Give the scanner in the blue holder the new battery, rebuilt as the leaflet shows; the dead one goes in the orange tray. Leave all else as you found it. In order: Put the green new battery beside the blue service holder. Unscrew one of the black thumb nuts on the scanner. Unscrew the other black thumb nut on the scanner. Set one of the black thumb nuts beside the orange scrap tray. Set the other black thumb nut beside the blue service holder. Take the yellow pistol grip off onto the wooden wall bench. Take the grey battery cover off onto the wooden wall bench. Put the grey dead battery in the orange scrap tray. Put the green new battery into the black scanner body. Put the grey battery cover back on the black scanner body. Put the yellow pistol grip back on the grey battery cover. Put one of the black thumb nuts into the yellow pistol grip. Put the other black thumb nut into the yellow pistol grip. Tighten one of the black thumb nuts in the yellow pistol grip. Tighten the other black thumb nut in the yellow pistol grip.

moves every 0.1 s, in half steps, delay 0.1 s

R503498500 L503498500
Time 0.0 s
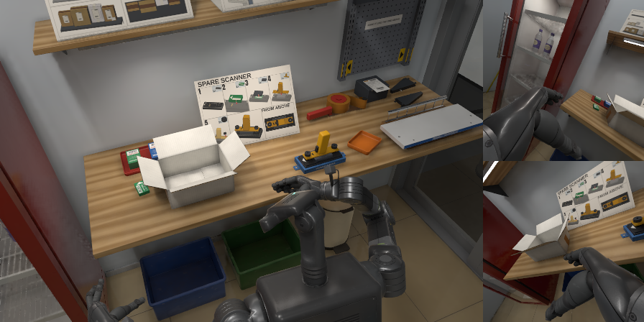C541 R527726465413542475475507597096t515488623i521606624m504606625r487607622l472604602e616767477 L416723382517541590593524472096t515512623i521394624m504394625r487393622l472396602e447786316

R503494497 L503494497
R503486497e512484495 L503486497e502490496
R504478496501500501500e523470487 L504478496501500501500e505482493
R504468496e528462480 L504470496e506474492
R504464496e524456476 L503464494e505466490
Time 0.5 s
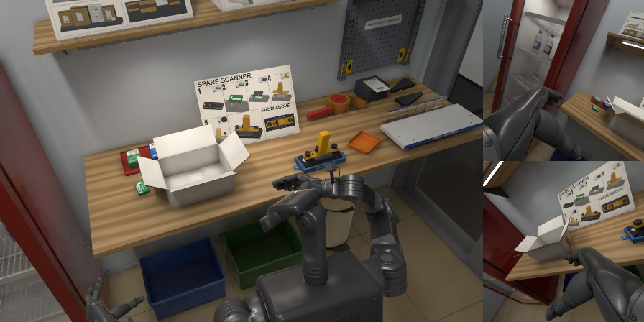C541 R527723465413542475475507597096t515488623i521606624m504606625r487607622l472604602e619763477 L416720382516541590593525472096t515512623i521394624m504394625r487393622l472396602e447783315

R503454497e524448473 L503454497e503456489
R503448497e522442474 L503448497e500450489
R503442497e519436477 L504442499500500500500e495446488
R503446500e517440477 L501444499e496448490
R503450500503500500500e515446475 L503448500e498452491
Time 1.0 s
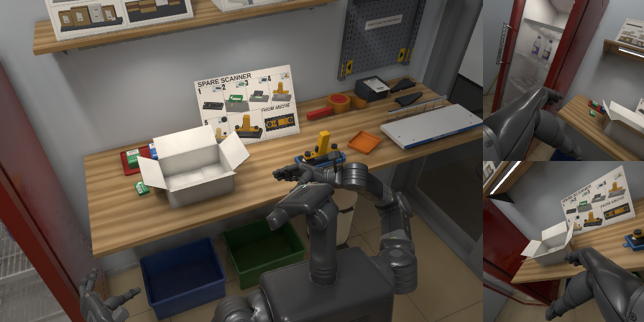C541 R527709464413542475475507597096t515488623i521606624m504606625r487607622l472604602e624749470 L417707381517540590593525472096t515512623i521394624m504394625r487393622l472396602e447771312

R503456500e515450475 L501454501e500456492
R503456500e515450478 L501454501e500456492
R503456503e512450481 L501454501e499456493
R501456501e509452481 L503456500e500458494
R501456501e509452481 L501456501e500458494
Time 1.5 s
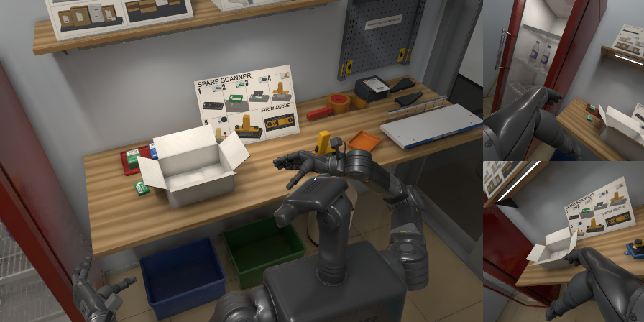C541 R527697464413542475475505597096t515488623i521606624m504606625r487607622l472604602e628735464 L417695381517540590593525472096t515512623i521394624m504394625r487393622l472396602e446759310

R501456501e511450482 L501454501e500456494
R503458503e511450482 L503454503e500456494
R503456503e509450483 L503454503e499456496
R501458504497500500500e508452485 L503456503e499458496
R501456504e506452486 L503454503e499456496
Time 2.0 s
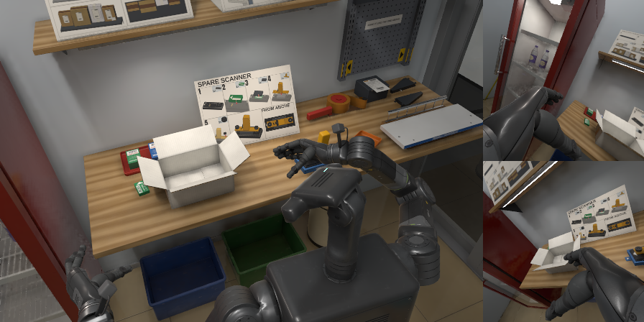C541 R527686464413542475475505597096t515488623i521606624m504606625r487607622l472604602e631722460 L417684381517540590593525472096t515512623i521394624m504394625r487393622l472396602e446747309

R503456503e506450486 L501454501e497456497
R503458503e508452488 L500456503e497458497
R503462503e506456489 L501458504e499460499
R500460503e503456489 L501456504e499458499
R501458504e505452490 L503456503e499458499
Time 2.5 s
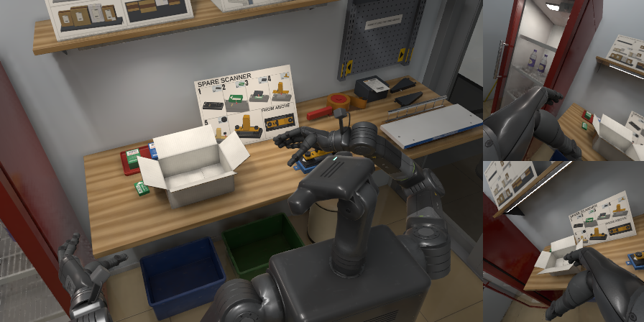C541 R527675464413542475475507597096t515488623i521606624m504606625r487607622l472604602e632710456 L417673381517540590593525472096t515512623i521394624m504394625r487393622l472396602e445735308

R501460504e505454490 L503458503e500460500
R503460503e505454490 L501458504e499458501
R503456503e503452492 L501454504e497456500
R501460504e505454493 L501458504e499458501
R501460504e503454494 L503458503e497460503
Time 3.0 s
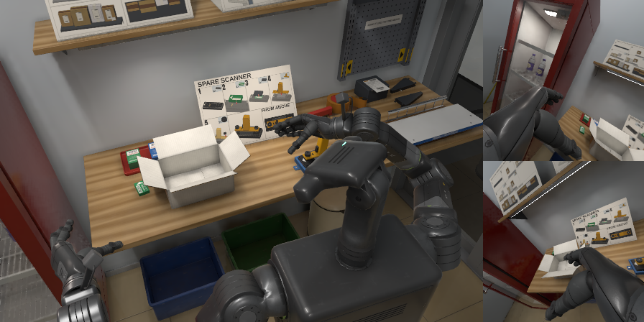C541 R527664465413542475475506597096t515488623i521606624m504606625r487607622l472604602e634698454 L417662381517540590593525472096t515512623i521394624m504394625r487393622l472396602e444724308

R501460504e503456494 L503460503e498460504
R503462503e503456494 L501460504e498462504
R503462503e504456496 L501460504e498462504
R503466503e504458496 L503464503e500464506
R503474503e506464495 L503472503e505472506
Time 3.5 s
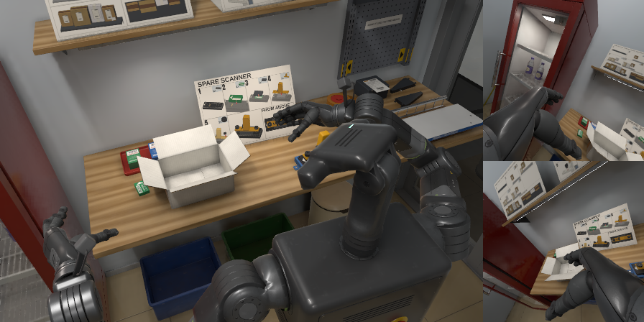C541 R527654465413542475475506597096t515488623i521606624m504606625r487607622l472604602e635686452 L416652382517540590593525472096t515512623i521394624m504394625r487393622l472396602e444714309

R503482503e506474495 L501480501e505480509
Re503484497 L501488501e504488507
R501496501497500500500 L503496503499500499500e497496506
R501498501 Le496498504
R501496501500500500500 L501496501
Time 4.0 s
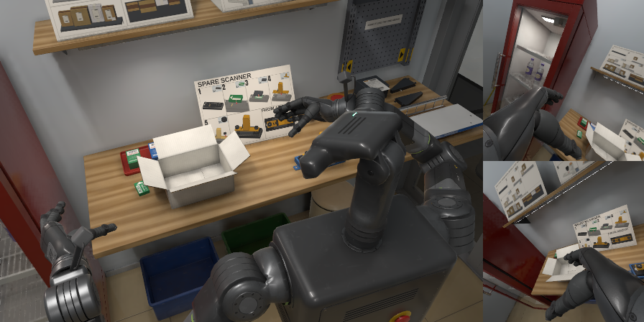C541 R527652465413542474475508597096t515488623i521606624m504606625r487607622l472604602e636681451 L417649382517541590593524472096t515512623i521394624m504394625r487393622l472396602e445711310

hold
hold
B501500500
B510499503
B524499507
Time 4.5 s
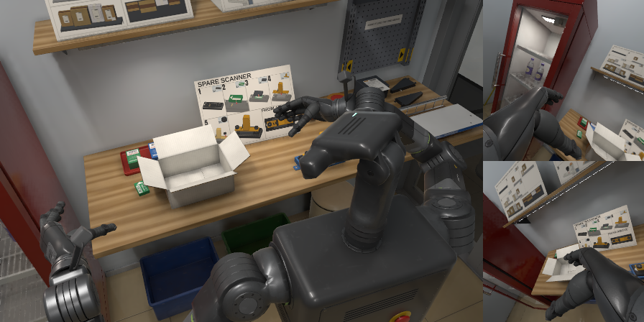C541 R527651465413542475475507597096t515488623i521606624m504606625r487607622l472604602e636681452 L416649382517541590593524472096t515512623i521394624m504394625r487393622l472396602e444710311

L501498513499500501500 B538499510
L497500521 B547498512
B552497514
B549498513
B542498511
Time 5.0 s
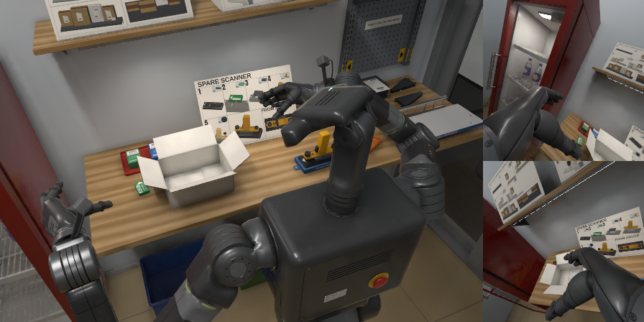C541 R516652488414542470471508595096t515488623i521606624m504606625r487607622l472604602e627681474 L409649400513542590594524475096t515512623i521394624m504394625r487393622l472396602e441710326

B528499508
B513500504
hold
hold
hold
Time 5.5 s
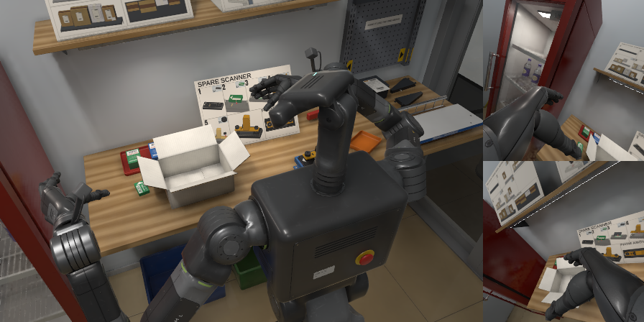C541 R512651495415542469469507595096t515488623i521606624m504606625r487607622l472604602e621680489 L406649405511541591594524478096t515512623i521394624m504394625r487393622l472396602e439711336

hold
hold
hold
hold
hold
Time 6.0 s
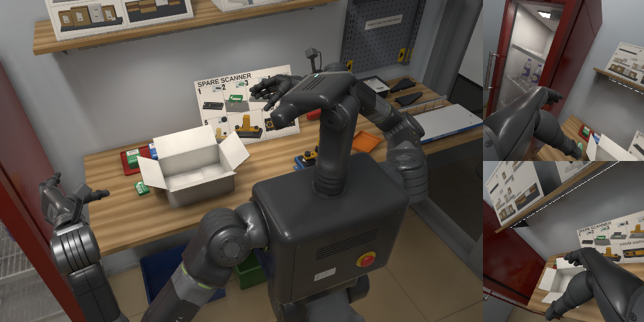C541 R511651496415542469469507595096t515488623i521606624m504606625r487607622l472604602e621681488 L406649406511541590594524477096t515512623i521394624m504394625r487393622l472396602e439710336

hold
Ri499500500m500495500r500499500
Ri497500500m500471496r500482501l500495503
Ri495500500m501447477r501452490l503467506
Rm502448460r502438461l507440489
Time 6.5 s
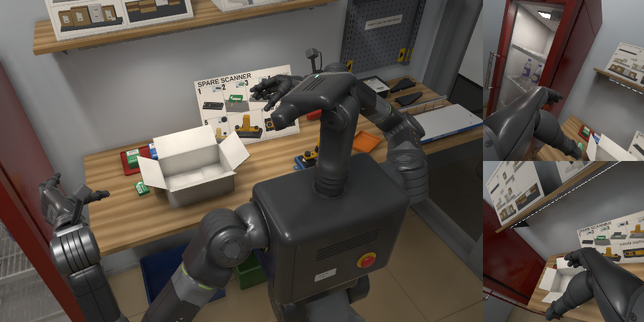C541 R512651495415542469469507595093t515488623i519606624m504586623r488594623l472601604e621681488 L406649405511541591594524477096t515512623i521394624m504394625r487393622l472396602e439710336

Ri497500500m502470456r502457450l507443460
Rm501490472l502472455
Rm500499489r501498481
Rm500499497l500502489
Rr500500495
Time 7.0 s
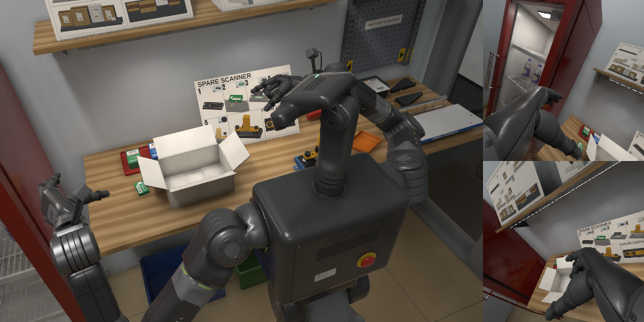C541 R512651495415542469469507595072t515488623i515605624m506544575r490540569l478539563e621681488 L406649405511541591594524478096t515512623i521394624m504394625r487393622l472396602e439710336

R501500502498500501500
R499500496493498503500
R496500488485496504500e500498500
R491498482477494506500e504494502
R488496476468492511500e503492500
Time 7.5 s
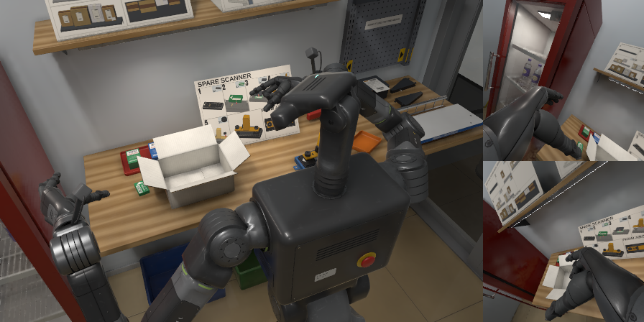C541 R511651493415538465467513594071t515488623i515605624m506543575r490540566l478539560e621681488 L406649405511541591594524477096t515512623i521394624m504394625r487393622l472396602e439710336

R488496469459490513500e504496499
R488492463449490513500e503494500
R487490462440490512500e501492502
R487486459430490513500e503492500
R489480460420490513500e507490499
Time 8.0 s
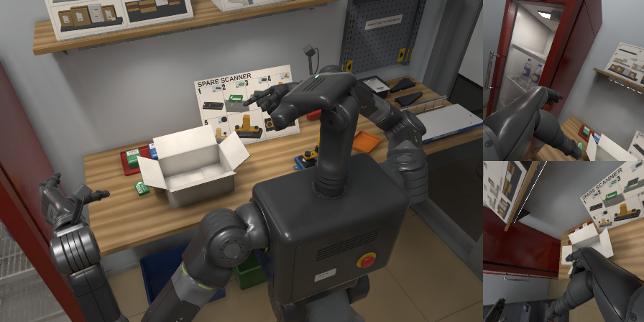C541 R507648483416509447457549576071t515488623i515605624m506543575r490540566l478539560e622679489 L406649405511541591594524478096t515512623i521394624m504394625r487393622l472396602e439710336

R491476463414490511500e510492500
R492472471404492508500e506492501
R495468478394492506500e507492499
R496468488389494502500e507490499
R496470501383494499500e507490499
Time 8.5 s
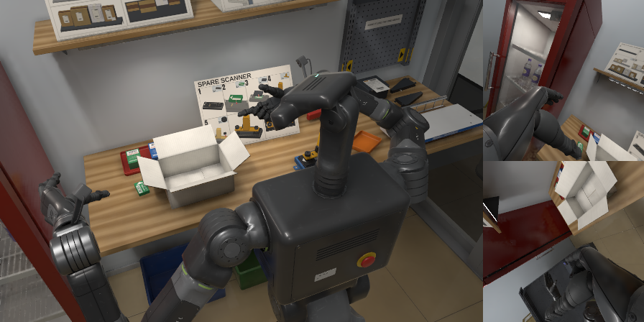C541 R505639474420459456450586511071t515488623i515605624m506543575r490540566l478539560e623676489 L406649405511541591594524477096t515512623i521394624m504394625r487393622l472396602e439710336

R496472514377494497500e507490499
R496476524371494493500e507492499
R495484535369496490500e504492499
R495492545366496487500e504492499
R494502553366496487500e504488499
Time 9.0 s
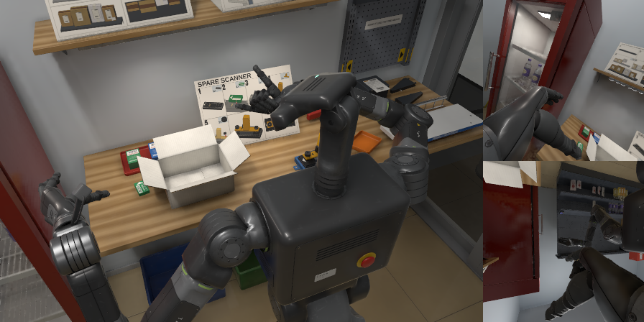C541 R502633482416448514458548423071t515488623i515605624m506543575r490540566l478539560e625674489 L406649405511541591594524478096t515512623i521394624m504394625r487393622l472396602e438710336

R494512556366496487500
R495522558366498487500
R497532559368500489500
R500538557372502491500
R501544556376504493500
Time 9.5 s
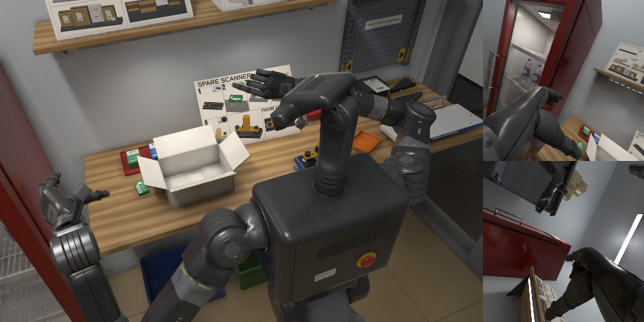C541 R500640497411503546459450424071t515488623i515605624m506543575r490540566l478539560e627671488 L406649405511541591594524477096t515512623i521394624m504394625r487393622l472396602e439710336

R503550552381506493500
R505552545388508495500
R507552538395508495500
R508552532404510495500
R508548529415512497500
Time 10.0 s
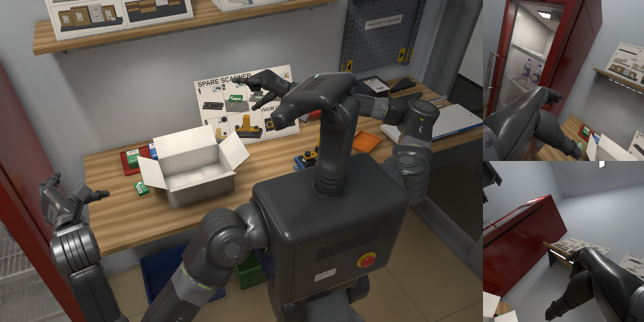C541 R500656508415549522451413504071t515488623i515605624m506543575r490540566l478539560e629669488 L406649405511541591594524478096t515512623i521394624m504394625r487393622l472396602e439710336

R509546524423512498500
R511542520433510497500
R510534515443510497500
R509528511455510498500
R506520508466508499500
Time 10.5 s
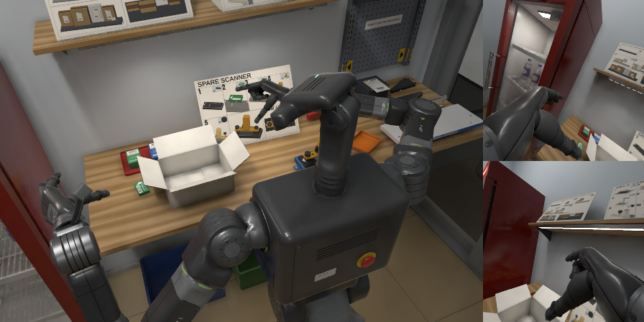C541 R502667512418558496451435558071t515488623i515605624m506543575r490540566l478539560e630667487 L406649405511541591594524477096t515512623i521394624m504394625r487393622l472396602e439710336

R505514506479504499500
R504508505489502499500
hold
hold
R501498502500500500500
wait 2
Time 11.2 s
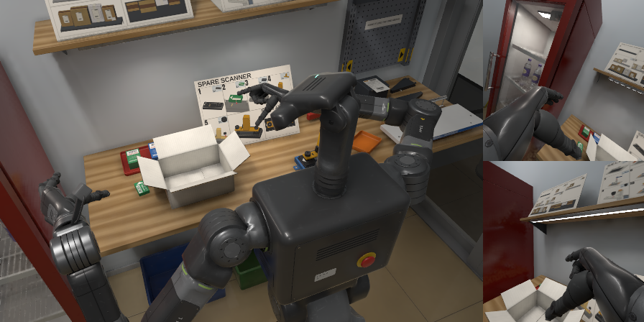C541 R503670513419558490452445568071t515488623i515605624m506543575r490540566l478539560e630668487 L406649405511541591594524477096t515512623i521394624m504394625r487393622l472396602e439710336

Li499500500m500510500r500504501
Li497500500m500534493r500524499l501512505
Li495500500m501555471r501557481l505543504
Li495500500m502548457r502559455l507562480
Lm502526462r502537451l505549456
Ll503521459
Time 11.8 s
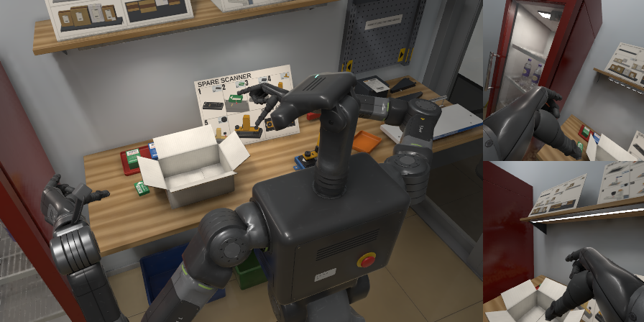C541 R503670513419558490452445568071t515488623i515605624m506543575r490540566l478539560e630668487 L406649405511541591594524477075t515512623i516395624m505449598r488450602l476441604e439710336

Lm500502493
Lm500500495r501500498l500499492
Lr501500498
Ll500499497
R507506502499502496500t500505501i500491501e504486499 L500504510498502501500t500495502i500510502r500499496
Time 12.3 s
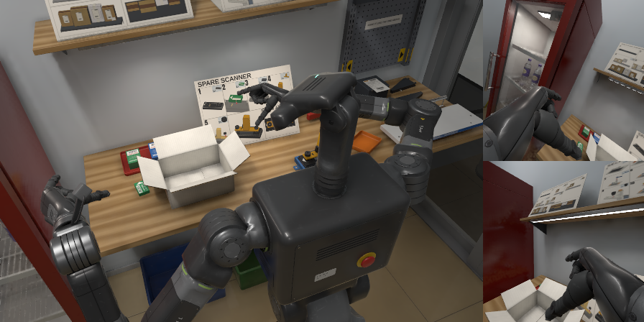C541 R503670513419558490452445568071t515488623i515605624m506543575r490540566l478539560e630668487 L406649405511541591594524478072t515512623i515395624m506456575r490461570l478461561e439710336

R517520502496504488500t500510501i500485501 L499518524494504502500t500490502
R527532504491506479500t500512501i500485501 L496538542490510503500t500489501i500509501
R532542505490508472500t500513500i500487500 L492556560487514506500t500495500i500504500
R535546505490510469500t500512500i500488500 L488568574482516507500t500497500
R535548505489510468500t500513500i500495500 L486574581481518508500t500498500i500503500
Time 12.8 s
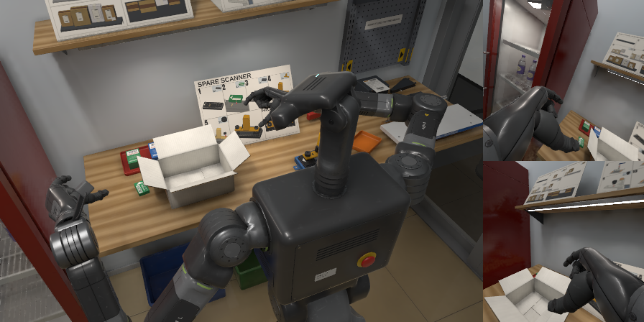C541 R508676513427568491449454573049t515501624i515587625m506543575r490540566l478539560e633662486 L405656413516547587592525470055t515501625i515406625m506456574r490460566l479461560e440711336

R535548505488510469500t500506500i500496500 L485578584481520508500t500491501i500509501m500500498r500500498l500500498
R534546504488508469500t500504500 L487576583481518508500t500499500i500501500m500500499r499500500l501500500
R535548505489508468500i500497500 L485578584481518508500i500497500m500500501r500500501
R535548505489510468500t500511499i501488499m500500498r500500498l501500498 L487576583481518508500m500500501r500500501l500500501
R535548505489510468500t500502500i499500500m500500499r501500500l501500500 L488576584479520509500
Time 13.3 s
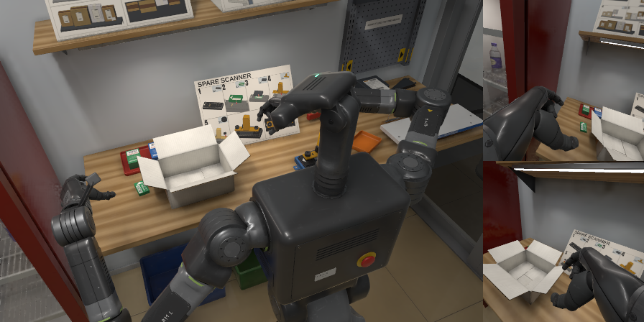C541 R517690514448585489445477580034t515512624i515579625m506543575r490540566l478539560e634657486 L401677434527562573584523450050t515498625i515409626m506456574r490460566l479461560e436709338

R533550506489510468500i500503500r500500501 L487576583479518509500
R531544506490508472500m500500501r500500501e488486507 L487576585481518508500e449452529
R525536503492506478500i500502500 L487576585481520508500
R517522502495504484500 L488576584481520508500
R508508501 L489572581481518508500
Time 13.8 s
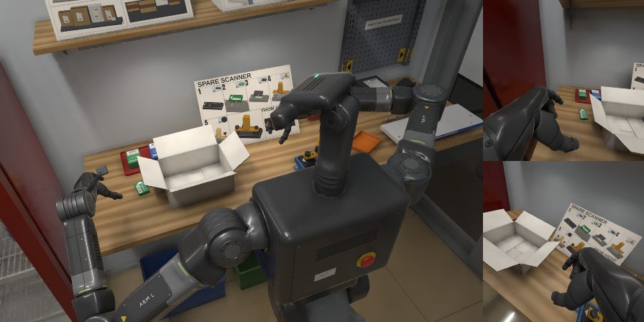C541 R526702516470594485449498586031t515515624i515579625m506543574r490540566l479539560e632655487 L397699455534576555571517432052t515499625i515407626m506456574r490460566l478461560e424698344

L488570577482516509500e464468573
L489566576483514508500e481502588
R503500500 L494564579485514507500
L497562582488512507500
L501556581489510506500
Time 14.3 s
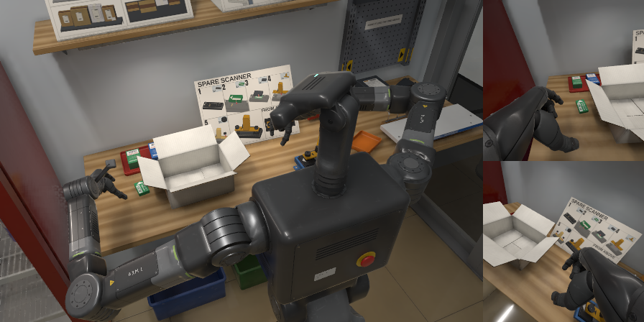C541 R527704516474595484449500586031t515514624i515579625m506543574r490540566l479539560e631654487 L393718474537586535559508420053t515499625i515407626m506456574r490460566l478461560e415694365

L506552580489510506500
L509548581491510505500
L513544580494508505500
L514540578494504505500
L513536574495504504500
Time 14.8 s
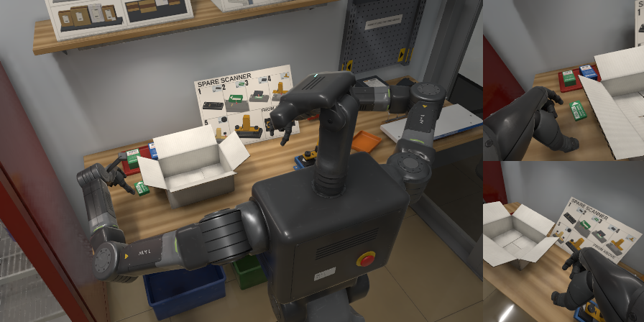C541 R527704516474595484449501586031t515514624i515579625m506543574r490540566l479539560e631654487 L394733495537590524550502414053t515499625i515407626m506456574r490460566l478461560e420700392

L514530568497504503500
L513522551497502503500
L511512532
L506504513
hold
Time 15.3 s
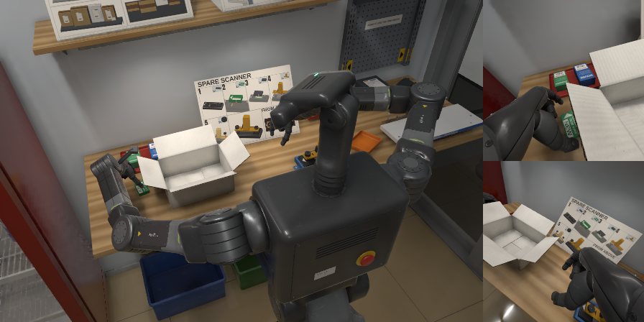C541 R527704516474595484449501586031t515514624i515579625m506543574r490540566l479539560e631654487 L396741510536591519548499412053t515499625i515407626m506456574r490460566l478461560e426699410

hold
hold
hold
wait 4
R503496497
L503494497
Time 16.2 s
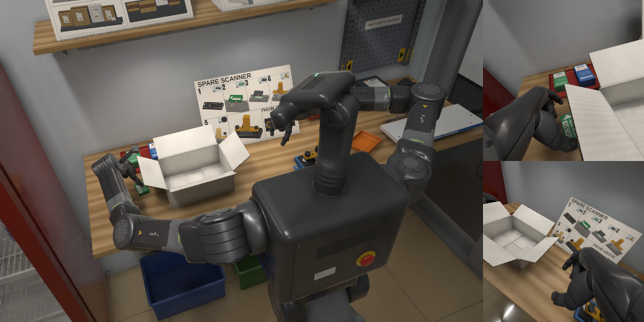C541 R527704516474595484449500586031t515514624i515579625m506543574r490540566l479539560e631654487 L396741511536591519548500412053t515499625i515407626m506456574r490460566l478461560e427699411

R503496497
hold
L500498497
hold
L502502499
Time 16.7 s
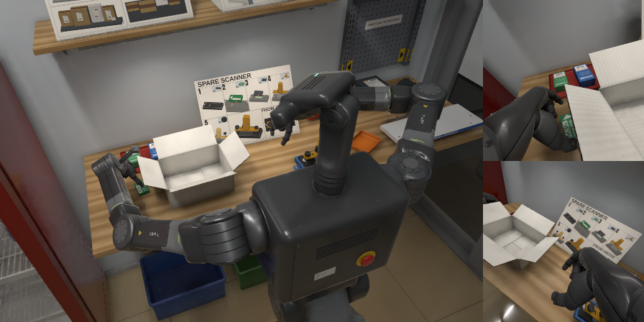C541 R527703516474595484449500586031t515514624i515579625m506543574r490540566l479539560e631654487 L397741511536591519548500412053t515499625i515407626m506456574r490460566l478461560e426699410

L501520502
L503540503500502500500
L503552503
L503552503
L501544502
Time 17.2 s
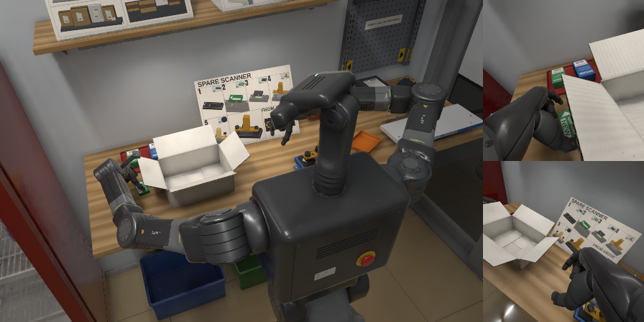C541 R527703516474595484449500586031t515514624i515579625m506543574r490540566l479539560e631654487 L397749512536591519547500412053t515499625i515407626m506456574r490460566l478461560e429700413

L502530499
L500512497
hold
hold
Lt500498500i500502500
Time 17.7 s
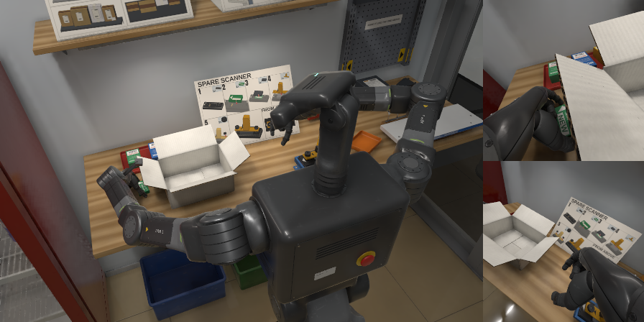C541 R527703516474595484449500586031t515514624i515579625m506543574r490540566l479539560e631654487 L396756512536591519547500412053t515499625i515407626m506456574r490460566l478461560e431700416

Lt500492500i500508500
Lt500489500i500510500
Lt500490500i500510500
Lt499500500i500501500
Lt500495500i501505500m500500498r500500498l501500498
Lt500489500i501511500m500500497r500500497
Lt500487499i501512499m500500497r500500497l501500497
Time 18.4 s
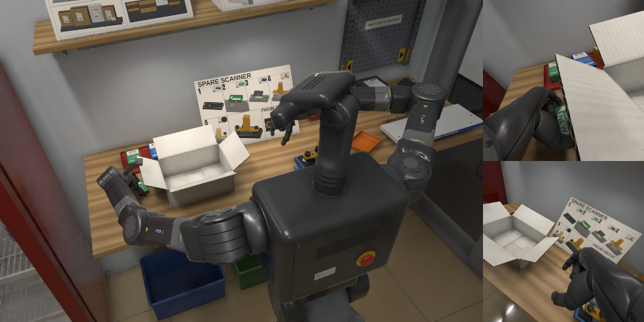C541 R527703516474595484449500586031t515514624i515579625m506543574r490540566l479539560e631654487 L396756512536591519547500412042t516493625i515415626m506456573r490460565l479461559e431700416

L502492499t500485499i501514499m500500497r500500497
L499474496t500485499m500500497r500500497l501500497
L493450488m500500497r500500497
L475430469t501485499m500500497r500500497l500500498
L458418451m500500497r500500497l500500498
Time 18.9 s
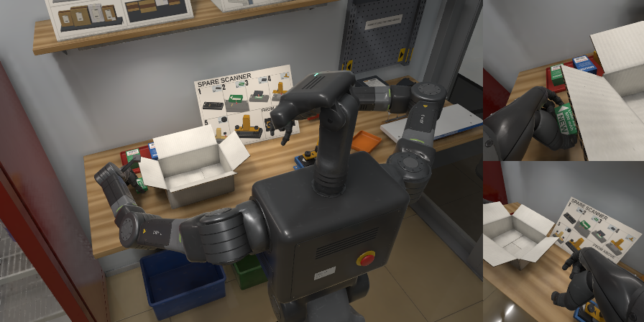C541 R527703516474595484449501586031t515514624i515579625m506543574r490540566l479539560e631654487 L395749510536591519547500412041t515492625i516416626m506456568r490460561l479461555e429700414

L455410444500498500500
L466408442500496500500m500500497r500499498l500499498
L487402446498492501500e460476437
L508396450498490501500
L525396454498486501500t502485499m500499498r499499499l500499499
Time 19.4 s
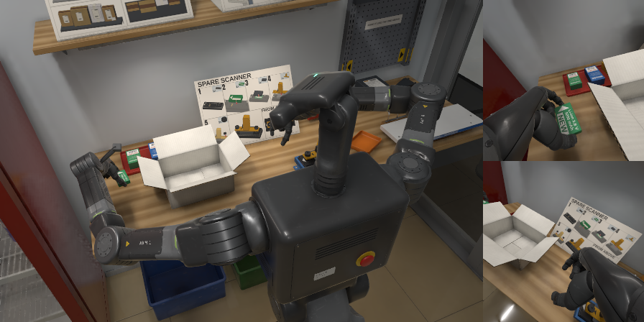C541 R527703516474595484449501586031t515514624i515579625m506543574r490540566l479539560e631654487 L387726496534592520552500414040t515492625i516416626m506456564r490459558l479460552e419696398

L536398455498484501500
L551404461497482503500
L569414467497482503500i500514499r500499499l500499499
L589436480497482503500
L605458490497482503500
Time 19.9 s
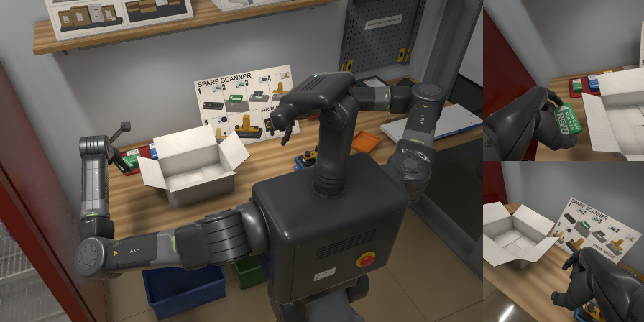C541 R527703516474595484449500586031t515514624i515579625m506543574r490540566l479539560e631654487 L400702487528593523564500423041t516492625i515416626m506455562r490458556l478458551e413689385

L617480501496482501500
L619494507496484501500
L620502511498484501500
L618504513498484501500
L620504511497486503500
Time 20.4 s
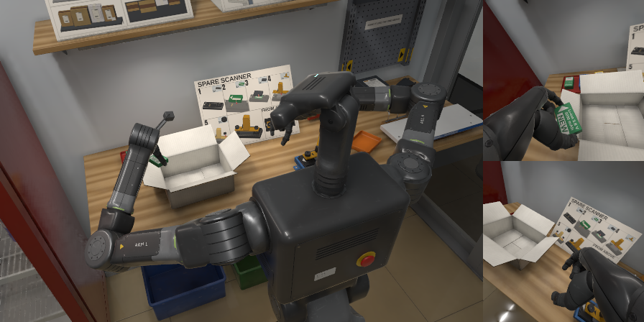C541 R527703516474595484449501586031t515514624i515579625m506543574r490540566l479539560e631654487 L429700489522594525576500435041t516492625i514416626m506455562r490458556l478458551e416693392

L617504511497486503500
L614504511497484503500t500485499r500499500
L613504509497484503500e555512584
L607504509497486503500e558508579
L594502509498488501500e544488567
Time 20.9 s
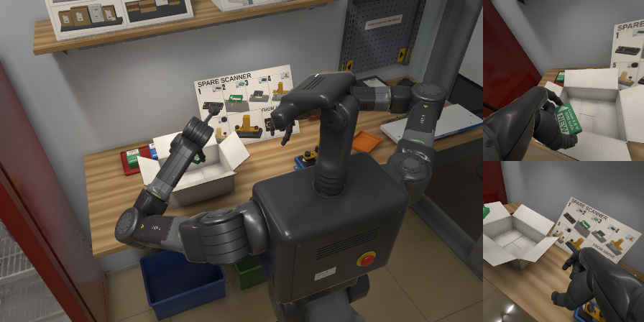C541 R527703516474595484449500586031t515514624i515579625m506543574r490540566l479539560e631654487 L458701493516595526584500446041t516492625i514416626m506455562r490457556l478458551e427698413

L568502504498492501500e518466547
L538500500e499460527
L516500497e497476513
L503498497e498492504
hold
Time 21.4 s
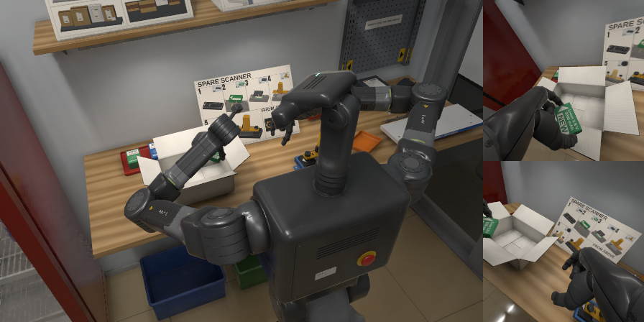C541 R528703516473595484449500586031t515514624i515579625m506543574r490540566l479539560e631654487 L471702494514596525587501451041t516492625i514416626m506455562r490457556l478458551e432692424

hold
Lt499485499i502514499
R500498497 B500497500
B501490500
L502498499500498500500 B501480500
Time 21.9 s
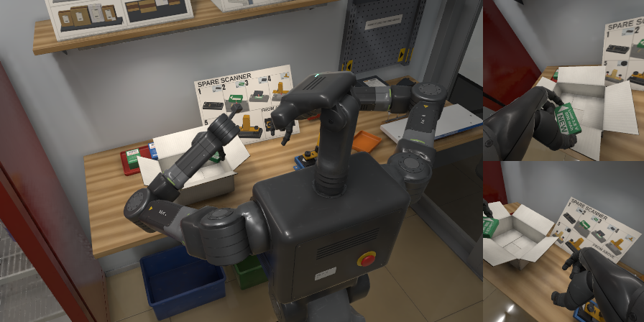C541 R528703516474595484449500586031t515514624i515579625m506543574r490540566l479539560e631654487 L471702494514596525587500450041t515491625i515416626m506455562r490457556l478458551e433692425

B502471500
L513496503 B502463500
B503455500
B503449500
Lt502486499 B503444500
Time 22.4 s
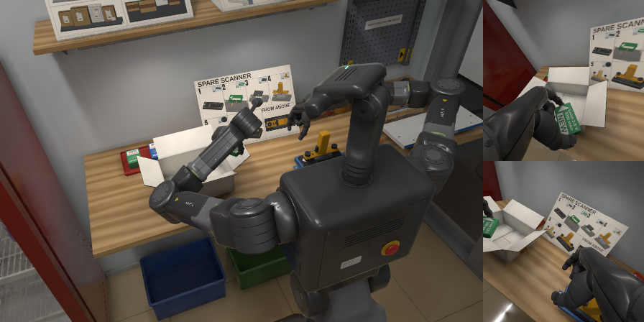C541 R546703524474595484449501586031t515514624i515579625m506543574r490540566l479539560e647654494 L489702502514596525587500451041t514491625i515416626m506455562r490457556l478458551e448692432

B503441500
B504440500
B504438500
B504440500
B503442500
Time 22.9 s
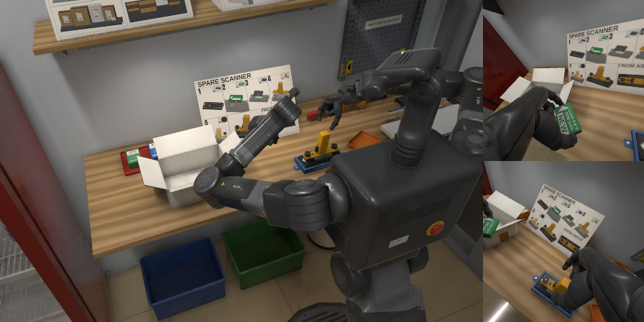C541 R575703537473595484449500586031t515514624i515579625m506543574r490540566l479539560e676654507 L519702516514596525587500451041t515492625i515416626m506455562r490457556l478458551e477692444

B503447500
B503452500
B503458500
B502466500
B501475500
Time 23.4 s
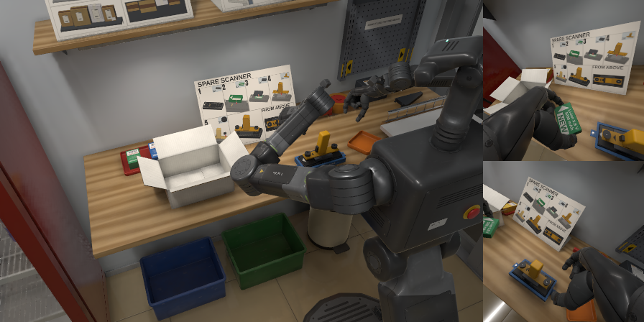C541 R600703548473595484449500586031t515514624i515579625m506543574r490540566l479539560e701654518 L543702526514596525587500451041t515492625i515416626m506455562r490457556l478458551e502692455

B501484500
B501493500
hold
hold
hold
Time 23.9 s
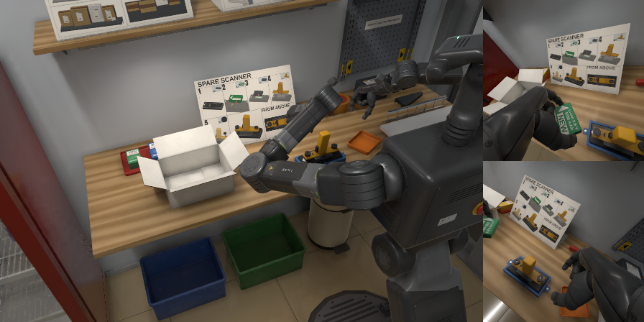C541 R604703550474595484449500586031t515514624i515579625m506543574r490540566l479539560e708654522 L548702529514596525587500451041t515492625i515416626m506455562r490457556l478458551e509692458

hold
hold
hold
hold
Lt502485499i500514499
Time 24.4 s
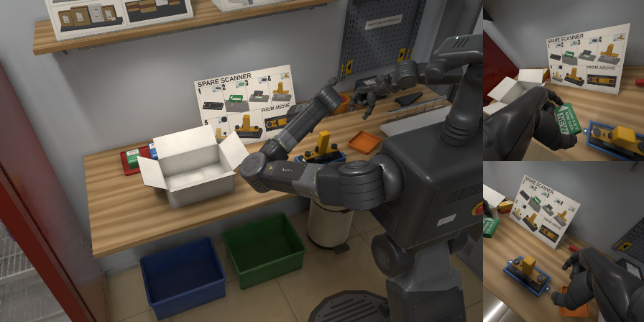C541 R605703550473595484449500586031t515514624i515579625m506543574r490540566l479539560e708654521 L548702529514596525587500451041t515492625i515416626m506455562r490457556l478458551e509692459

hold
hold
E493506
E471525
E439552
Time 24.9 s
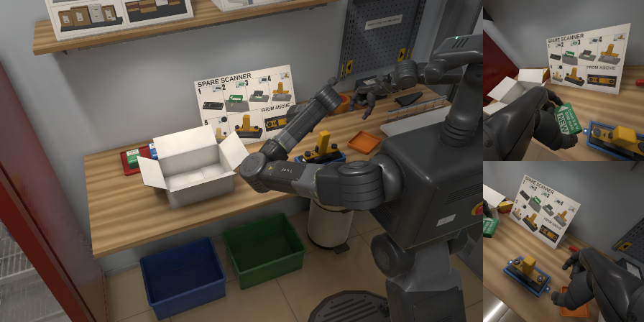C541 R605703550473595484449500586031t515514624i515579625m506543574r490540566l479539560e708654521 L548702529514596525587500451041t516492625i514416625m506455562r490457556l478458551e509692459

E408578
E390594
E389594
E409578
E442549
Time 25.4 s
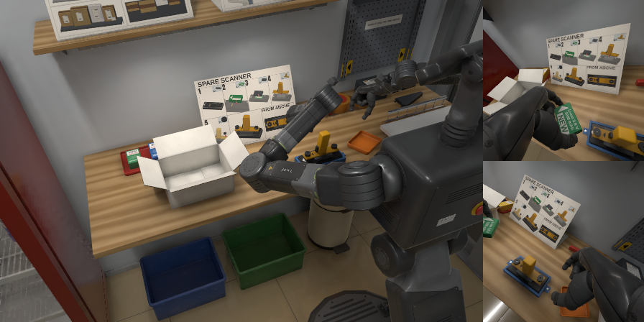C541 R605703550473595484449500586031t515514624i515579625m506543574r490540566l479539560e708654521 L548702529514596525587500451041t516492625i514416625m506455562r490457556l478458551e509692459

Lt500485499i502514499
hold
hold
hold
hold
hold
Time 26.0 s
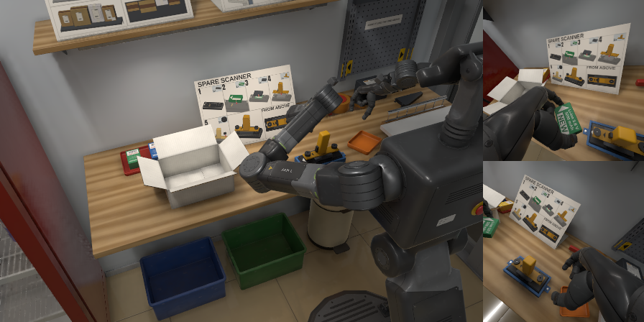C541 R605703550473595484449500586031t515514624i515579625m506543574r490540566l479539560e708654521 L548702529514596525587500451041t516491625i515416626m506455562r490457556l478458551e509692459

L491516502502492500500e493496494
L482536508504484499500e488498489
L470558515505476497500e494512484
L460578521507468497500e502530482
L455588524509464498500
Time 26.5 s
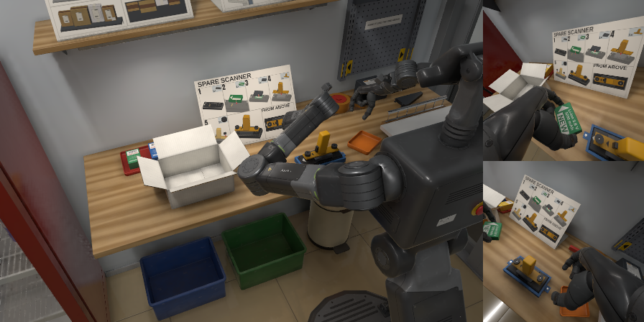C541 R605703550473595484449500586031t515514624i515579625m506543574r490540566l479539560e708654521 L543712531511595529593500463041t516491625i515416626m506455562r490457556l478458551e508693457

L456590522509462498500
L455588524509462498500
L457588525509462498500e525534498
L460590523506464499500e526530502
L462588522506466499500e530530503
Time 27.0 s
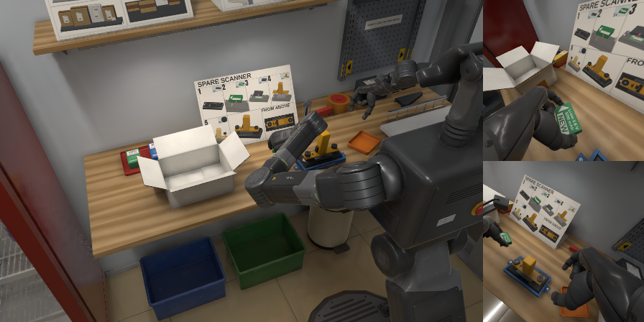C541 R605703550473595484449500586031t515514624i515579625m506543574r490540566l479539560e708654521 L531736538501592538600500496041t516491625i515416626m506455562r490457556l478458551e513703454

L474578514506476499500e527528500
L486566505e524528493
L496550499e518524492
L500532498
L500516498
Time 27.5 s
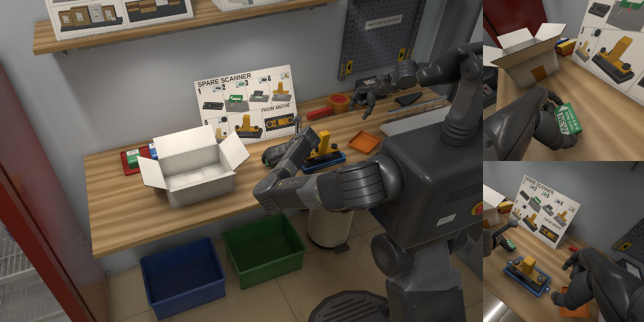C541 R605703550473595484449500586031t515514624i515579625m506543574r490540566l479539560e708654521 L526754541496591540600500510041t516491625i515416626m506455562r490457556l478458551e519710453

hold
hold
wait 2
L500496498500498500500t500489499i501511499
Lt500496500i500504500
Lt500501500i500499500
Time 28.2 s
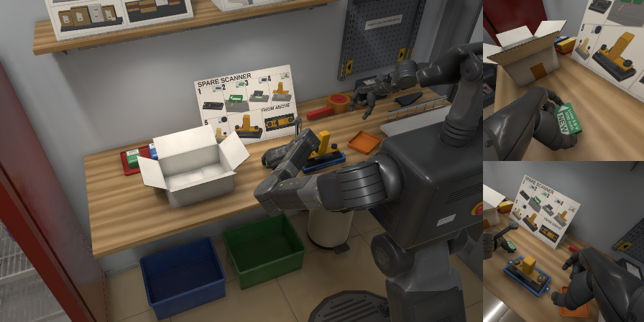C541 R605703550473595484449500586031t515514624i515579625m506543574r490540566l479539560e708654521 L526755541496591540599500510041t516492624i515416625m506455562r490457556l478458551e520711453

Lt500501500i500499500
Lt500502500i500498500
L499494498t500502500i500498500
L499478496t500505500i500494500m500500502r500501501l500501501
L500462498t500505500i500494500m500501506r500502504
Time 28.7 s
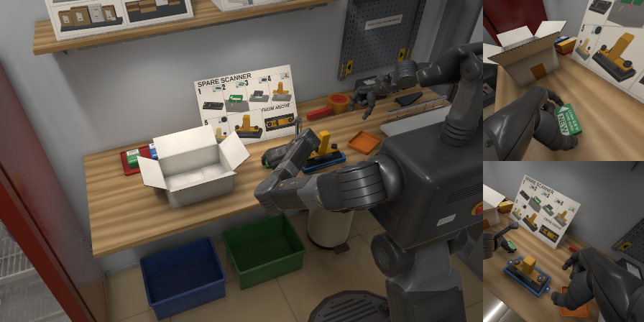C541 R605703550473595484449500586031t515514624i515579625m506543574r490540566l479539560e708654521 L526755541496591540599500510046t516495624i515412626m506455562r490457556l478458551e520711453

L500456498m500502507l501502505
L500462498t500502500m500501507r500501507l501501503
L500478498m500500506l501501506
Lr500500504
Lr500500502l500501504
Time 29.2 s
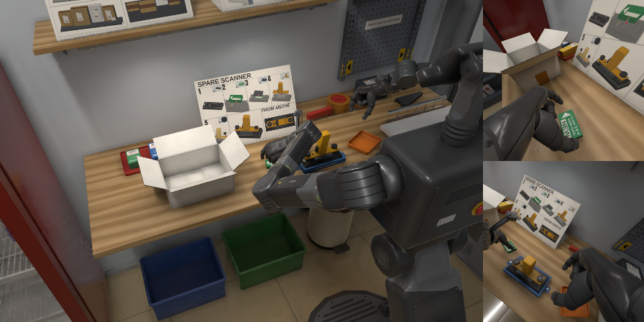C541 R605703550473595484449500586031t515514624i515579625m506543574r490540566l479539560e708654521 L526747541496591540599500510052t515499625i515407626m506457573r490459564l479460557e518709454

Lm500500501r500500502
hold
hold
R490514498500504500500t500506500i500495500 L509494496500514500500t500495500i500505500
R480532499500508502500 L517490496500526500500t500489500i500511500
R465556500499512504500i500495500 L520486494500534500500t500489500i500511500
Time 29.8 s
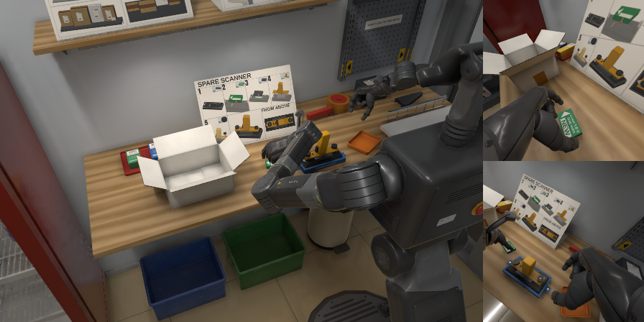C541 R604706550473595484451501587028t515517624i515576625m506543574r490540566l479539560e707655522 L528746541498591541600500504048t516497625i515410626m506457574r490459566l478461559e518709454

R454572501499514504500t499500500i500499500 L521486497500538500500t500489500i500511500e471486483
R448584502499516504500t500510498i501490498m500500499r500500498l500500499 L523486497498540501500t500490500i500512500e471484485
R448586502501518504500t500501500i500498500m500501500r500500499 L523486497498538501500t500491500i500505500e475484486
R457584500501516504500t501506499i501494499m500501500 L526486496500538500500t500493500i500505500
R467576498499512504500t502516496i502484496m500500498r500501498l500500498 L523484497500538500500t500499499i500505499
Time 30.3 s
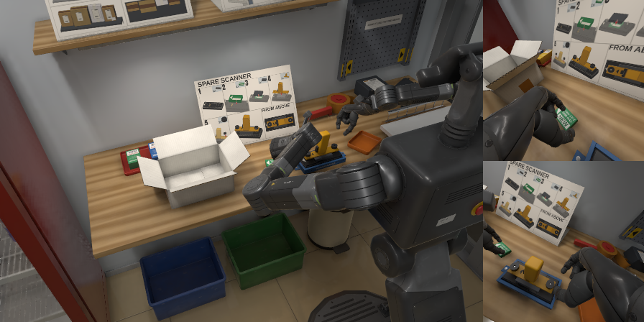C541 R591726551468594487463500593018t515524624i516570625m506544574r490540565l479539559e696666526 L534743541511592538596501471024t515481625i515426626m506457574r490459566l478461559e511706449

R482566500500508502500t500503500i500497500m500499500r500500501l500499500 L524486495500540500500t499500500i500503500
R494554499t499494502i498507502m500500501l500500501e486530499 L523486497500540500500t500498500i500503500
R500542498e492520498 L525486498500540500500t500492499i500506499m500500499r500500498l501500499
R500530498i499506501e494514499 L525484500500538502500t500499500i500501500m500499500r500501500l501500500
R500516500 L523486499498538501500t500501500i500498500m500500501
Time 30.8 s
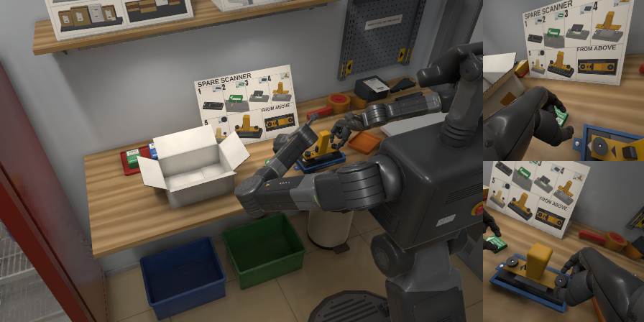C541 R588741551466593488467500594018t515524625i515570625m506544574r490540566l479539560e689676527 L541740541523592531579501439015t515475624i515432625m506457573r490460565l479461559e506702445

L523486499498538500500m500500501r500500501l500500501
L523486497500540500500
R501496496 L523486497500540500500
L523486497500538500500e485476501
L523486499500538502500
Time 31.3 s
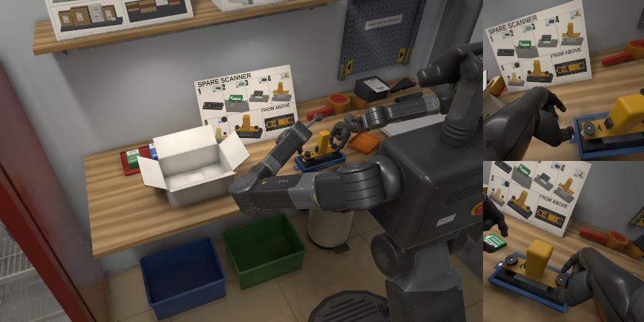C541 R588743551466593488467500594020t515523625i515571625m506544574r490540566l479539560e689677526 L547737540531593520553501415020t515478624i515429625m506457574r490460566l479461560e502698443

L525486500500538502500
L527486500498538500500
L527484498498538500500
L527486498500538500500
L527490498500540500500
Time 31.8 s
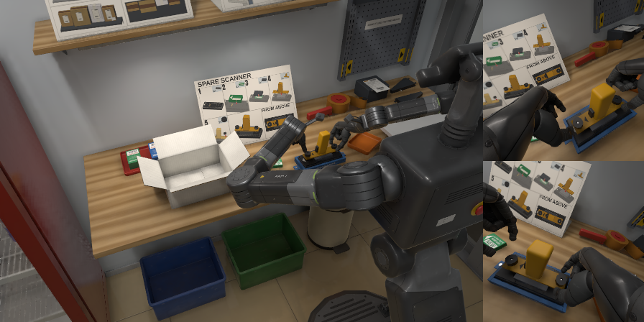C541 R588743551466593488467500595020t515523625i515571625m506544574r490540566l479539560e689677526 L554734540535593508521500402020t515478624i515429625m506457574r490460566l479461560e500692445

L527498498500538500500
L521520499500526502500
L513542499500514502500
L505546497
L501536496
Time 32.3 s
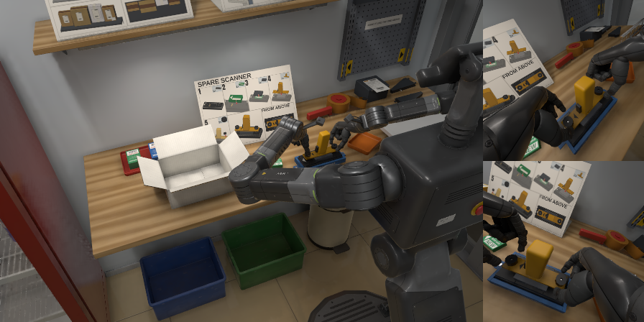C541 R588743551466593488467500595020t515523625i515571625m506544574r490540566l479539560e689677526 L559739540535594499497499400020t515478624i515429625m506457574r490460566l479461560e501692448

L500518498
L500506498
hold
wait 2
R502498499t500507500i500494500 Lt500494500i500505500
R502500499501502502500i500489500 Lt500489500i500510500
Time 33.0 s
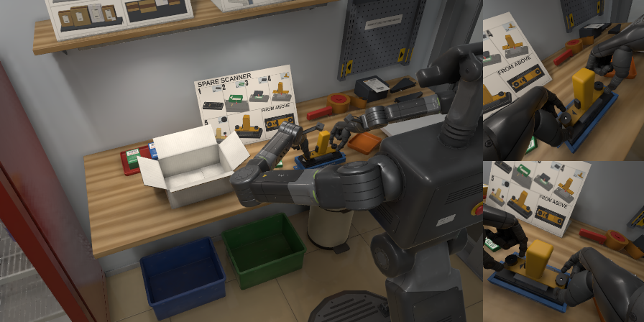C541 R588743551466593488467500595019t515523625i515571626m506544574r490540566l479539560e689677526 L559743540535594499498500400019t515477624i515429625m506457574r490460566l479461560e502694447

R502500499t500507500i500489500 Lt500496500i500505500
R502498499500500500500t500501500i500494500 L500498498500498498500t500493499i500506499m500500499r500500499l500500499
Rt501509497i501492497m500500499r500500499l500500499 Lt501487496i502513496m500500497r500500497l500500497
R500500498500498500500t502517494i503485494m500500497r500500497l500500497 L500498498500498500500t502479493i503520493l501500497
R500500500500484500500t502524492i504479492l501500497 L500498498500486502500m500500497r500500497e500498500
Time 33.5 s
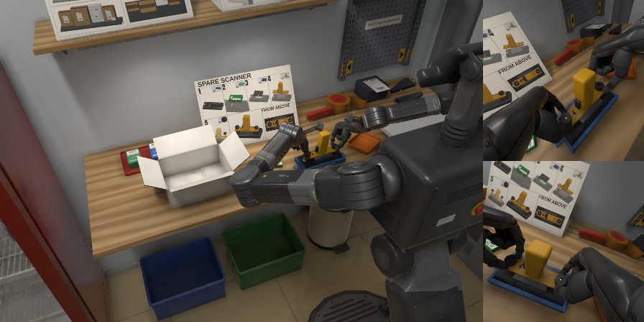C541 R588743551466593489468500595011t515528625i515564626m506544574r490540566l479539559e689678526 L559743540536593499499500400008t515470624i516436625m506457572r490460564l479461558e502694447

R500498500500470500500m500500497r500500497 L503496497500470500500t502480493i503520493m500500497r500500497l501499497
R500496502500462500500i503479492m500500497r500500497l501501498 L503496497500462500500m500500497r500500497
R500498500500462500500t501521493m500500497r500500497l500500498 L503498497500460500500m500500497r500500497l500500498
R500498500500462500500m500500497r500500497l500500498 L501498496500462500500m500500497r500500497l500500498
R500498498500462500500m500500497r500500497l500500498 L501498494500462500500
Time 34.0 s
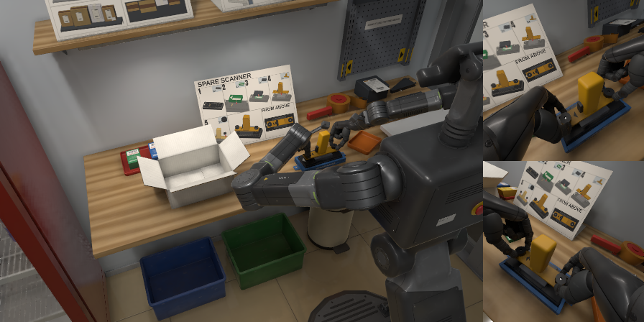C541 R588743551470593480443500582009t516530624i515563625m506544569r490540561l479540555e690673527 L559743540535593509526499403007t514469624i515437625m507456568r490460560l479460554e503697446

R500498500500460500500e481456510 L501498496502462500500m500500497r500499497l500499498
R500498500500464500500m500500497r500501498l500501498 L503498497502464500500
R500496500500478500500e489484504 L500496498500476500500
Rt499521493m500500497r499501498l500501498 Lm500499498r499499499l500499499
hold
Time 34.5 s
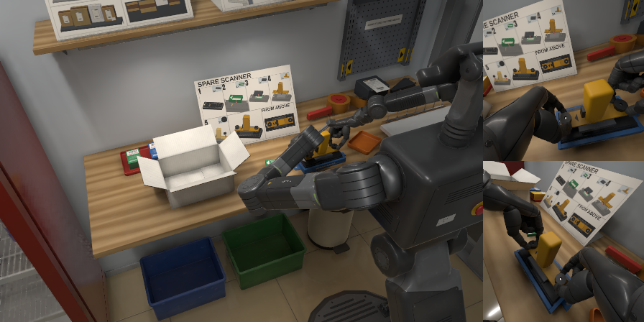C541 R588743552477593472423500564009t517530624i515563625m506544565r491541558l479541552e686665529 L559743540531593518552500414007t514469624i515437625m507456564r491459557l479459552e508703447

hold
Rm500501499r500502499l500501499 Lt504480493r500498499
hold
hold
R499496496 L499496498
hold
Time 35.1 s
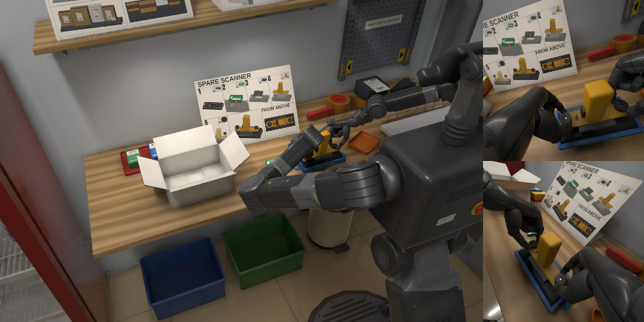C541 R588743552477593472423500564009t517530624i515563625m507545562r490543556l478542551e686665529 L559743540531593518552500414008t515469624i515437625m507455563r490457556l478459551e508703447

hold
Rt498521493
hold
hold
Rt499511497i502489497 Lt501490497i501510497
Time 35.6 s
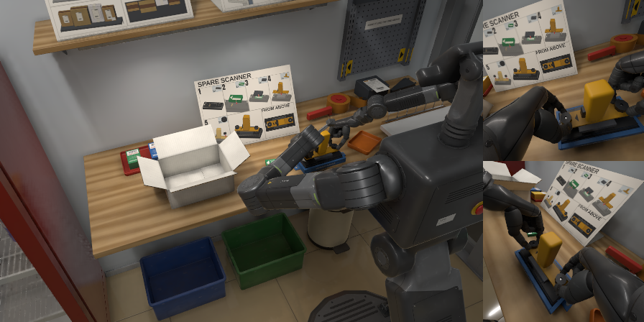C541 R588743551477593472423500564009t516530624i515563625m507545562r490543556l478542551e686665529 L559743540531593518552500414008t515469624i515437625m507455563r490457556l478459551e508703447

Rt501500500i500499500 Lt500499500i500501500
Rt501499500i500501500 Lt500501500i500499500
Rt501499500i500501500 L500498498500502500500t500501500i500498500
R503496497500512500500t500499500i500501500 L500498498500514502500t500501500i500498500
R503496497500522500500t500498500i500502500 L500496498500526502500t500502500i500498500
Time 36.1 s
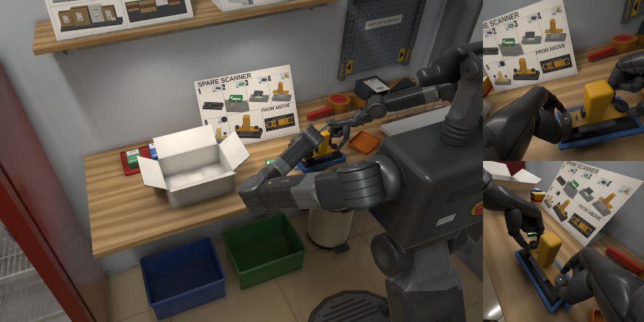C541 R588743551477593472423500564013t516527625i515565626m507545562r490543556l478542551e686665529 L559743540531593518551500414011t515471624i515435625m507455563r490457556l478459551e507703447

R501496494502528500500t500496500i500503500 L500496498500530500500t500503500i500498500e480476497
R497498493500532500500t500497500 L504498499500532500500m500500501r500501501l500500501
R483498486500534500500m500499503r500499502l500499502 L522498503500532500500t500502500i500498500m500501505r500502504l500500503
R467498482500530500500t499500500m500498507r500499504l500499503 L540498503500530500500m500502507r500501503l500501503
R464498497501520502500m500498507r500497505l501498506e468520505 L536498486500520500500m500501507r500503504l501503504
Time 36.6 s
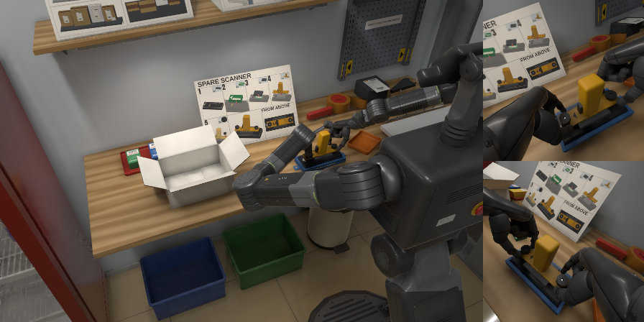C541 R587742550471593479441500581018t516524625i515569626m507545563r490542556l478542551e688668528 L560742540534594510527500404016t515474624i515432625m507456565r490458557l478459552e504698447

R476498521m500500506r500499506l501499503e472500506 L513498470m500500502r500501505l501502503
R501496523m500500505r500500504 L488498474m500500502l501501503
R526496512m500501503r500501503l500500502 L471498493m500500502r500499503
R539498509m500500502r500500502 L465498500r500500502l500500502
R539500516r500500502 L462498497m499499503r500500502
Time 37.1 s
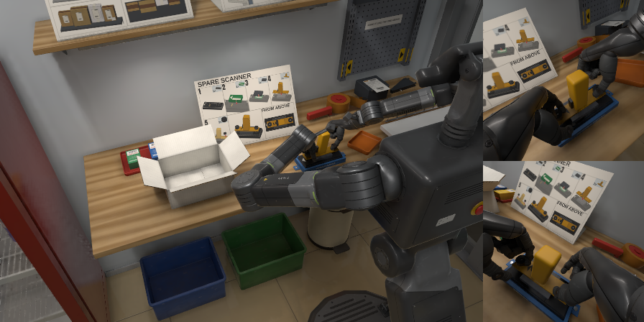C541 R583742553468593482448499586017t517524625i515569626m507543573r490541564l478540556e685670529 L562742537535594507518500402016t514475624i516430626m507457571r490460564l479461557e503697446

R535498527500500498500t495502499l500500502 L456500487t501501500l500500502
R531498526t494506499r500500501 L457500484500498500500i499509499
R532496487t496506499 L471500518t500501500i499510498
R533498446t500502500m500500501l501499501 L485498556i500504499
R510498449t501500500 L512496546i500499500
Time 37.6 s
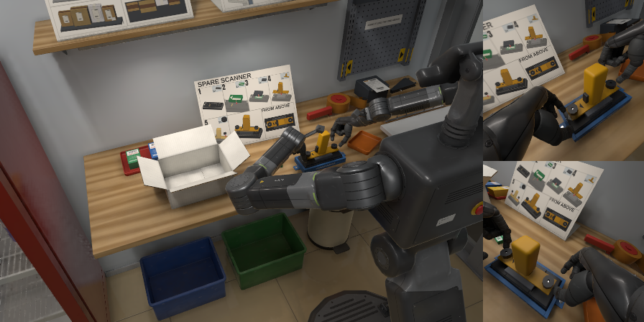C541 R592742556469593482448499585016t514525624i515569626m507543573r490541566l478540559e692668527 L553743537535594507519500402017t515476624i515432625m506456574r490460566l479461560e500695442

R481500475e485504505 L532496514e515500524
R464498485t501499500 L537498499
R462498479 L539498501
R464498469 L543500508t508498501
R470498470i501495499 L545500509t510494500
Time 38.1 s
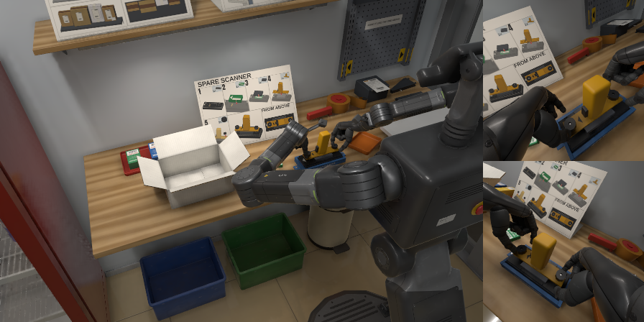C541 R589742549469593482449499586019t515525624i514574626m507543574r490541566l479539560e691671527 L558742543534594506519500402022t508481624i515431625m506456574r490460566l479461560e504696449

R471498510i501495499 L534496477t509491500
R469498550i500499500 L516496442t503495499
R496496552e480482508 L484498447t499500500
R528496529 L457498475t497501500
R549498526 L446498487
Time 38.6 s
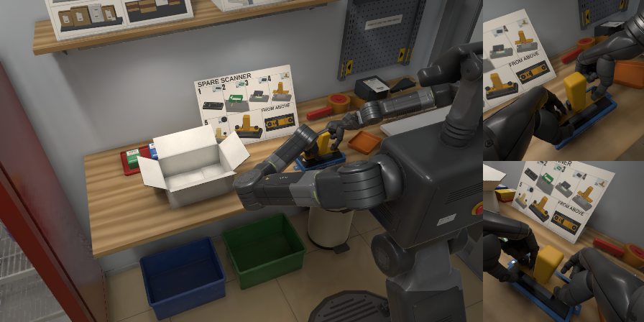C541 R582742552469593481448500585017t516524625i515569626m507543574r490541566l479539560e684670529 L564742537534594507519500402016t518474624i515430625m506456574r490460566l479461560e504698446

R557498528t495502500 L440500492i499504499e473476475
R552498496t492508499 L456500520i499511499
R538498453 L481498555i500508499
R505498446t500502500 L517496549i500502500
R472498462t501500500e483510504 L542496522
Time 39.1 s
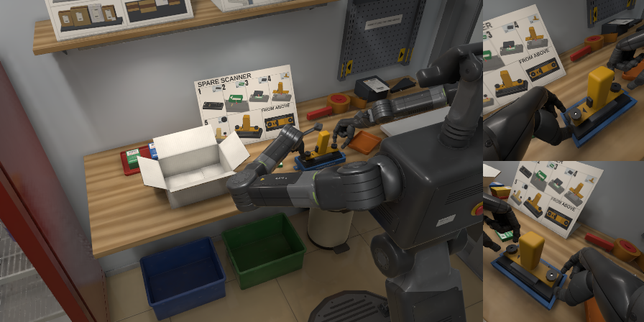C541 R593742552469593482448499586016t514525625i515569626m507543574r490541566l479539560e694669526 L553742541535593507519500402017t515475624i515431625m506456574r490460566l479461560e501694445

R454498470e460508511 L553498509i500499500
R444498466e458510511 L561500504
R451500501i502492499e454502512 L552500471t514495501
R466498545e454492512 L530498445t514490500
R500498551i500499500e482486506 L489500450t504496500
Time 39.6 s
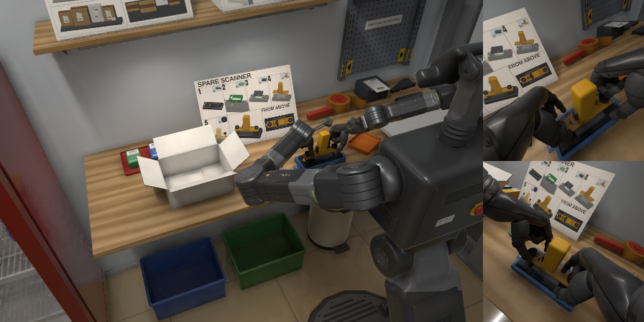C541 R583742546469593482448499585016t514525625i515569626m507543574r490541566l479539560e686672528 L564742542535593507518500402020t514478625i515431625m506456574r490460566l479461560e506697450

R531498532i500501500 L460498476t499500500
R549496528 L446498487t497501500
R555498527 L438500492t497501500
R550498496t493508498 L452500520i499511499
R536498451 L479498553i499508499
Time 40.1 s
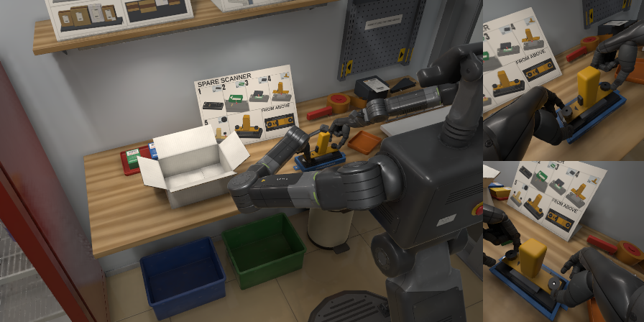C541 R590742557469593482448499586021t516520625i516569625m507543574r490541566l479539560e689669528 L556742536535594507519500402020t516475624i515425626m506456574r490460566l479461560e500695442

R505498446t500501500 L515496549i500502500
R473498465e480508506 L542496522e525502535
R454498470e460506511 L555498509i500499500e524506530
R444498466 L561500504t507498500
R449500498i502492499 L552502473t514494501
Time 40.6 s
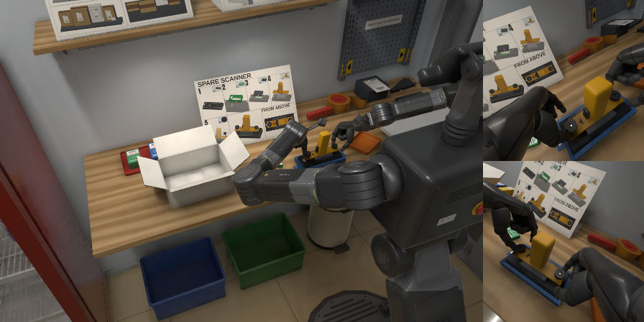C541 R589742548469593483449499586020t514525624i514576626m507543574r490541566l479539560e691671527 L558742544534594506519500402022t504481624i515431625m506456574r490460566l479461560e504695449

R466498545i500496500 L526498444t512490500
R498496553 L488498448t503497500
R531498532 L461498474t498500500
R549498526e532482495 L446498487
R555498527 L438500492i499504499
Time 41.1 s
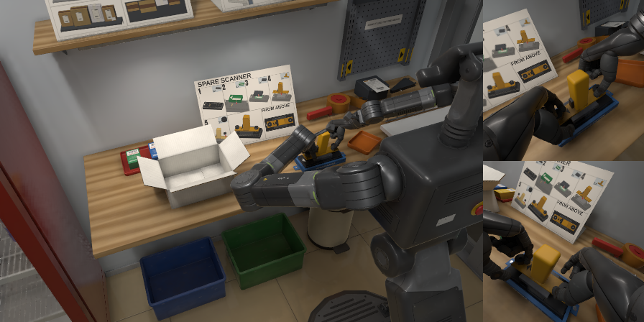C541 R584742553469593481448500585019t519522625i515569626m507543574r490541566l479539560e686671528 L562742536535593507518501402018t517475625i516427626m506456574r490460566l479461560e502697445

R550496497t493508499 L454500522i499511499
R536498453t497506499 L481498555i500508499
R505498446t500501500 L515496549i500502500
R474498463 L542498520e523502534
R454498468i500501500 L555498509i500499500
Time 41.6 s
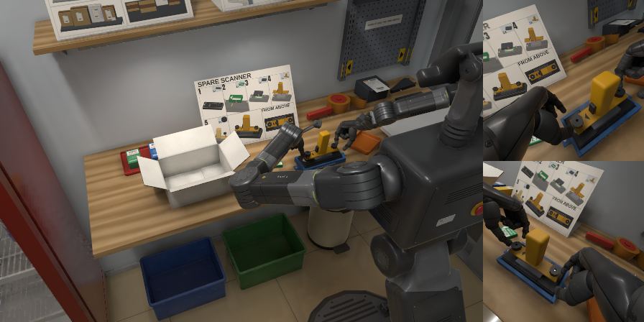C541 R593742550469593482448499586015t514525624i515569626m507543574r490541566l479539560e695670526 L554742543535593507519500402017t515476625i515432625m506456574r490460566l479461560e502695447

R444498466i501498499 L561498504
R449500500i502492499e452498513 L552502471t514494501
R466498547 L528500443t513489500
R500496551i500499500 L489498450t504496499
R531498532 L460498476t499500500
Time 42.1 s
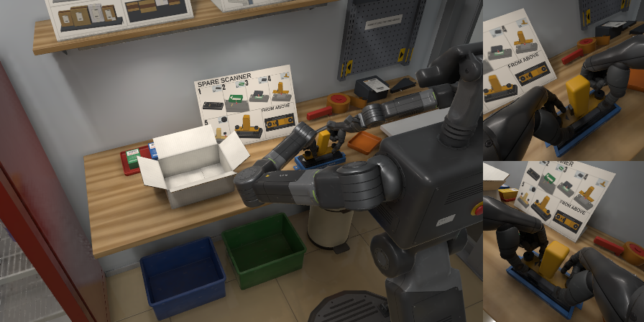C541 R582742550469593482448499585016t515525625i515569625m507543574r490541566l479539560e684671528 L565742539535594507519500402017t517476625i515431625m506456574r490460566l479461560e504697448

R551498527 L446498487t497501500
R555498527 L439500490
R552496496t493508498e546490488 L452500519t499501500i499511499
R534496453e544500486 L481498555i500508499
R504498448t500501500e516510494 L515496549i500502500
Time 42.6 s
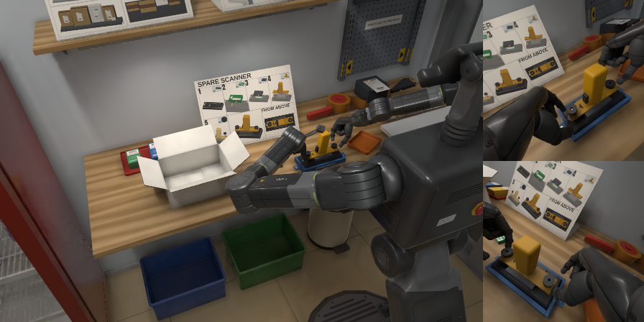C541 R592742556469593482448499586017t515524625i515569625m507543574r490541566l479539560e692669527 L553743537535594507519500402017t515475624i515430625m506456574r490460566l479461560e500694442

R472500462e483514504 L542498522
R452498468e463514510 L556498507i500499500
R446498460e461514509 L562498509
R466500469i502492499 L548500507t513494501
Lt511489500
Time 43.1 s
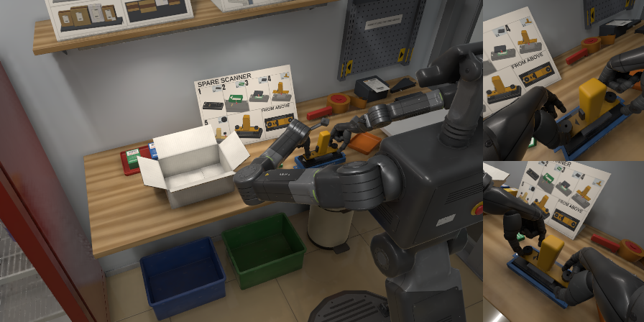C541 R586742545469593482448499585018t515525625i515572626m507543574r490541566l479539560e689672527 L561742544535594506519500402025t508484624i516431625m506456574r490460566l479461560e505696451

Ri500499500 Lt503496500
Lt499499500
Ri499501500
L499498498t498501500
hold
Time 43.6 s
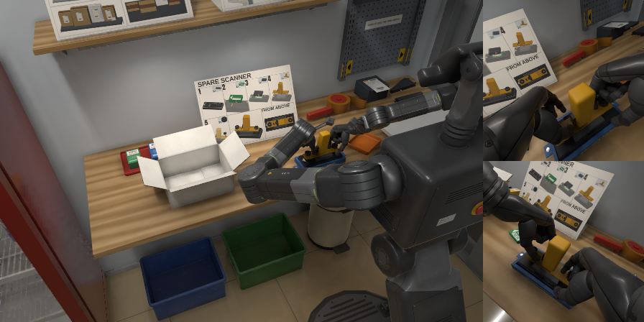C541 R585742544469593482448499585016t515525625i515569625m507543574r490541566l479539560e688672527 L564742546535594507519500402016t516475625i516431625m506456574r490460566l479461560e507697452

R499500498 L500500498
L500500498
hold
hold
hold
R485498529 L506496465
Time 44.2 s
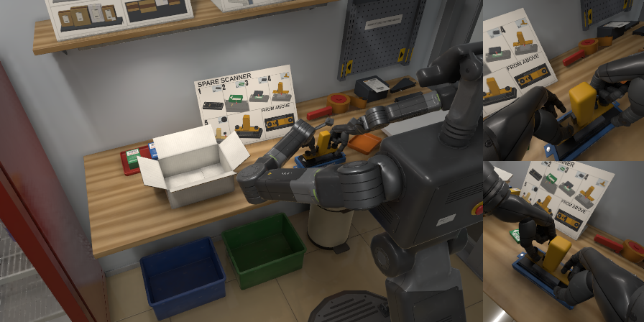C541 R585742544469593482448499585016t515525625i515569625m507543574r490541566l479539560e688673527 L564743546535594507519500402017t515476625i516431625m506456574r490460566l479461560e507697452

R476496558500502500500 L508494434e474500463
R498496553 L484496445
R529496532 L459498476
R551498529 L447498489
R557498528t495501499e534484494 L440500492
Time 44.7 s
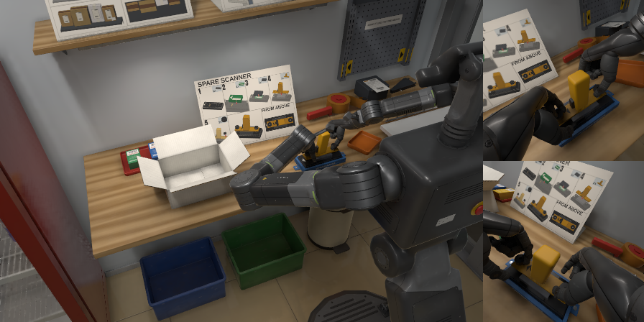C541 R584742553469593481448500586018t520523625i515569625m507543574r490541566l479539560e685671528 L562742536535593507518501402019t515476625i517427626m506456574r490460566l479461560e502696445

R552496496t491508498e544488490 L454500522i499511499
R536496453e544502486 L481498555i499508499
R505500446t500502500 L515496549i499502500
R472498462t501500500 L542498520i500499500
R454498468 L553498509i500499500
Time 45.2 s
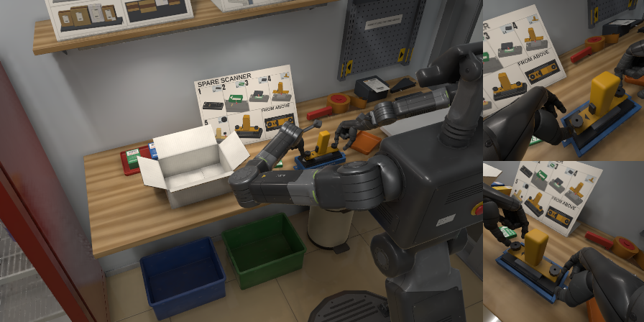C541 R593742550469593482449499586016t513525624i515569625m507543574r490541566l479539560e695670526 L554742543535593507519500402017t514476625i515432625m506456574r490460566l479461560e502694447

R446500467i501497500 L561498504500500498500t507499500
R451500501i502492499 L554500474t514495501
R466500545i501496500e452488513 L530500445t514490500e486508474
R500496551i500499500 L489500450t503496500
R531496534500500500500 L461500474t499499500
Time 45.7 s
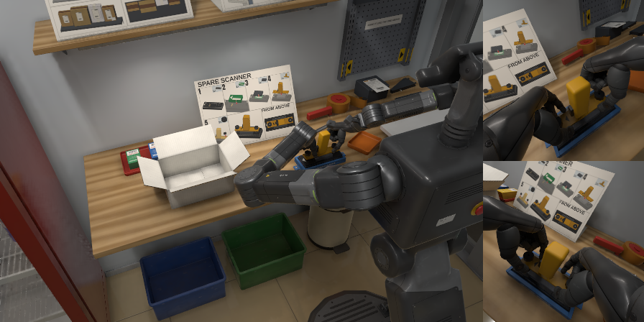C541 R582743550469593482449500586016t514525624i515569625m507543574r490541566l479539560e684672528 L565742540535593507519500402018t517476625i515431625m506456574r490460566l479461560e504697448

R549498528 L446498487t497501500
R555498527 L438498492
R552496496t494508499 L452500520i499510499
R536496453t497506499 L479498555i500509499
R505498446t500501500e516508494 L515496549i500502500
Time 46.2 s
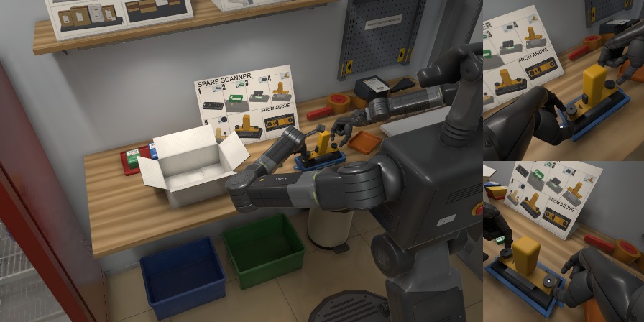C541 R592742556469593482449500586018t515523624i515569625m507543574r490541566l479539560e692670527 L553742537535593507519500402018t516476625i515429626m506456574r490460566l479461560e499694442

R471498464e480506506 L542496520
R454498468 L555498509i500499500
R446500467 L561500504i500499500
R451500501i502492499 L552500471t514493501e507510504
R466498547 L528500443t512489500
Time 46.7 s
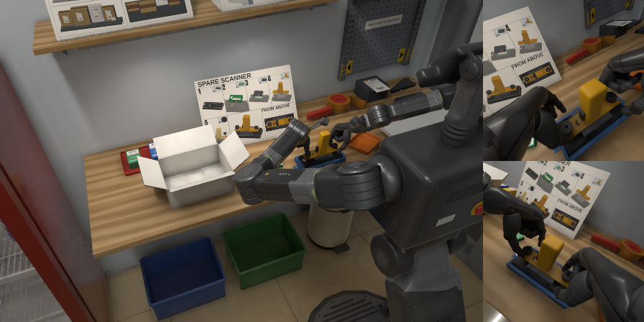C541 R586742545469593482449500586018t515524624i515572626m507543574r490541566l479539560e689673527 L561742544535593506519499402025t507484624i515431626m506456574r490460566l479461560e505696451

R500498551i500499500 L489498450t503496500
R531496532i499501500e519482498 L458498476t498500500
R549498526 L446498487
R555498527 L438500492
R550496496t493509499 L456500522i499510499
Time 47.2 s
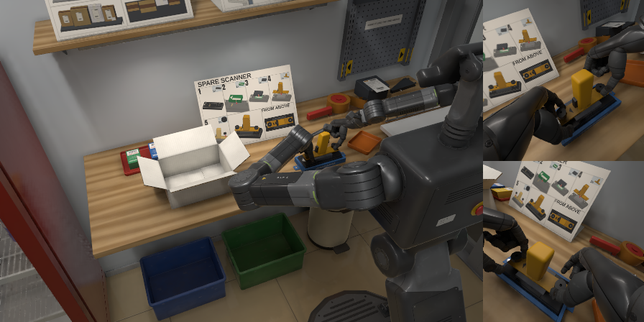C541 R587742554469593481449500586024t521517625i515569625m507543574r490541566l479539560e687670528 L559742536535593507518501402021t516475625i516422627m506456574r490460566l479461560e500695444

R536496453 L481498555i500508499
R504500448t499501500 L516496547i500502500
R471498464t501499500 L542496520
R454498468e460508511 L553498509
R446498467i501497500 L561498504e526508529
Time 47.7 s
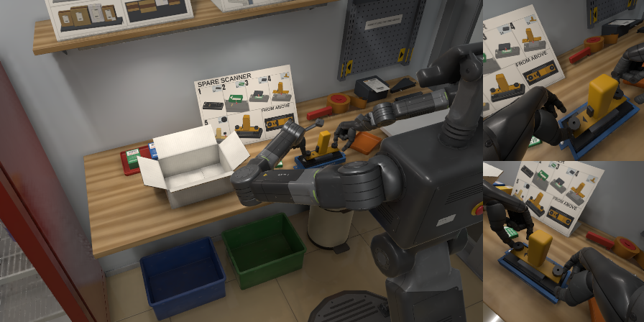C541 R592742549469593482450499586018t514525624i514572625m507543574r490541566l479539560e694672526 L556742544535594506519500402018t509477624i515431626m506456574r490460566l479461560e503694448

R451500501i502492500 L552500471t514494501
R466498547 L530500445t513490499
R500498551i500499500 L489502450t503497499
R531496534 L461498474t499500500
R549496526 L446496487t497501500
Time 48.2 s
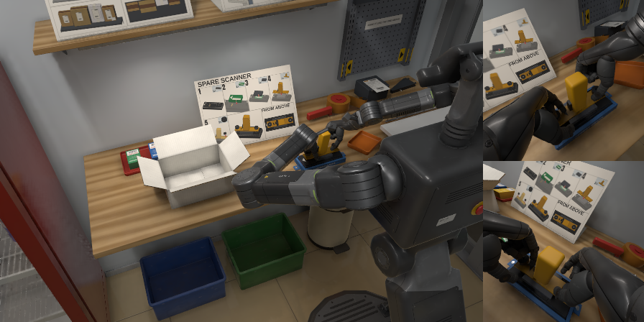C541 R582742553469593481449500586017t516524624i515568626m507543574r490541566l479539560e684672528 L564742537535593507519500402016t518474624i515431626m506456574r490460566l479461560e503696446

R555498527i500501500e534486494 L440498492i499503499
R547496493t496509499e542492489 L456500520i499511498
R535498449e544502486 L481498555i499506498
R504498448t500501500 L516498547i500501499
R473500465 L542498520i500499500
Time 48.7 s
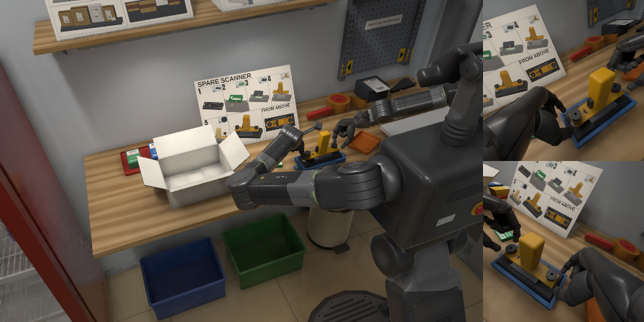C541 R593742552469593482449500586016t514525624i515569626m507543574r490541566l479539560e694670526 L553742541535593507519500402016t516475624i515431625m506456574r490460566l479461560e501693445

R452498468 L555496509i500499501
R448500467i501495499 L561498504e524508528
R455500506i501492499 L552500473t512493501
R468498548i500497500 L524500444t507492500
R498496551i499500500e484482506 L487500450t501498500
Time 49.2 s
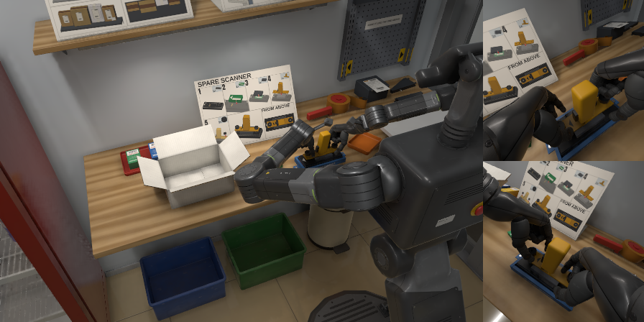C541 R584743547469593482449500586016t515525624i515569625m507543574r490541566l479539560e687673528 L564742543535593506519500402019t515477624i515430626m506456574r490460566l479461560e505695451

R529498532 L458498476
R549498526i500501500 L446496487t498501500
R555498527 L443498490
R552496496t494508499 L462500520i500510499
R538498453t498506499 L485498556i500504499
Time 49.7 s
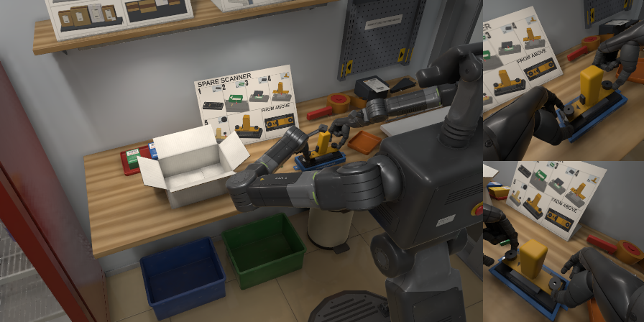C541 R589742557469593482449500586021t516520625i515569625m507543574r490541566l479539560e690670528 L555742535535593507519500402018t516475624i515428626m506456574r490460566l479461560e499694442

R505500446t500501500 L517496551i500501500
R472498462e480508506 L542496522e523502534
R452496468e460506511 L554498507
R449498465i501495500e458508511 L558498506
R462500487i501490499 L541498493t507490500
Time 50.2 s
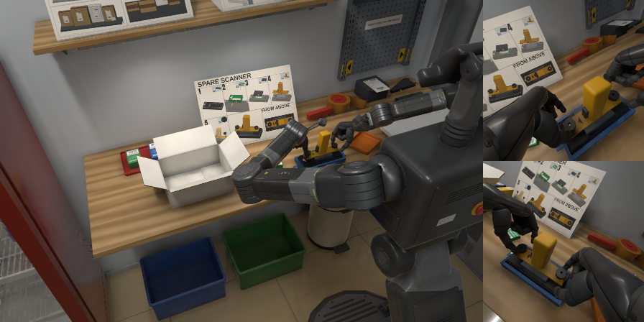C541 R589742548469593482449499586021t514524624i514577626m507543574r490541566l479539560e691672527 L559742544535593506519499402025t510484625i515431626m506456574r490460566l479461560e504694450

R477498519i500496500 L519498474
R489496520i500499500 L506496473t500499500
R500496508i500501500 L497498485
R520496511 L477498492
R535498519 L461498493
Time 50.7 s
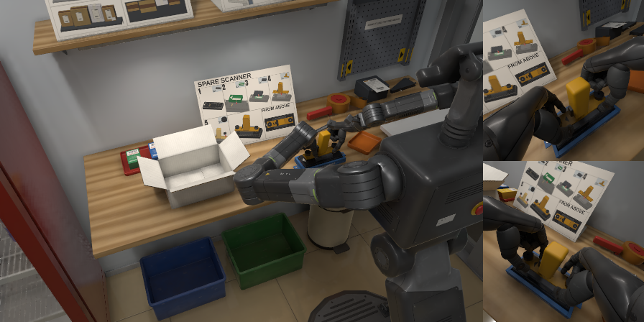C541 R583742548469593482449500586016t515524625i515569626m507543574r490541566l479539560e686672528 L564742541535593507519500402017t516475625i515431626m506456574r490460566l479461560e504695450

R528498513 L471498493
hold
R502498499 L500498498
hold
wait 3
R502498499 L504496499
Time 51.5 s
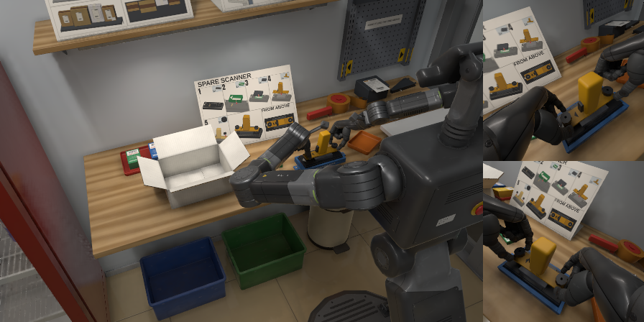C541 R588742551469593482449500586017t515524625i515569625m507543574r490541566l479539560e690672527 L559742540535593507519500402017t515475625i515431626m506456574r490460566l479461560e502694447

hold
hold
hold
Rt501506500i500495500 Lt500495500i500506500
hold
Rt500506500i500495500 Lt500494500i500507500
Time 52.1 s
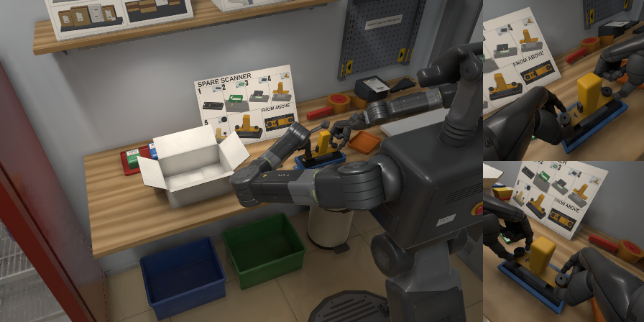C541 R588742551469593482449500586015t515525625i515568626m507543574r490541566l479539560e690672527 L559742540535593507519500402016t515475625i515432626m506456574r490460566l479461560e502694447

Rt500501499i500498499 Lt500497500i500503500
Rt500506498i501493498m500500499r500500499l500500499 Lt500495499i501507498m500500499l500500499
Rt501511497i502488497m500500497r500500497l500500497 Lt501490497i502512496m500500497r500500497l501500497
Rt501514496i502486496l501500497 Lt501487496i502515495
Rt502514496m500500497r500500497 Lt501486495m500500497r500500497l501499497
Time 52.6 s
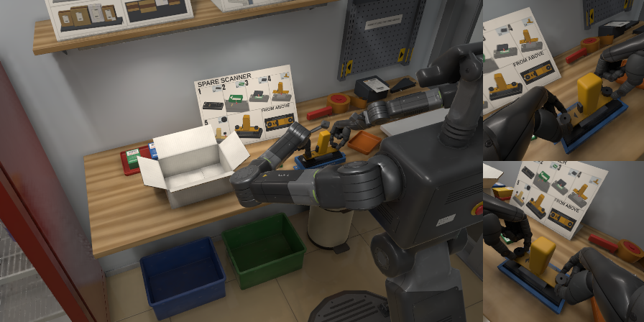C541 R588742551469593482449500586009t515529624i516564625m507543573r490540565l479539558e690672527 L559742540535593507519500402009t515470625i516436626m506456573r490460565l479461559e502694447

Rt502515496m500500497r500500497l501501498 Lt501485495i502515495m500500497r500500497l501500497
Rt502514496m500500497l500500498 Lm500500497l500500498
Ri502487496m500500497r500500497l500500498 Lt501486496m500500497r500500497l500500498
Rm500500497r500500497l500500498
Lm500500497r500499497l500499498
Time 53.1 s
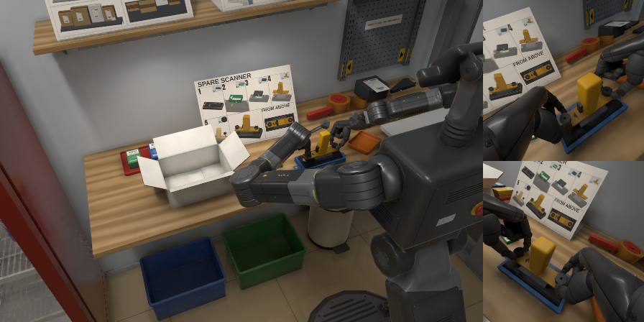C541 R588742551469593482449500586008t515530624i516563625m507544568r490540560l479539554e690672527 L559742540535593507519500402008t515470624i515437625m506456568r490460560l479461554e502694447

R500496498m500500497r500501497l500501498
L500496498m500500497l500499498
R500494498 L500494498m500500497r499499498
R500492498m500501498r499501499l500501499 L500492498
R500492498 L500492498
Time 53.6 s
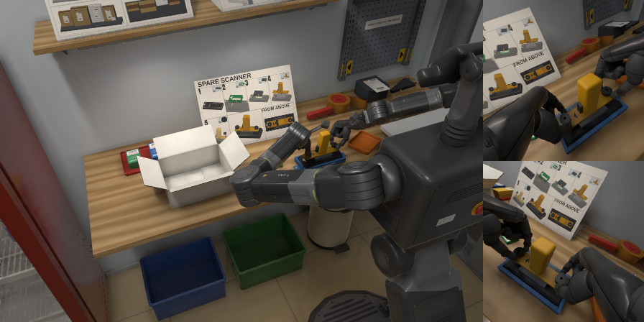C541 R588742551469593482449500586008t515530624i516563625m507544564r490541557l479540552e690671527 L559741540535593507519500402008t515470624i515437625m506456564r490458557l478459551e502694447

R500494498 Lm500499499r500498499l500499499
Rt503514496r500502499 L500496498
hold
hold
R509486506 L493486486
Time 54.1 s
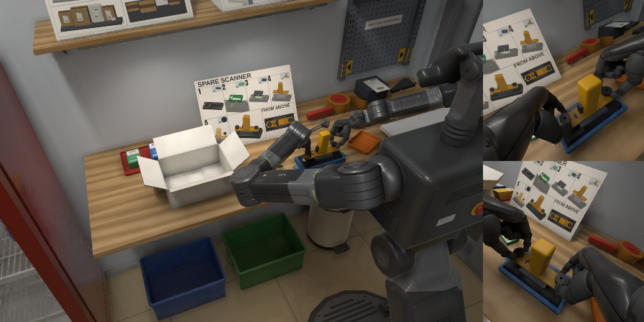C541 R588741551469593482449500586009t516530624i516563625m507545563r490543556l478541551e690671527 L559741540535593507519500402009t515470624i515437625m506455562r490457556l478458550e502694447

R518476519 L484476473
R527480535 L475480457
R530496546e508478500 L474496445
R531526559 L474526430
R530552565 L472552426
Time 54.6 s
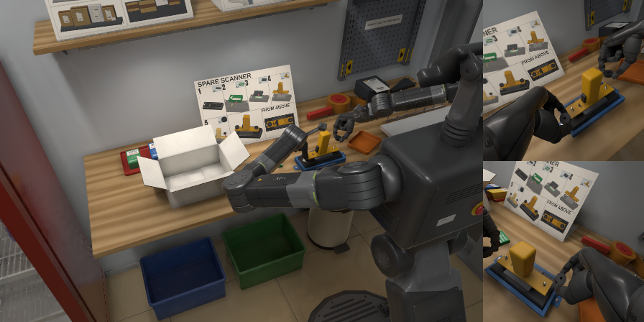C541 R593739560469593482449500586009t516530624i516563625m507545563r490543556l478541551e693667527 L554738531535593507519500402009t515469624i515437625m506455562r490457556l478458550e497692440

R523570549 L480566438e485510443
R515566530 L489566460
R507552512 L496554483
R505534503 L499538494
R502516499 L502516499
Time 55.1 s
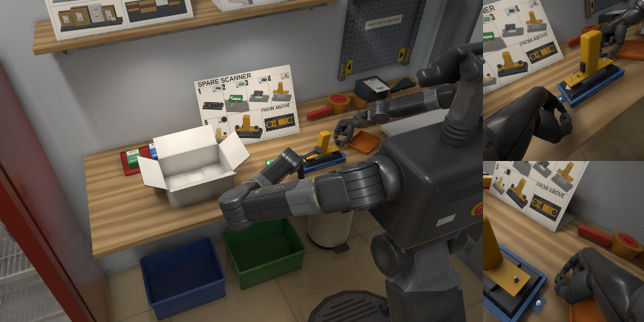C541 R597754569469593481449500586009t516530624i516563625m507545563r490543556l478541551e688673527 L551754520535593507519500402009t515469624i515437625m506455562r490457556l478458550e495695427

R500504498 L502504499
hold
hold
R500500498500498500500t501507498i501493498 Lt501493498i501508498
Rt501500500i500499500 Lt500499500i500500501
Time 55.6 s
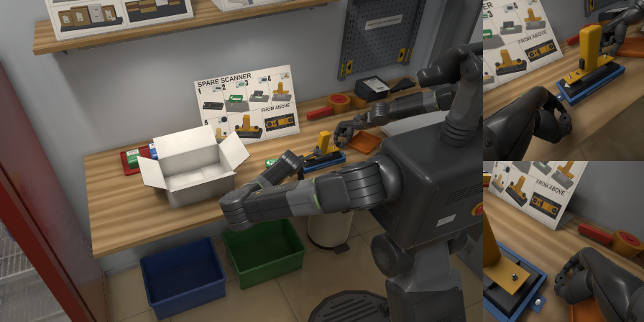C541 R597756569469593482449500586009t516530624i516564625m507545563r490543556l478541551e688674527 L551756520535593507519500402009t515469624i515437625m506455562r490457556l478458550e495696427

Rt500499500i500501500 Lt500501500i500499500
Rt500498500i500501500 Lt500501500i500499500
Rt500498500i500502500 Lt500502500i500498499
R500496498t500497500i500503500 L500496498t500503500i500497500
R500482498t499492500i500508500m500499504r500498504l500500502 L500480498t500508500i500492500m500501504r500502504l500501503
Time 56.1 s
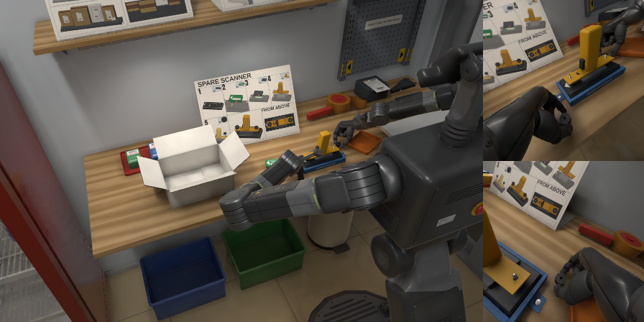C541 R597756569469593481448500585012t516528624i516566625m507545563r490543556l478541551e688674527 L551755520535593507519500402013t515472624i515434626m506455562r490457556l478458550e495696427

R501462494500502500500t499491500i500509500m500498507r500499503l500499503 L502460500t500511500i500489500m500501506
R503444478500508498500t499495500i499505500m499499508r500498507l501498506 L510440511502496500500m500500506r500502507l501502506
R505434460501514496500m499500506r500499504e534476494 L519430525501494502500m500500506r500500504l501501503
R507440446503518495500i500499500m500501504r500500504l500500503e535480492 L529424542501490502500i500499500m500500505r500500504
R506450440503520495500m500500502r500500502l500500502 L536424556501486502500m500501504l500500502
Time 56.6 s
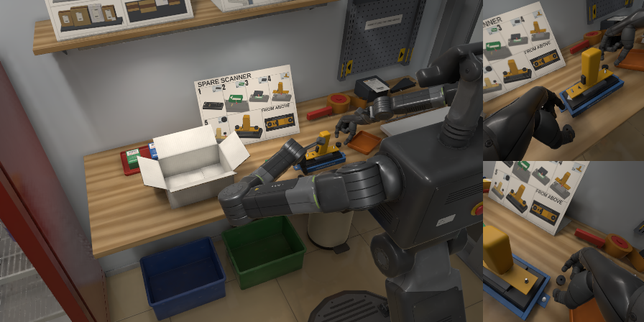C541 R598744564470594484454500589023t515520624i515574625m506543572r490541562l479539557e693670527 L553743524534594509522501402029t515483624i515423626m506456571r490459562l479460556e495694430

R505466452501516496500m500500502r500500502l500500502 L539428561501484502500m500500503r500500502e531490577
R504478468501510496500m500500501 L541430561501484502500r500500502e534486580
R502488484500506498500r500499501 L546438558501486502500m500500501l500500502e539488577
Rr500499501 L550454551501490502500r500501501e545494570
Rr500499501 L553476537502494500500e544500558
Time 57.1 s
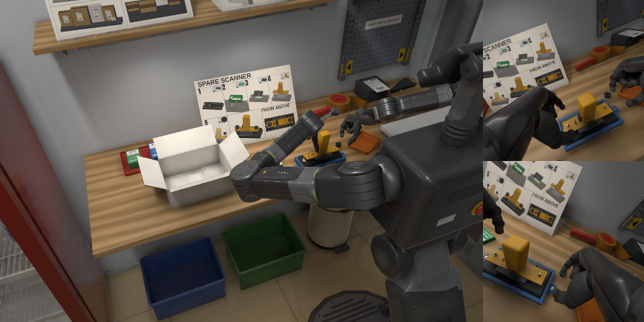C541 R599738556471595489465500594023t515520624i515573625m506543574r490541565l478539559e697669526 L563726540531594514535502406029t515484624i515423626m506456574r490459565l478461559e502691449

L552500525
L542512512
L531508507
L514504501
L504500499
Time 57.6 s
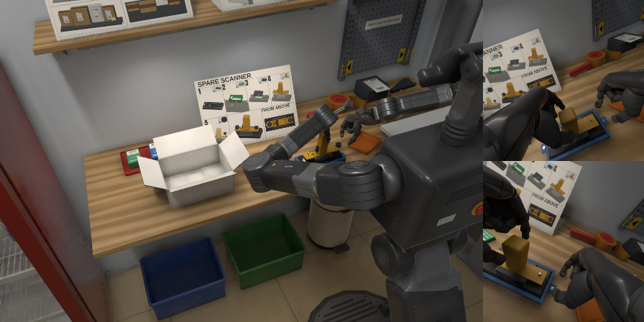C541 R599738556471595489464500593023t515520624i515573625m506543574r490540566l478539559e697669525 L574726546531594515536503407029t515484624i515423626m506456574r490460566l478461559e511693460

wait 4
L499498498
hold
hold
L499498498
hold
hold
hold
Lt500494500i500506500
Lt500489500i500512500
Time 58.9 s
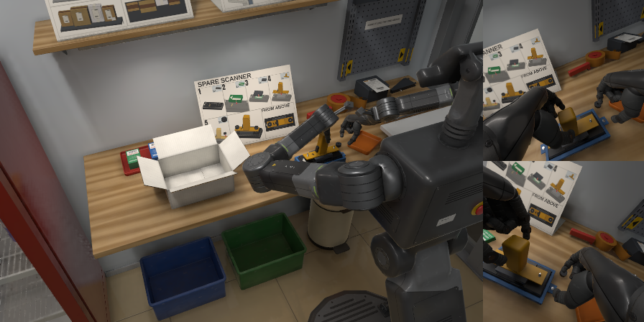C541 R599738556471595489464500593023t515520624i515573625m506543574r490540566l478539559e697669526 L574726546531594515536503407029t515484624i515423626m506456574r490460566l478461559e511693460

Lt500488500i500512500
Lt500497500i500504499l501500500
Lt501494499i501507498m500500498r500500498l501500498
Lt501489497i501511497m500500497r500500497
L499492498m500500497r500500497l501500497
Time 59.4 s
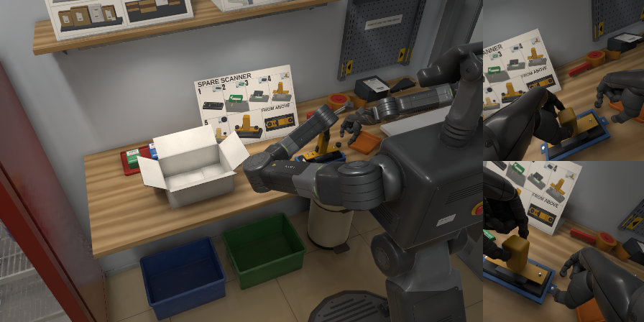C541 R599738556471595489464500593023t515520624i515573625m506543574r490540566l478539559e697669526 L574726546531594515536503407015t515475624i515433625m506456573r490460565l479461558e511693460

L500480498t501488497i501511497m500500497r500500497
L500468498m500500497r500500497l500500498
L500464498m500500497r500500497l500500498
L493458503m500500497r500500497l500500498
L484454508
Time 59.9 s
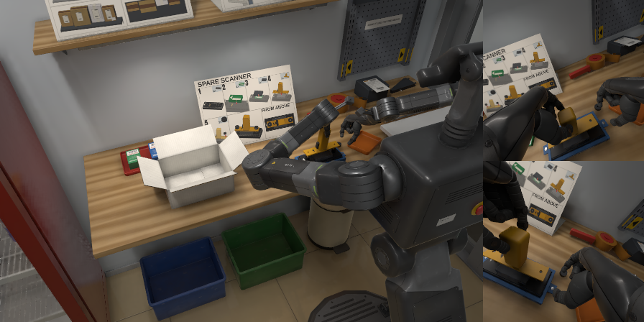C541 R599738556471595489464500593023t515520624i515573625m506543574r490540566l478539559e697669525 L574721546531594515536503407014t515474624i515433625m506456568r490460560l479460555e511691461

L464470522m500500497r500499497l500499498
L441504539e489486495
L426532550m500500497l500499498e490496491
L422540553e494502492
L424542552m500499498r499499499l500499499e500506498
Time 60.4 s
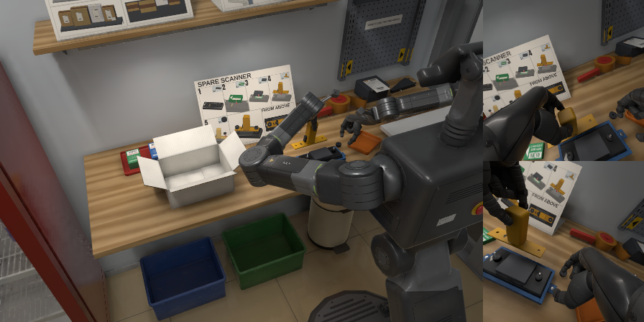C541 R599738556471595489464500593023t515520624i515573625m506543574r490540566l478539559e697669525 L561720555531594514536502407014t515474624i515433625m506456564r490459557l478459552e509687461

L424542550e503504503
L439546541
R501498496 L461552528r500498499
L481552512
L493542503
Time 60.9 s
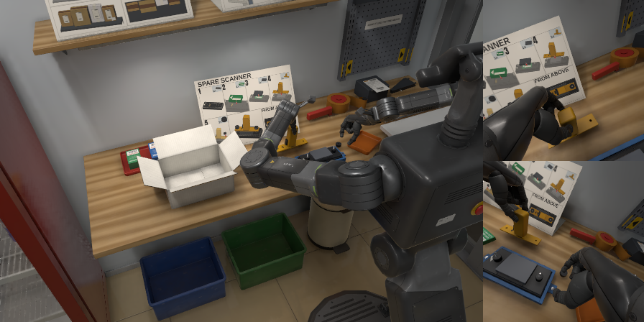C541 R599738555471595489464500593023t515520624i515573625m506543574r490540566l478539559e697669525 L545733565531594514536502407014t515474624i515433625m506455563r490457556l478458551e510690461

L499524498501500502500
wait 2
L500498498
hold
Rt500497500i500503500 Lt500492498i501508498
Rt500491500i500509500 Lt500497500i501503500
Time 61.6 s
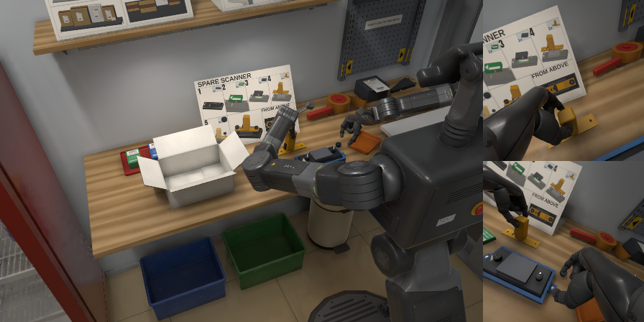C541 R599738555471595489464500593023t515520624i515573625m506543574r490540566l478539559e697669525 L544738566530594515536503407014t515473624i515433625m506455563r490457556l478458551e511692461

R500498498500498500500t500488500i500512500 Lt500501500i500499500
Lt500501500i500499500
R500496500500500500500 Lt500502500i500498500
Lt500502500i500498500
L500494498t500503500i500497500
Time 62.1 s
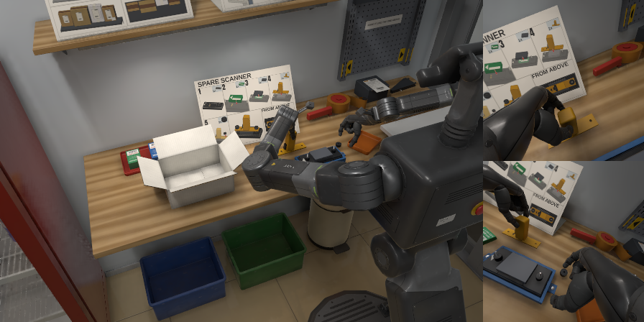C541 R599738555471595488464500593041t515508624i515585625m506543574r490540566l478539559e697669525 L544738566530594515536503407017t515475624i515431625m506455563r490457556l478458551e511692461

L500478498m500501503r500501502l500501501
R497498495 L504460493500500498500m500500506r500504503l500500503
R482498490 L515456473502502492500i500499500m500500506r500501505l500501503
R461498482 L527464449501506486500m500500506r500501504l501502506
R434498476 L536492426502508482500m500500502e465512450
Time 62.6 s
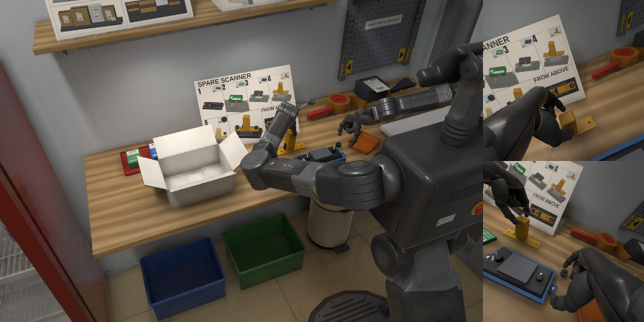C541 R598738555471595488464500593042t515508624i515586625m506543574r490540566l478539559e696669526 L546732564532593515535503407021t515478624i515428625m506456568r490460559l478459554e509691459

R413498469 L543518416503508478500m500500502r500500502e467524439
R402498464 L545538414503508478500m500500502r500500502l500500502
R406502465e409514511 L540542425503508480500r500500502
R430524473e425520505 L529552447501506486500m500500502r500500502
R462544485502500500500 L517556471500504492500m500500502r500500502
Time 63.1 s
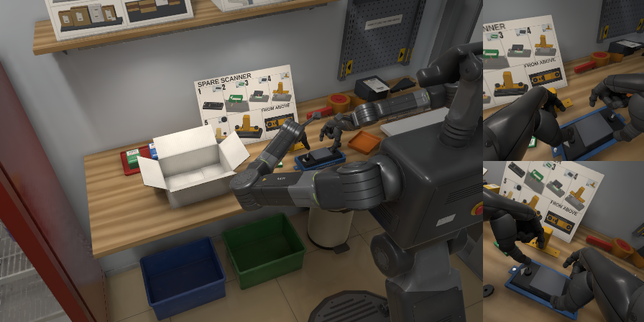C541 R576739547471595488464501593042t515508624i515586625m506543574r490540566l478539559e677673529 L557736544549586516529501404021t515478624i515428625m507456572r490459563l478461559e502697444

R487548493 L509552488r500500502
R500532498 L507534497
R502516499 L505518497
hold
R500498498
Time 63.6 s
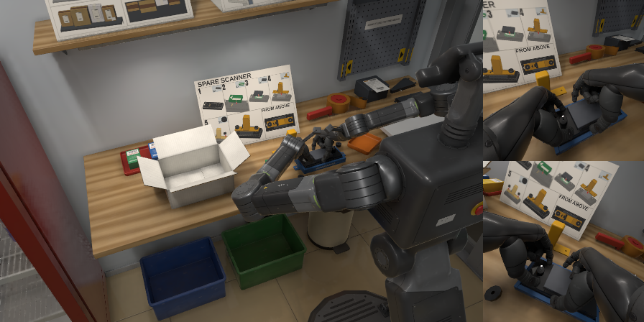C541 R571748545471595489464500593042t515508624i515586625m506543574r490540566l478539559e670679528 L560748541552584514528499404021t515478624i515428625m507456574r490459566l478461559e504703441

hold
hold
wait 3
L504496501
hold
hold
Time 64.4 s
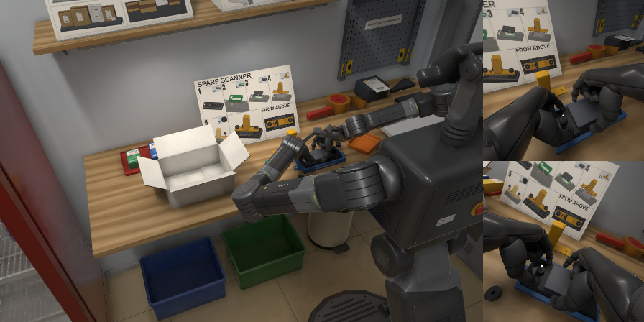C541 R571748545471595489464500593042t515508624i515586625m506543574r490540566l478539559e670679528 L560747541552584515528499404021t515478624i515428625m507456574r490459566l478461559e504703441

hold
R502498499t500507500i500494500 L502502499
Rt500513500i500489500 L500506498
Rt500513500i500488500 L501508496502502499500
Rt501500500i500499500 L501510496
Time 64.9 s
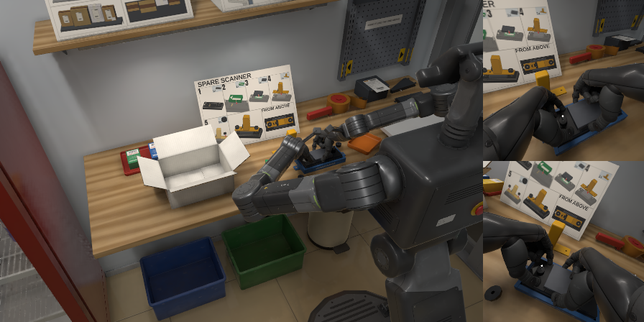C541 R571748545471595489464500593032t515514624i515579626m506543574r490540566l478539559e670679528 L560748541552584515528500404022t515478624i515428625m507456574r490459566l478461559e504703441

Rt501514498i501485498m500500499r500500499l500500499 L501514496500500500500
R502500500t503530493i504470492m500500497r500500497l501500497 L503518497
Rt504542487i505460486 L503522497
Rm500500497r500500497 L503524495
Rt504543485i504458484m500500497r500500497l500500498 L503524495t496500500
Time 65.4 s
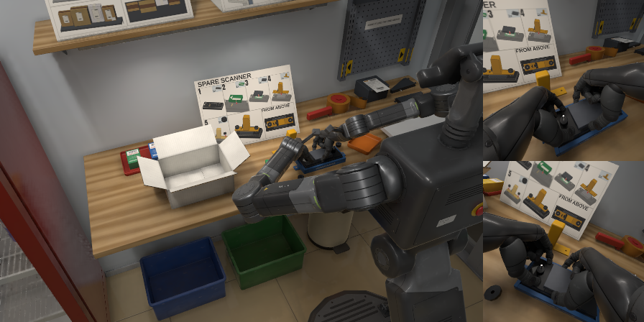C541 R571748545471595489464500593030t516516624i518578625m506543571r490540563l479539557e670679528 L560748541553583516527501404021t518479624i515429625m507456574r490459566l478461559e504703440

R500498500500500500500m500500497l500500498
R500498500m500500497r500500497l500501498 Lt495500500i499499500
hold
Rm500500497r500501497l500501498 Lt494500500i499498500
Li499498501
Rt504542486m500500497l500501498 Lt495500500i499499500
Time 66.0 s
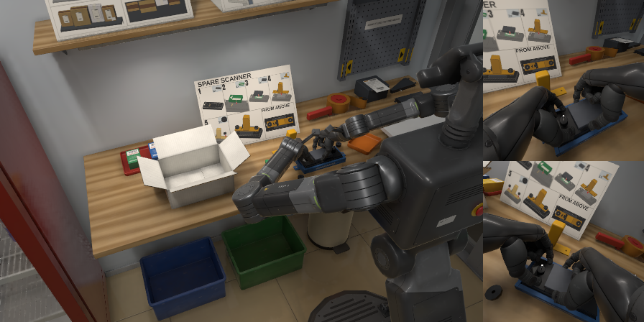C541 R571748544471595489464500593029t515516624i515578625m506543566r490540558l479541553e670679528 L560748541553583516527501404021t518479624i515428625m507456574r490459566l478461559e504703440

Rm500501498r499501499l500501498 Lt497495500i500504500m500500499
Lt498490498i501509498m500500497r500500497l501500497
hold
Rm500501499r500501499 Lt497493499i500506499m500500497r500500497
R503500503 Lt497499500i499500500m500500497r500500497l501500498
R503500505 Lt496502501i499497501m500500497l500500498
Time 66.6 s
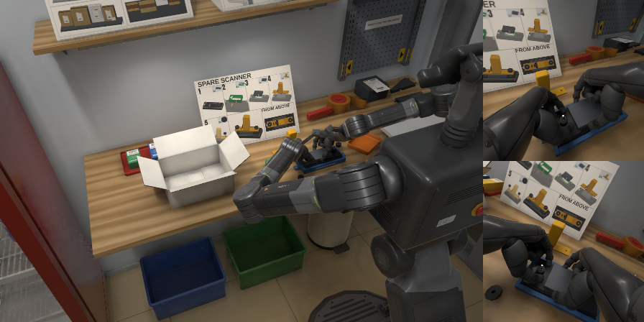C541 R571748545471595489464500593030t515516624i515578625m506545563r490541557l478542551e670679528 L560748541553583516527501404011t519472623i517435624m507456571r490459563l479461556e504703440

Lt496503501i499496501m500500497r500499498l500499498
Lt496504501m500500499r500499500l500499500
Lt496505501i499496501m500500501r500500501l500500501
Lt496506501i499495501m500500503r500500502l500500502
R503498503 Lr500500502
R503496503 Lm500500502l500500502
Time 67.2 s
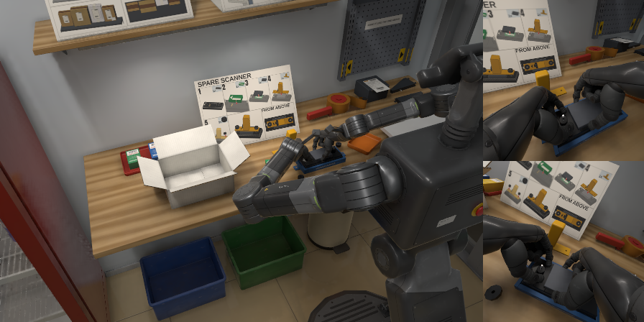C541 R571748545471595489464500593030t515516624i515578625m506545563r490542556l478542551e670679528 L560748541553583517527502404011t519471623i516434624m507456570r490459562l479460556e504703440

R503492505 Lm500500502r500500502
R503490505 Lt496506501
R503488503
R504490501
R500490500 Lm500500501l501501501
R500492500
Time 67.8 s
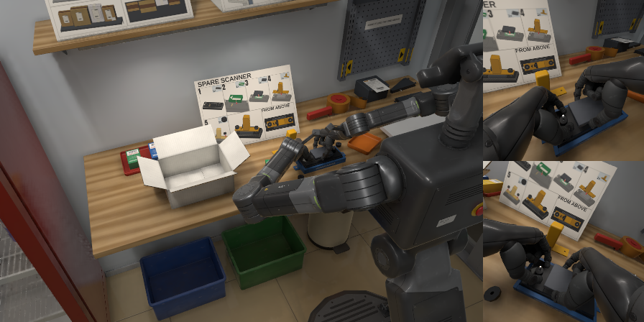C541 R572746545471595489464500593030t516516624i515578625m506545563r490542556l478542551e671678528 L560748541553583516527502404011t519471623i517435624m507456572r490459564l478460558e504703440

R500492500
R500490500
R500490500
hold
R502498500
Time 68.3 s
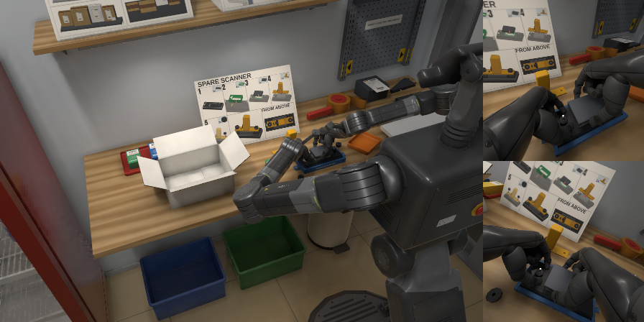C541 R571744545471595489464500593030t516516624i515578625m506545563r490542556l478542551e671677529 L560748541553583516527501404011t519472623i517435624m507456573r490459564l479461558e504703440

hold
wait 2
Rt502542485r500501500
hold
R500500498
hold
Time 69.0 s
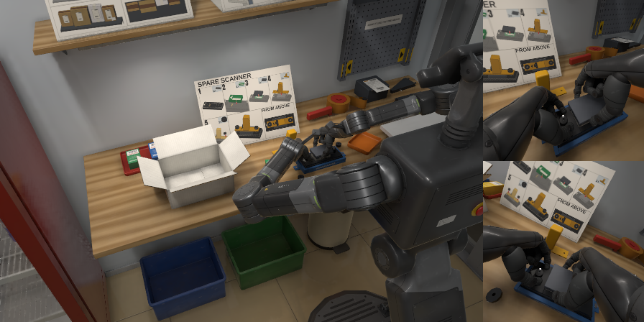C541 R572744545471595489464500593030t514516624i515578625m506545563r490543556l478542551e671677529 L560748541553583516527501404011t519472623i517435624m507456573r490459564l479461558e504703440

hold
hold
R501482502t502522496i503477496 L501504494498500501500t496507502i498493502r500501501
R502464507t501500500i500499500e503474505 L501484494t496509502i498491502m500500501
R509452525t501500500i500501500e509464506 L495464497500500502500t497510501i499490501r500500501l500500501
R514458544t500501500e513466505 L485446494501498504500t499507500i500494500m499500501r500500501
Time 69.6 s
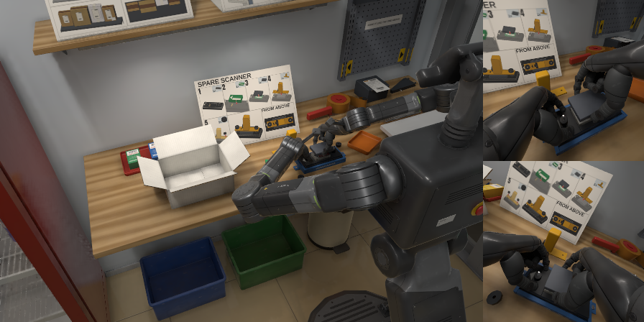C541 R572740546471595489464500593033t514514624i515579625m506545563r490543556l478542551e671675529 L560747541553583516527501404021t516478625i515427625m507456573r491460565l479461559e504703440

R521484567t501506500i500498500m500498512r500497510l501497509e512482503 L457448482497494514500
R524510580t501512499i501490499m500498510r500498508l501498507e506500499 L433456472492492525500m500500501
R528526591t502518497i502483498m500500504r500499503l500499503e500510498 L422464467491492529500
R526530588t502520496i502480497m500500497r500500497l500500498e494510499 L429472471490492526500
R526538582r500500497l501501498e486514499 L446480477491494520500
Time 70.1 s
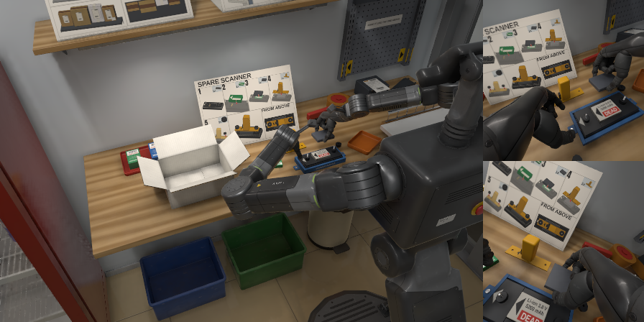C541 R576740566471595489464500593030t514517624i515580625m506544571r490541563l479540557e673671530 L545736535537592514533501406029t515483625i515423625m506456574r491460566l479461559e497694436

R521542567m500500497r500500497l501501498 L466486486495496513500
R515550543i502481497m500500497l501501498 L485492492
R509554521m500500497r500501497l500500498
R505546505
R502530500t501518497m500501498r500501498l500500498
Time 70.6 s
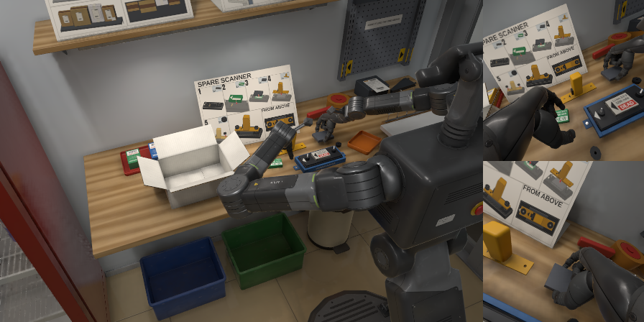C541 R580753579471595489464500593029t515517624i515580625m507543566r490541558l479540553e669677529 L538734532529595511535500406029t515484625i515423625m506456574r491460566l479461559e494690434

R500512498
hold
Rm500501498r499501499l500501499
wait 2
Rt501509499i501490499m500500501
Rt500501500i500499500r501500500l500499500
Rt500499500i500501500
Rt500498500i500501500
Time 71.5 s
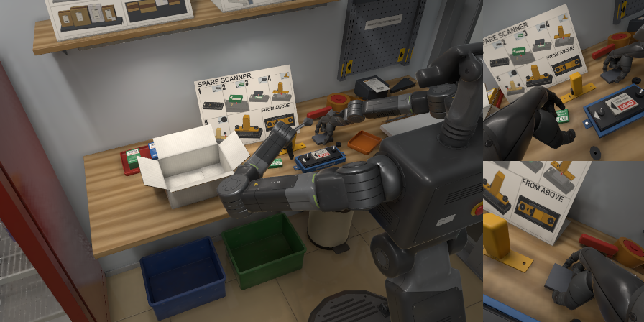C541 R580756579471595489464500593031t515517624i515581625m507545563r490542556l478541551e668680528 L538734532530595511535500406029t515484625i515423625m506456574r491460566l479461559e494690434

Rt500497500i500501500
Rt500496500i500502500
Rt500489500i500507500m500499504r500499504l501499502
R502498499t500488500i500506500m500499507l501499505
R502486499t500488500i500502500m500499507r500497504l501499504
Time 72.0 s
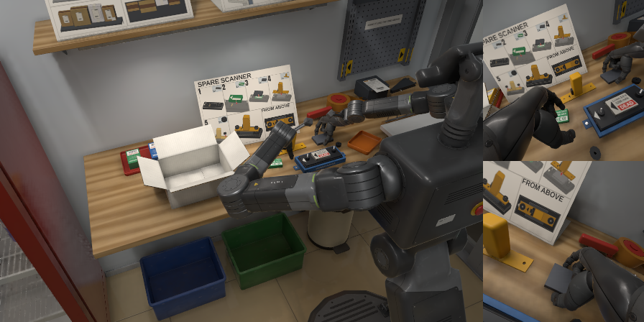C541 R580756579471595489464500593040t515510624i515588625m507544566r491541558l478540552e668680528 L538734532530595511535500406029t515484625i515423625m506456574r491460566l479461559e494690434

R502472499m500500506r499499505
R502456499t500499500i500498500l500500502e509472506 L500496498
R500450498t500504500m500500502r500501503e509468506
R502456500m500500501r500500502l500500502e505474505
R502470499r500500502l500500502
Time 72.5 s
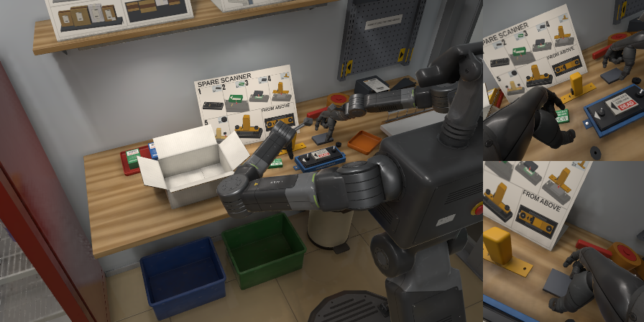C541 R580747579471595489464500593046t515504624i515587625m506544573r490540564l479539557e670675529 L538734532530595511535500406029t515484625i515423625m506456574r491460566l479461559e494690434

R500484498 L502498499
Rl500500502
hold
R502496499
hold
Ri500501500
Rt500496500i500505500
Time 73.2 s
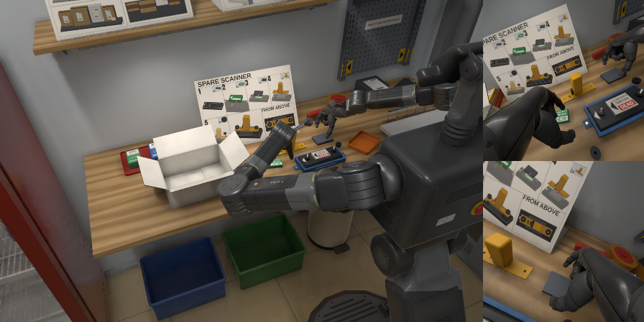C541 R580745579471595489464500593045t515506624i515587625m506544574r490540566l478539560e671673529 L538734532530595511535500406029t515484625i515423625m506456574r491460566l479461559e494690434

Rt500490500i500512500
Rt500485499i500515499
Rt500486498i500512498
hold
hold
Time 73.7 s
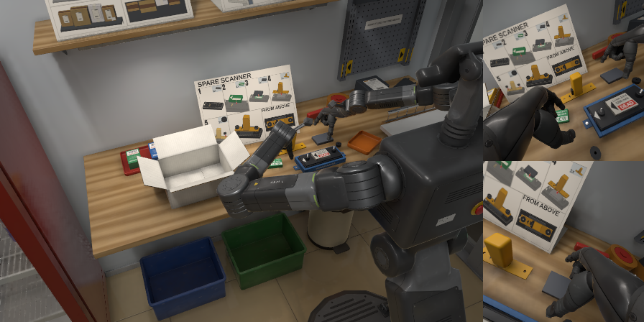C541 R580745579471595489464500593069t515490623i515604624m506544574r490540566l478539560e671673529 L538734532530595511535500406029t515484625i515423625m506456574r491460566l479461559e494690434

Rt500499500
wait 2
Li500499500
Lt500505501i500494501
Lt499514501i499484501
Lt500522500i500477500
Lt500523497i500479497
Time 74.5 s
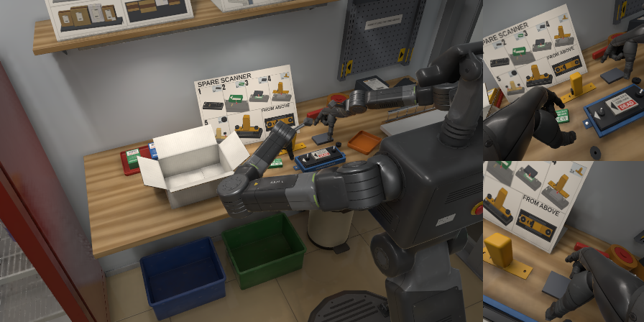C541 R580745579471595489464500593070t515488623i515603624m506544574r490540566l478539560e671673529 L538734532530595511535500406038t515489625i515416626m506456574r491460566l479461559e494690434

hold
Lt500507498
hold
hold
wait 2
R501482496t500505501i500499500 L494508507499506504500t500496501i500504501
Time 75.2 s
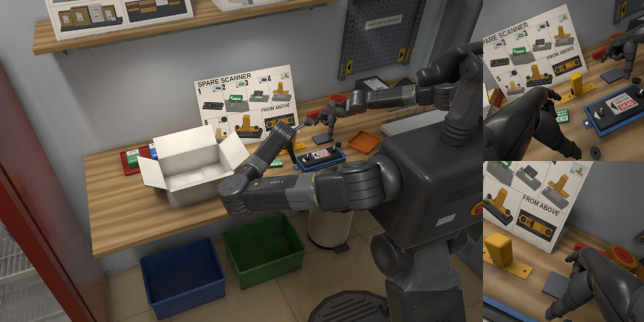C541 R580745579471595489464500593070t515488623i515603624m506544574r490540566l478539560e671673529 L538734532530595511535500406072t515512623i515395623m506456574r491460566l479461559e494690434

R499466487t500511501i500493501 L486522515498512510500t500488502i500513502
R494460466t500514501i500489501 L475536527497518514500t500485501i500518497
R488470438500500498500t500513496i500492499 L470544532498522518500t500486496i500515493
R481482415501500496500t500512490 L465546533498522518500t500489491i500511486
R480494405501500496500t501513483i500494490e498496501 L470544530496522516500t500489484i500504492
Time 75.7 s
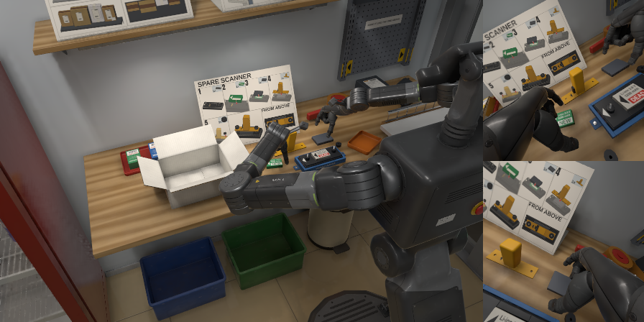C541 R578738573472595489464500593049t515503624i515591626m506544574r490540566l478539560e673670530 L533741537522597506524501403046t515497624i515414621m506456574r491460566l479461559e496690438

R478502402501500496500t500507488i500489483e492500500 L476532525497516512500i501503493e510498525
R479508407501500496500t500504492i501491484e484508500 L486520515500510508500t500495492i501503495e508496518
R484520422t500504497i500500502r500500499l501500499 L494508507501504506500t500498500i500503499m500500499
R489534444500500498500t500501499i500501501r499500500l501500500 Lt500499499i500501498m499500500
R495536470t500501501i501497497r500500499
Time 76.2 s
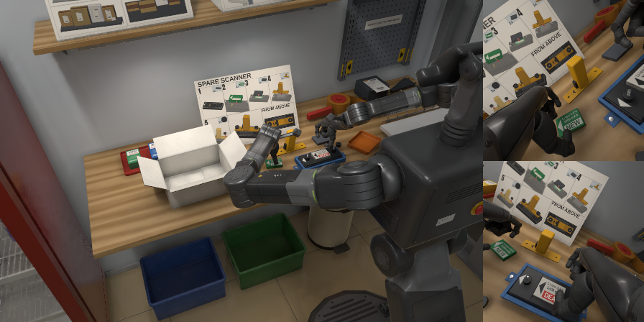C541 R574740549474596491464499593031t516516607i516580611m506544574r490540566l478539560e672672530 L527749542513599501511500401031t515485608i516421609m506456574r491460566l479461559e498690443

R499528487t500504501i501491493m500500498r500500498l500500498
R503516497t500499500i500500496m500500501r501500500l501500500 Lm501500500
R502504499500498500500m500500501r500500501l500500501 Lm501500500
Rl500500501
Ri500501500
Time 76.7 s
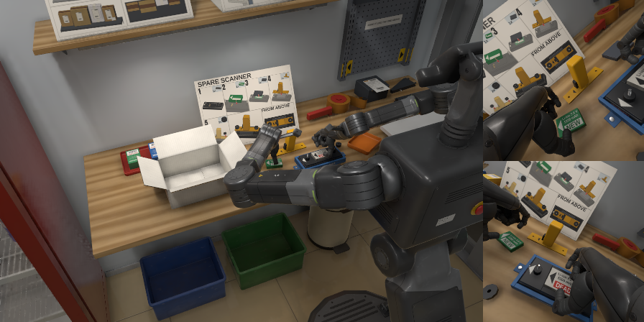C541 R573746545475596491464500593028t516517607i516577608m506544574r490540566l479539559e670676529 L527749542513599501511500401030t515484607i516422608m506456574r491460566l479461559e498690443

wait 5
R502496499
hold
hold
hold
R502512499500502500500 L500510498500502498500
R502528499 L500524498
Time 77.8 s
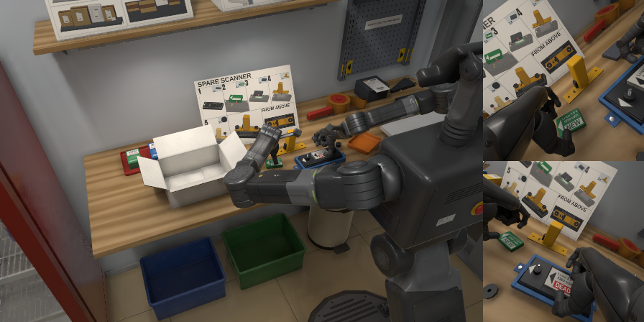C541 R573746545475596491464500593030t516516607i516578608m506544574r490540566l479539560e670676529 L527749542513599502511500401030t515484607i516422608m506456574r491460566l479461559e498690443

R503532497500502498500e488516497 L502536499
R502524499e490510498 L502538499
R502512499e494506499 L503532497
L502520499
hold
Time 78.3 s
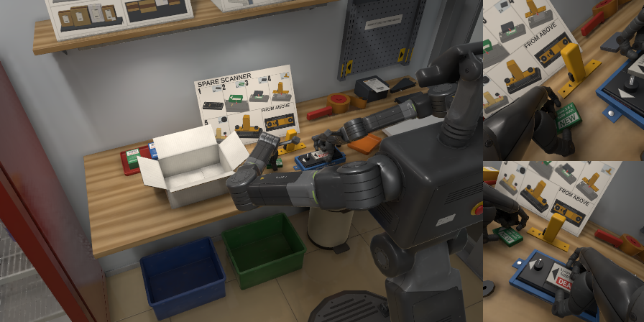C541 R573752545476597491465500594030t516516607i516578608m506544574r490540566l479539560e669679528 L527758542514599501511500401030t515484607i516422608m506456574r491460566l479461559e500694443

L502502499
hold
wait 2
Rt500504499i500495500 Lt501496499i501505500
hold
Rt501505499i501495500
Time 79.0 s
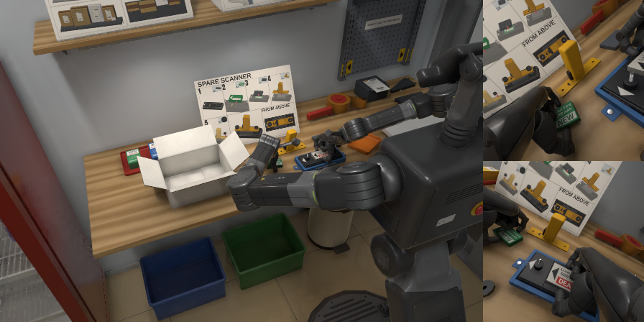C541 R573752545476597491465500594029t516516607i516577608m506544574r490540566l479539560e669679528 L527759542514599501510500401029t515484607i516423608m506456574r491460566l479461559e500695443

Rt500504500i500500499 Lt501496500i500504500
Rt499500500i500499500 Lt500499500i500502499
Rt500502500i501496499m500500498r500500499l500500499 Lt500497499i500504498m500500498r499500498l500500499
Rt500504499i501493498m500500497r500500497l501500497 Lt500495498i501506497m500500497r500500497l500500497
Rt500505499m500500497 Li501506498m500500497r500500497l501500497
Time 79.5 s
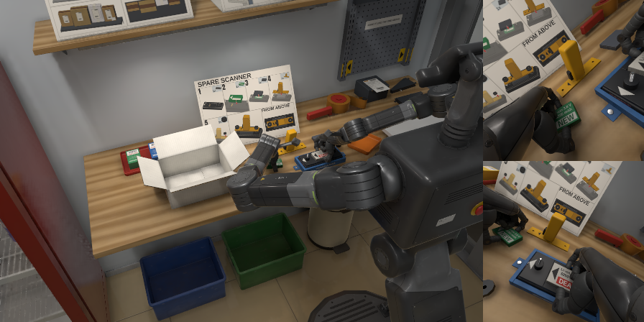C541 R573752545476597491465500594024t516520606i517574607m506544573r490540565l478539559e669679528 L527759542514599501511500401024t516481607i517427607m506456573r490460565l479461559e500695443

R500492498t500506499i501494498m500500497r500500497l501501497 Lt501494499i501506499m500500497r500500497
R500482498i501494499m500500497r500500497l501500497 Lm500500497r500500497l501499497
R500464498t500504499i500495499m500500497l500500498 Lm500500497r500500497
R502446499t500502500i500497500m500500497r500500497l500500498 Li501506498m500500497r500500497l500500498
R508432502500502502500m500500497l500501498e515460508 L502484499m500500497r500499497l500500498
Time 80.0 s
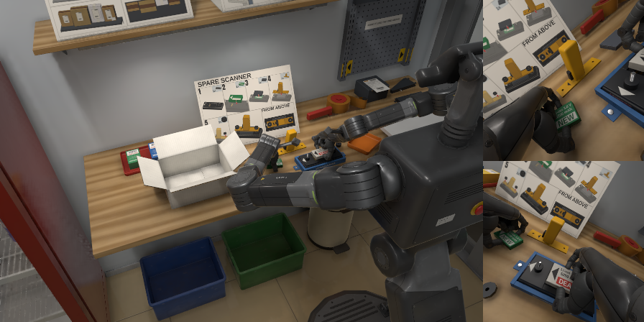C541 R573748545476597491465500594023t516520606i517573607m507544568r490540561l479539555e669678528 L527759542514599501511500401023t517480607i517427608m506456568r490460560l479460554e500695443

R515426506500504500500m500500497r500501498e517452508 L502466499
R537440517500508500500t501503499i501495498m500501498l500501499e534462504 L508444500t500494498m500500497l500499498
R567470530500514500500t501504499m500501498r500501498l500501499e554480498 L520430501500498500500m500500497r499499498
R591498540500520500500t501505498i501494498m500501498l500501499e572494492 L545426502500494500500
R600514544500524500500t500506498r500501498l500501499e571504488 L571438503500490500500
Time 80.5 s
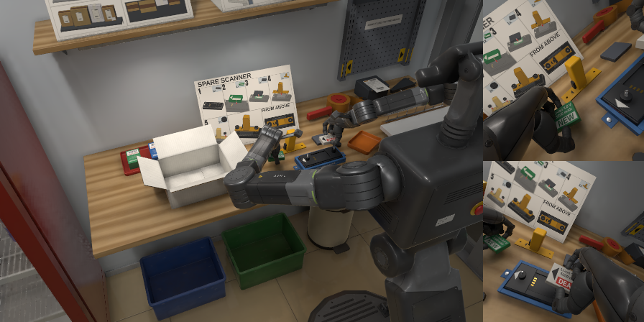C541 R582735550475597493473500596023t517520607i517573607m507545564r490541558l478541552e677669530 L529748542514599502512500401023t517480607i517427608m507456564r490459557l479460552e498691443

R600518544500524500500l500501499e567506485 L592452503500486500500m500499499r500498499l500499499
R600520544500524500500r499501499e566504483 L604464502500484500500
R598518544500524500500t500505499r499501499e562506480 L608472503500482500500
R598518544500524500500e557506479 L610474504500482500500
R595522543500522498500e550504479 L608484503500484500500
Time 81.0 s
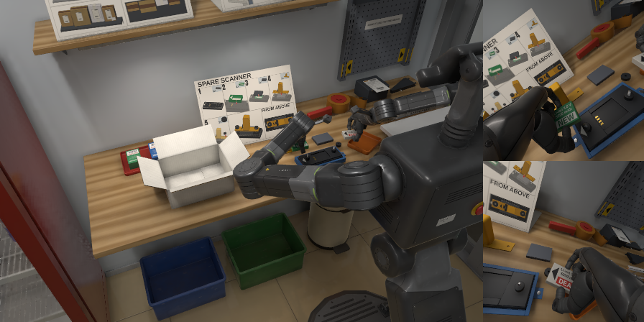C541 R608740563474597499494500600023t517520606i517573607m507545563r490542556l478542551e695670526 L554737544514599504525500403023t517480606i517427608m507455562r490457556l478459551e504692453

R583526538500520498500e539504483 L598500501500486500500
R558528526500514500500 L574524499500488502500
R532530514500508500500 L548548499500492500500
R508520502 L523552499500496500500
R499508498 L505544497
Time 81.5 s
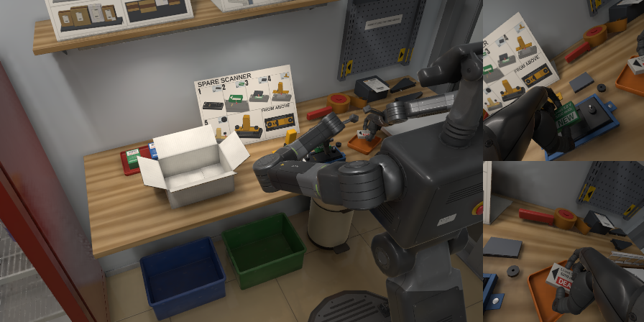C541 R624748571474597502507500600023t517520606i517573607m507545563r490542556l478542551e704672522 L574743546513599505536500407023t517480606i517427608m507455562r490457556l478459551e518698464

L499526498
L499512496
hold
hold
hold
hold
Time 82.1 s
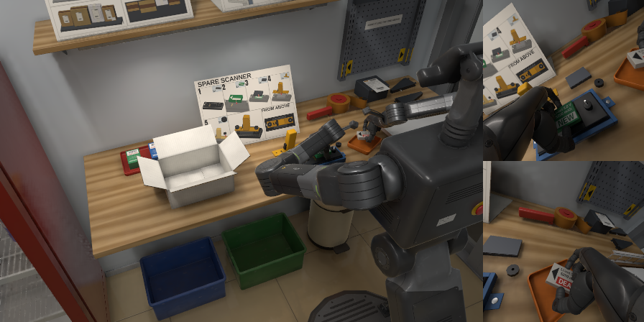C541 R624749571474597502507500600023t517520606i517573607m507545563r490542556l478542551e704673522 L574748546513599505536500407023t517480606i517427608m507455562r490457556l478459551e520701463

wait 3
R499496498
R497496497 L497496497
hold
hold
L499498498
hold
hold
R499508496502502499500 L499504498501498502500
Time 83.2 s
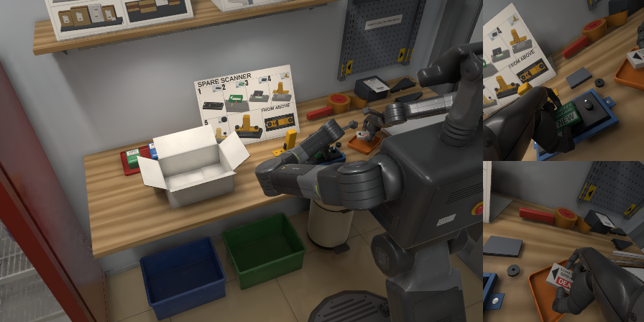C541 R623749571474597502507500600023t517520606i517573607m507545563r490542556l478542551e704673522 L574748546513599505536500407023t517480606i517427608m507455562r490457556l478459551e520701463

R499522496 L497510497503498505500e503500503
R501530496502502499500 L499510496
R500530498
R499526498
R499516498
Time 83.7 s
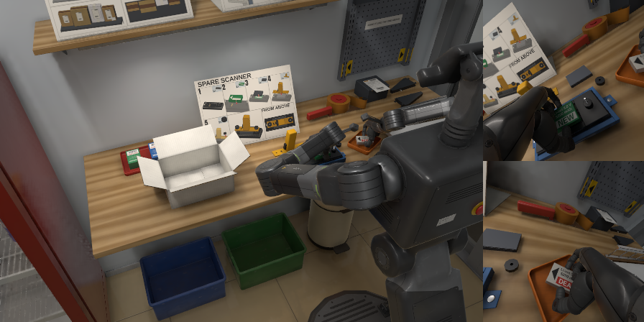C541 R623756571475597504508499600023t517520606i517573607m507545563r490542556l478542551e702676522 L573750546510599506536502407023t517480606i517427608m507455562r490457556l478459551e520701463

R499508498
hold
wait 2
Rt500503499i500497499 L498500500
Rt500500501i500499500 L498502500500500502500
Rt500499500i500501500 L499506498
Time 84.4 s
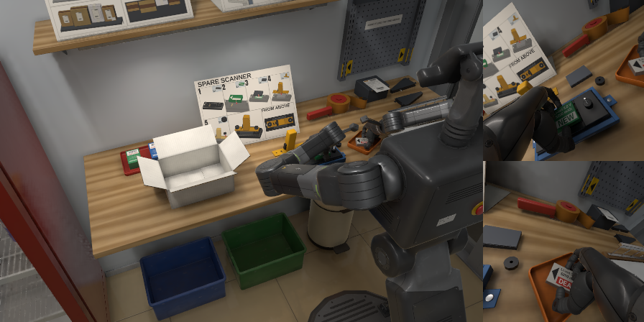C541 R623758571475597504508498600023t517520606i517573607m507545563r490542556l478542551e702678522 L573750546510599506536502407023t517480606i517427608m507455562r490457556l478459551e521701463

Rt500498500i500501500 L500506498
Rt500497500i500502500 L500508498
Rt499497500i500503499 L500506498
Rt499497500i499503499 L499506498
Ri500502500m500499504r500500503l501498502 L499498498
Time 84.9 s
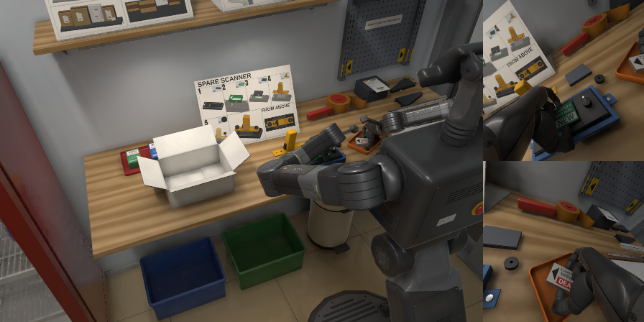C541 R623758571475597504508498600028t516517607i516576608m507545563r490542556l478542551e702678522 L574752546510599506536502407023t516480606i517427608m507455562r490457556l478459551e521702463

Rm500500506r500499504l500499503
Rm500500506r501497504l501498505
Rm500500506r500499505l500499504
Rm500499505
Rr500501503l500500502
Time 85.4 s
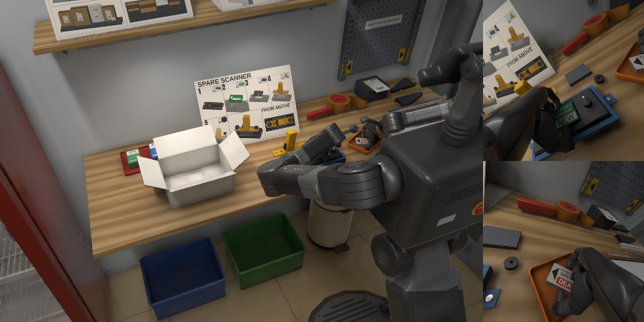C541 R623758571475597504508498600030t516516607i516578608m507545570r490540561l478540556e702678522 L574752546510599506536502407023t516480606i517427608m507455562r490457556l478459551e521702463

Rr500500502 Lt499497499i500504499
Rr500500502l501500502 L499498498500498500500t500499500i500501500
Rm500500501r500500502 Lt500501500i500499500
Lt500502500i500499500
Rl500499501 Lt498503500i500498499
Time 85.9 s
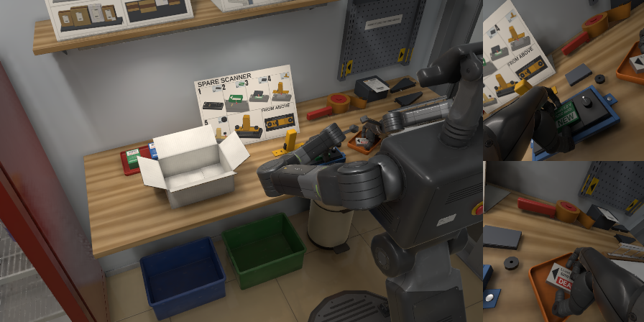C541 R623758571475597504508498600030t516516607i516578608m507544574r490541565l479540559e702678522 L573752546510599506537502407024t516480606i516426608m507455562r490457556l478459551e522702463

Lt499503500i500498499
R499490498 L499492498t499504501i500497500
R499472498 L499476498t501504501
R492456500500498500500 L491456502t501502500m500501503r500501502l500501501
R474446504500492502500 L474440514503502495500m500501507r500503503l501502505
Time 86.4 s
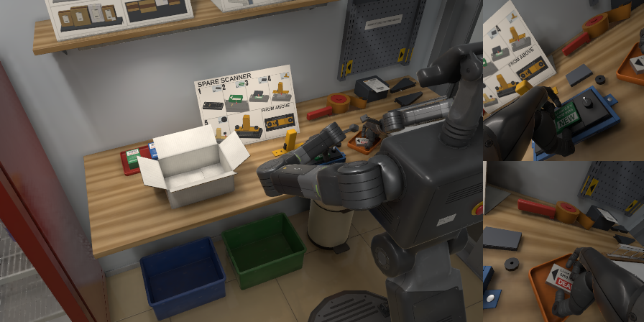C541 R623756571475597504508498600030t516516607i516578608m507544574r490541566l478539560e702677522 L573751546509599506537502407031t515485607i516422608m507455562r490457556l478459551e521702464

R448448510500484502500 L452434530505502489500m500502507r500501505l500501504
R417462519500474502500e449480525 L435436540506500485500m500501507r500501503l500501503
R397478525499468504500e429486528 L425436548508500485500m500500505r500499504l500501504
R393488526499466504500e424490525 L422440549508500483500r500499504l501501504
R395488524499466506500 L424442550508500483500m500499502
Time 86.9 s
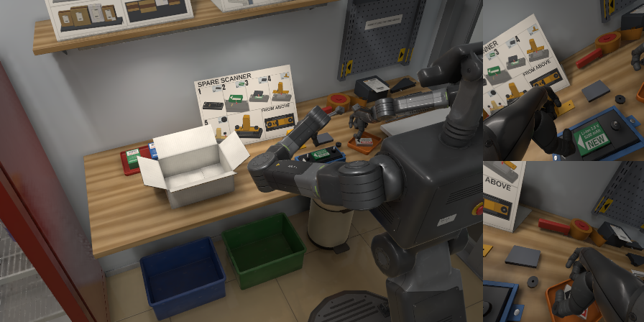C541 R607746575473596498491499600030t516516607i516578608m507544574r490541566l478539560e693672526 L561735554518598510537502407030t516485607i516422608m507457572r490459561l478461556e514694462

R402486522499468506500 L432446543506500485500r500500502
R417486519499472504500 L442456536505500487500l500500501
R439490512501480502500 L461480524r500501501
R463494508501488502500 L479500509503500497500
L495504503r500501501
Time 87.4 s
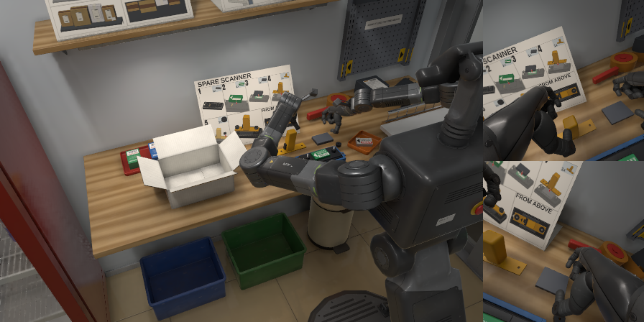C541 R584743580472595490466500594030t516516607i516578608m507544574r490541566l478539560e675671530 L545724565530594514537502407031t516485607i516422608m506456574r490459565l479461559e510689461

R498498500
hold
hold
hold
hold
hold
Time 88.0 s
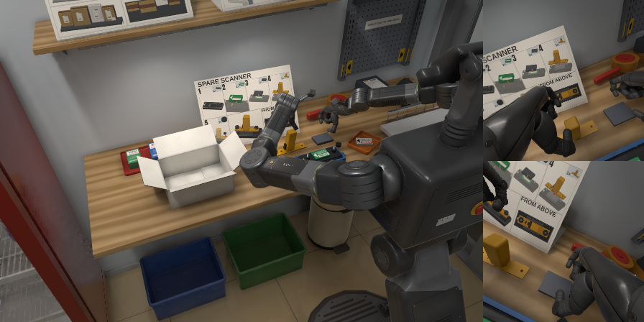C541 R582743580471595489464500593030t516516607i516578608m507544574r490541566l478539560e673672530 L544725565530594515537503407031t516485607i516422608m506456574r490460566l478461560e510689461

R503498497 L502498499
hold
hold
R502498499
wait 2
Lt500501502i499498503
Lt501506510i498491512
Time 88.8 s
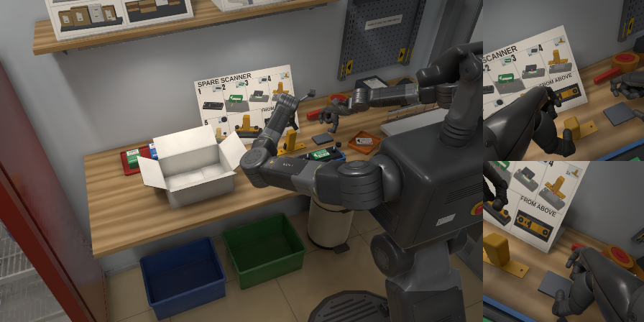C541 R582743580471595489464500593030t516516607i516578608m507544574r490541566l478539560e673672530 L544725565530594515537503407031t516485607i516422608m506456574r490460566l478461560e510689461

Lt501515516i498481516
Lt499522513i500477511
Lt499519506i501487504
Lt500511501i501493500
Lt499505499
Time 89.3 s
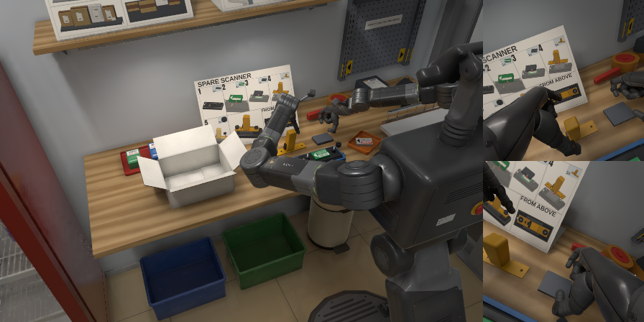C541 R582743580471595489464500593030t516516607i516578608m507544574r490541566l478539560e673672530 L544725565530594515537503407068t516509624i515397624m506456574r490460566l478461560e510689461

hold
hold
Rt501499502i499502503
Rt502494510i498509512
Rt501485516i498519516
Rt498478513i500523511
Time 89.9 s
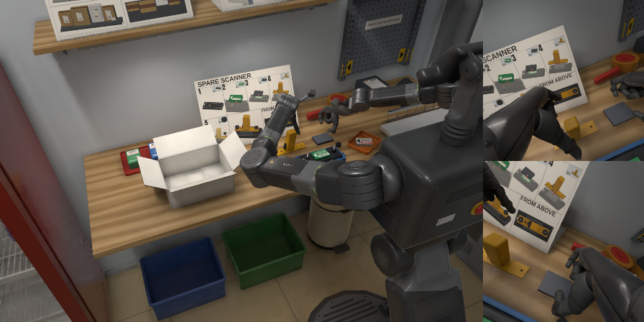C541 R582743580471595489464500593034t517514611i515582613m507544574r490541566l478539560e673672530 L544725565530594515537503407071t515512623i515396624m506456574r490460566l478461560e510689461

Rt498480506i501513504
Rt500488501i501507500
Rt500494499
hold
Rt499499500
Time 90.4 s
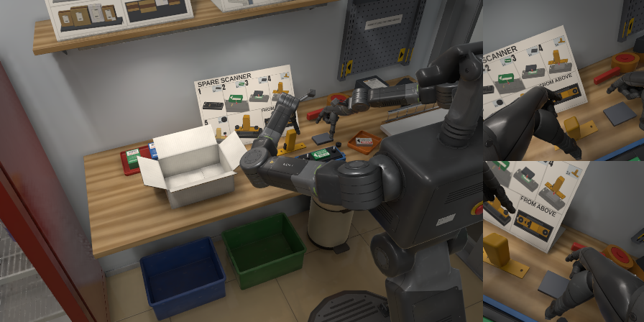C541 R582743580471595489464500593071t516488623i515606624m507544574r490541566l478539560e673672530 L544725565530594515537503407071t515512623i515396624m506456574r490460566l478461560e510689461

hold
R500500498t500502501i500492502 L501498496t500494502i500502501
R500506498t500508502i500486502 L501506496t500489501i500508501e498498500
R500514498t500513501i500484501 L501514496t500486501i500512501
R500512498t500512501i500489500 L500512498t500490499i500512500
R500504498t500511500i500496500 L502504499t500490500i500512500
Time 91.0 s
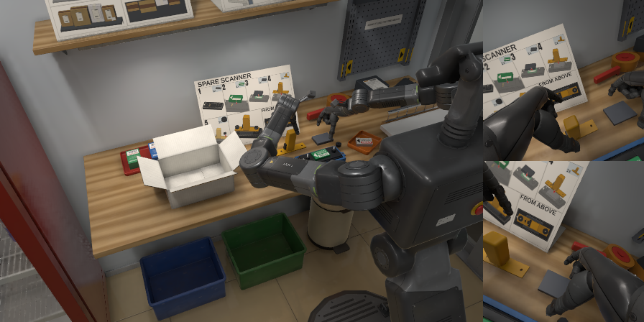C541 R582745580471595489464500593057t515495625i515592626m507544574r490541566l478539560e673673529 L544726565530594515537503407056t515501625i515404625m506456574r490460566l478461560e509689461

Rt499502500i500496500m500500499 Lt500488500i500512500
Ri500499500m499500500 Lt500497500i500502500
Rt500499500 Lt500494500i500504500m500500499r500500499l500499499
Rt500505500i500496500m500500499l500500499 Lt500498500i500504500m499500500r500500501l501500500
Rt500500499i500501500m501500500 Lt500496500r500500501
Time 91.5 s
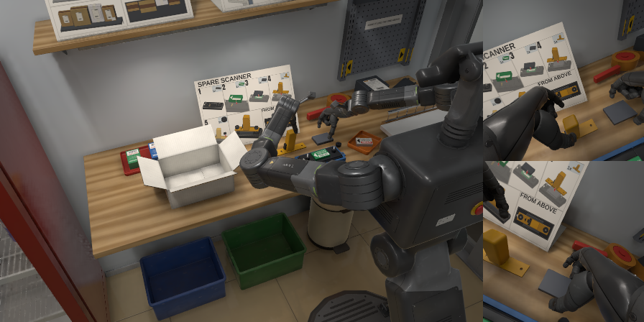C541 R582746580471595489464500593047t515502625i515586625m506544574r490541566l478539560e672673529 L545727565530594515537503407038t515489624i515416625m506456574r490460566l478461559e510690461

Rt500500499l501500500 Lt500497500i500504500m500500501l500500501
Rt500501500m500500501 Lt500499500
Lt500495499i500507499m500500499r500500498l500500499
Lt500501500i500501500m500501500r499500500l501500500
R500504498 Lt500499500i500499500m500501500
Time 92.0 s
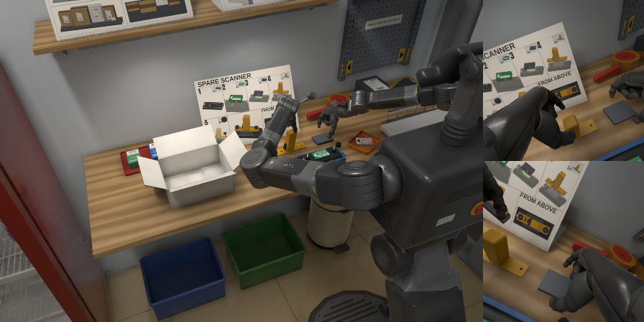C541 R582746580471595489464500593045t515505624i515587625m506544574r490541566l479539560e672673529 L545727565530594515537503407029t515484624i515424625m506456574r490460566l478461560e510690461

R500516500498502501500 Lm500500501r500500501
R500528502e484512498
R502534500
R502534499
R501528496
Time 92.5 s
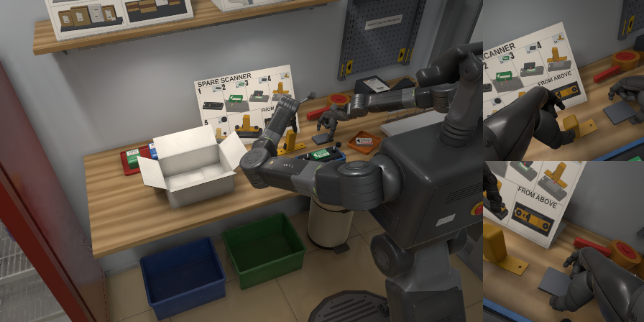C541 R582751581471595488464500593044t515506625i515587625m506544575r490541566l479539560e670676529 L545727565530594515537503407029t515484624i515423625m506457575r490460566l479461560e510690461

R500516498
hold
hold
hold
hold
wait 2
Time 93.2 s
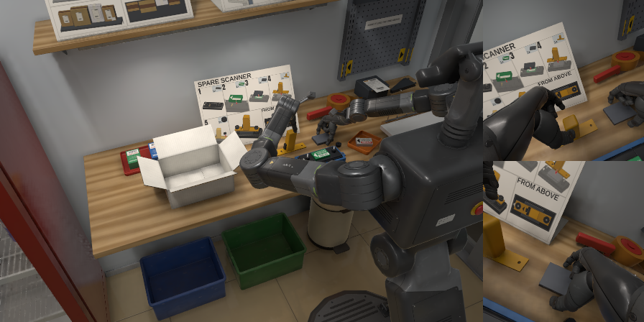C541 R582755581471595488465500593044t515506625i515587625m506544575r490541566l479539560e669679528 L545727565530594515537503407029t515484624i515423625m506457575r490460566l479461560e510690461

R502496499
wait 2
R500498498
hold
Rt500504500i500495500
Rt500510500i500489500
Rt500511500i500489500
Ri500495500
Rt500502500i500496500
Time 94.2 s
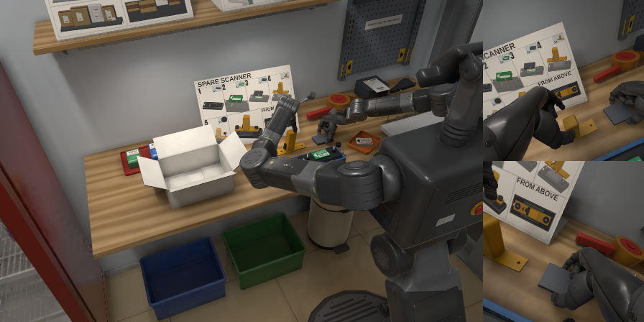C541 R582755581470595488465500593033t515513625i515579626m506544575r490541566l479539560e669679528 L545727565530594515537503407029t515484624i515423625m506457575r490460566l479461560e510690461

Rt501512498i502485497m500500497r500500498l500501498
Rt502523495i503474494r500500497l500500497
Rt502528494i503472493m500500497
R500490498t502531493i503471492m500500497r500500497l501500497
R501474496m500500497r500500497
R497456485t502529494i504471493m500500497l501501498
R492444463t502528494i504473493m500500497r500500497l500500498
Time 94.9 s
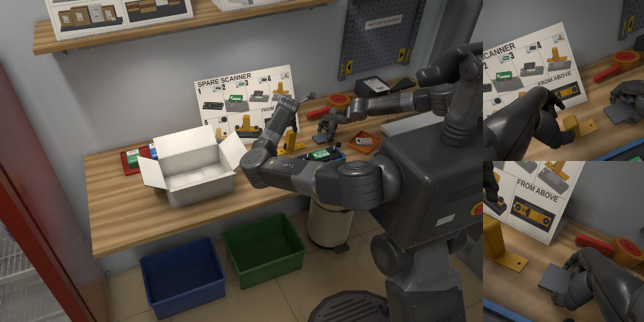C541 R582753581471595488465500594031t515514624i515577625m506544570r490541562l479539555e670678529 L545727565530594515537503407029t515484624i515423625m506457575r490460566l479461560e510690461

R486442439t501526495i503475494m500500497l500500498e521468505
R481444424t501524496i502477495m500500497r500501497l500500498e518470504
R479450415t502522496i502478495m500500497l500501498e512476503
R478452410t502521497i502479496r500501498e508480502
R478458412i502480496m500501498r499501498l500501499
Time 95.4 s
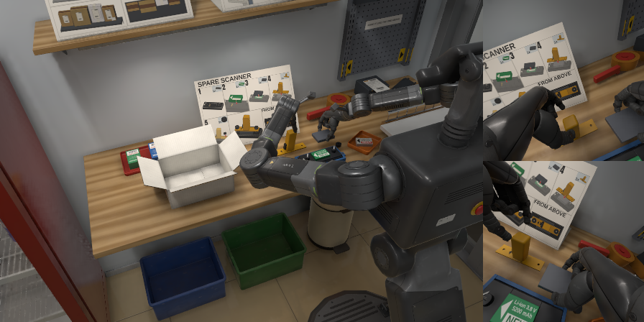C541 R579740566470595489465500594031t515514624i515577625m506544565r490541558l479540552e676670530 L545727565530594515537503407029t515484624i515423625m506457575r490460566l479461560e510689461

R479474417l500501499
R484498430r499501499 L500498498
R488528454500498500500t501522496i502479496r500501499
R494544474
R498540489e490520498
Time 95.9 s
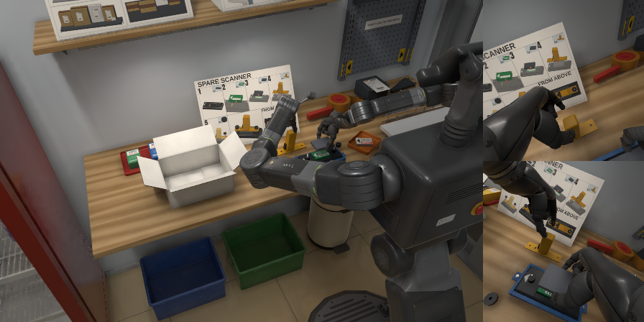C541 R574737547470595489464500593032t515514625i515577625m506545563r490542556l478541551e675671530 L545727565530594515537503407029t515484624i515423625m506457575r490460566l479461560e510689461

R501524496
R502510499t501523496i503477495
hold
hold
hold
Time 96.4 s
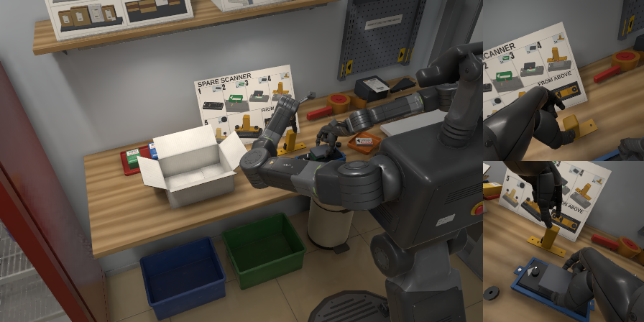C541 R574743546470595489464500593032t515514624i515577625m506545563r490543556l478541551e674674529 L545727565530594515537503407029t515484624i515423625m506457575r490460566l479461560e510689461

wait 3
R500498498
R500504498
R498508500
R500510500498498500500
R500508500
R500508498500500500500
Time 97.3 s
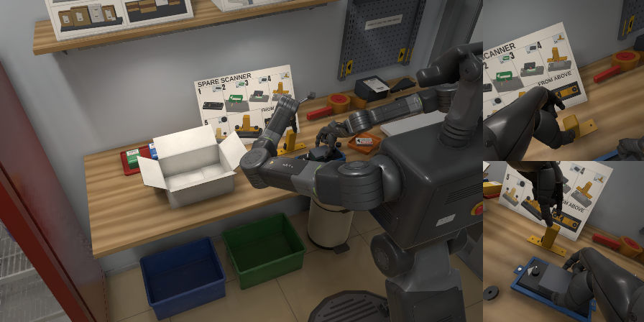C541 R574745546471595488464501593032t515514624i515577625m506545563r490543556l478541551e673675529 L544727565530594515537503407029t515484624i515423625m506457575r490460566l479461560e510689461

R500508498
R500508498
R500508498
R500508498
R502510499
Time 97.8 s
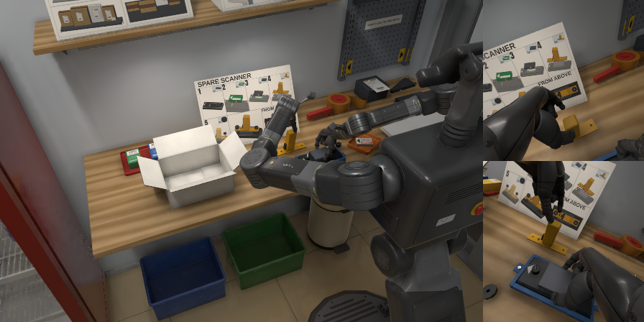C541 R574747546471595488464501593032t515514624i515577625m506545563r490543556l478541551e673677529 L545727565530594515537503407029t515484624i515423625m506457575r490460566l479461560e510689461

R502514499
R502518499
R502522499
R503524497t501526495i503476495
Rt501527495i503475494
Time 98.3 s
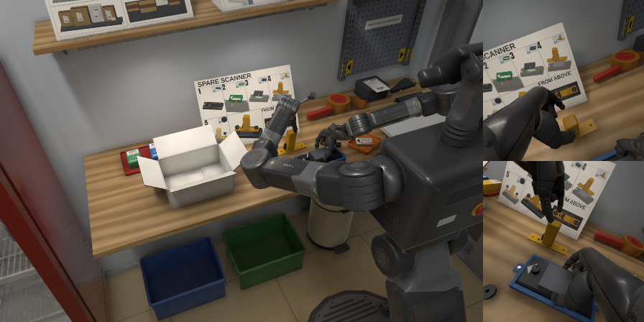C541 R574748546470595488463500593032t515513624i515576625m506545563r490543556l478541551e673678528 L545727565530594515537503407029t515484624i515423625m506457575r490460566l479461560e510689461

R500500500500500500500t501529494i503473493
R500498498i503472493
hold
Rt502530494i504473493
hold
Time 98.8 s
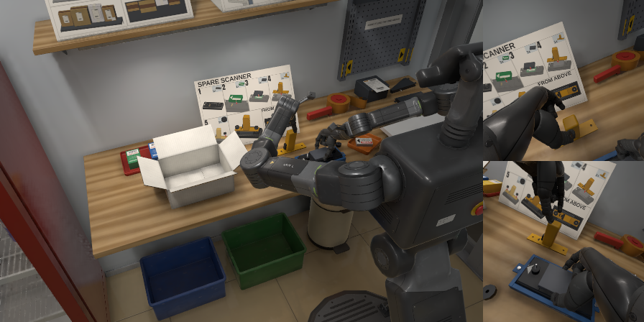C541 R574748546470595488463500593032t515513624i514575625m506545563r490543556l478541551e673678528 L544727565530594515537503407029t515484624i515423625m506457575r490460566l479461560e510690461

hold
R501502496500500498500t502528494i503474493
Rt500514498i501487498
R501500496t500499500i500500501
Ri500501500
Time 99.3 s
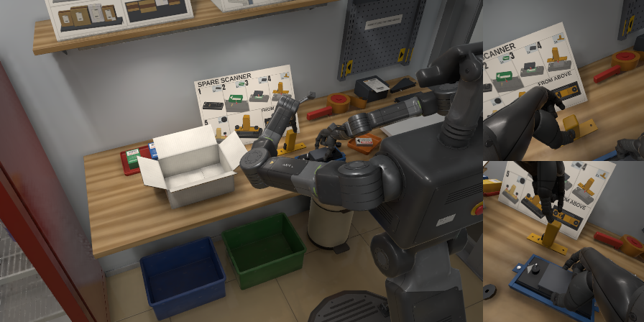C541 R574748546470595488463500593033t515513624i515576625m506545563r490543556l478541551e673678528 L545727565530594515537503407029t515484624i515423625m506457575r490460566l479461560e510689461

Rt500498500i500501500
Rt500498500i500501500
R501498496t500497500i500502500
Rt500497500i501506500m500499505r500498503l501498502
R500494498t500499500i501506500m500500506r500498506l500498505
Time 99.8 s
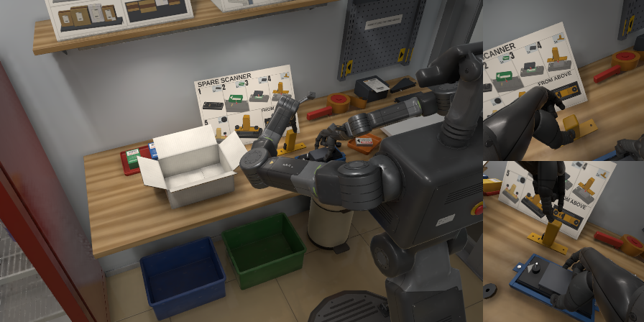C541 R574748546471595488463500593038t515509624i514580625m506545563r490543556l478541551e673678528 L544727565530594515537503407029t515484624i515423625m506457575r490460566l479461560e510690461

R502478500m500500506r500499504
R505460503i500501500m500500506r500501505
R521450515500496500500i500499500m500499505r500500505l501500502
R540450532498492501500
R559464553497490503500m500500502l501500502e560460498
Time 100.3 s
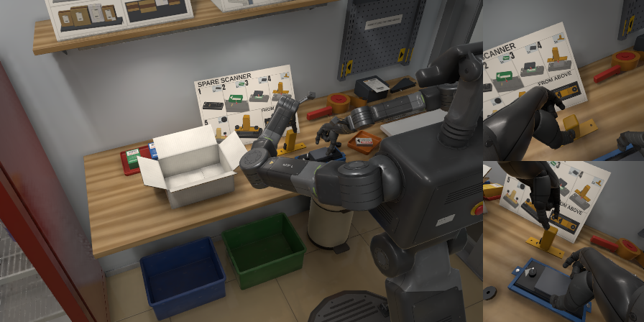C541 R576740548471595488462500592040t515509624i515585625m506544573r490541564l479539556e676674529 L544727565530594515537503407029t515484624i515423625m506457575r490460566l479461560e510689461

R573482565499488504500l500500502e561464494 L502498499
R578494570500486502500
R574500567500486502500l500500502
R559520553500488502500
R539540534500492502500
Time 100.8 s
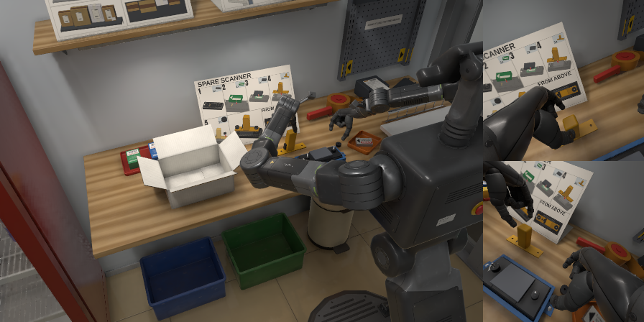C541 R594738566470594483452500587040t515509624i515584625m506544574r490541565l479539559e690666528 L545727565530594515537503407029t515484624i515423625m506457575r490460566l479461560e510689461

R519542515
R509534504
R500518498
hold
hold
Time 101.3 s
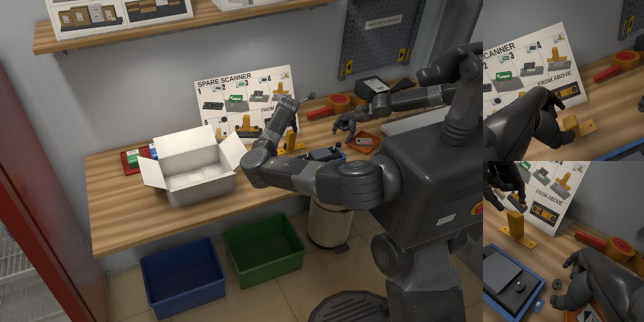C541 R597746569470594482449501586040t515509624i515584625m506544574r490541566l479539560e691670527 L545727565530594515537503407029t515484624i515423625m506457575r490460566l479461560e510689461

hold
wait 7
Rt500505500i500495500 L500512498
Rt500511500i500489500 L498526500
Rt500504500i500496500 L498536500
Rt501513498i501488498m500500497r500500498l500500498 L500538498
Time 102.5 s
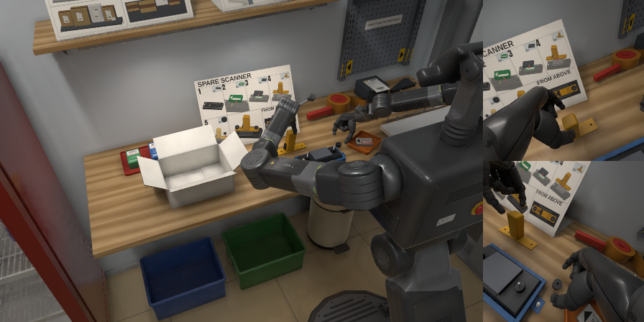C541 R597746569470594482449500586033t515513624i515579626m506544574r490541566l479539560e691670527 L544730565530594515537503407029t515484624i515423625m506457575r490460566l479461560e510691461

Rt500501500i500497500m500499500r500499501l501500500 L500532498
Rt499503500m500500501 L500522498
Rt500504500i500495500m500500501r500500501
Rt501516497i502483496m500500497r500500497l500500498 L501502496
Rt500499500i499501500m500500501r500501500l499500500 L500498498
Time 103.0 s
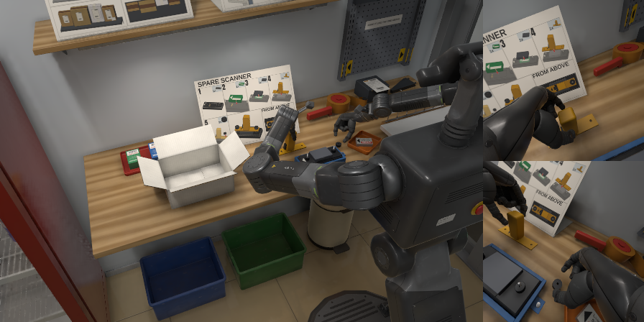C541 R597746569470594482449500586022t515521624i516572625m506543574r490540566l479539559e691670527 L544738565530594515537503407029t515484624i515423625m506457575r490460566l479461560e512694460

Rm500500501r500500501l500500501
Rt499491502
Lt500494500i500505500
Lt500489500i500511500
Lt500488500i500512500
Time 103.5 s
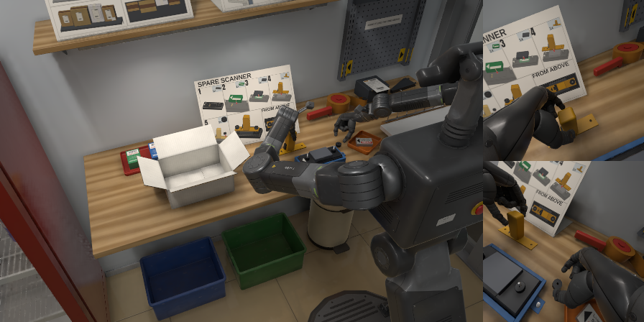C541 R597746569470594482449500586023t515520625i515573625m506543574r490540566l479539560e691670527 L544738565530594515537503407027t515483624i515424625m506457575r490460566l479461560e512694460

Lt500497500i500503500m500500499r500500499l500500499
Lt500494498i500506498m500500497r500500497l500500498
Lt501490497i502510497l500500497
L500488498i501510498m500500497r500500497
L503470497t501490498m500500497r500500497l501499497
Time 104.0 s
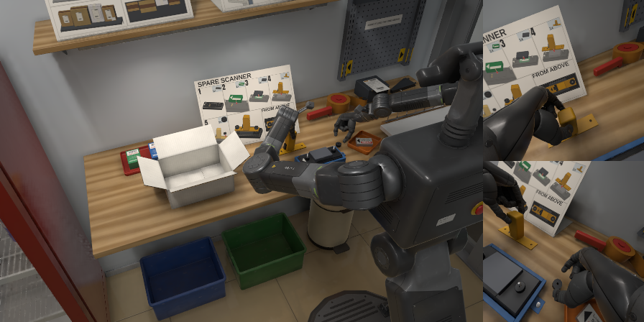C541 R597746569470594482449500586023t515520625i515573625m506543574r490540566l479539560e691670527 L544738565530594515537503407014t515474624i515433625m506456572r490460564l479461558e512694460

L515452487i501510498m500500497r500500497
L536444471t501489498m500500497r500500497l501499498
L555444458m500500497r500500497l500500498
L568450448e492490498
L575454444i501511497m500500497r500499497l500500498
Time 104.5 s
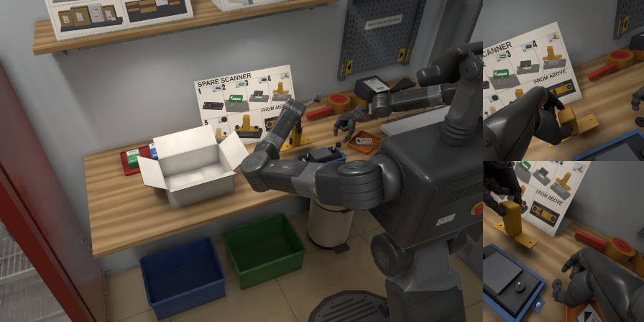C541 R597746569470594482449500586023t515520625i515573625m506543574r490540566l479539560e691670527 L551727561530594515537503407013t515473624i516433625m506456568r490460560l479460554e510692460

L577456444
L574462448500502498500m500500497l500499498
L567472450
L548490462m500499498r499499499l500499499
L525508479
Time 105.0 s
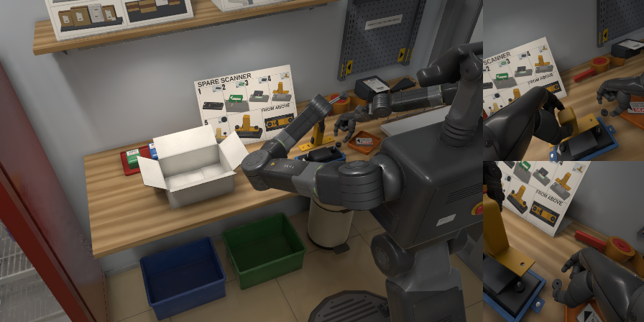C541 R598746569470594482449500586023t515520625i515573625m506543574r490540566l479539560e691670527 L570717548531594516537504407013t515473624i515433625m506456564r490459557l478459551e511692461

R499498498 L508516492
hold
hold
hold
hold
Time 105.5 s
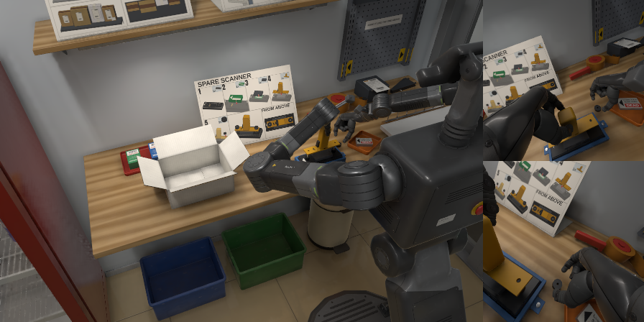C541 R597746569470594482449500586023t515520625i515573625m506543574r490540566l479539560e691670527 L574720546531594516536503407014t515473624i515433625m506455563r490458556l478459551e512693461

hold
hold
hold
L500500498500500502500
L503504497499500504500
L505508497499502506500
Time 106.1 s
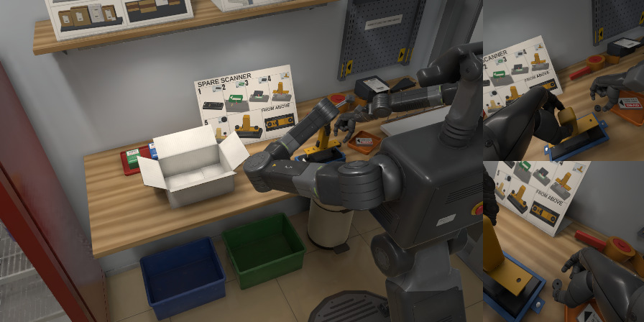C541 R597746569470594482449500586023t515520625i515573625m506543574r490540566l479539560e691670527 L574720546531594515536503407014t515473624i515433625m506455563r490458556l478459551e512693461

L503508497501502506500
L503508497501502506500
L503508497e501496504
L500510498
L499508498
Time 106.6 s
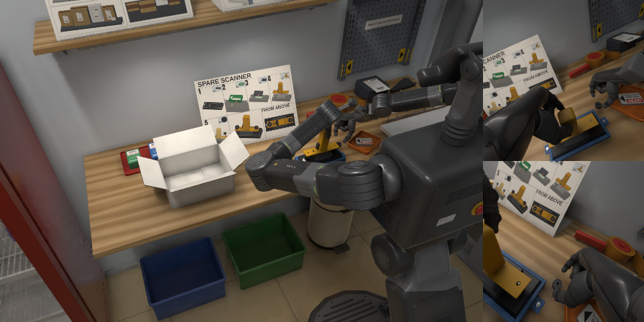C541 R597746569470594482449500586023t515520625i515573625m506543574r490540566l479539560e691670527 L575723545526595514535504406014t515473624i515433625m506455563r490458556l478459551e513693462

L499508498
L499510498
L500510498
L500510498
L500508498
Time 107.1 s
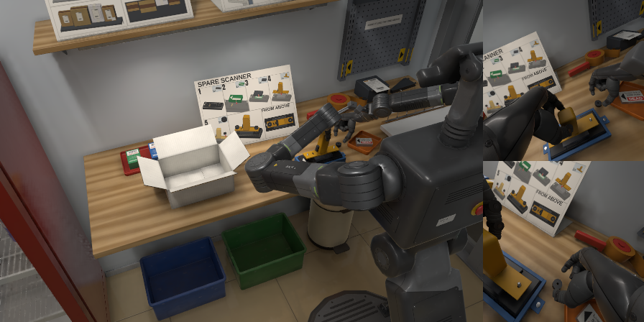C541 R597746569470594482449500586023t515520625i515573625m506543574r490540566l479539560e691670527 L575726545526595514535504406014t515473624i515433625m506455563r490458556l478459551e513695461

L500498498
hold
L502496499
hold
hold
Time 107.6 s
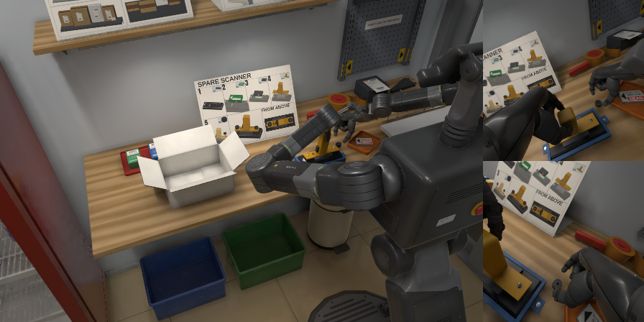C541 R597746569470594482449500586023t515520625i515573625m506543574r490540566l479539560e691670527 L574726546526595514535504406014t515473624i515433625m506455563r490458556l478459551e513695461

hold
Lt501490498i502509498r500499500
L500498498500498500500t500496499i500504499
Lt500501500i499500500r500501500
L500498498500500500500i500499500r500501500
Lt500502500i500498500
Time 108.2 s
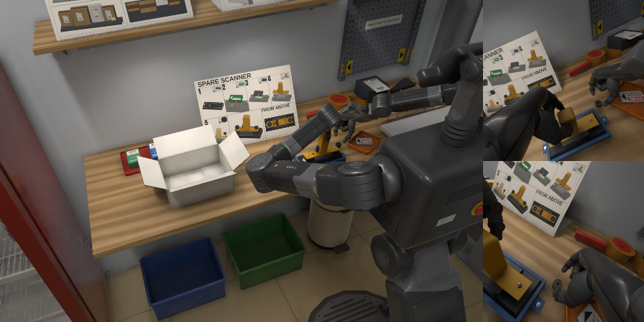C541 R597746569470594482449500586023t515520625i515573625m506543574r490540566l479539560e691670527 L575726546526595514536504407015t515474624i515432625m506455563r490458556l478459551e513695461

L497496495t500502500i500498500
L483494492t500504500i500496500
L466492486m500500501
L448494475500502500500i500498500m500501503r500501502l500501501
L440500467500504498500m500501506r500500504l500501503
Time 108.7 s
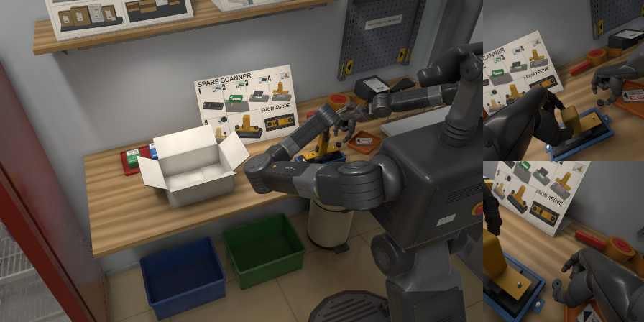C541 R598746569470594482449500586023t515520625i515573625m506543574r490540566l479539560e691670527 L571725544526596514535504407021t515478624i515428625m506455563r490458556l478459551e511694459

L441522453499508496500t500501500m500501507r500501503
L448546440499512496500m500500506r500501506l501501506
L454560436497514493500m500500505e454504417
L456562434497514493500m500500502r500500504l500500503e458498418
L461556441498512493500m500500502r500500502l500500502
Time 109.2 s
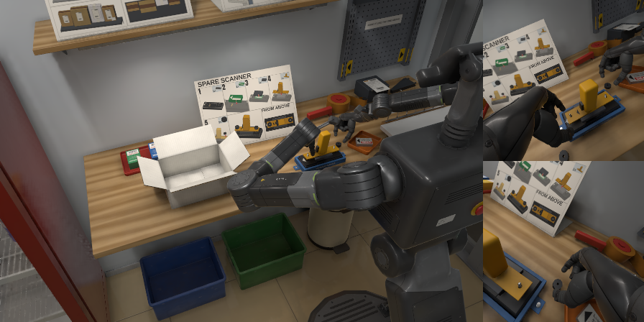C541 R597746569470594482449500586023t515520625i515573625m506543574r490540566l479539560e691670527 L558734531530595511528502404022t514479624i515427625m506457572r490460563l479461557e499695441

L467550447497512495500m500500502r500500502
L476534463499508496500
L485522476500506498500
L493510488
hold
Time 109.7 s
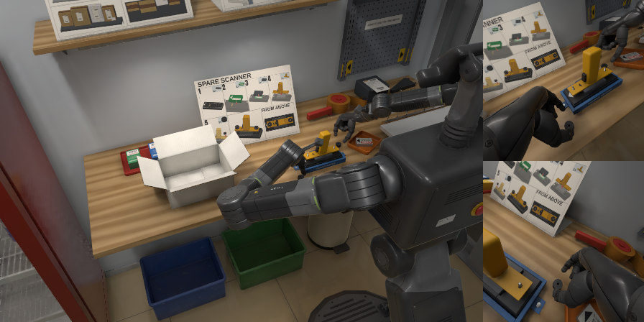C541 R597746569470594482449500586023t515520625i515573625m506543574r490540566l479539560e691670527 L551745520535593507519500402022t514479624i515427625m506457574r490460566l478461559e494694427

hold
L502498499
hold
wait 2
R500510498 L502510500
R500522500501498502500 L504524501498500500500
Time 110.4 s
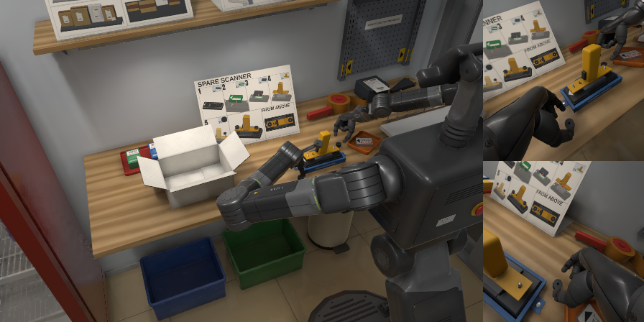C541 R597746569470594482449500586023t515520625i515573625m506543574r490540566l479539560e691670527 L550746519535593507519500402022t514479624i515427625m506457574r490460566l478461559e494694426

R500532500 L502536500
R500534498 L502538499
R500528498 L500532498
R502520499 L500522498
R502510499 L500510498
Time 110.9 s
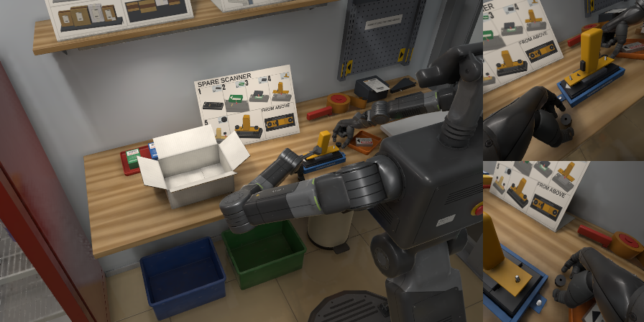C541 R597754569469593482448500586023t515520625i515573625m506543574r490540566l479539560e689675527 L551754520535593506519499402022t514479624i515427625m506457574r490460566l478461559e495698426

hold
R500498498
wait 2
Rt500508500i500494500 Lt500494500i500506500
Rt500513500i500489500 Lt501489500i501511500
Rt500513500i501488500 Lt501488500i501512500
Rt501506499i501495499r500500499l500500499 Lt500498499i500503499
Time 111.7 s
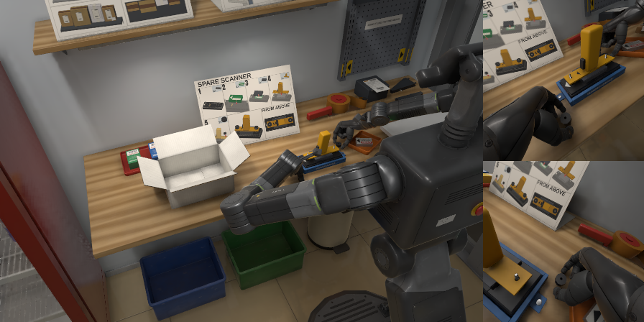C541 R597755569469593482449499586014t515526625i515568626m506543574r490540566l479539560e689676527 L551755520535593506519499402015t515474624i515432626m506457574r490460566l478461559e496698426

Rt501510497i502491497m500500497r500500497l500500498 Lt501494498i501507498m500500498r500499499l501500499
Rt501516494i502485494l500500497 Lt501487496i502513496m500500497r500500497l501500497
Rt501517494i502484494m500500497r500500497l501500497 Lt501484495i502515495m500500497
Rt502517495i502483495m500500497r500500497 Lm500500497r500500497
R500488498m500500497r500500497l501501498 L502488499t501484495i502515495m500500497r500500497l500500498
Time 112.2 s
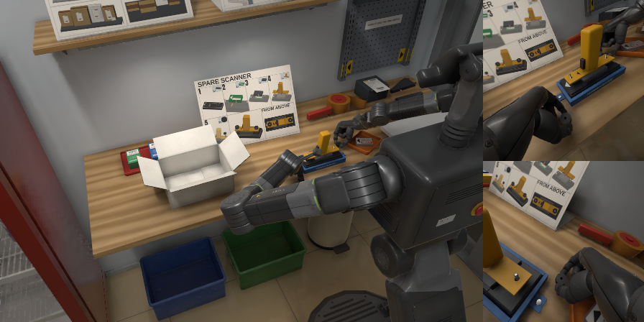C541 R597755569469593482449499586008t515531624i515564625m506544571r490540563l479539557e689676527 L551755520535593506519499402008t515470624i516437625m506457572r490460563l479461557e496698426

R500470498i503484495m500500497r500500497l500500498 L502470500m500500497l500500498
R497448487m500500497r500500497l500500498 L505448514t502484496m500500497r500500497l500499498
R489432469e518466500 L511434533
R482426453m500500497r500501497l500501498e521466499 L520428552m500500497r500499497l500499498
R479428442e515470499 L523428567e514478569
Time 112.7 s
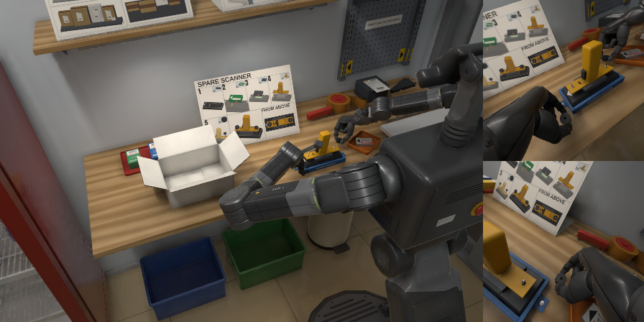C541 R596746566469593482449499586008t515531624i516563625m507544567r490540559l479539554e692672527 L551746523535593506519500402008t515470624i515437625m507457567r490460560l479460554e495696430

R475446441m500500497l500501498 L524446565502500500500t502484495m500500497r500499498l500499498
R475474451 L525474551
R476500461t503517495m500501498r499501499l500501499 L524498537
R478508472 L523506526m500499499r499499499l500499499
R484506480 L515506516
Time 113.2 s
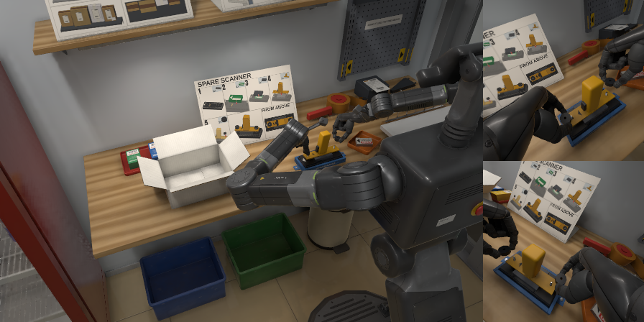C541 R590736554469594482449499586008t515531624i516563625m507544563r490541557l478541551e693669527 L557736538535593507519500402008t515470624i515437625m507457564r490459557l478459552e500694444

R494502490r500502499 L507504506
L502500499r500498499
hold
hold
hold
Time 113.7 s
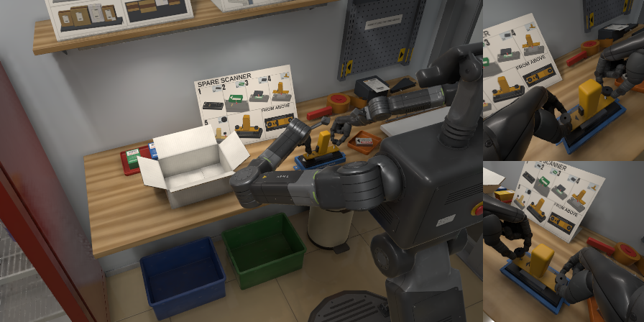C541 R588737551469593482449499586008t515531624i516563625m507545562r490543556l478542551e691670527 L559738540535593507519500402008t515470624i515437625m507456563r490457556l478458551e502695447

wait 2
R500500498 L500500498
R500506498 L500504498
R500510498500502500500 L502508500
R500510498 L502510500
R500510498 L500510498
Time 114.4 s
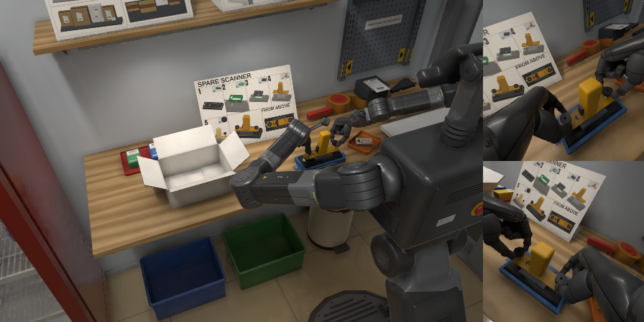C541 R588739551469593482449500586008t515531624i516563625m507545562r490543556l478542551e691671527 L559739540535593507519500402008t515470624i515437625m507456563r490457556l478458551e502695447

R500508498 L501510496
R499508498 L500508498
R500510498 L500508498
R500510498 L500508498
Rt504517495
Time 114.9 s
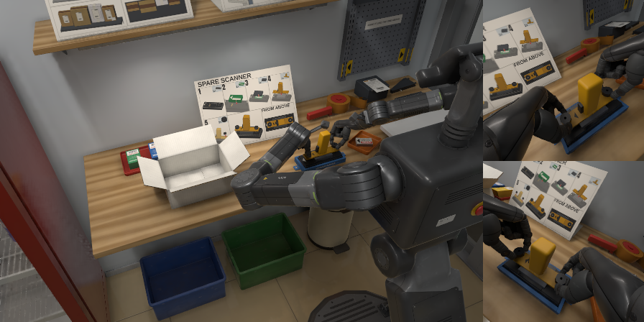C541 R588742551469593482449500586008t515531624i516564625m507545562r490543556l478542551e691673527 L559742540535593507519500402008t515470624i515437625m507456563r490457556l478458551e503697446

R500498498 L500498498
hold
hold
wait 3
R500498498500502500500 L500498498500504500500
R501500496500516500500 L500500500500516500500
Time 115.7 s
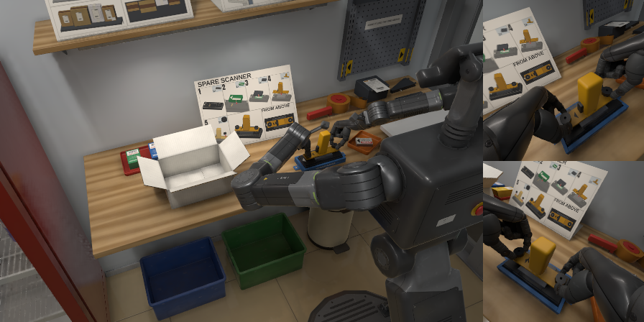C541 R588742551469593482449500586008t516531624i516563625m507545562r490543556l478542551e690674527 L559742540535593507519500402008t515470624i515437625m507456563r490457556l478458551e503697446

R501500496500530500500 L500500500498530500500
R501500496500538500500 L500500500500538500500
R501498496500536500500 L502500500500536500500
R501498496500524500500 L502498500500522500500
hold
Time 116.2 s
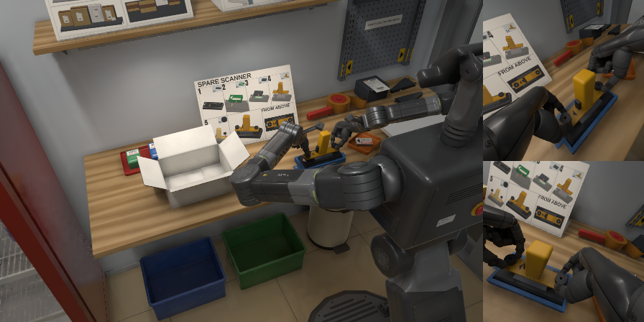C541 R588742551466593490471500596008t516531624i516563625m507545562r490543556l478542551e689679526 L559742540536593498495500400008t516470624i515437625m507456563r490457556l478458551e502693448

hold
hold
Rt501509498i500492498 Lt500492498i501508498
Rt500499500i500499500 Lt501500500i500501500
Ri500501500 Lt500501500i500499500
R500500498500498500500t501499500i501501500 L500500498500498500500t500501500i500498500
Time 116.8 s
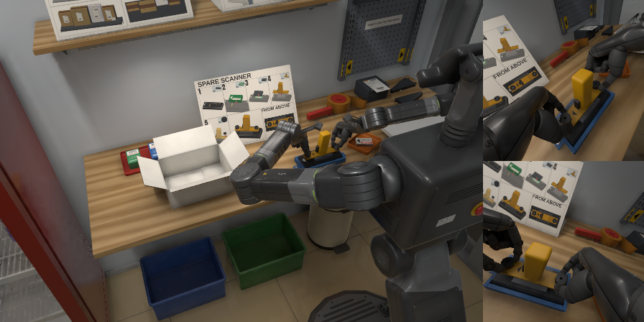C541 R588742551465593491475500597010t516529625i516564626m507545562r490543556l478542551e689679526 L559742541536593497491500400010t516471624i515436625m507456563r490457556l478458551e502693449

R500500500500484502500t500499500i500502500 L501500496500486500500t500502500i500498500
R503500503500470500500t500498500i500503500 L495498495500472500500t500502500i500497500
R520498511500462500500t500496500i500504500e522466501 L477496492500464500500t500503500
R534496522500464500500i500502500 L462498487500464500500i500498500m500501503r500502502l500501502
R521496534501476502500m500499503r500498502l500499501 L474498473500476500500t499502500m500500506r500501504
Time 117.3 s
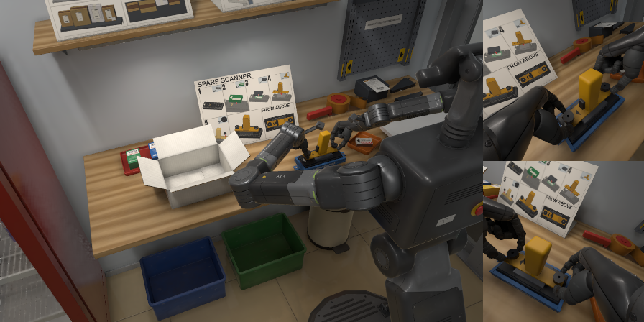C541 R590743553468593484455500589016t516526625i516569626m507545562r490543556l478542551e691676526 L556742540536593503511499401015t516474624i515432625m507456563r490457556l478458551e501695446

R495498532t499499500m500499506r500499504l500499503 L498500465i500499500m500500506r500502507l501502505
R472500506500498500500i499500500m500500507r500497505 L523500481i500499500m500500503l501503504
R459498482m500500506r500499506l501499505 L543500500m500500502r500500504l501502505e515508522
R451498472m500500505 L556498507m500500502r500500502l500501504e523510532
R451498464m500500502r500501503l500500503 L566498508500502500500r500500502l500500502e527512533
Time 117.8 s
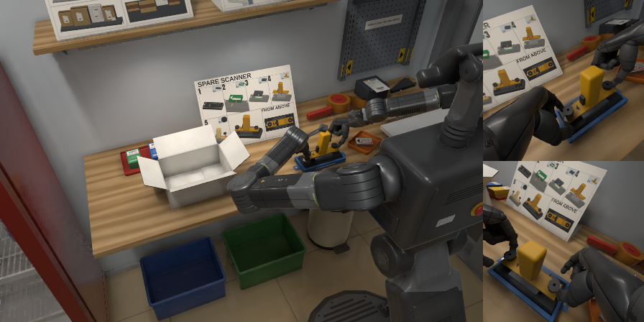C541 R587742556469594482449500586019t506522624i515569626m507544570r490540562l478540556e689673527 L558742537535593507519500402020t515475624i514425626m507456570r490459563l479461557e501696443

R477500443t514504501m500500502r500500502l500500502 L538500532i502508499m499500502l500500501
R507502434t519510501 L497498557m499500502r500501501
R536500469t507505500r500499501e542500489 L468498540m500500502r500501501
R546498507t499501500m499500501r500500501l501500501e541486491 L455496508i499500500m500500502
R552496525e535484492 L445498491m500500502
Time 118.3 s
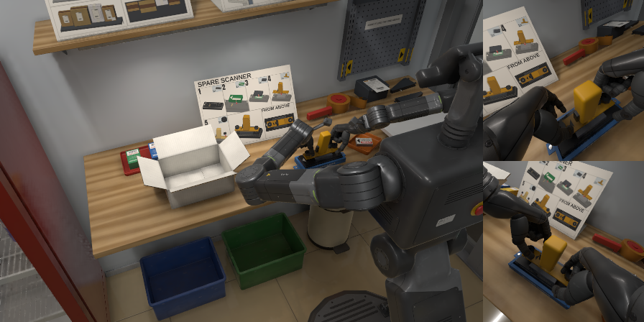C541 R587743546469593482448499586016t519525625i516570626m507544573r490540565l478540558e690676526 L561743545535593506518499402018t518477625i516431625m506456573r490460565l478461559e506697451

R556500532t497499500m500500501l500499501e537484490 L441496488
R530500548i499490498 L463496464t493492499
R483498555i500493499 L504496441
R458496529i500499500 L530500454t500499500
R453498489 L544500490
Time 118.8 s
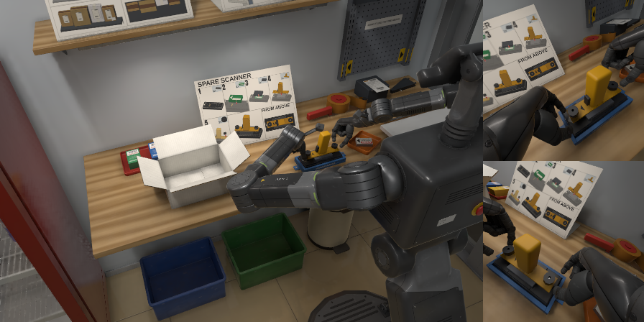C541 R591743557469593482448500586016t515525625i515568625m507543574r490540566l478539560e693672526 L555742536535594506519500402016t514475624i515431625m506457574r490460566l478461559e500695442

R451498472 L556498505
R451498466e461510507 L564498507i501503500
R478500445t514504501e490514500 L538500532
R511500437t516510500e525514491 L497500557
R538500468t505505499e544504488 L468498540
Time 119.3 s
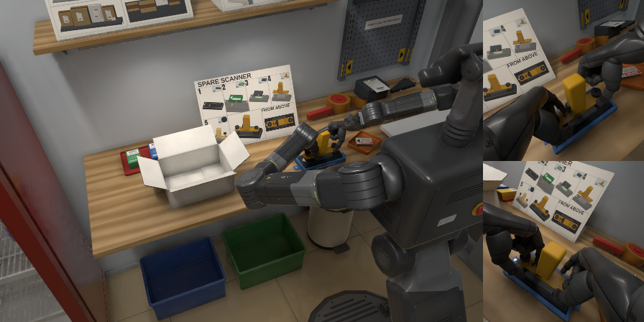C541 R584743548469593482448500586018t515523625i515569626m507543574r490540566l478539560e686674528 L565742542535594506519499402017t515475624i515431625m506457574r490460566l478461559e505698448

R546498507t499501500e539490491 L455496506
R550498524t497499500 L445496491
R556500532t497499500 L443498488t495497499
R524500545i499490498 L463496464t493491498e470488462
R481498555 L502498439e473494459
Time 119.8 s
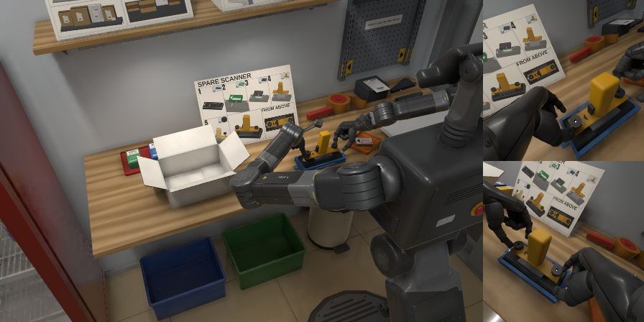C541 R594743551469593482449500586017t515525624i515571626m507544574r490540566l478539560e696673525 L553742543535593506519500402019t515478625i515431625m506457574r490460566l478461559e503696447

R456496529i500499500 L530500454t500499500
R453496491 L544500488
R453498472i500501500 L556496505
R451498466t507501501 L566496509
R476500445t515503502e490514500 L540500532i502508499
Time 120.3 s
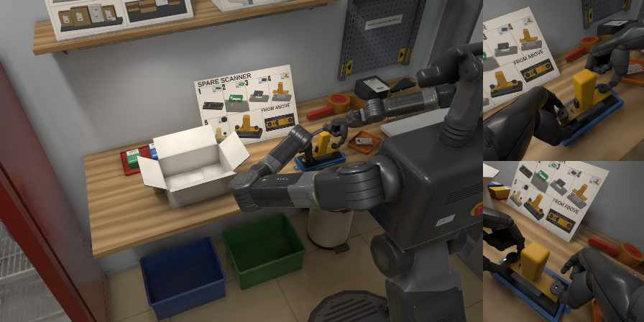C541 R585742555470594482449500586021t501520623i515569625m507544574r490540566l478539560e687673528 L562742537535593506519500402020t514476624i514426626m506456574r490460566l478461559e502697445

R506502432t519508501e525514491 L497500557
R535502467e542502489 L466498539
R546498505t499501500 L455496508i499499500
R552496523 L445496491
R556500532t497499500 L443496488
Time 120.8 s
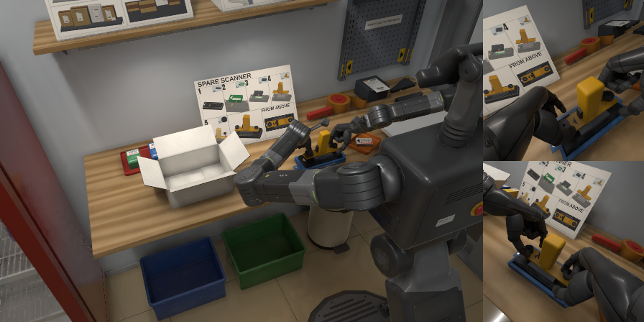C541 R588742547468593481447499585019t517525624i517575626m507544574r490540566l478539560e691674527 L559743544535593506518499402022t520481625i515431625m506456574r490460566l478461559e505697450

R529500550i498489499 L465496465t494491499
R485498556i499492500 L504498439t498495499
R458496529i499498500 L529500456t500499500e492504482
R453496491i500501500e458502511 L544498490e511506515
R451498474e459508509 L556498505
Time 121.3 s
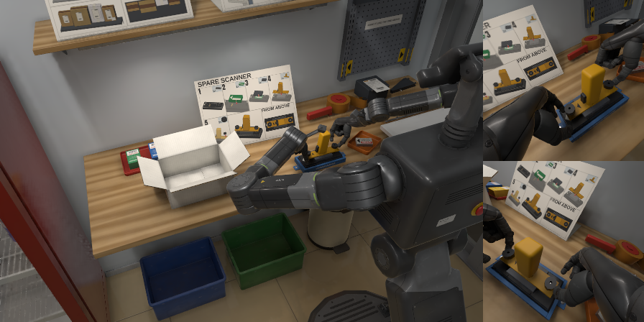C541 R589743557469593482449500586017t513523624i515568625m507544574r490540566l478539560e690672527 L556743536535594507519500402017t514475624i514430625m506456574r490460566l478461559e500696442

R451498466e459514507 L564498507i501503500
R476500445t513505501e494516499 L538500532i502508500
R509500434t517511501e529516490 L497498557
R536500468t505505500e544506488 L468496542i500501500
R546498507t499501500e539490491 L455496506
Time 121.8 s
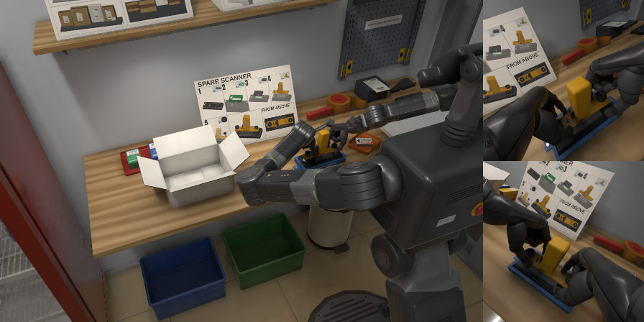C541 R585743546469593482448500586016t518525624i515569625m507544574r490540566l478539560e688674527 L563743545535593506518499402017t514475624i516431626m506456574r490460566l478461559e506697451

R552498523t497499500 L445498491i500499500
R556500532 L441498488
R526500547i499490498 L465496467t494492499
R483498555i500493499 L502496441i499500500
R458496529i500498500 L530500454t500499500
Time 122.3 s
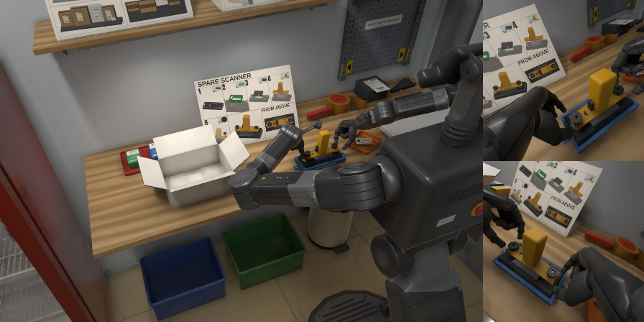C541 R593743554469593482449499586016t516525624i515569625m507544574r490540566l478539560e695672526 L553742539535593506518500402017t515476625i516431626m506456574r490460566l478461559e501695445

R453496489i500501500 L544500488
R451498472i500501500 L556498505
R451498466e461510507 L564498509
R476500445t514503501e492510500 L538500532i502508499
R507500434t518509501e525514491 L497498557
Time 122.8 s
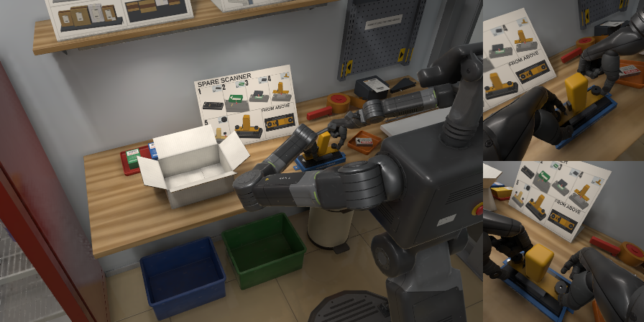C541 R584742552469593481448500586023t507518624i515569625m507544574r490540566l478539560e686672528 L566742538535594506518500402017t515475625i515429626m506457574r490460566l478461559e504698446

R536500468t506505500e544506488 L468498540i500501500
R546498507t500501500e537496490 L455498506
R550498524t497499500e539484491 L445498491
R556500534t497499500 L441496488i500499500
R529500550i499490499 L463496464t493492498
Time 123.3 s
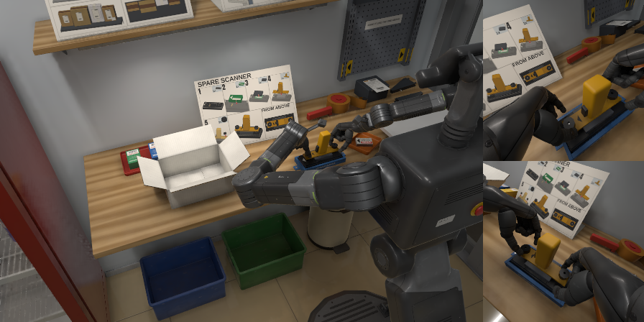C541 R591742549469593482448499585021t516524624i516577626m507544574r490540566l478539560e693673526 L555743543535593506519499402024t519483626i515431626m506457574r490460566l478461559e504697448

R485498556i499492499 L502498439e473496457
R458496529i500498500 L529500456t500499500
R453498489i500501500 L544498490i500501500
R451498472 L557498503
R451498466t507501500 L562498507
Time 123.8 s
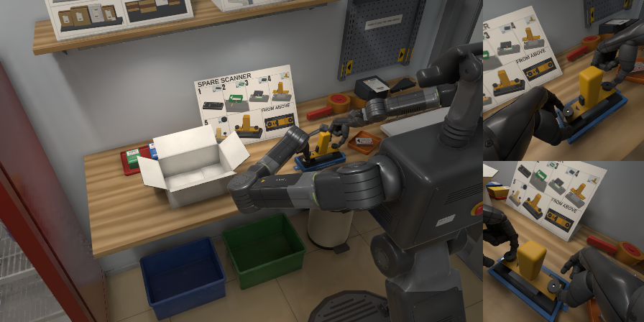C541 R587742556469594482449500586018t507523624i515569625m507544574r490540566l478539560e689671528 L558742537534594507519500402020t515476624i514425626m506456574r490460566l478461559e501696443

R476500445t514504501e492512500 L538500532i501508499
R507502434t518510501e527512492 L497498557i500503499
R536500468t506505500e542502489 L468498540
R546498505t499501500 L455498508i500499500
R552496525t497499500 L445498491
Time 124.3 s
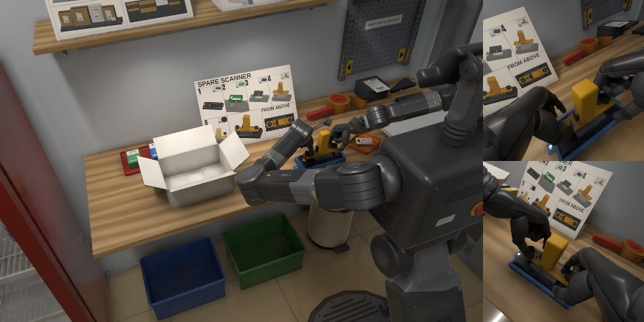C541 R587742546469593482448499586016t518525624i516570626m507544574r490540566l478539560e690674527 L561743545535593506518499402018t518477625i515431625m506456574r490460566l478461559e506697451

R559500529t497499500 L440498494t495497499
R545500517i499490499 L457496500t493492498
Ri499492499 Lt497493498
Ri500498500 Lt500499500
Ri500501500
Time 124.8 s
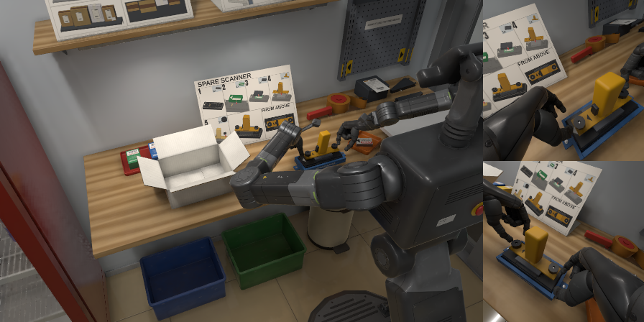C541 R596743550469593482449500586016t515525624i515568625m507544574r490540566l478539560e697672525 L552742544535593506518500402016t514474624i515431625m506456574r490460566l478461559e502695447

hold
R500498498
R497498503 L502498490
R483500529 L507500463
R466500549 L515500438e479502460
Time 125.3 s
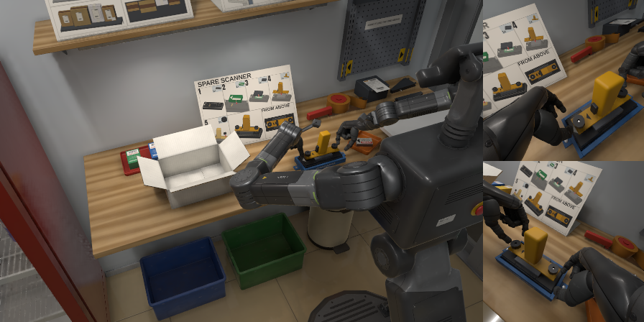C541 R595743551469593482449500586017t515524624i515569625m507544574r490540566l478539560e697671525 L553742542535593506518500402017t515476624i515431625m506456574r490460566l478461559e502695446

R455498526 L529500456502498499500e491504479
R453496489 L546500488
R454498470e463508508 L556498505
R451500464t507501501e461510507 L566498509i501502500
R477502443500500502500t515503501e490516500 L540500532i502509499
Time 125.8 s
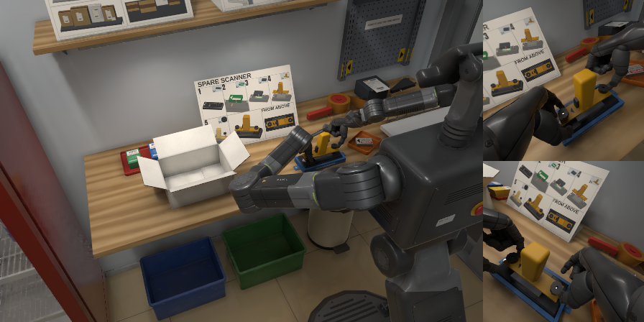C541 R585742555470594482449500586020t500521623i515569625m507544574r490540566l478539560e687671528 L562742537535593508520501402020t515476624i514425626m506456574r490460566l478461559e502697444

R506502430t520508502e525518491 L497498557500502500500i500504500
R533502465t511507500 L468498542
R544498504t501501500 L453498507
R550498522t497499500 L445498491i500499500
R556500532 L441498488
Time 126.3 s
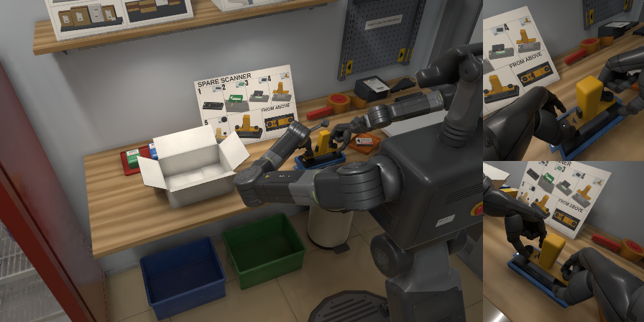C541 R588742547468593482448499585019t518525625i517575626m507544574r490540566l478539560e691673527 L559743544536593507518500402021t520480625i515431626m506456574r490460566l478461559e505697449

R530500548i499491499 L465496465t494492499
R485498556i499492499e464484514 L504498439
R459496527i499498500 L529498456t500499500i500501500
R453496491 L544498490
R451498472i500501500 L556498505
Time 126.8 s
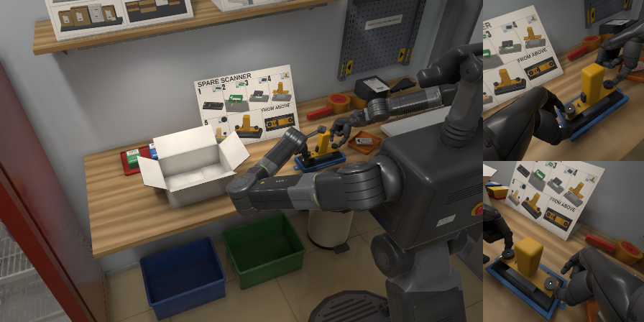C541 R589743556469593482449500586017t513524624i515568626m507544574r490540566l478539560e690670528 L556743536535593507519500402017t514475624i515430626m506456574r490460566l478461559e500697441

R451498466 L566498507
R478500445t514504501 L540500532i502509499e529502542
R507502434t518510501 L499498557i500504499
R535502467t507505500 L468496542
R544500506t499501500e537488492 L453498507i499499500
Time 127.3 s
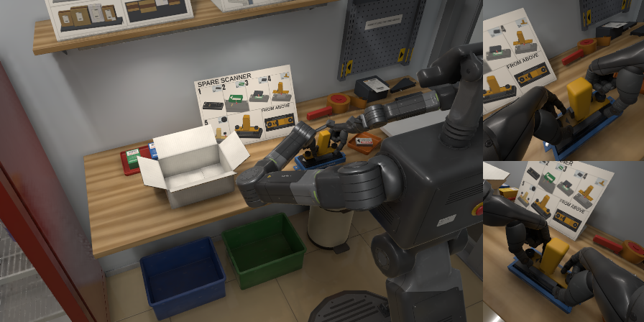C541 R585743546469593482449500586016t518525625i515569625m507544574r490540566l478539560e687673528 L563743544535593507519500402016t515476625i515432625m506456574r490460566l478461559e506698450

R552498523 L442496492
R559500530 L441496490
R539500534i499490499 L463496481t494491498
R503498532i500492499 L495498470
R489498520i500498500 L506500475t500499500
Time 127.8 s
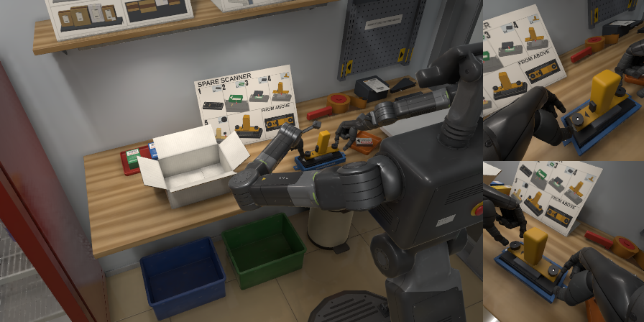C541 R594743552469593482449499586016t516525625i515569626m507544574r490540566l478539560e695671526 L553743541535593507519500402016t514475624i515431625m506456574r490460566l478461559e501696445

R491498504i500501500 L501498488
R480496489
R466496478 Lt501501500
R472498481
hold
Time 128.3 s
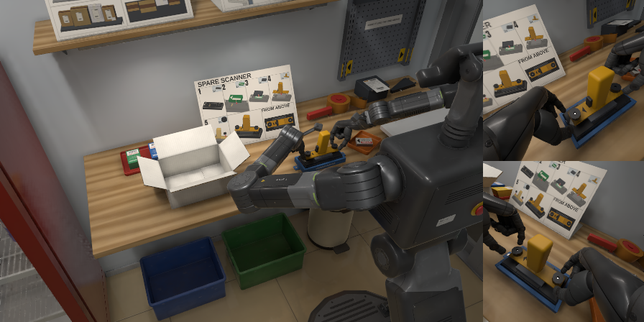C541 R589743551469593482449500586016t515525625i515569626m507544574r490540566l478539560e691671527 L553743539535593507519500402017t515475624i515431625m506456574r490460566l478461559e501696443

hold
hold
hold
hold
Rt500506500i500494500
L503498497
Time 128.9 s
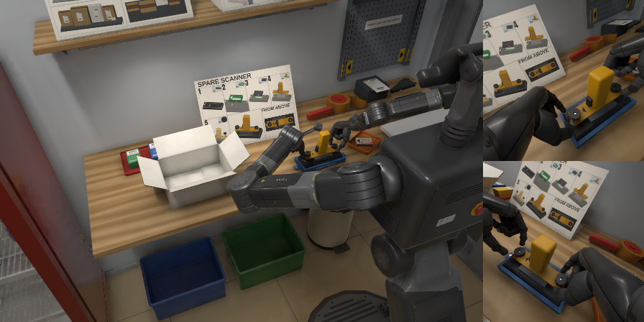C541 R588743551469593482449500586016t515525625i515569626m507544574r490540566l478539560e690672527 L553743539535593507519500402017t515476624i515431625m506456574r490460566l478461559e500696443

Rt500506500i500494500 L505496481500500502500
Rt500502499i500498499 L510498467
Rt500509497i501491497m500500499l501501499 L519498482
Rt501517495i502484495m500500497r500500497l501500497 L530498505
Rt501521493i503479493l501500497 L536496513e518504529
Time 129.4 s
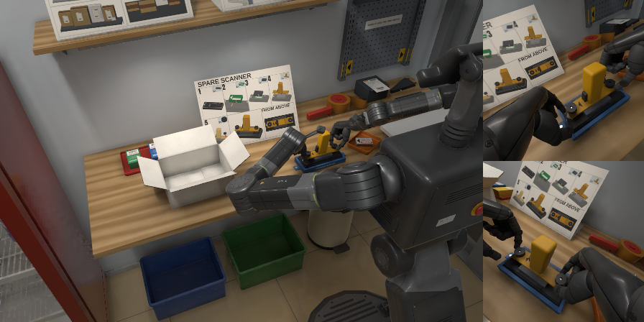C541 R588743551469593482449500586011t515528625i515565625m507544574r490540566l479539559e690672527 L555743535535594507519500402017t515476624i515431625m506456574r490460566l478461559e500697441

Ri503480493m500500497r500500497l501500497 L543496508500500498500e516504527
Rt502518495i503485495m500500497r500500497l501500497 L554496498
Rt502520494i503483494m500500497 L552498496i502504500
Rt502521493i503482494m500500497r500500497l500500498 L526500527i502507499
Rt501515496i502487496m500500497r500500497l500500498 L496498559i500502500
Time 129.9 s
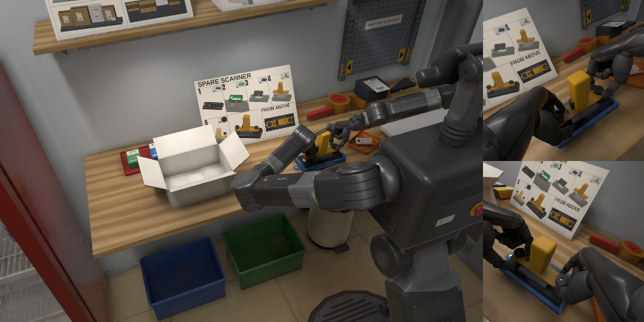C541 R588743551469593482449500586009t516529624i516563625m507544569r490540561l480539555e690672527 L564743537535593507519500402018t515476624i515429626m506456574r490460566l478461559e504699446

Rt501516495i502485495m500500497 L476498542
Rt501514496i502486496m500500497r500501498l500501498 L468496503
Rt500512497i501488497m500500497 L462498485
Rt500510497i501490497r499501499 L462498489
Rt500512497i502488496m500501498r499501499l500501499 L457498498t495498500
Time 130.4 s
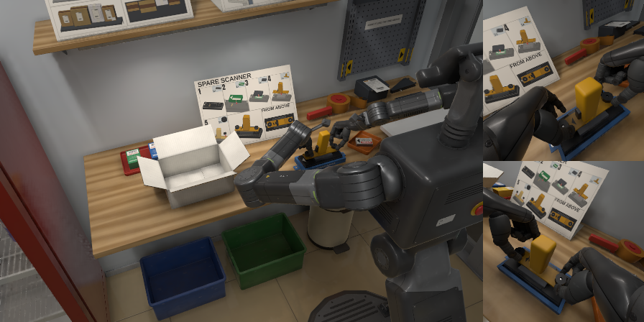C541 R588743551469593482449499586010t516529624i515564626m507544564r491541557l479540552e690672527 L560743544535593507519500402018t519477625i515431626m506456574r490460566l478461559e505697449

Rt500514496i502485495 L454498501t491497500
Rt500516495i503483494r500501499 L466498488t489494499
Rt500517495i503481494r500502499l500501500 L484498472t489490498
L505498470t499497499
Rt501515495i502485495 L510496486t502500500
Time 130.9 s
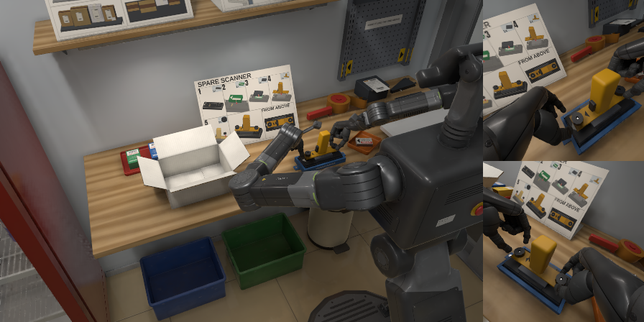C541 R588743551469593482449500586010t516530624i516564625m507545562r490542556l478541551e690672527 L553743541535593507519500402017t512475624i515431626m506456574r490460566l478461559e501696444

Rt500509498i501491498 L527498500e509498514
Rt500508498 L542500506500498500500
L532498504500488500500t501501500
Ri501490497 L515498497500478500500
L503496497500472500500
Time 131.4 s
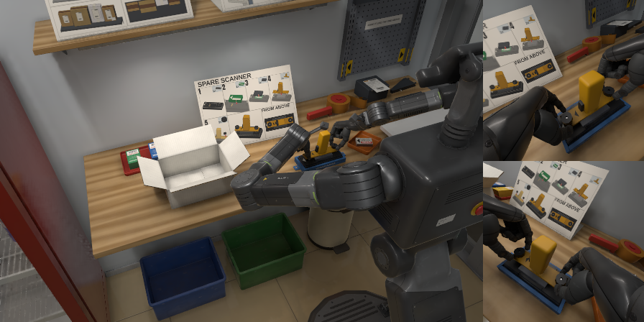C541 R588743551469593482449499586010t515529624i515564626m507545562r490543556l478542551e690672527 L559743540535593508522500403017t514475624i515431626m506456574r490460566l478461559e503697446

L501498496500474500500
L500498498500482500500
Rt501510497
hold
hold
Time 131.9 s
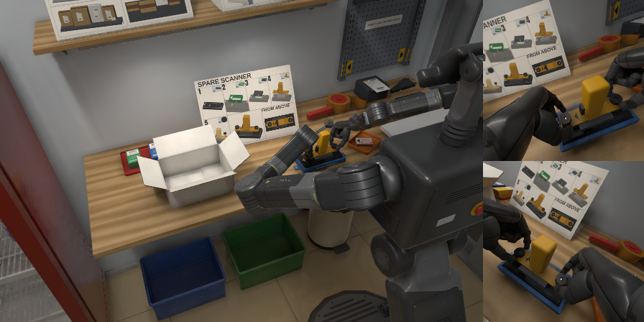C541 R588743551469593482449499586010t515529624i515564625m507545562r490543556l478542551e690672527 L559743540533593514540500408017t515476624i515431626m506456574r490460566l478461559e506701446

Rt500505499i501495499 Lt500495500i500506500
R502496499t500500501i500499500 Lt500490500
Rt500499500i500501500 Lt500495500i500506500
Rt500498500i500501500 Lt501500500i500503499
Ri500502500 Lt501494498i501510497m500500499r500500499
R504498501t500497500i500502500 Lt502485495i503517494m500500497r500500497l501499498
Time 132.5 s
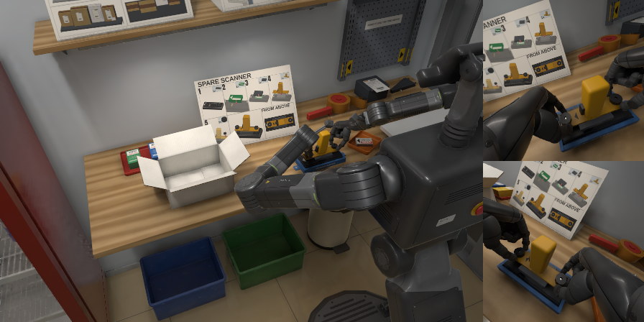C541 R588743551469593482449500586013t515527625i515567626m507545562r490543556l478542551e690672527 L559743540533593514539500408011t515472625i515435626m506456574r490460566l478461559e506701446

R520498509t500497500i500503500 Lt501486496i502514496l501499497
R535498519m500499505r500498503l501498502 Lt500492498i501508498m500500497r500500497
R520498529m500499506l501497503e501484502 Lm500500497r500500497l501500498
R495498532m499500507r500498507l501498506 Lm500500497l500500498
R475496509m499500506r500500504 Lm500500497r500500497l500500498
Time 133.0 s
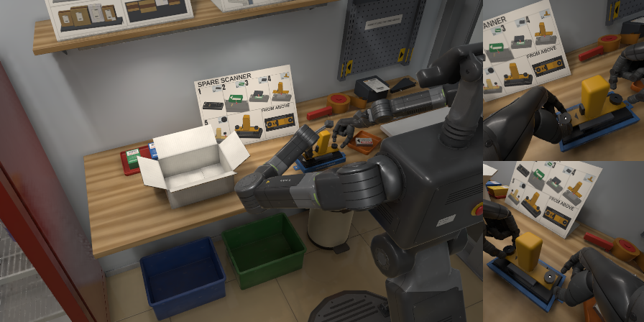C541 R592743556469593482449499586017t515524625i515570626m507544567r490541559l479539553e693670527 L559743540533593514540500408010t515471624i515436625m506456570r490460561l479460556e505701446

R474498481m500500502r500500503l500500503
R472498471m500500502r500500502l500500502 Lm500500497r500499497l500499498
R469498474t502500500m500500502r500500502l500500502 Lt501491497i502510497m500500497l500499498
R460498480t506501500r500500502 Lt501490497i502511497m500500497l500499498
R460500480t508504500m500500502 Lt501488497i502514496m500499497r500499499l500499498
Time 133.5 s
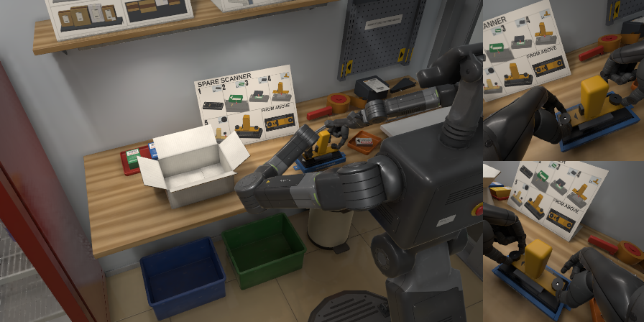C541 R586742554469593482449500586022t508520624i515570626m506544572r490541564l479539559e688671528 L559743540533593514540500408009t514470624i515436625m506456565r490459558l478459552e505701446

R486500464t509507500r500499501 Lt502487496i503516495
R523498446t504505500e533506491 Lt502485495i503517494r500499499
R539498466t499501500 L503496497t501483495i503517494r499499499
R536498503500500500500r500500501 Lt500481494i502518494r499499499
R530498522
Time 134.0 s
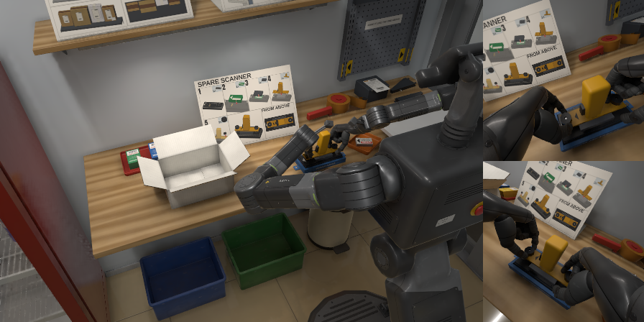C541 R587743546469593482449499586016t517525624i515570626m506544574r490540565l479539559e689673527 L559743540533593514540500408009t516470624i516437625m506455563r490458556l478458551e505701446

R534500522t499499500i499498499 Li503519493
R542500514i499495499 Lr500499500
R543498508i499493499
R519498515i500493499
R494498527i500498500
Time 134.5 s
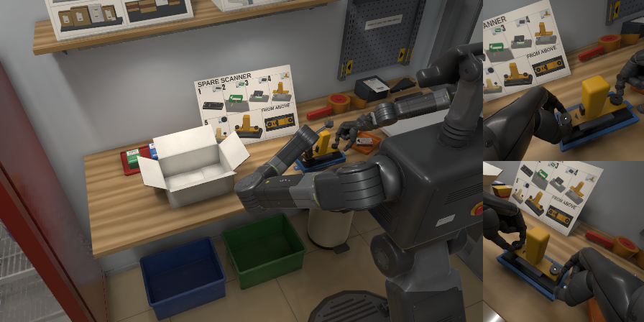C541 R595743551469593482449500586017t515524624i515569625m506544574r490540566l479539559e696671526 L559743540533593514540500408009t515470624i515437625m506455563r490457556l478458551e505701446

R485498521i500501500
R488498507
R480498489i500501500e482498506
R468498478500498500500
R472498481500488500500
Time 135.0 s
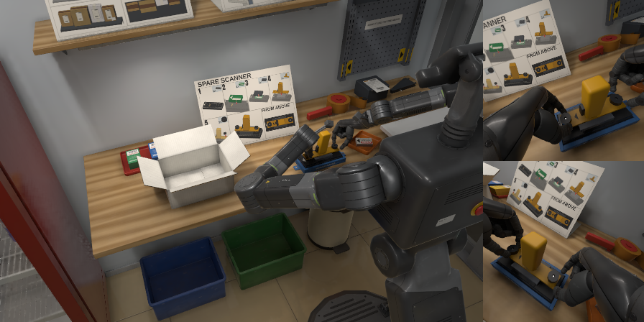C541 R591743553469593482449500586017t515524624i515569625m506544574r490540566l479539559e692670527 L559743540533593514540500408009t515470624i515437625m506455563r490457556l478458551e506701446

R487498493500478500500
R498496500500472500500
R502496500500472500500
hold
R500496500502494500500
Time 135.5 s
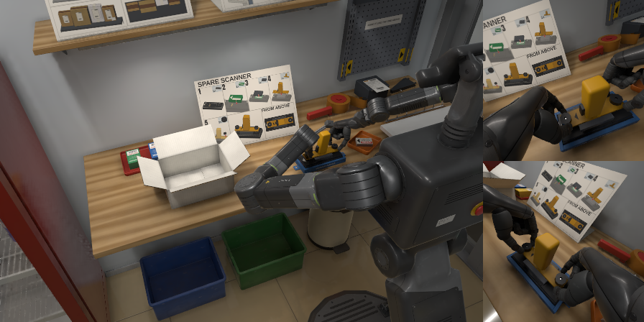C541 R588743551474593476433500574017t515524624i515569625m506544574r490540566l479539559e688666529 L559743540533593514540500408009t515470624i515437625m506455563r490457556l478458551e505701446

R500498498
hold
hold
Rt500505500i500495500
hold
Rt499505500i500494500
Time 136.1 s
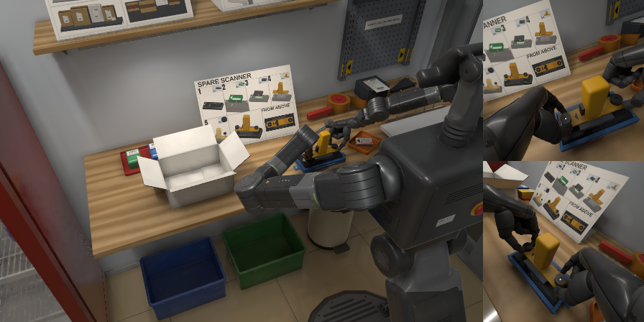C541 R588743551474594476432500573013t515527624i515567626m506544574r490540566l479539559e687665529 L559743540533593514540500408009t515470624i515437625m506455563r490457556l478458551e505701446

Rt499500500i501494500
Rt500504499i500496499
Rt501511497i501489497m500500498r500500498l500500499
Rt502519494i503483493m500500497r500500497l501500497
Rt502521493i503481493m500500497r500500497
R501498496500508500500t502521494i503480493m500500497r500500497l501501497 L500496498500510500500
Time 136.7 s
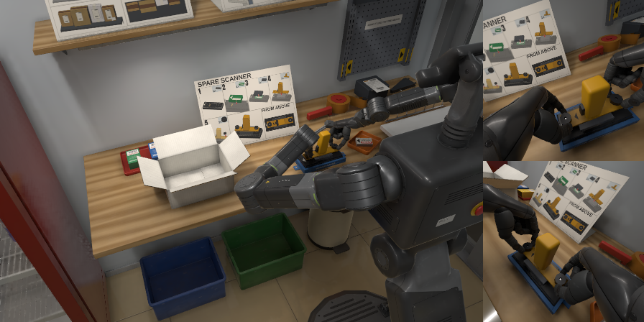C541 R588743551474594476432500573009t515529624i515563625m506544572r490540564l479539557e687665529 L559743540533593514540500408009t515470624i515437625m506455563r490457556l478458551e505701446

R501498494498524501500t502520494m500500497r500500497 L500496500500526500500
R501498494498534501500m500500497r500500497l500500498 L500498500500536502500
R501498494500538502500m500500497r500500497l500500498 L500498500500540500500
R501498494502540500500e503530495 L498498500500540500500
R501498494502540500500m500500497r500501497l500501498 L498496500500538500500
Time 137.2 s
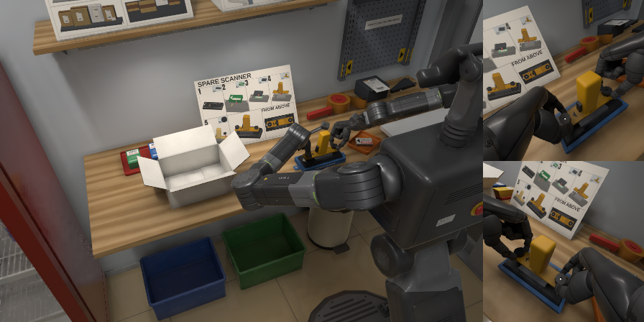C541 R588743551468593482452500588008t515530624i515563625m507544567r490540560l479540554e690671527 L559743540535593505514500401009t517471624i515438625m506455563r490457556l478458551e503697446

R501498496500530500500 L498496500500530500500e494476509
R500498498500516500500m500500497l500501498 Lt496481494i503518494
Rm500501498r499501499
hold
hold
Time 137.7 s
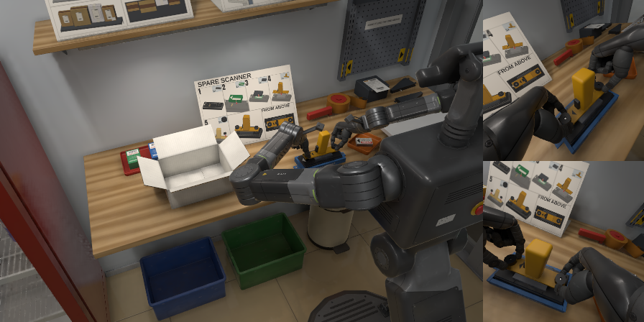C541 R588743551465593489468500595009t515530624i515563625m507545563r490541557l478541551e689675527 L559743540535593499498500400009t518470624i515437625m506455563r490457556l478458551e502693448

Rt502515496i503485495r500501499 Lt496486496i502514496
Rt501505499i501495499r501500500 Lt499495499i501505499
Rt500499500i500501500 L501496496500502500500t500501500i500499500
Ri499501500r500499500 Lt500501500i500499500
Rt500499500i500502500 L500498498t500502500i500499500
Rt500498500i500502500 Lt500502500i500499500
Rt500496500i500505500m500500502r500500502l500499501 Lt500503500i500497500
Ri500504500m500501504r500500504l500499503
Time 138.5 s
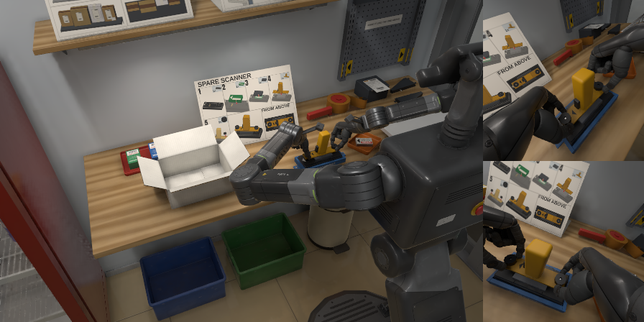C541 R588743551465593489468500595013t515527625i515566626m507545563r490541557l478541551e689675527 L559743540535593499497500400013t518473624i515434626m506455563r490457556l478458551e502693448

Rt500498500i500502500m500498507r500499503 Lt499502500m500501503r500501502l500501502
Rm500498508r500499506l501499506 Lt498501500m500501506r500503504l500501503
Rm500498505 Li500499500r500502507l501503504
Rm500500502r500500504l500500503 Lt498501500l501501505
Rm500501502l500500502 Lm500502504r500500504
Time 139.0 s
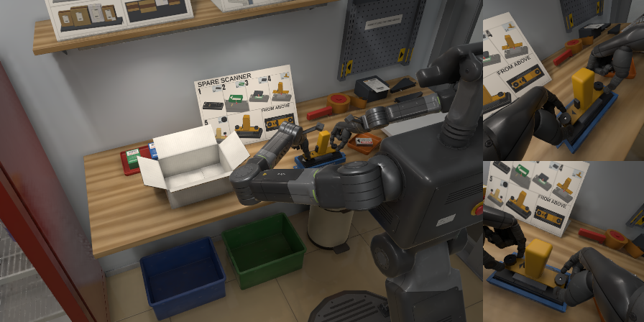C541 R588743551465593489468500595017t515524625i515570626m507543572r490540563l479539557e689675527 L559743540536593499497500400016t517475624i515431626m506456568r490460560l478460554e502693448

Rr500500502 Lm500502504l500500503
Lr500500502
Lm500499502r500500502l500500502
R502496499500494500500
R502496499500484500500
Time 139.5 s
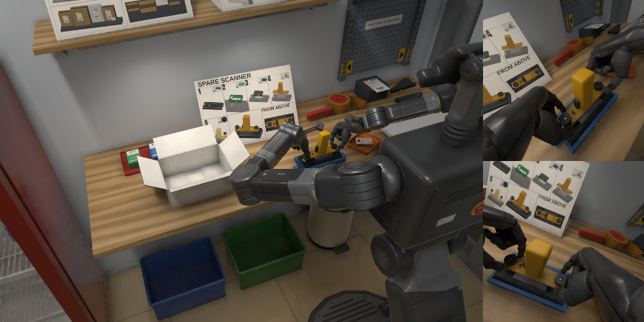C541 R588743551465593489468500595017t515524625i515570626m507544574r490540566l479539559e689675527 L559743540536593499497500400016t516476624i515430626m507458572r490459565l478461559e502693448

R500498500500474500500 Lm500499501
R500498500500468500500 Lm500499501l501500500
R500496502500464500500
R502498500500464500500
R500496500500468500500e486458509
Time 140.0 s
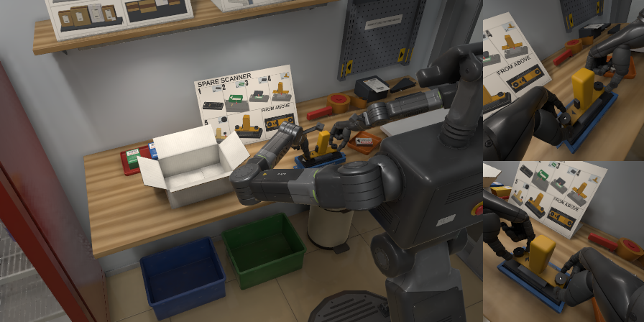C541 R588743551469593481447500585017t515524625i515569626m507544574r490540566l479539559e690671527 L559743540536593499497500400017t516476624i515430626m507457574r490459566l479461559e502693448

R500496500500474500500
R500496500502484500500
R500498498
R500498498500498500500
hold
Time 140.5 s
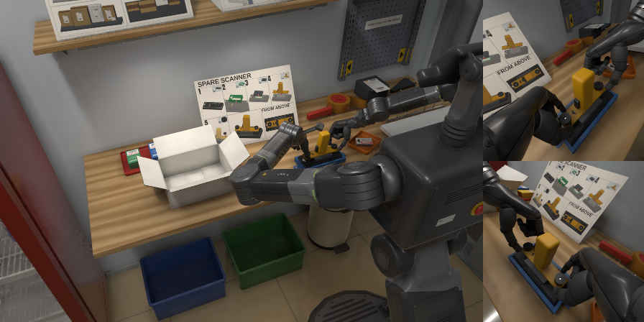C541 R588743551473593476432499573017t515524625i515569626m507544574r490540566l479539559e687664529 L559743540536593499497500400017t516476624i515430626m507457574r490459566l479461559e502693448

hold
Rt500503500i500496500
Rt500506500i500494500
Ri500494500
Rt500505500i501493500
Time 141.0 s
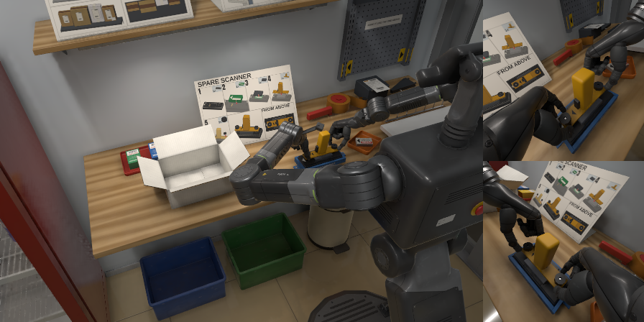C541 R588743551474593476432500573013t515527625i515566626m507544574r490540566l479539559e687664529 L559743540536593499497500400017t516476624i515430626m507457574r490459566l479461559e502693448

Rt500503499i501495499
Rt501511497i502488496m500500498r500501498l500500499
Rt502518494i503481493m500500497r500500497l501500497
Rt502520493i503480492
R501498496500502500500t501520493i503479492m500500497r500500497l501501497
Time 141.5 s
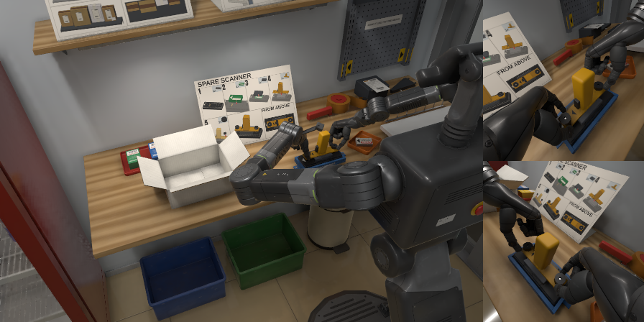C541 R588743551474593476432500573009t516530624i516563626m507544572r490540564l479539557e687664529 L559743540536593499497500400017t516476624i515430626m507457574r490459566l479461559e502693448

R501498496500516500500m500500497r500500497
R503498495500530498500m500500497r500500497l500500498
R503498495500538498500m500500497r500500497l500500498
R503498497500540500500
R503498497502540500500t504519494m500500497r500501497l500501498
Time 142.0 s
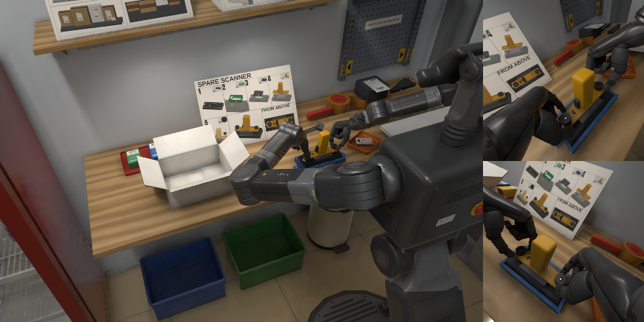C541 R588743551470594482449500586008t513530624i515563625m507544567r491540560l479540554e689669528 L559743540536593499497500400017t516476624i515430626m507457574r490459566l479461559e502693448

R503498497502536500500
R500498498500524500500m500500497l500501498
R500498498r499501499
hold
hold
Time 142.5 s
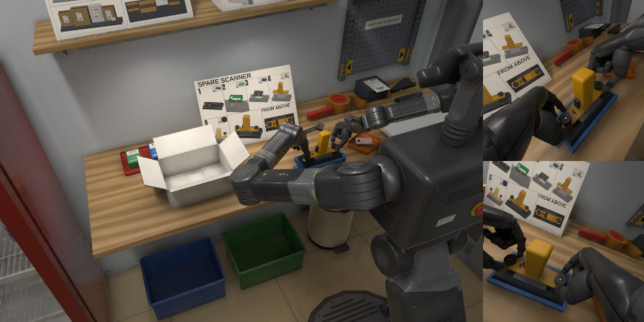C541 R588743551466594489468500595008t514530624i515563625m507544563r490541557l478541551e689675527 L559743540536593499497500400017t516476624i515430626m507457574r490459566l479461559e502693448

Rt502510497i502490497
Rt500499500i500499500r501500500
Ri500501500
Rt500499500i499501500
Rt501499500i500502500
Rt500498500i500502500
Rt500496500i500504500
Rt500497500m500500501r499499501l500500501
Rm500499506r499499504l500499503
Rt501500500
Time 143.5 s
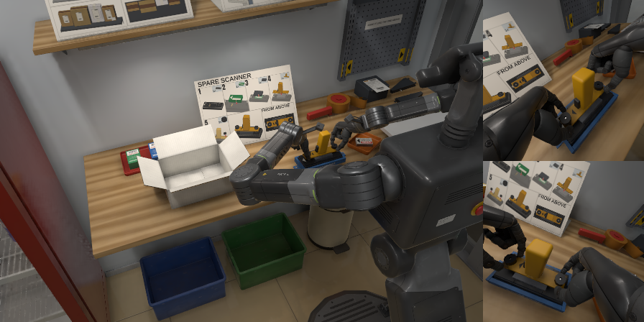C541 R588743551467594489468500595016t514525624i515568626m507544564r491541557l479541551e688675527 L559743540536593499497500400017t516476624i515430626m507457574r490459566l479461559e502693448

Rm499500506r500500506l500498505
Rm499500505
Rm499500504r500500504l501499504
Rm500500502
Rm500501502r500500502
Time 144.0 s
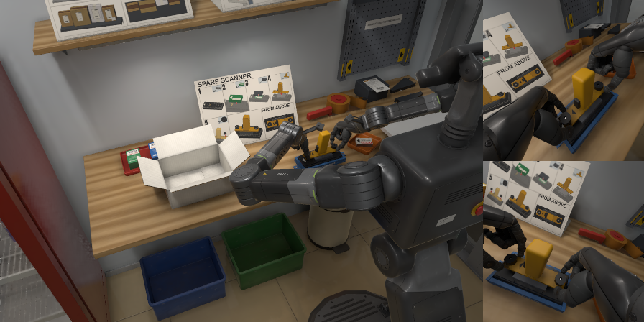C541 R588743551466594489468500595016t515525624i515569626m506543573r490540565l479539558e688675527 L559743540536593499497500400017t516476624i515430626m507457574r490459566l479461559e502693448

Rl500500501 Lt499497500i500504500
Lt499495500i500506500
Lt500495500i500506500
Lt500495500i500506500
R500498498502498500500 Lt500496500i500502499
R500496500501488502500 Lt500496499i501507498
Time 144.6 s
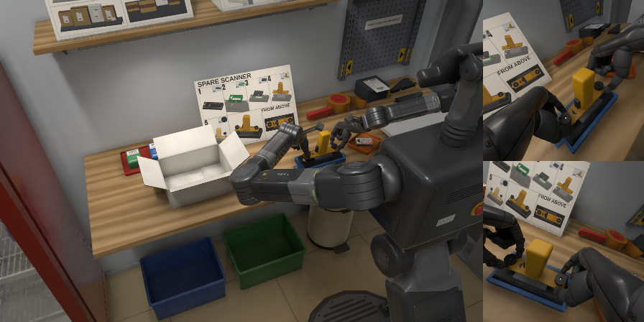C541 R588743551466594489468500595017t515525624i515569626m506544574r490540566l479539559e688675527 L559743540536593499497500400010t515471625i515435626m507457574r490459566l479461559e502693448

R504496501500478502500e508480502 Lt501489497i502514496m500500498r500500498l500500498
R520498511500472500500 Lt502482494i504521493m500500497r500500497
R534498522500472500500 Lt502481493i504521492m500500497l501500497
R519496531500482500500 Lt502480493i503521492m500500497r500500497
R495496532 Lm500500497r500500497l501499498
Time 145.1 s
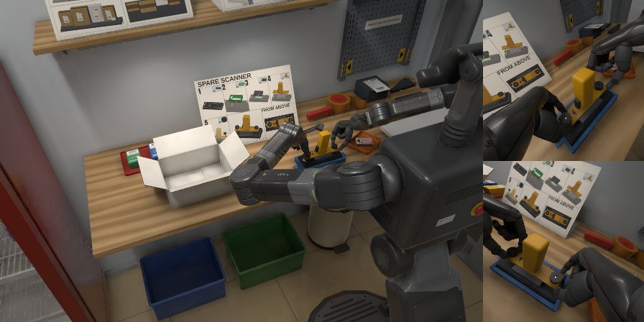C541 R592743554469593483451500587017t515525624i515569626m506544574r490540566l479539559e692670527 L559743540535593499497500400008t515470624i516437626m507456571r490460564l479461557e502693448

R478498507 Li503520493m500500497l500500498
R473498483 Lm500500497r500500497l500500498
R472496473
R469498474e476506505 Lm500500497r500499497l500499498
R460498480500500502500t506500501e468506507
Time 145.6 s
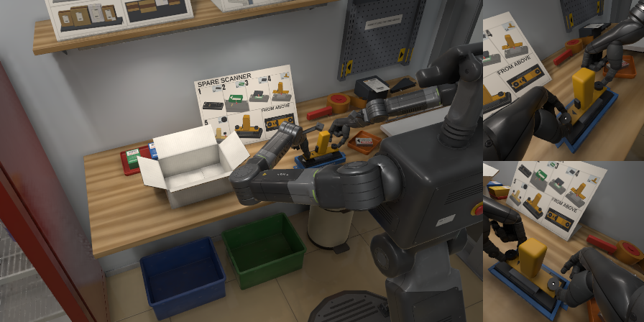C541 R588743555470594482449500586017t510524624i515569626m506544574r490540566l479539559e688670528 L559743540535594499497500400008t515470624i516438625m507456567r490460560l479460554e502693448

R457498482t510503501e466508506 Lm500500497r500499498l500499498
R485500461t511507501e500514498
R523498446t505505500e535512490
R539498464t499501500e542506489 Lm500499499r500499499l500499499
R536498503e526494494
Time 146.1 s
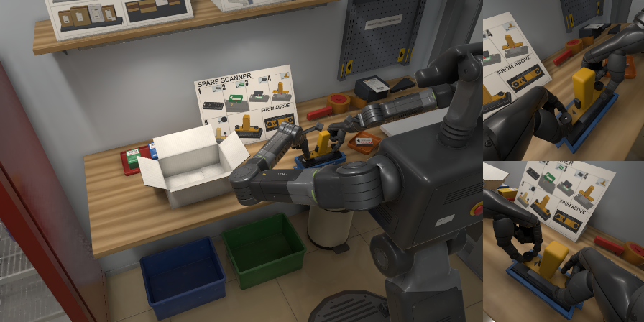C541 R584743547469593482449500586017t518525625i515569626m506544574r490540566l479539559e687672528 L559743540536593499497500400008t515470624i516438626m507456563r490459557l478459552e502693448

R532498522t497499500
R535500525
R545500519i498497499
R550500516i499494498
R524498518i499492498
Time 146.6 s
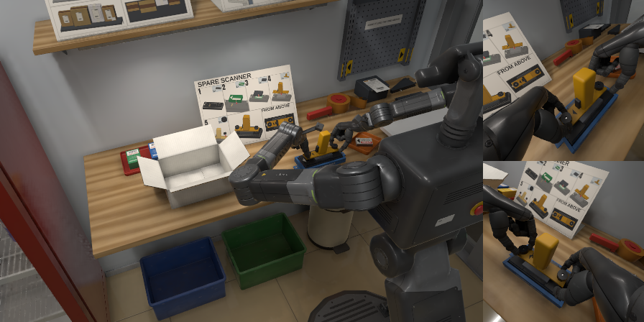C541 R591743550469593482448499586020t515524625i515575626m506544574r490540566l479539559e693670527 L559743540536593499497500400009t516470624i516437626m507455563r490458556l478458551e502693448

R494498527i500498500
R485498521 Lt504480494r499499499
R488498507i500501500
R480498489
R466498478500498500500e473502508
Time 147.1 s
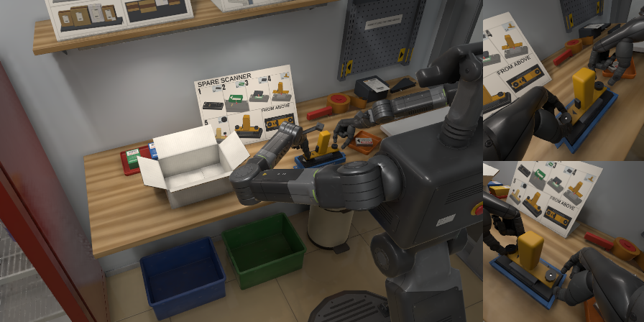C541 R593743554469593482449500586017t515524625i515569625m506544574r490540566l479539559e693669527 L559743540536593499497500400009t516470624i516438626m507455563r490457556l478458551e502693448

R474498481500488500500e475492509
R489498493502478500500e484480506
R500498500500472500500
R500498500500474500500
R500496500500484500500
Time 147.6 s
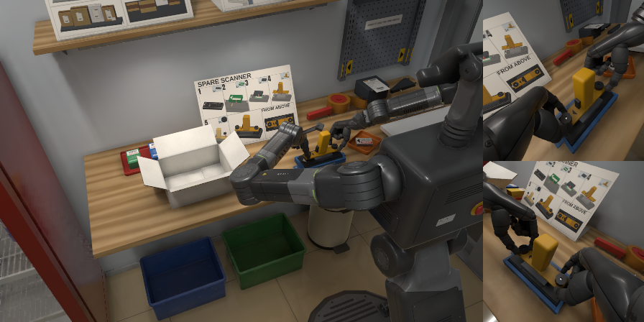C541 R588743551472593478437500578017t515524625i515569625m506544574r490540566l479539559e688666528 L559743540536593499497500400009t516470624i516438626m507455563r490457556l478458551e502693448

hold
hold
hold
Rt500507499i500496500
Ri501491501
Ri501491501
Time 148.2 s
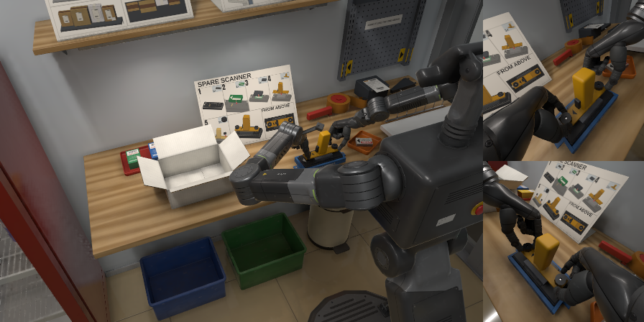C541 R588743552473593476432500573016t515525625i515568625m506544574r490540566l479539559e686663529 L559743540535593499497500400009t516470624i516438626m507455563r490457556l478458551e502693448

R500498498t500499500i500498500
Rt501508498i501494497m500500499r500500499
Rt502516496i502487495m500500497r500500497l500500498
Rt502522493i503481493l501500497
Rt502520494m500500497r500500497
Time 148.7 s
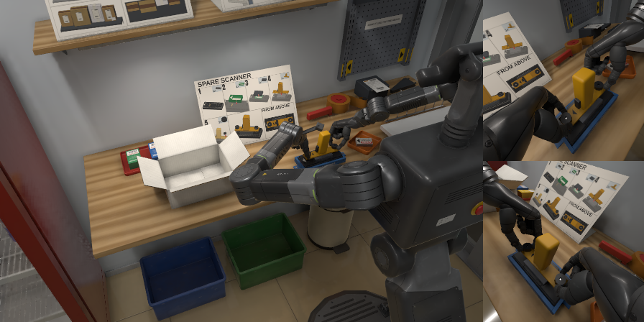C541 R588743552474593476432500573010t515528624i516564625m506544573r490540565l479539559e686663529 L559743540536593499497500400009t516470624i516438626m507455563r490457556l478458551e502693448

R501498496500508500500i503481493m500500497r500500497l501501497
R501500494500522500500t502519494m500500497r500500497
R502500492502534500500t502518495i502483494m500500497r500500497l500500498
R501500494502538500500t503519494i502481493m500500497r500500497l500500498
R501500496500540500500m500500497l500500498
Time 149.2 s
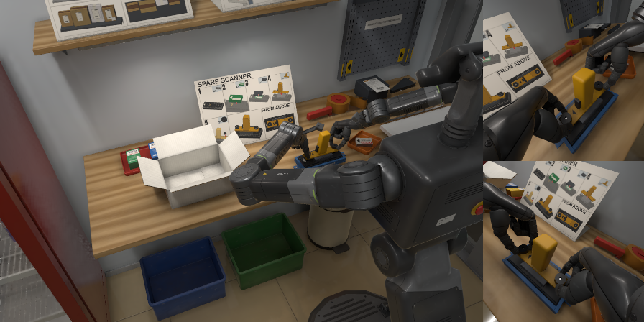C541 R588743551471593480443500582008t513530624i516564625m506544568r490540560l479540555e689668528 L559743540535593499497500400009t516470624i516438626m507455563r490457556l478458551e502693448

R501500496500540500500t506519494m500500497r500501497l500501498e497528497
R503498497502532500500m500500497
R502498499
Rm500501498r499501499l500501499
hold
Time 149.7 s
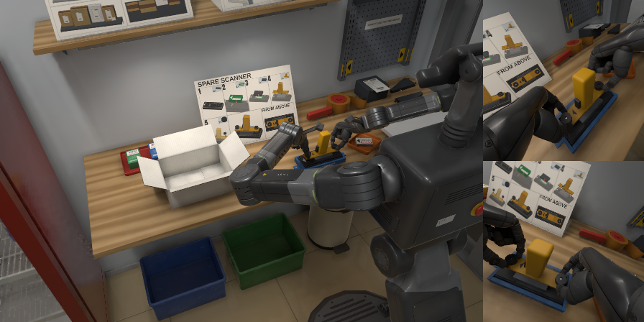C541 R588743551466593489467499595008t512531624i516563625m506544564r490541557l479540552e689674527 L559743540536593499497500400009t516470624i516438626m507455563r490457556l478458551e502693448

hold
Rt504509498i501490498 Lt502489497i501510497
Rt499500500i500499500m500499501r501500500 Lt500501500i500501500
Rt500499500i500501500 Li500499500
Rt500499500i500502500 Lt500501500i500499500
Rt501499500i500502500 Lt500502500i500498500
Rt501498500i500503500 Lt500502500i500498500
Rt500497500 Lt500505500i500495500m500501504r500501504l500501503
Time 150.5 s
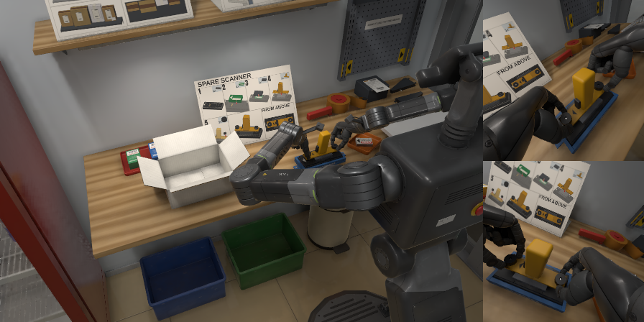C541 R588743551466593489467499595012t512528624i516566626m506544564r491542556l478541551e689674527 L559743540536593499497500400013t515473625i516435626m507455563r490457556l478458551e502693448

Rt500498500 Lt500503500m500501506
Rt501499500m500500504r499500503l500500502 Li499498500m500500506r500502507l501502506
Rt502499500i499501500m500500506r499499504l500499503 Lm499500506l501501503
Rt502499500m500499507l500498506 Lm499500506r500499503l500500503
Rm500500505r500499506 Lm500501504r500500502l500500502
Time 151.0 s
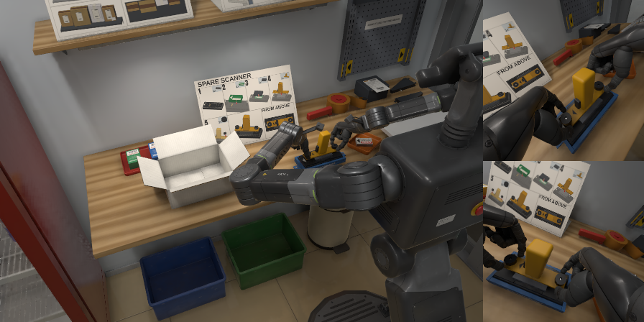C541 R588743551466593489467499595016t513525624i515568626m506544568r490541560l478541554e689674527 L559743540536593499497500400018t515476625i515431626m506456571r490459563l478460556e502693448

Rt501499501m500499504l500500503 Lm500500502r500500502
Rm500500502r500500504l501500502 Lm500500501
Rt501500500m500500502r500500502 Ll501500501
R500494498t501498500i500502500 L500494498t500501500i500499500r500501501
R504478499t500493500i500508500l500500501 L497476497t500507500i500493500
R512458501t500487500i500513500 L492456492t500512500i500488499l500501501
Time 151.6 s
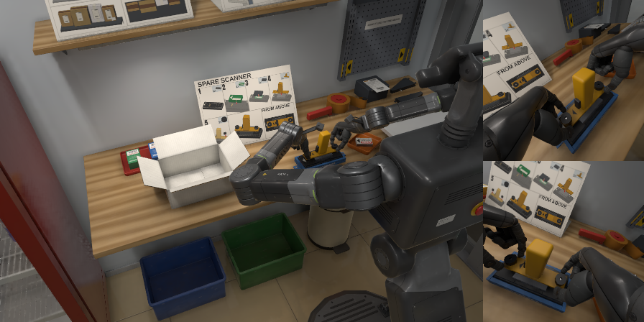C541 R588743551466593489467499595017t515524624i515569626m507543573r490540566l479539559e689674527 L559743540535593499497500400018t515476625i515430626m506457574r490459565l479460559e502693448

R533438498500496500500t500487500i500512500e540454495 L476436478502494500500t500513500i500487499
R555428495500490500500i500508500 L460428460500488500500
R573424489500484498500 L448424442500484502500
R582426485499480498500 L444426433500482502500
R578432484499480498500 L447434436500482502500
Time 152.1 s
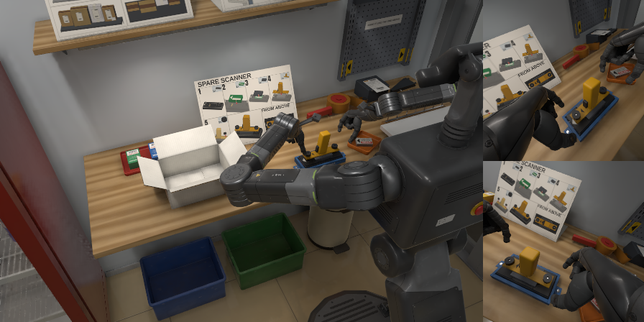C541 R599728551467594488462499592039t515509625i515584626m507543574r490540566l478539559e701664525 L551727533535594502505500400039t515490625i515416625m506457574r490460566l478461560e494686439

R571440486498482500500 L454442444500482500500
R554456490498486500500 L465456459500486500500
R534470494 L476472472498492500500
R515486497500496498500 L489486485
R504494499 L495494495
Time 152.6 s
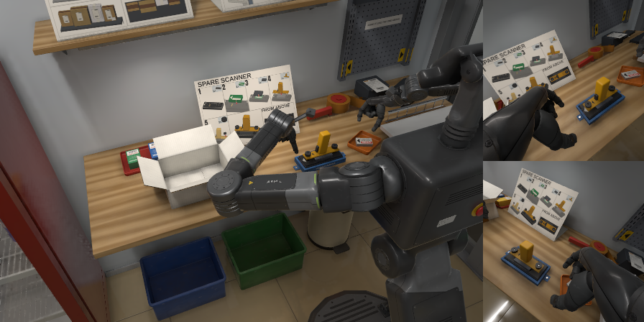C541 R615714548470594483450500586040t515509625i515584626m507543574r490540566l478539559e717656516 L541714520534594507518501402040t515491625i515416625m506457574r490460566l478461560e488679425

L500498498500500500500
hold
hold
hold
hold
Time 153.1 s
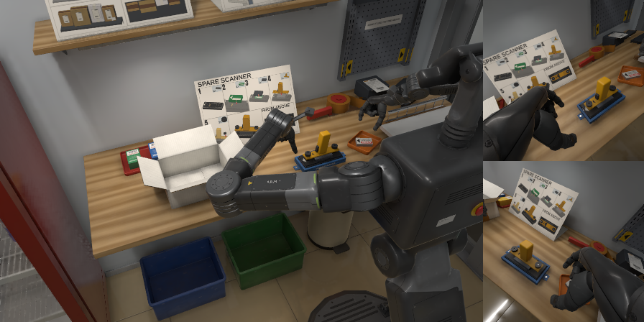C541 R615714548471594483449500586040t515509625i515584626m507543574r490540566l478539559e718655515 L540714520534594507519500402040t515491625i515416625m506457574r490460566l478461560e488678425

hold
hold
hold
hold
hold
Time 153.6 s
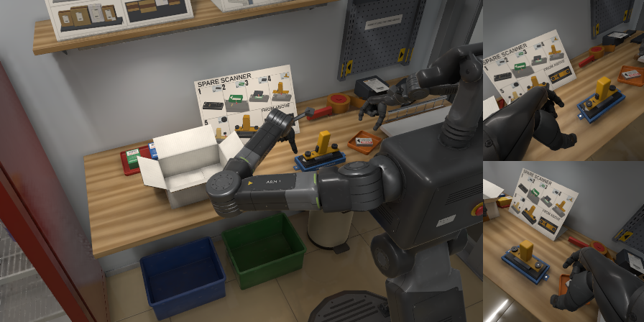C541 R615714548471594483449500586040t515509625i515584626m507543574r490540566l478539559e718655515 L540714520534594507519500402040t515491625i515416625m506457574r490460566l478461560e488678425

done
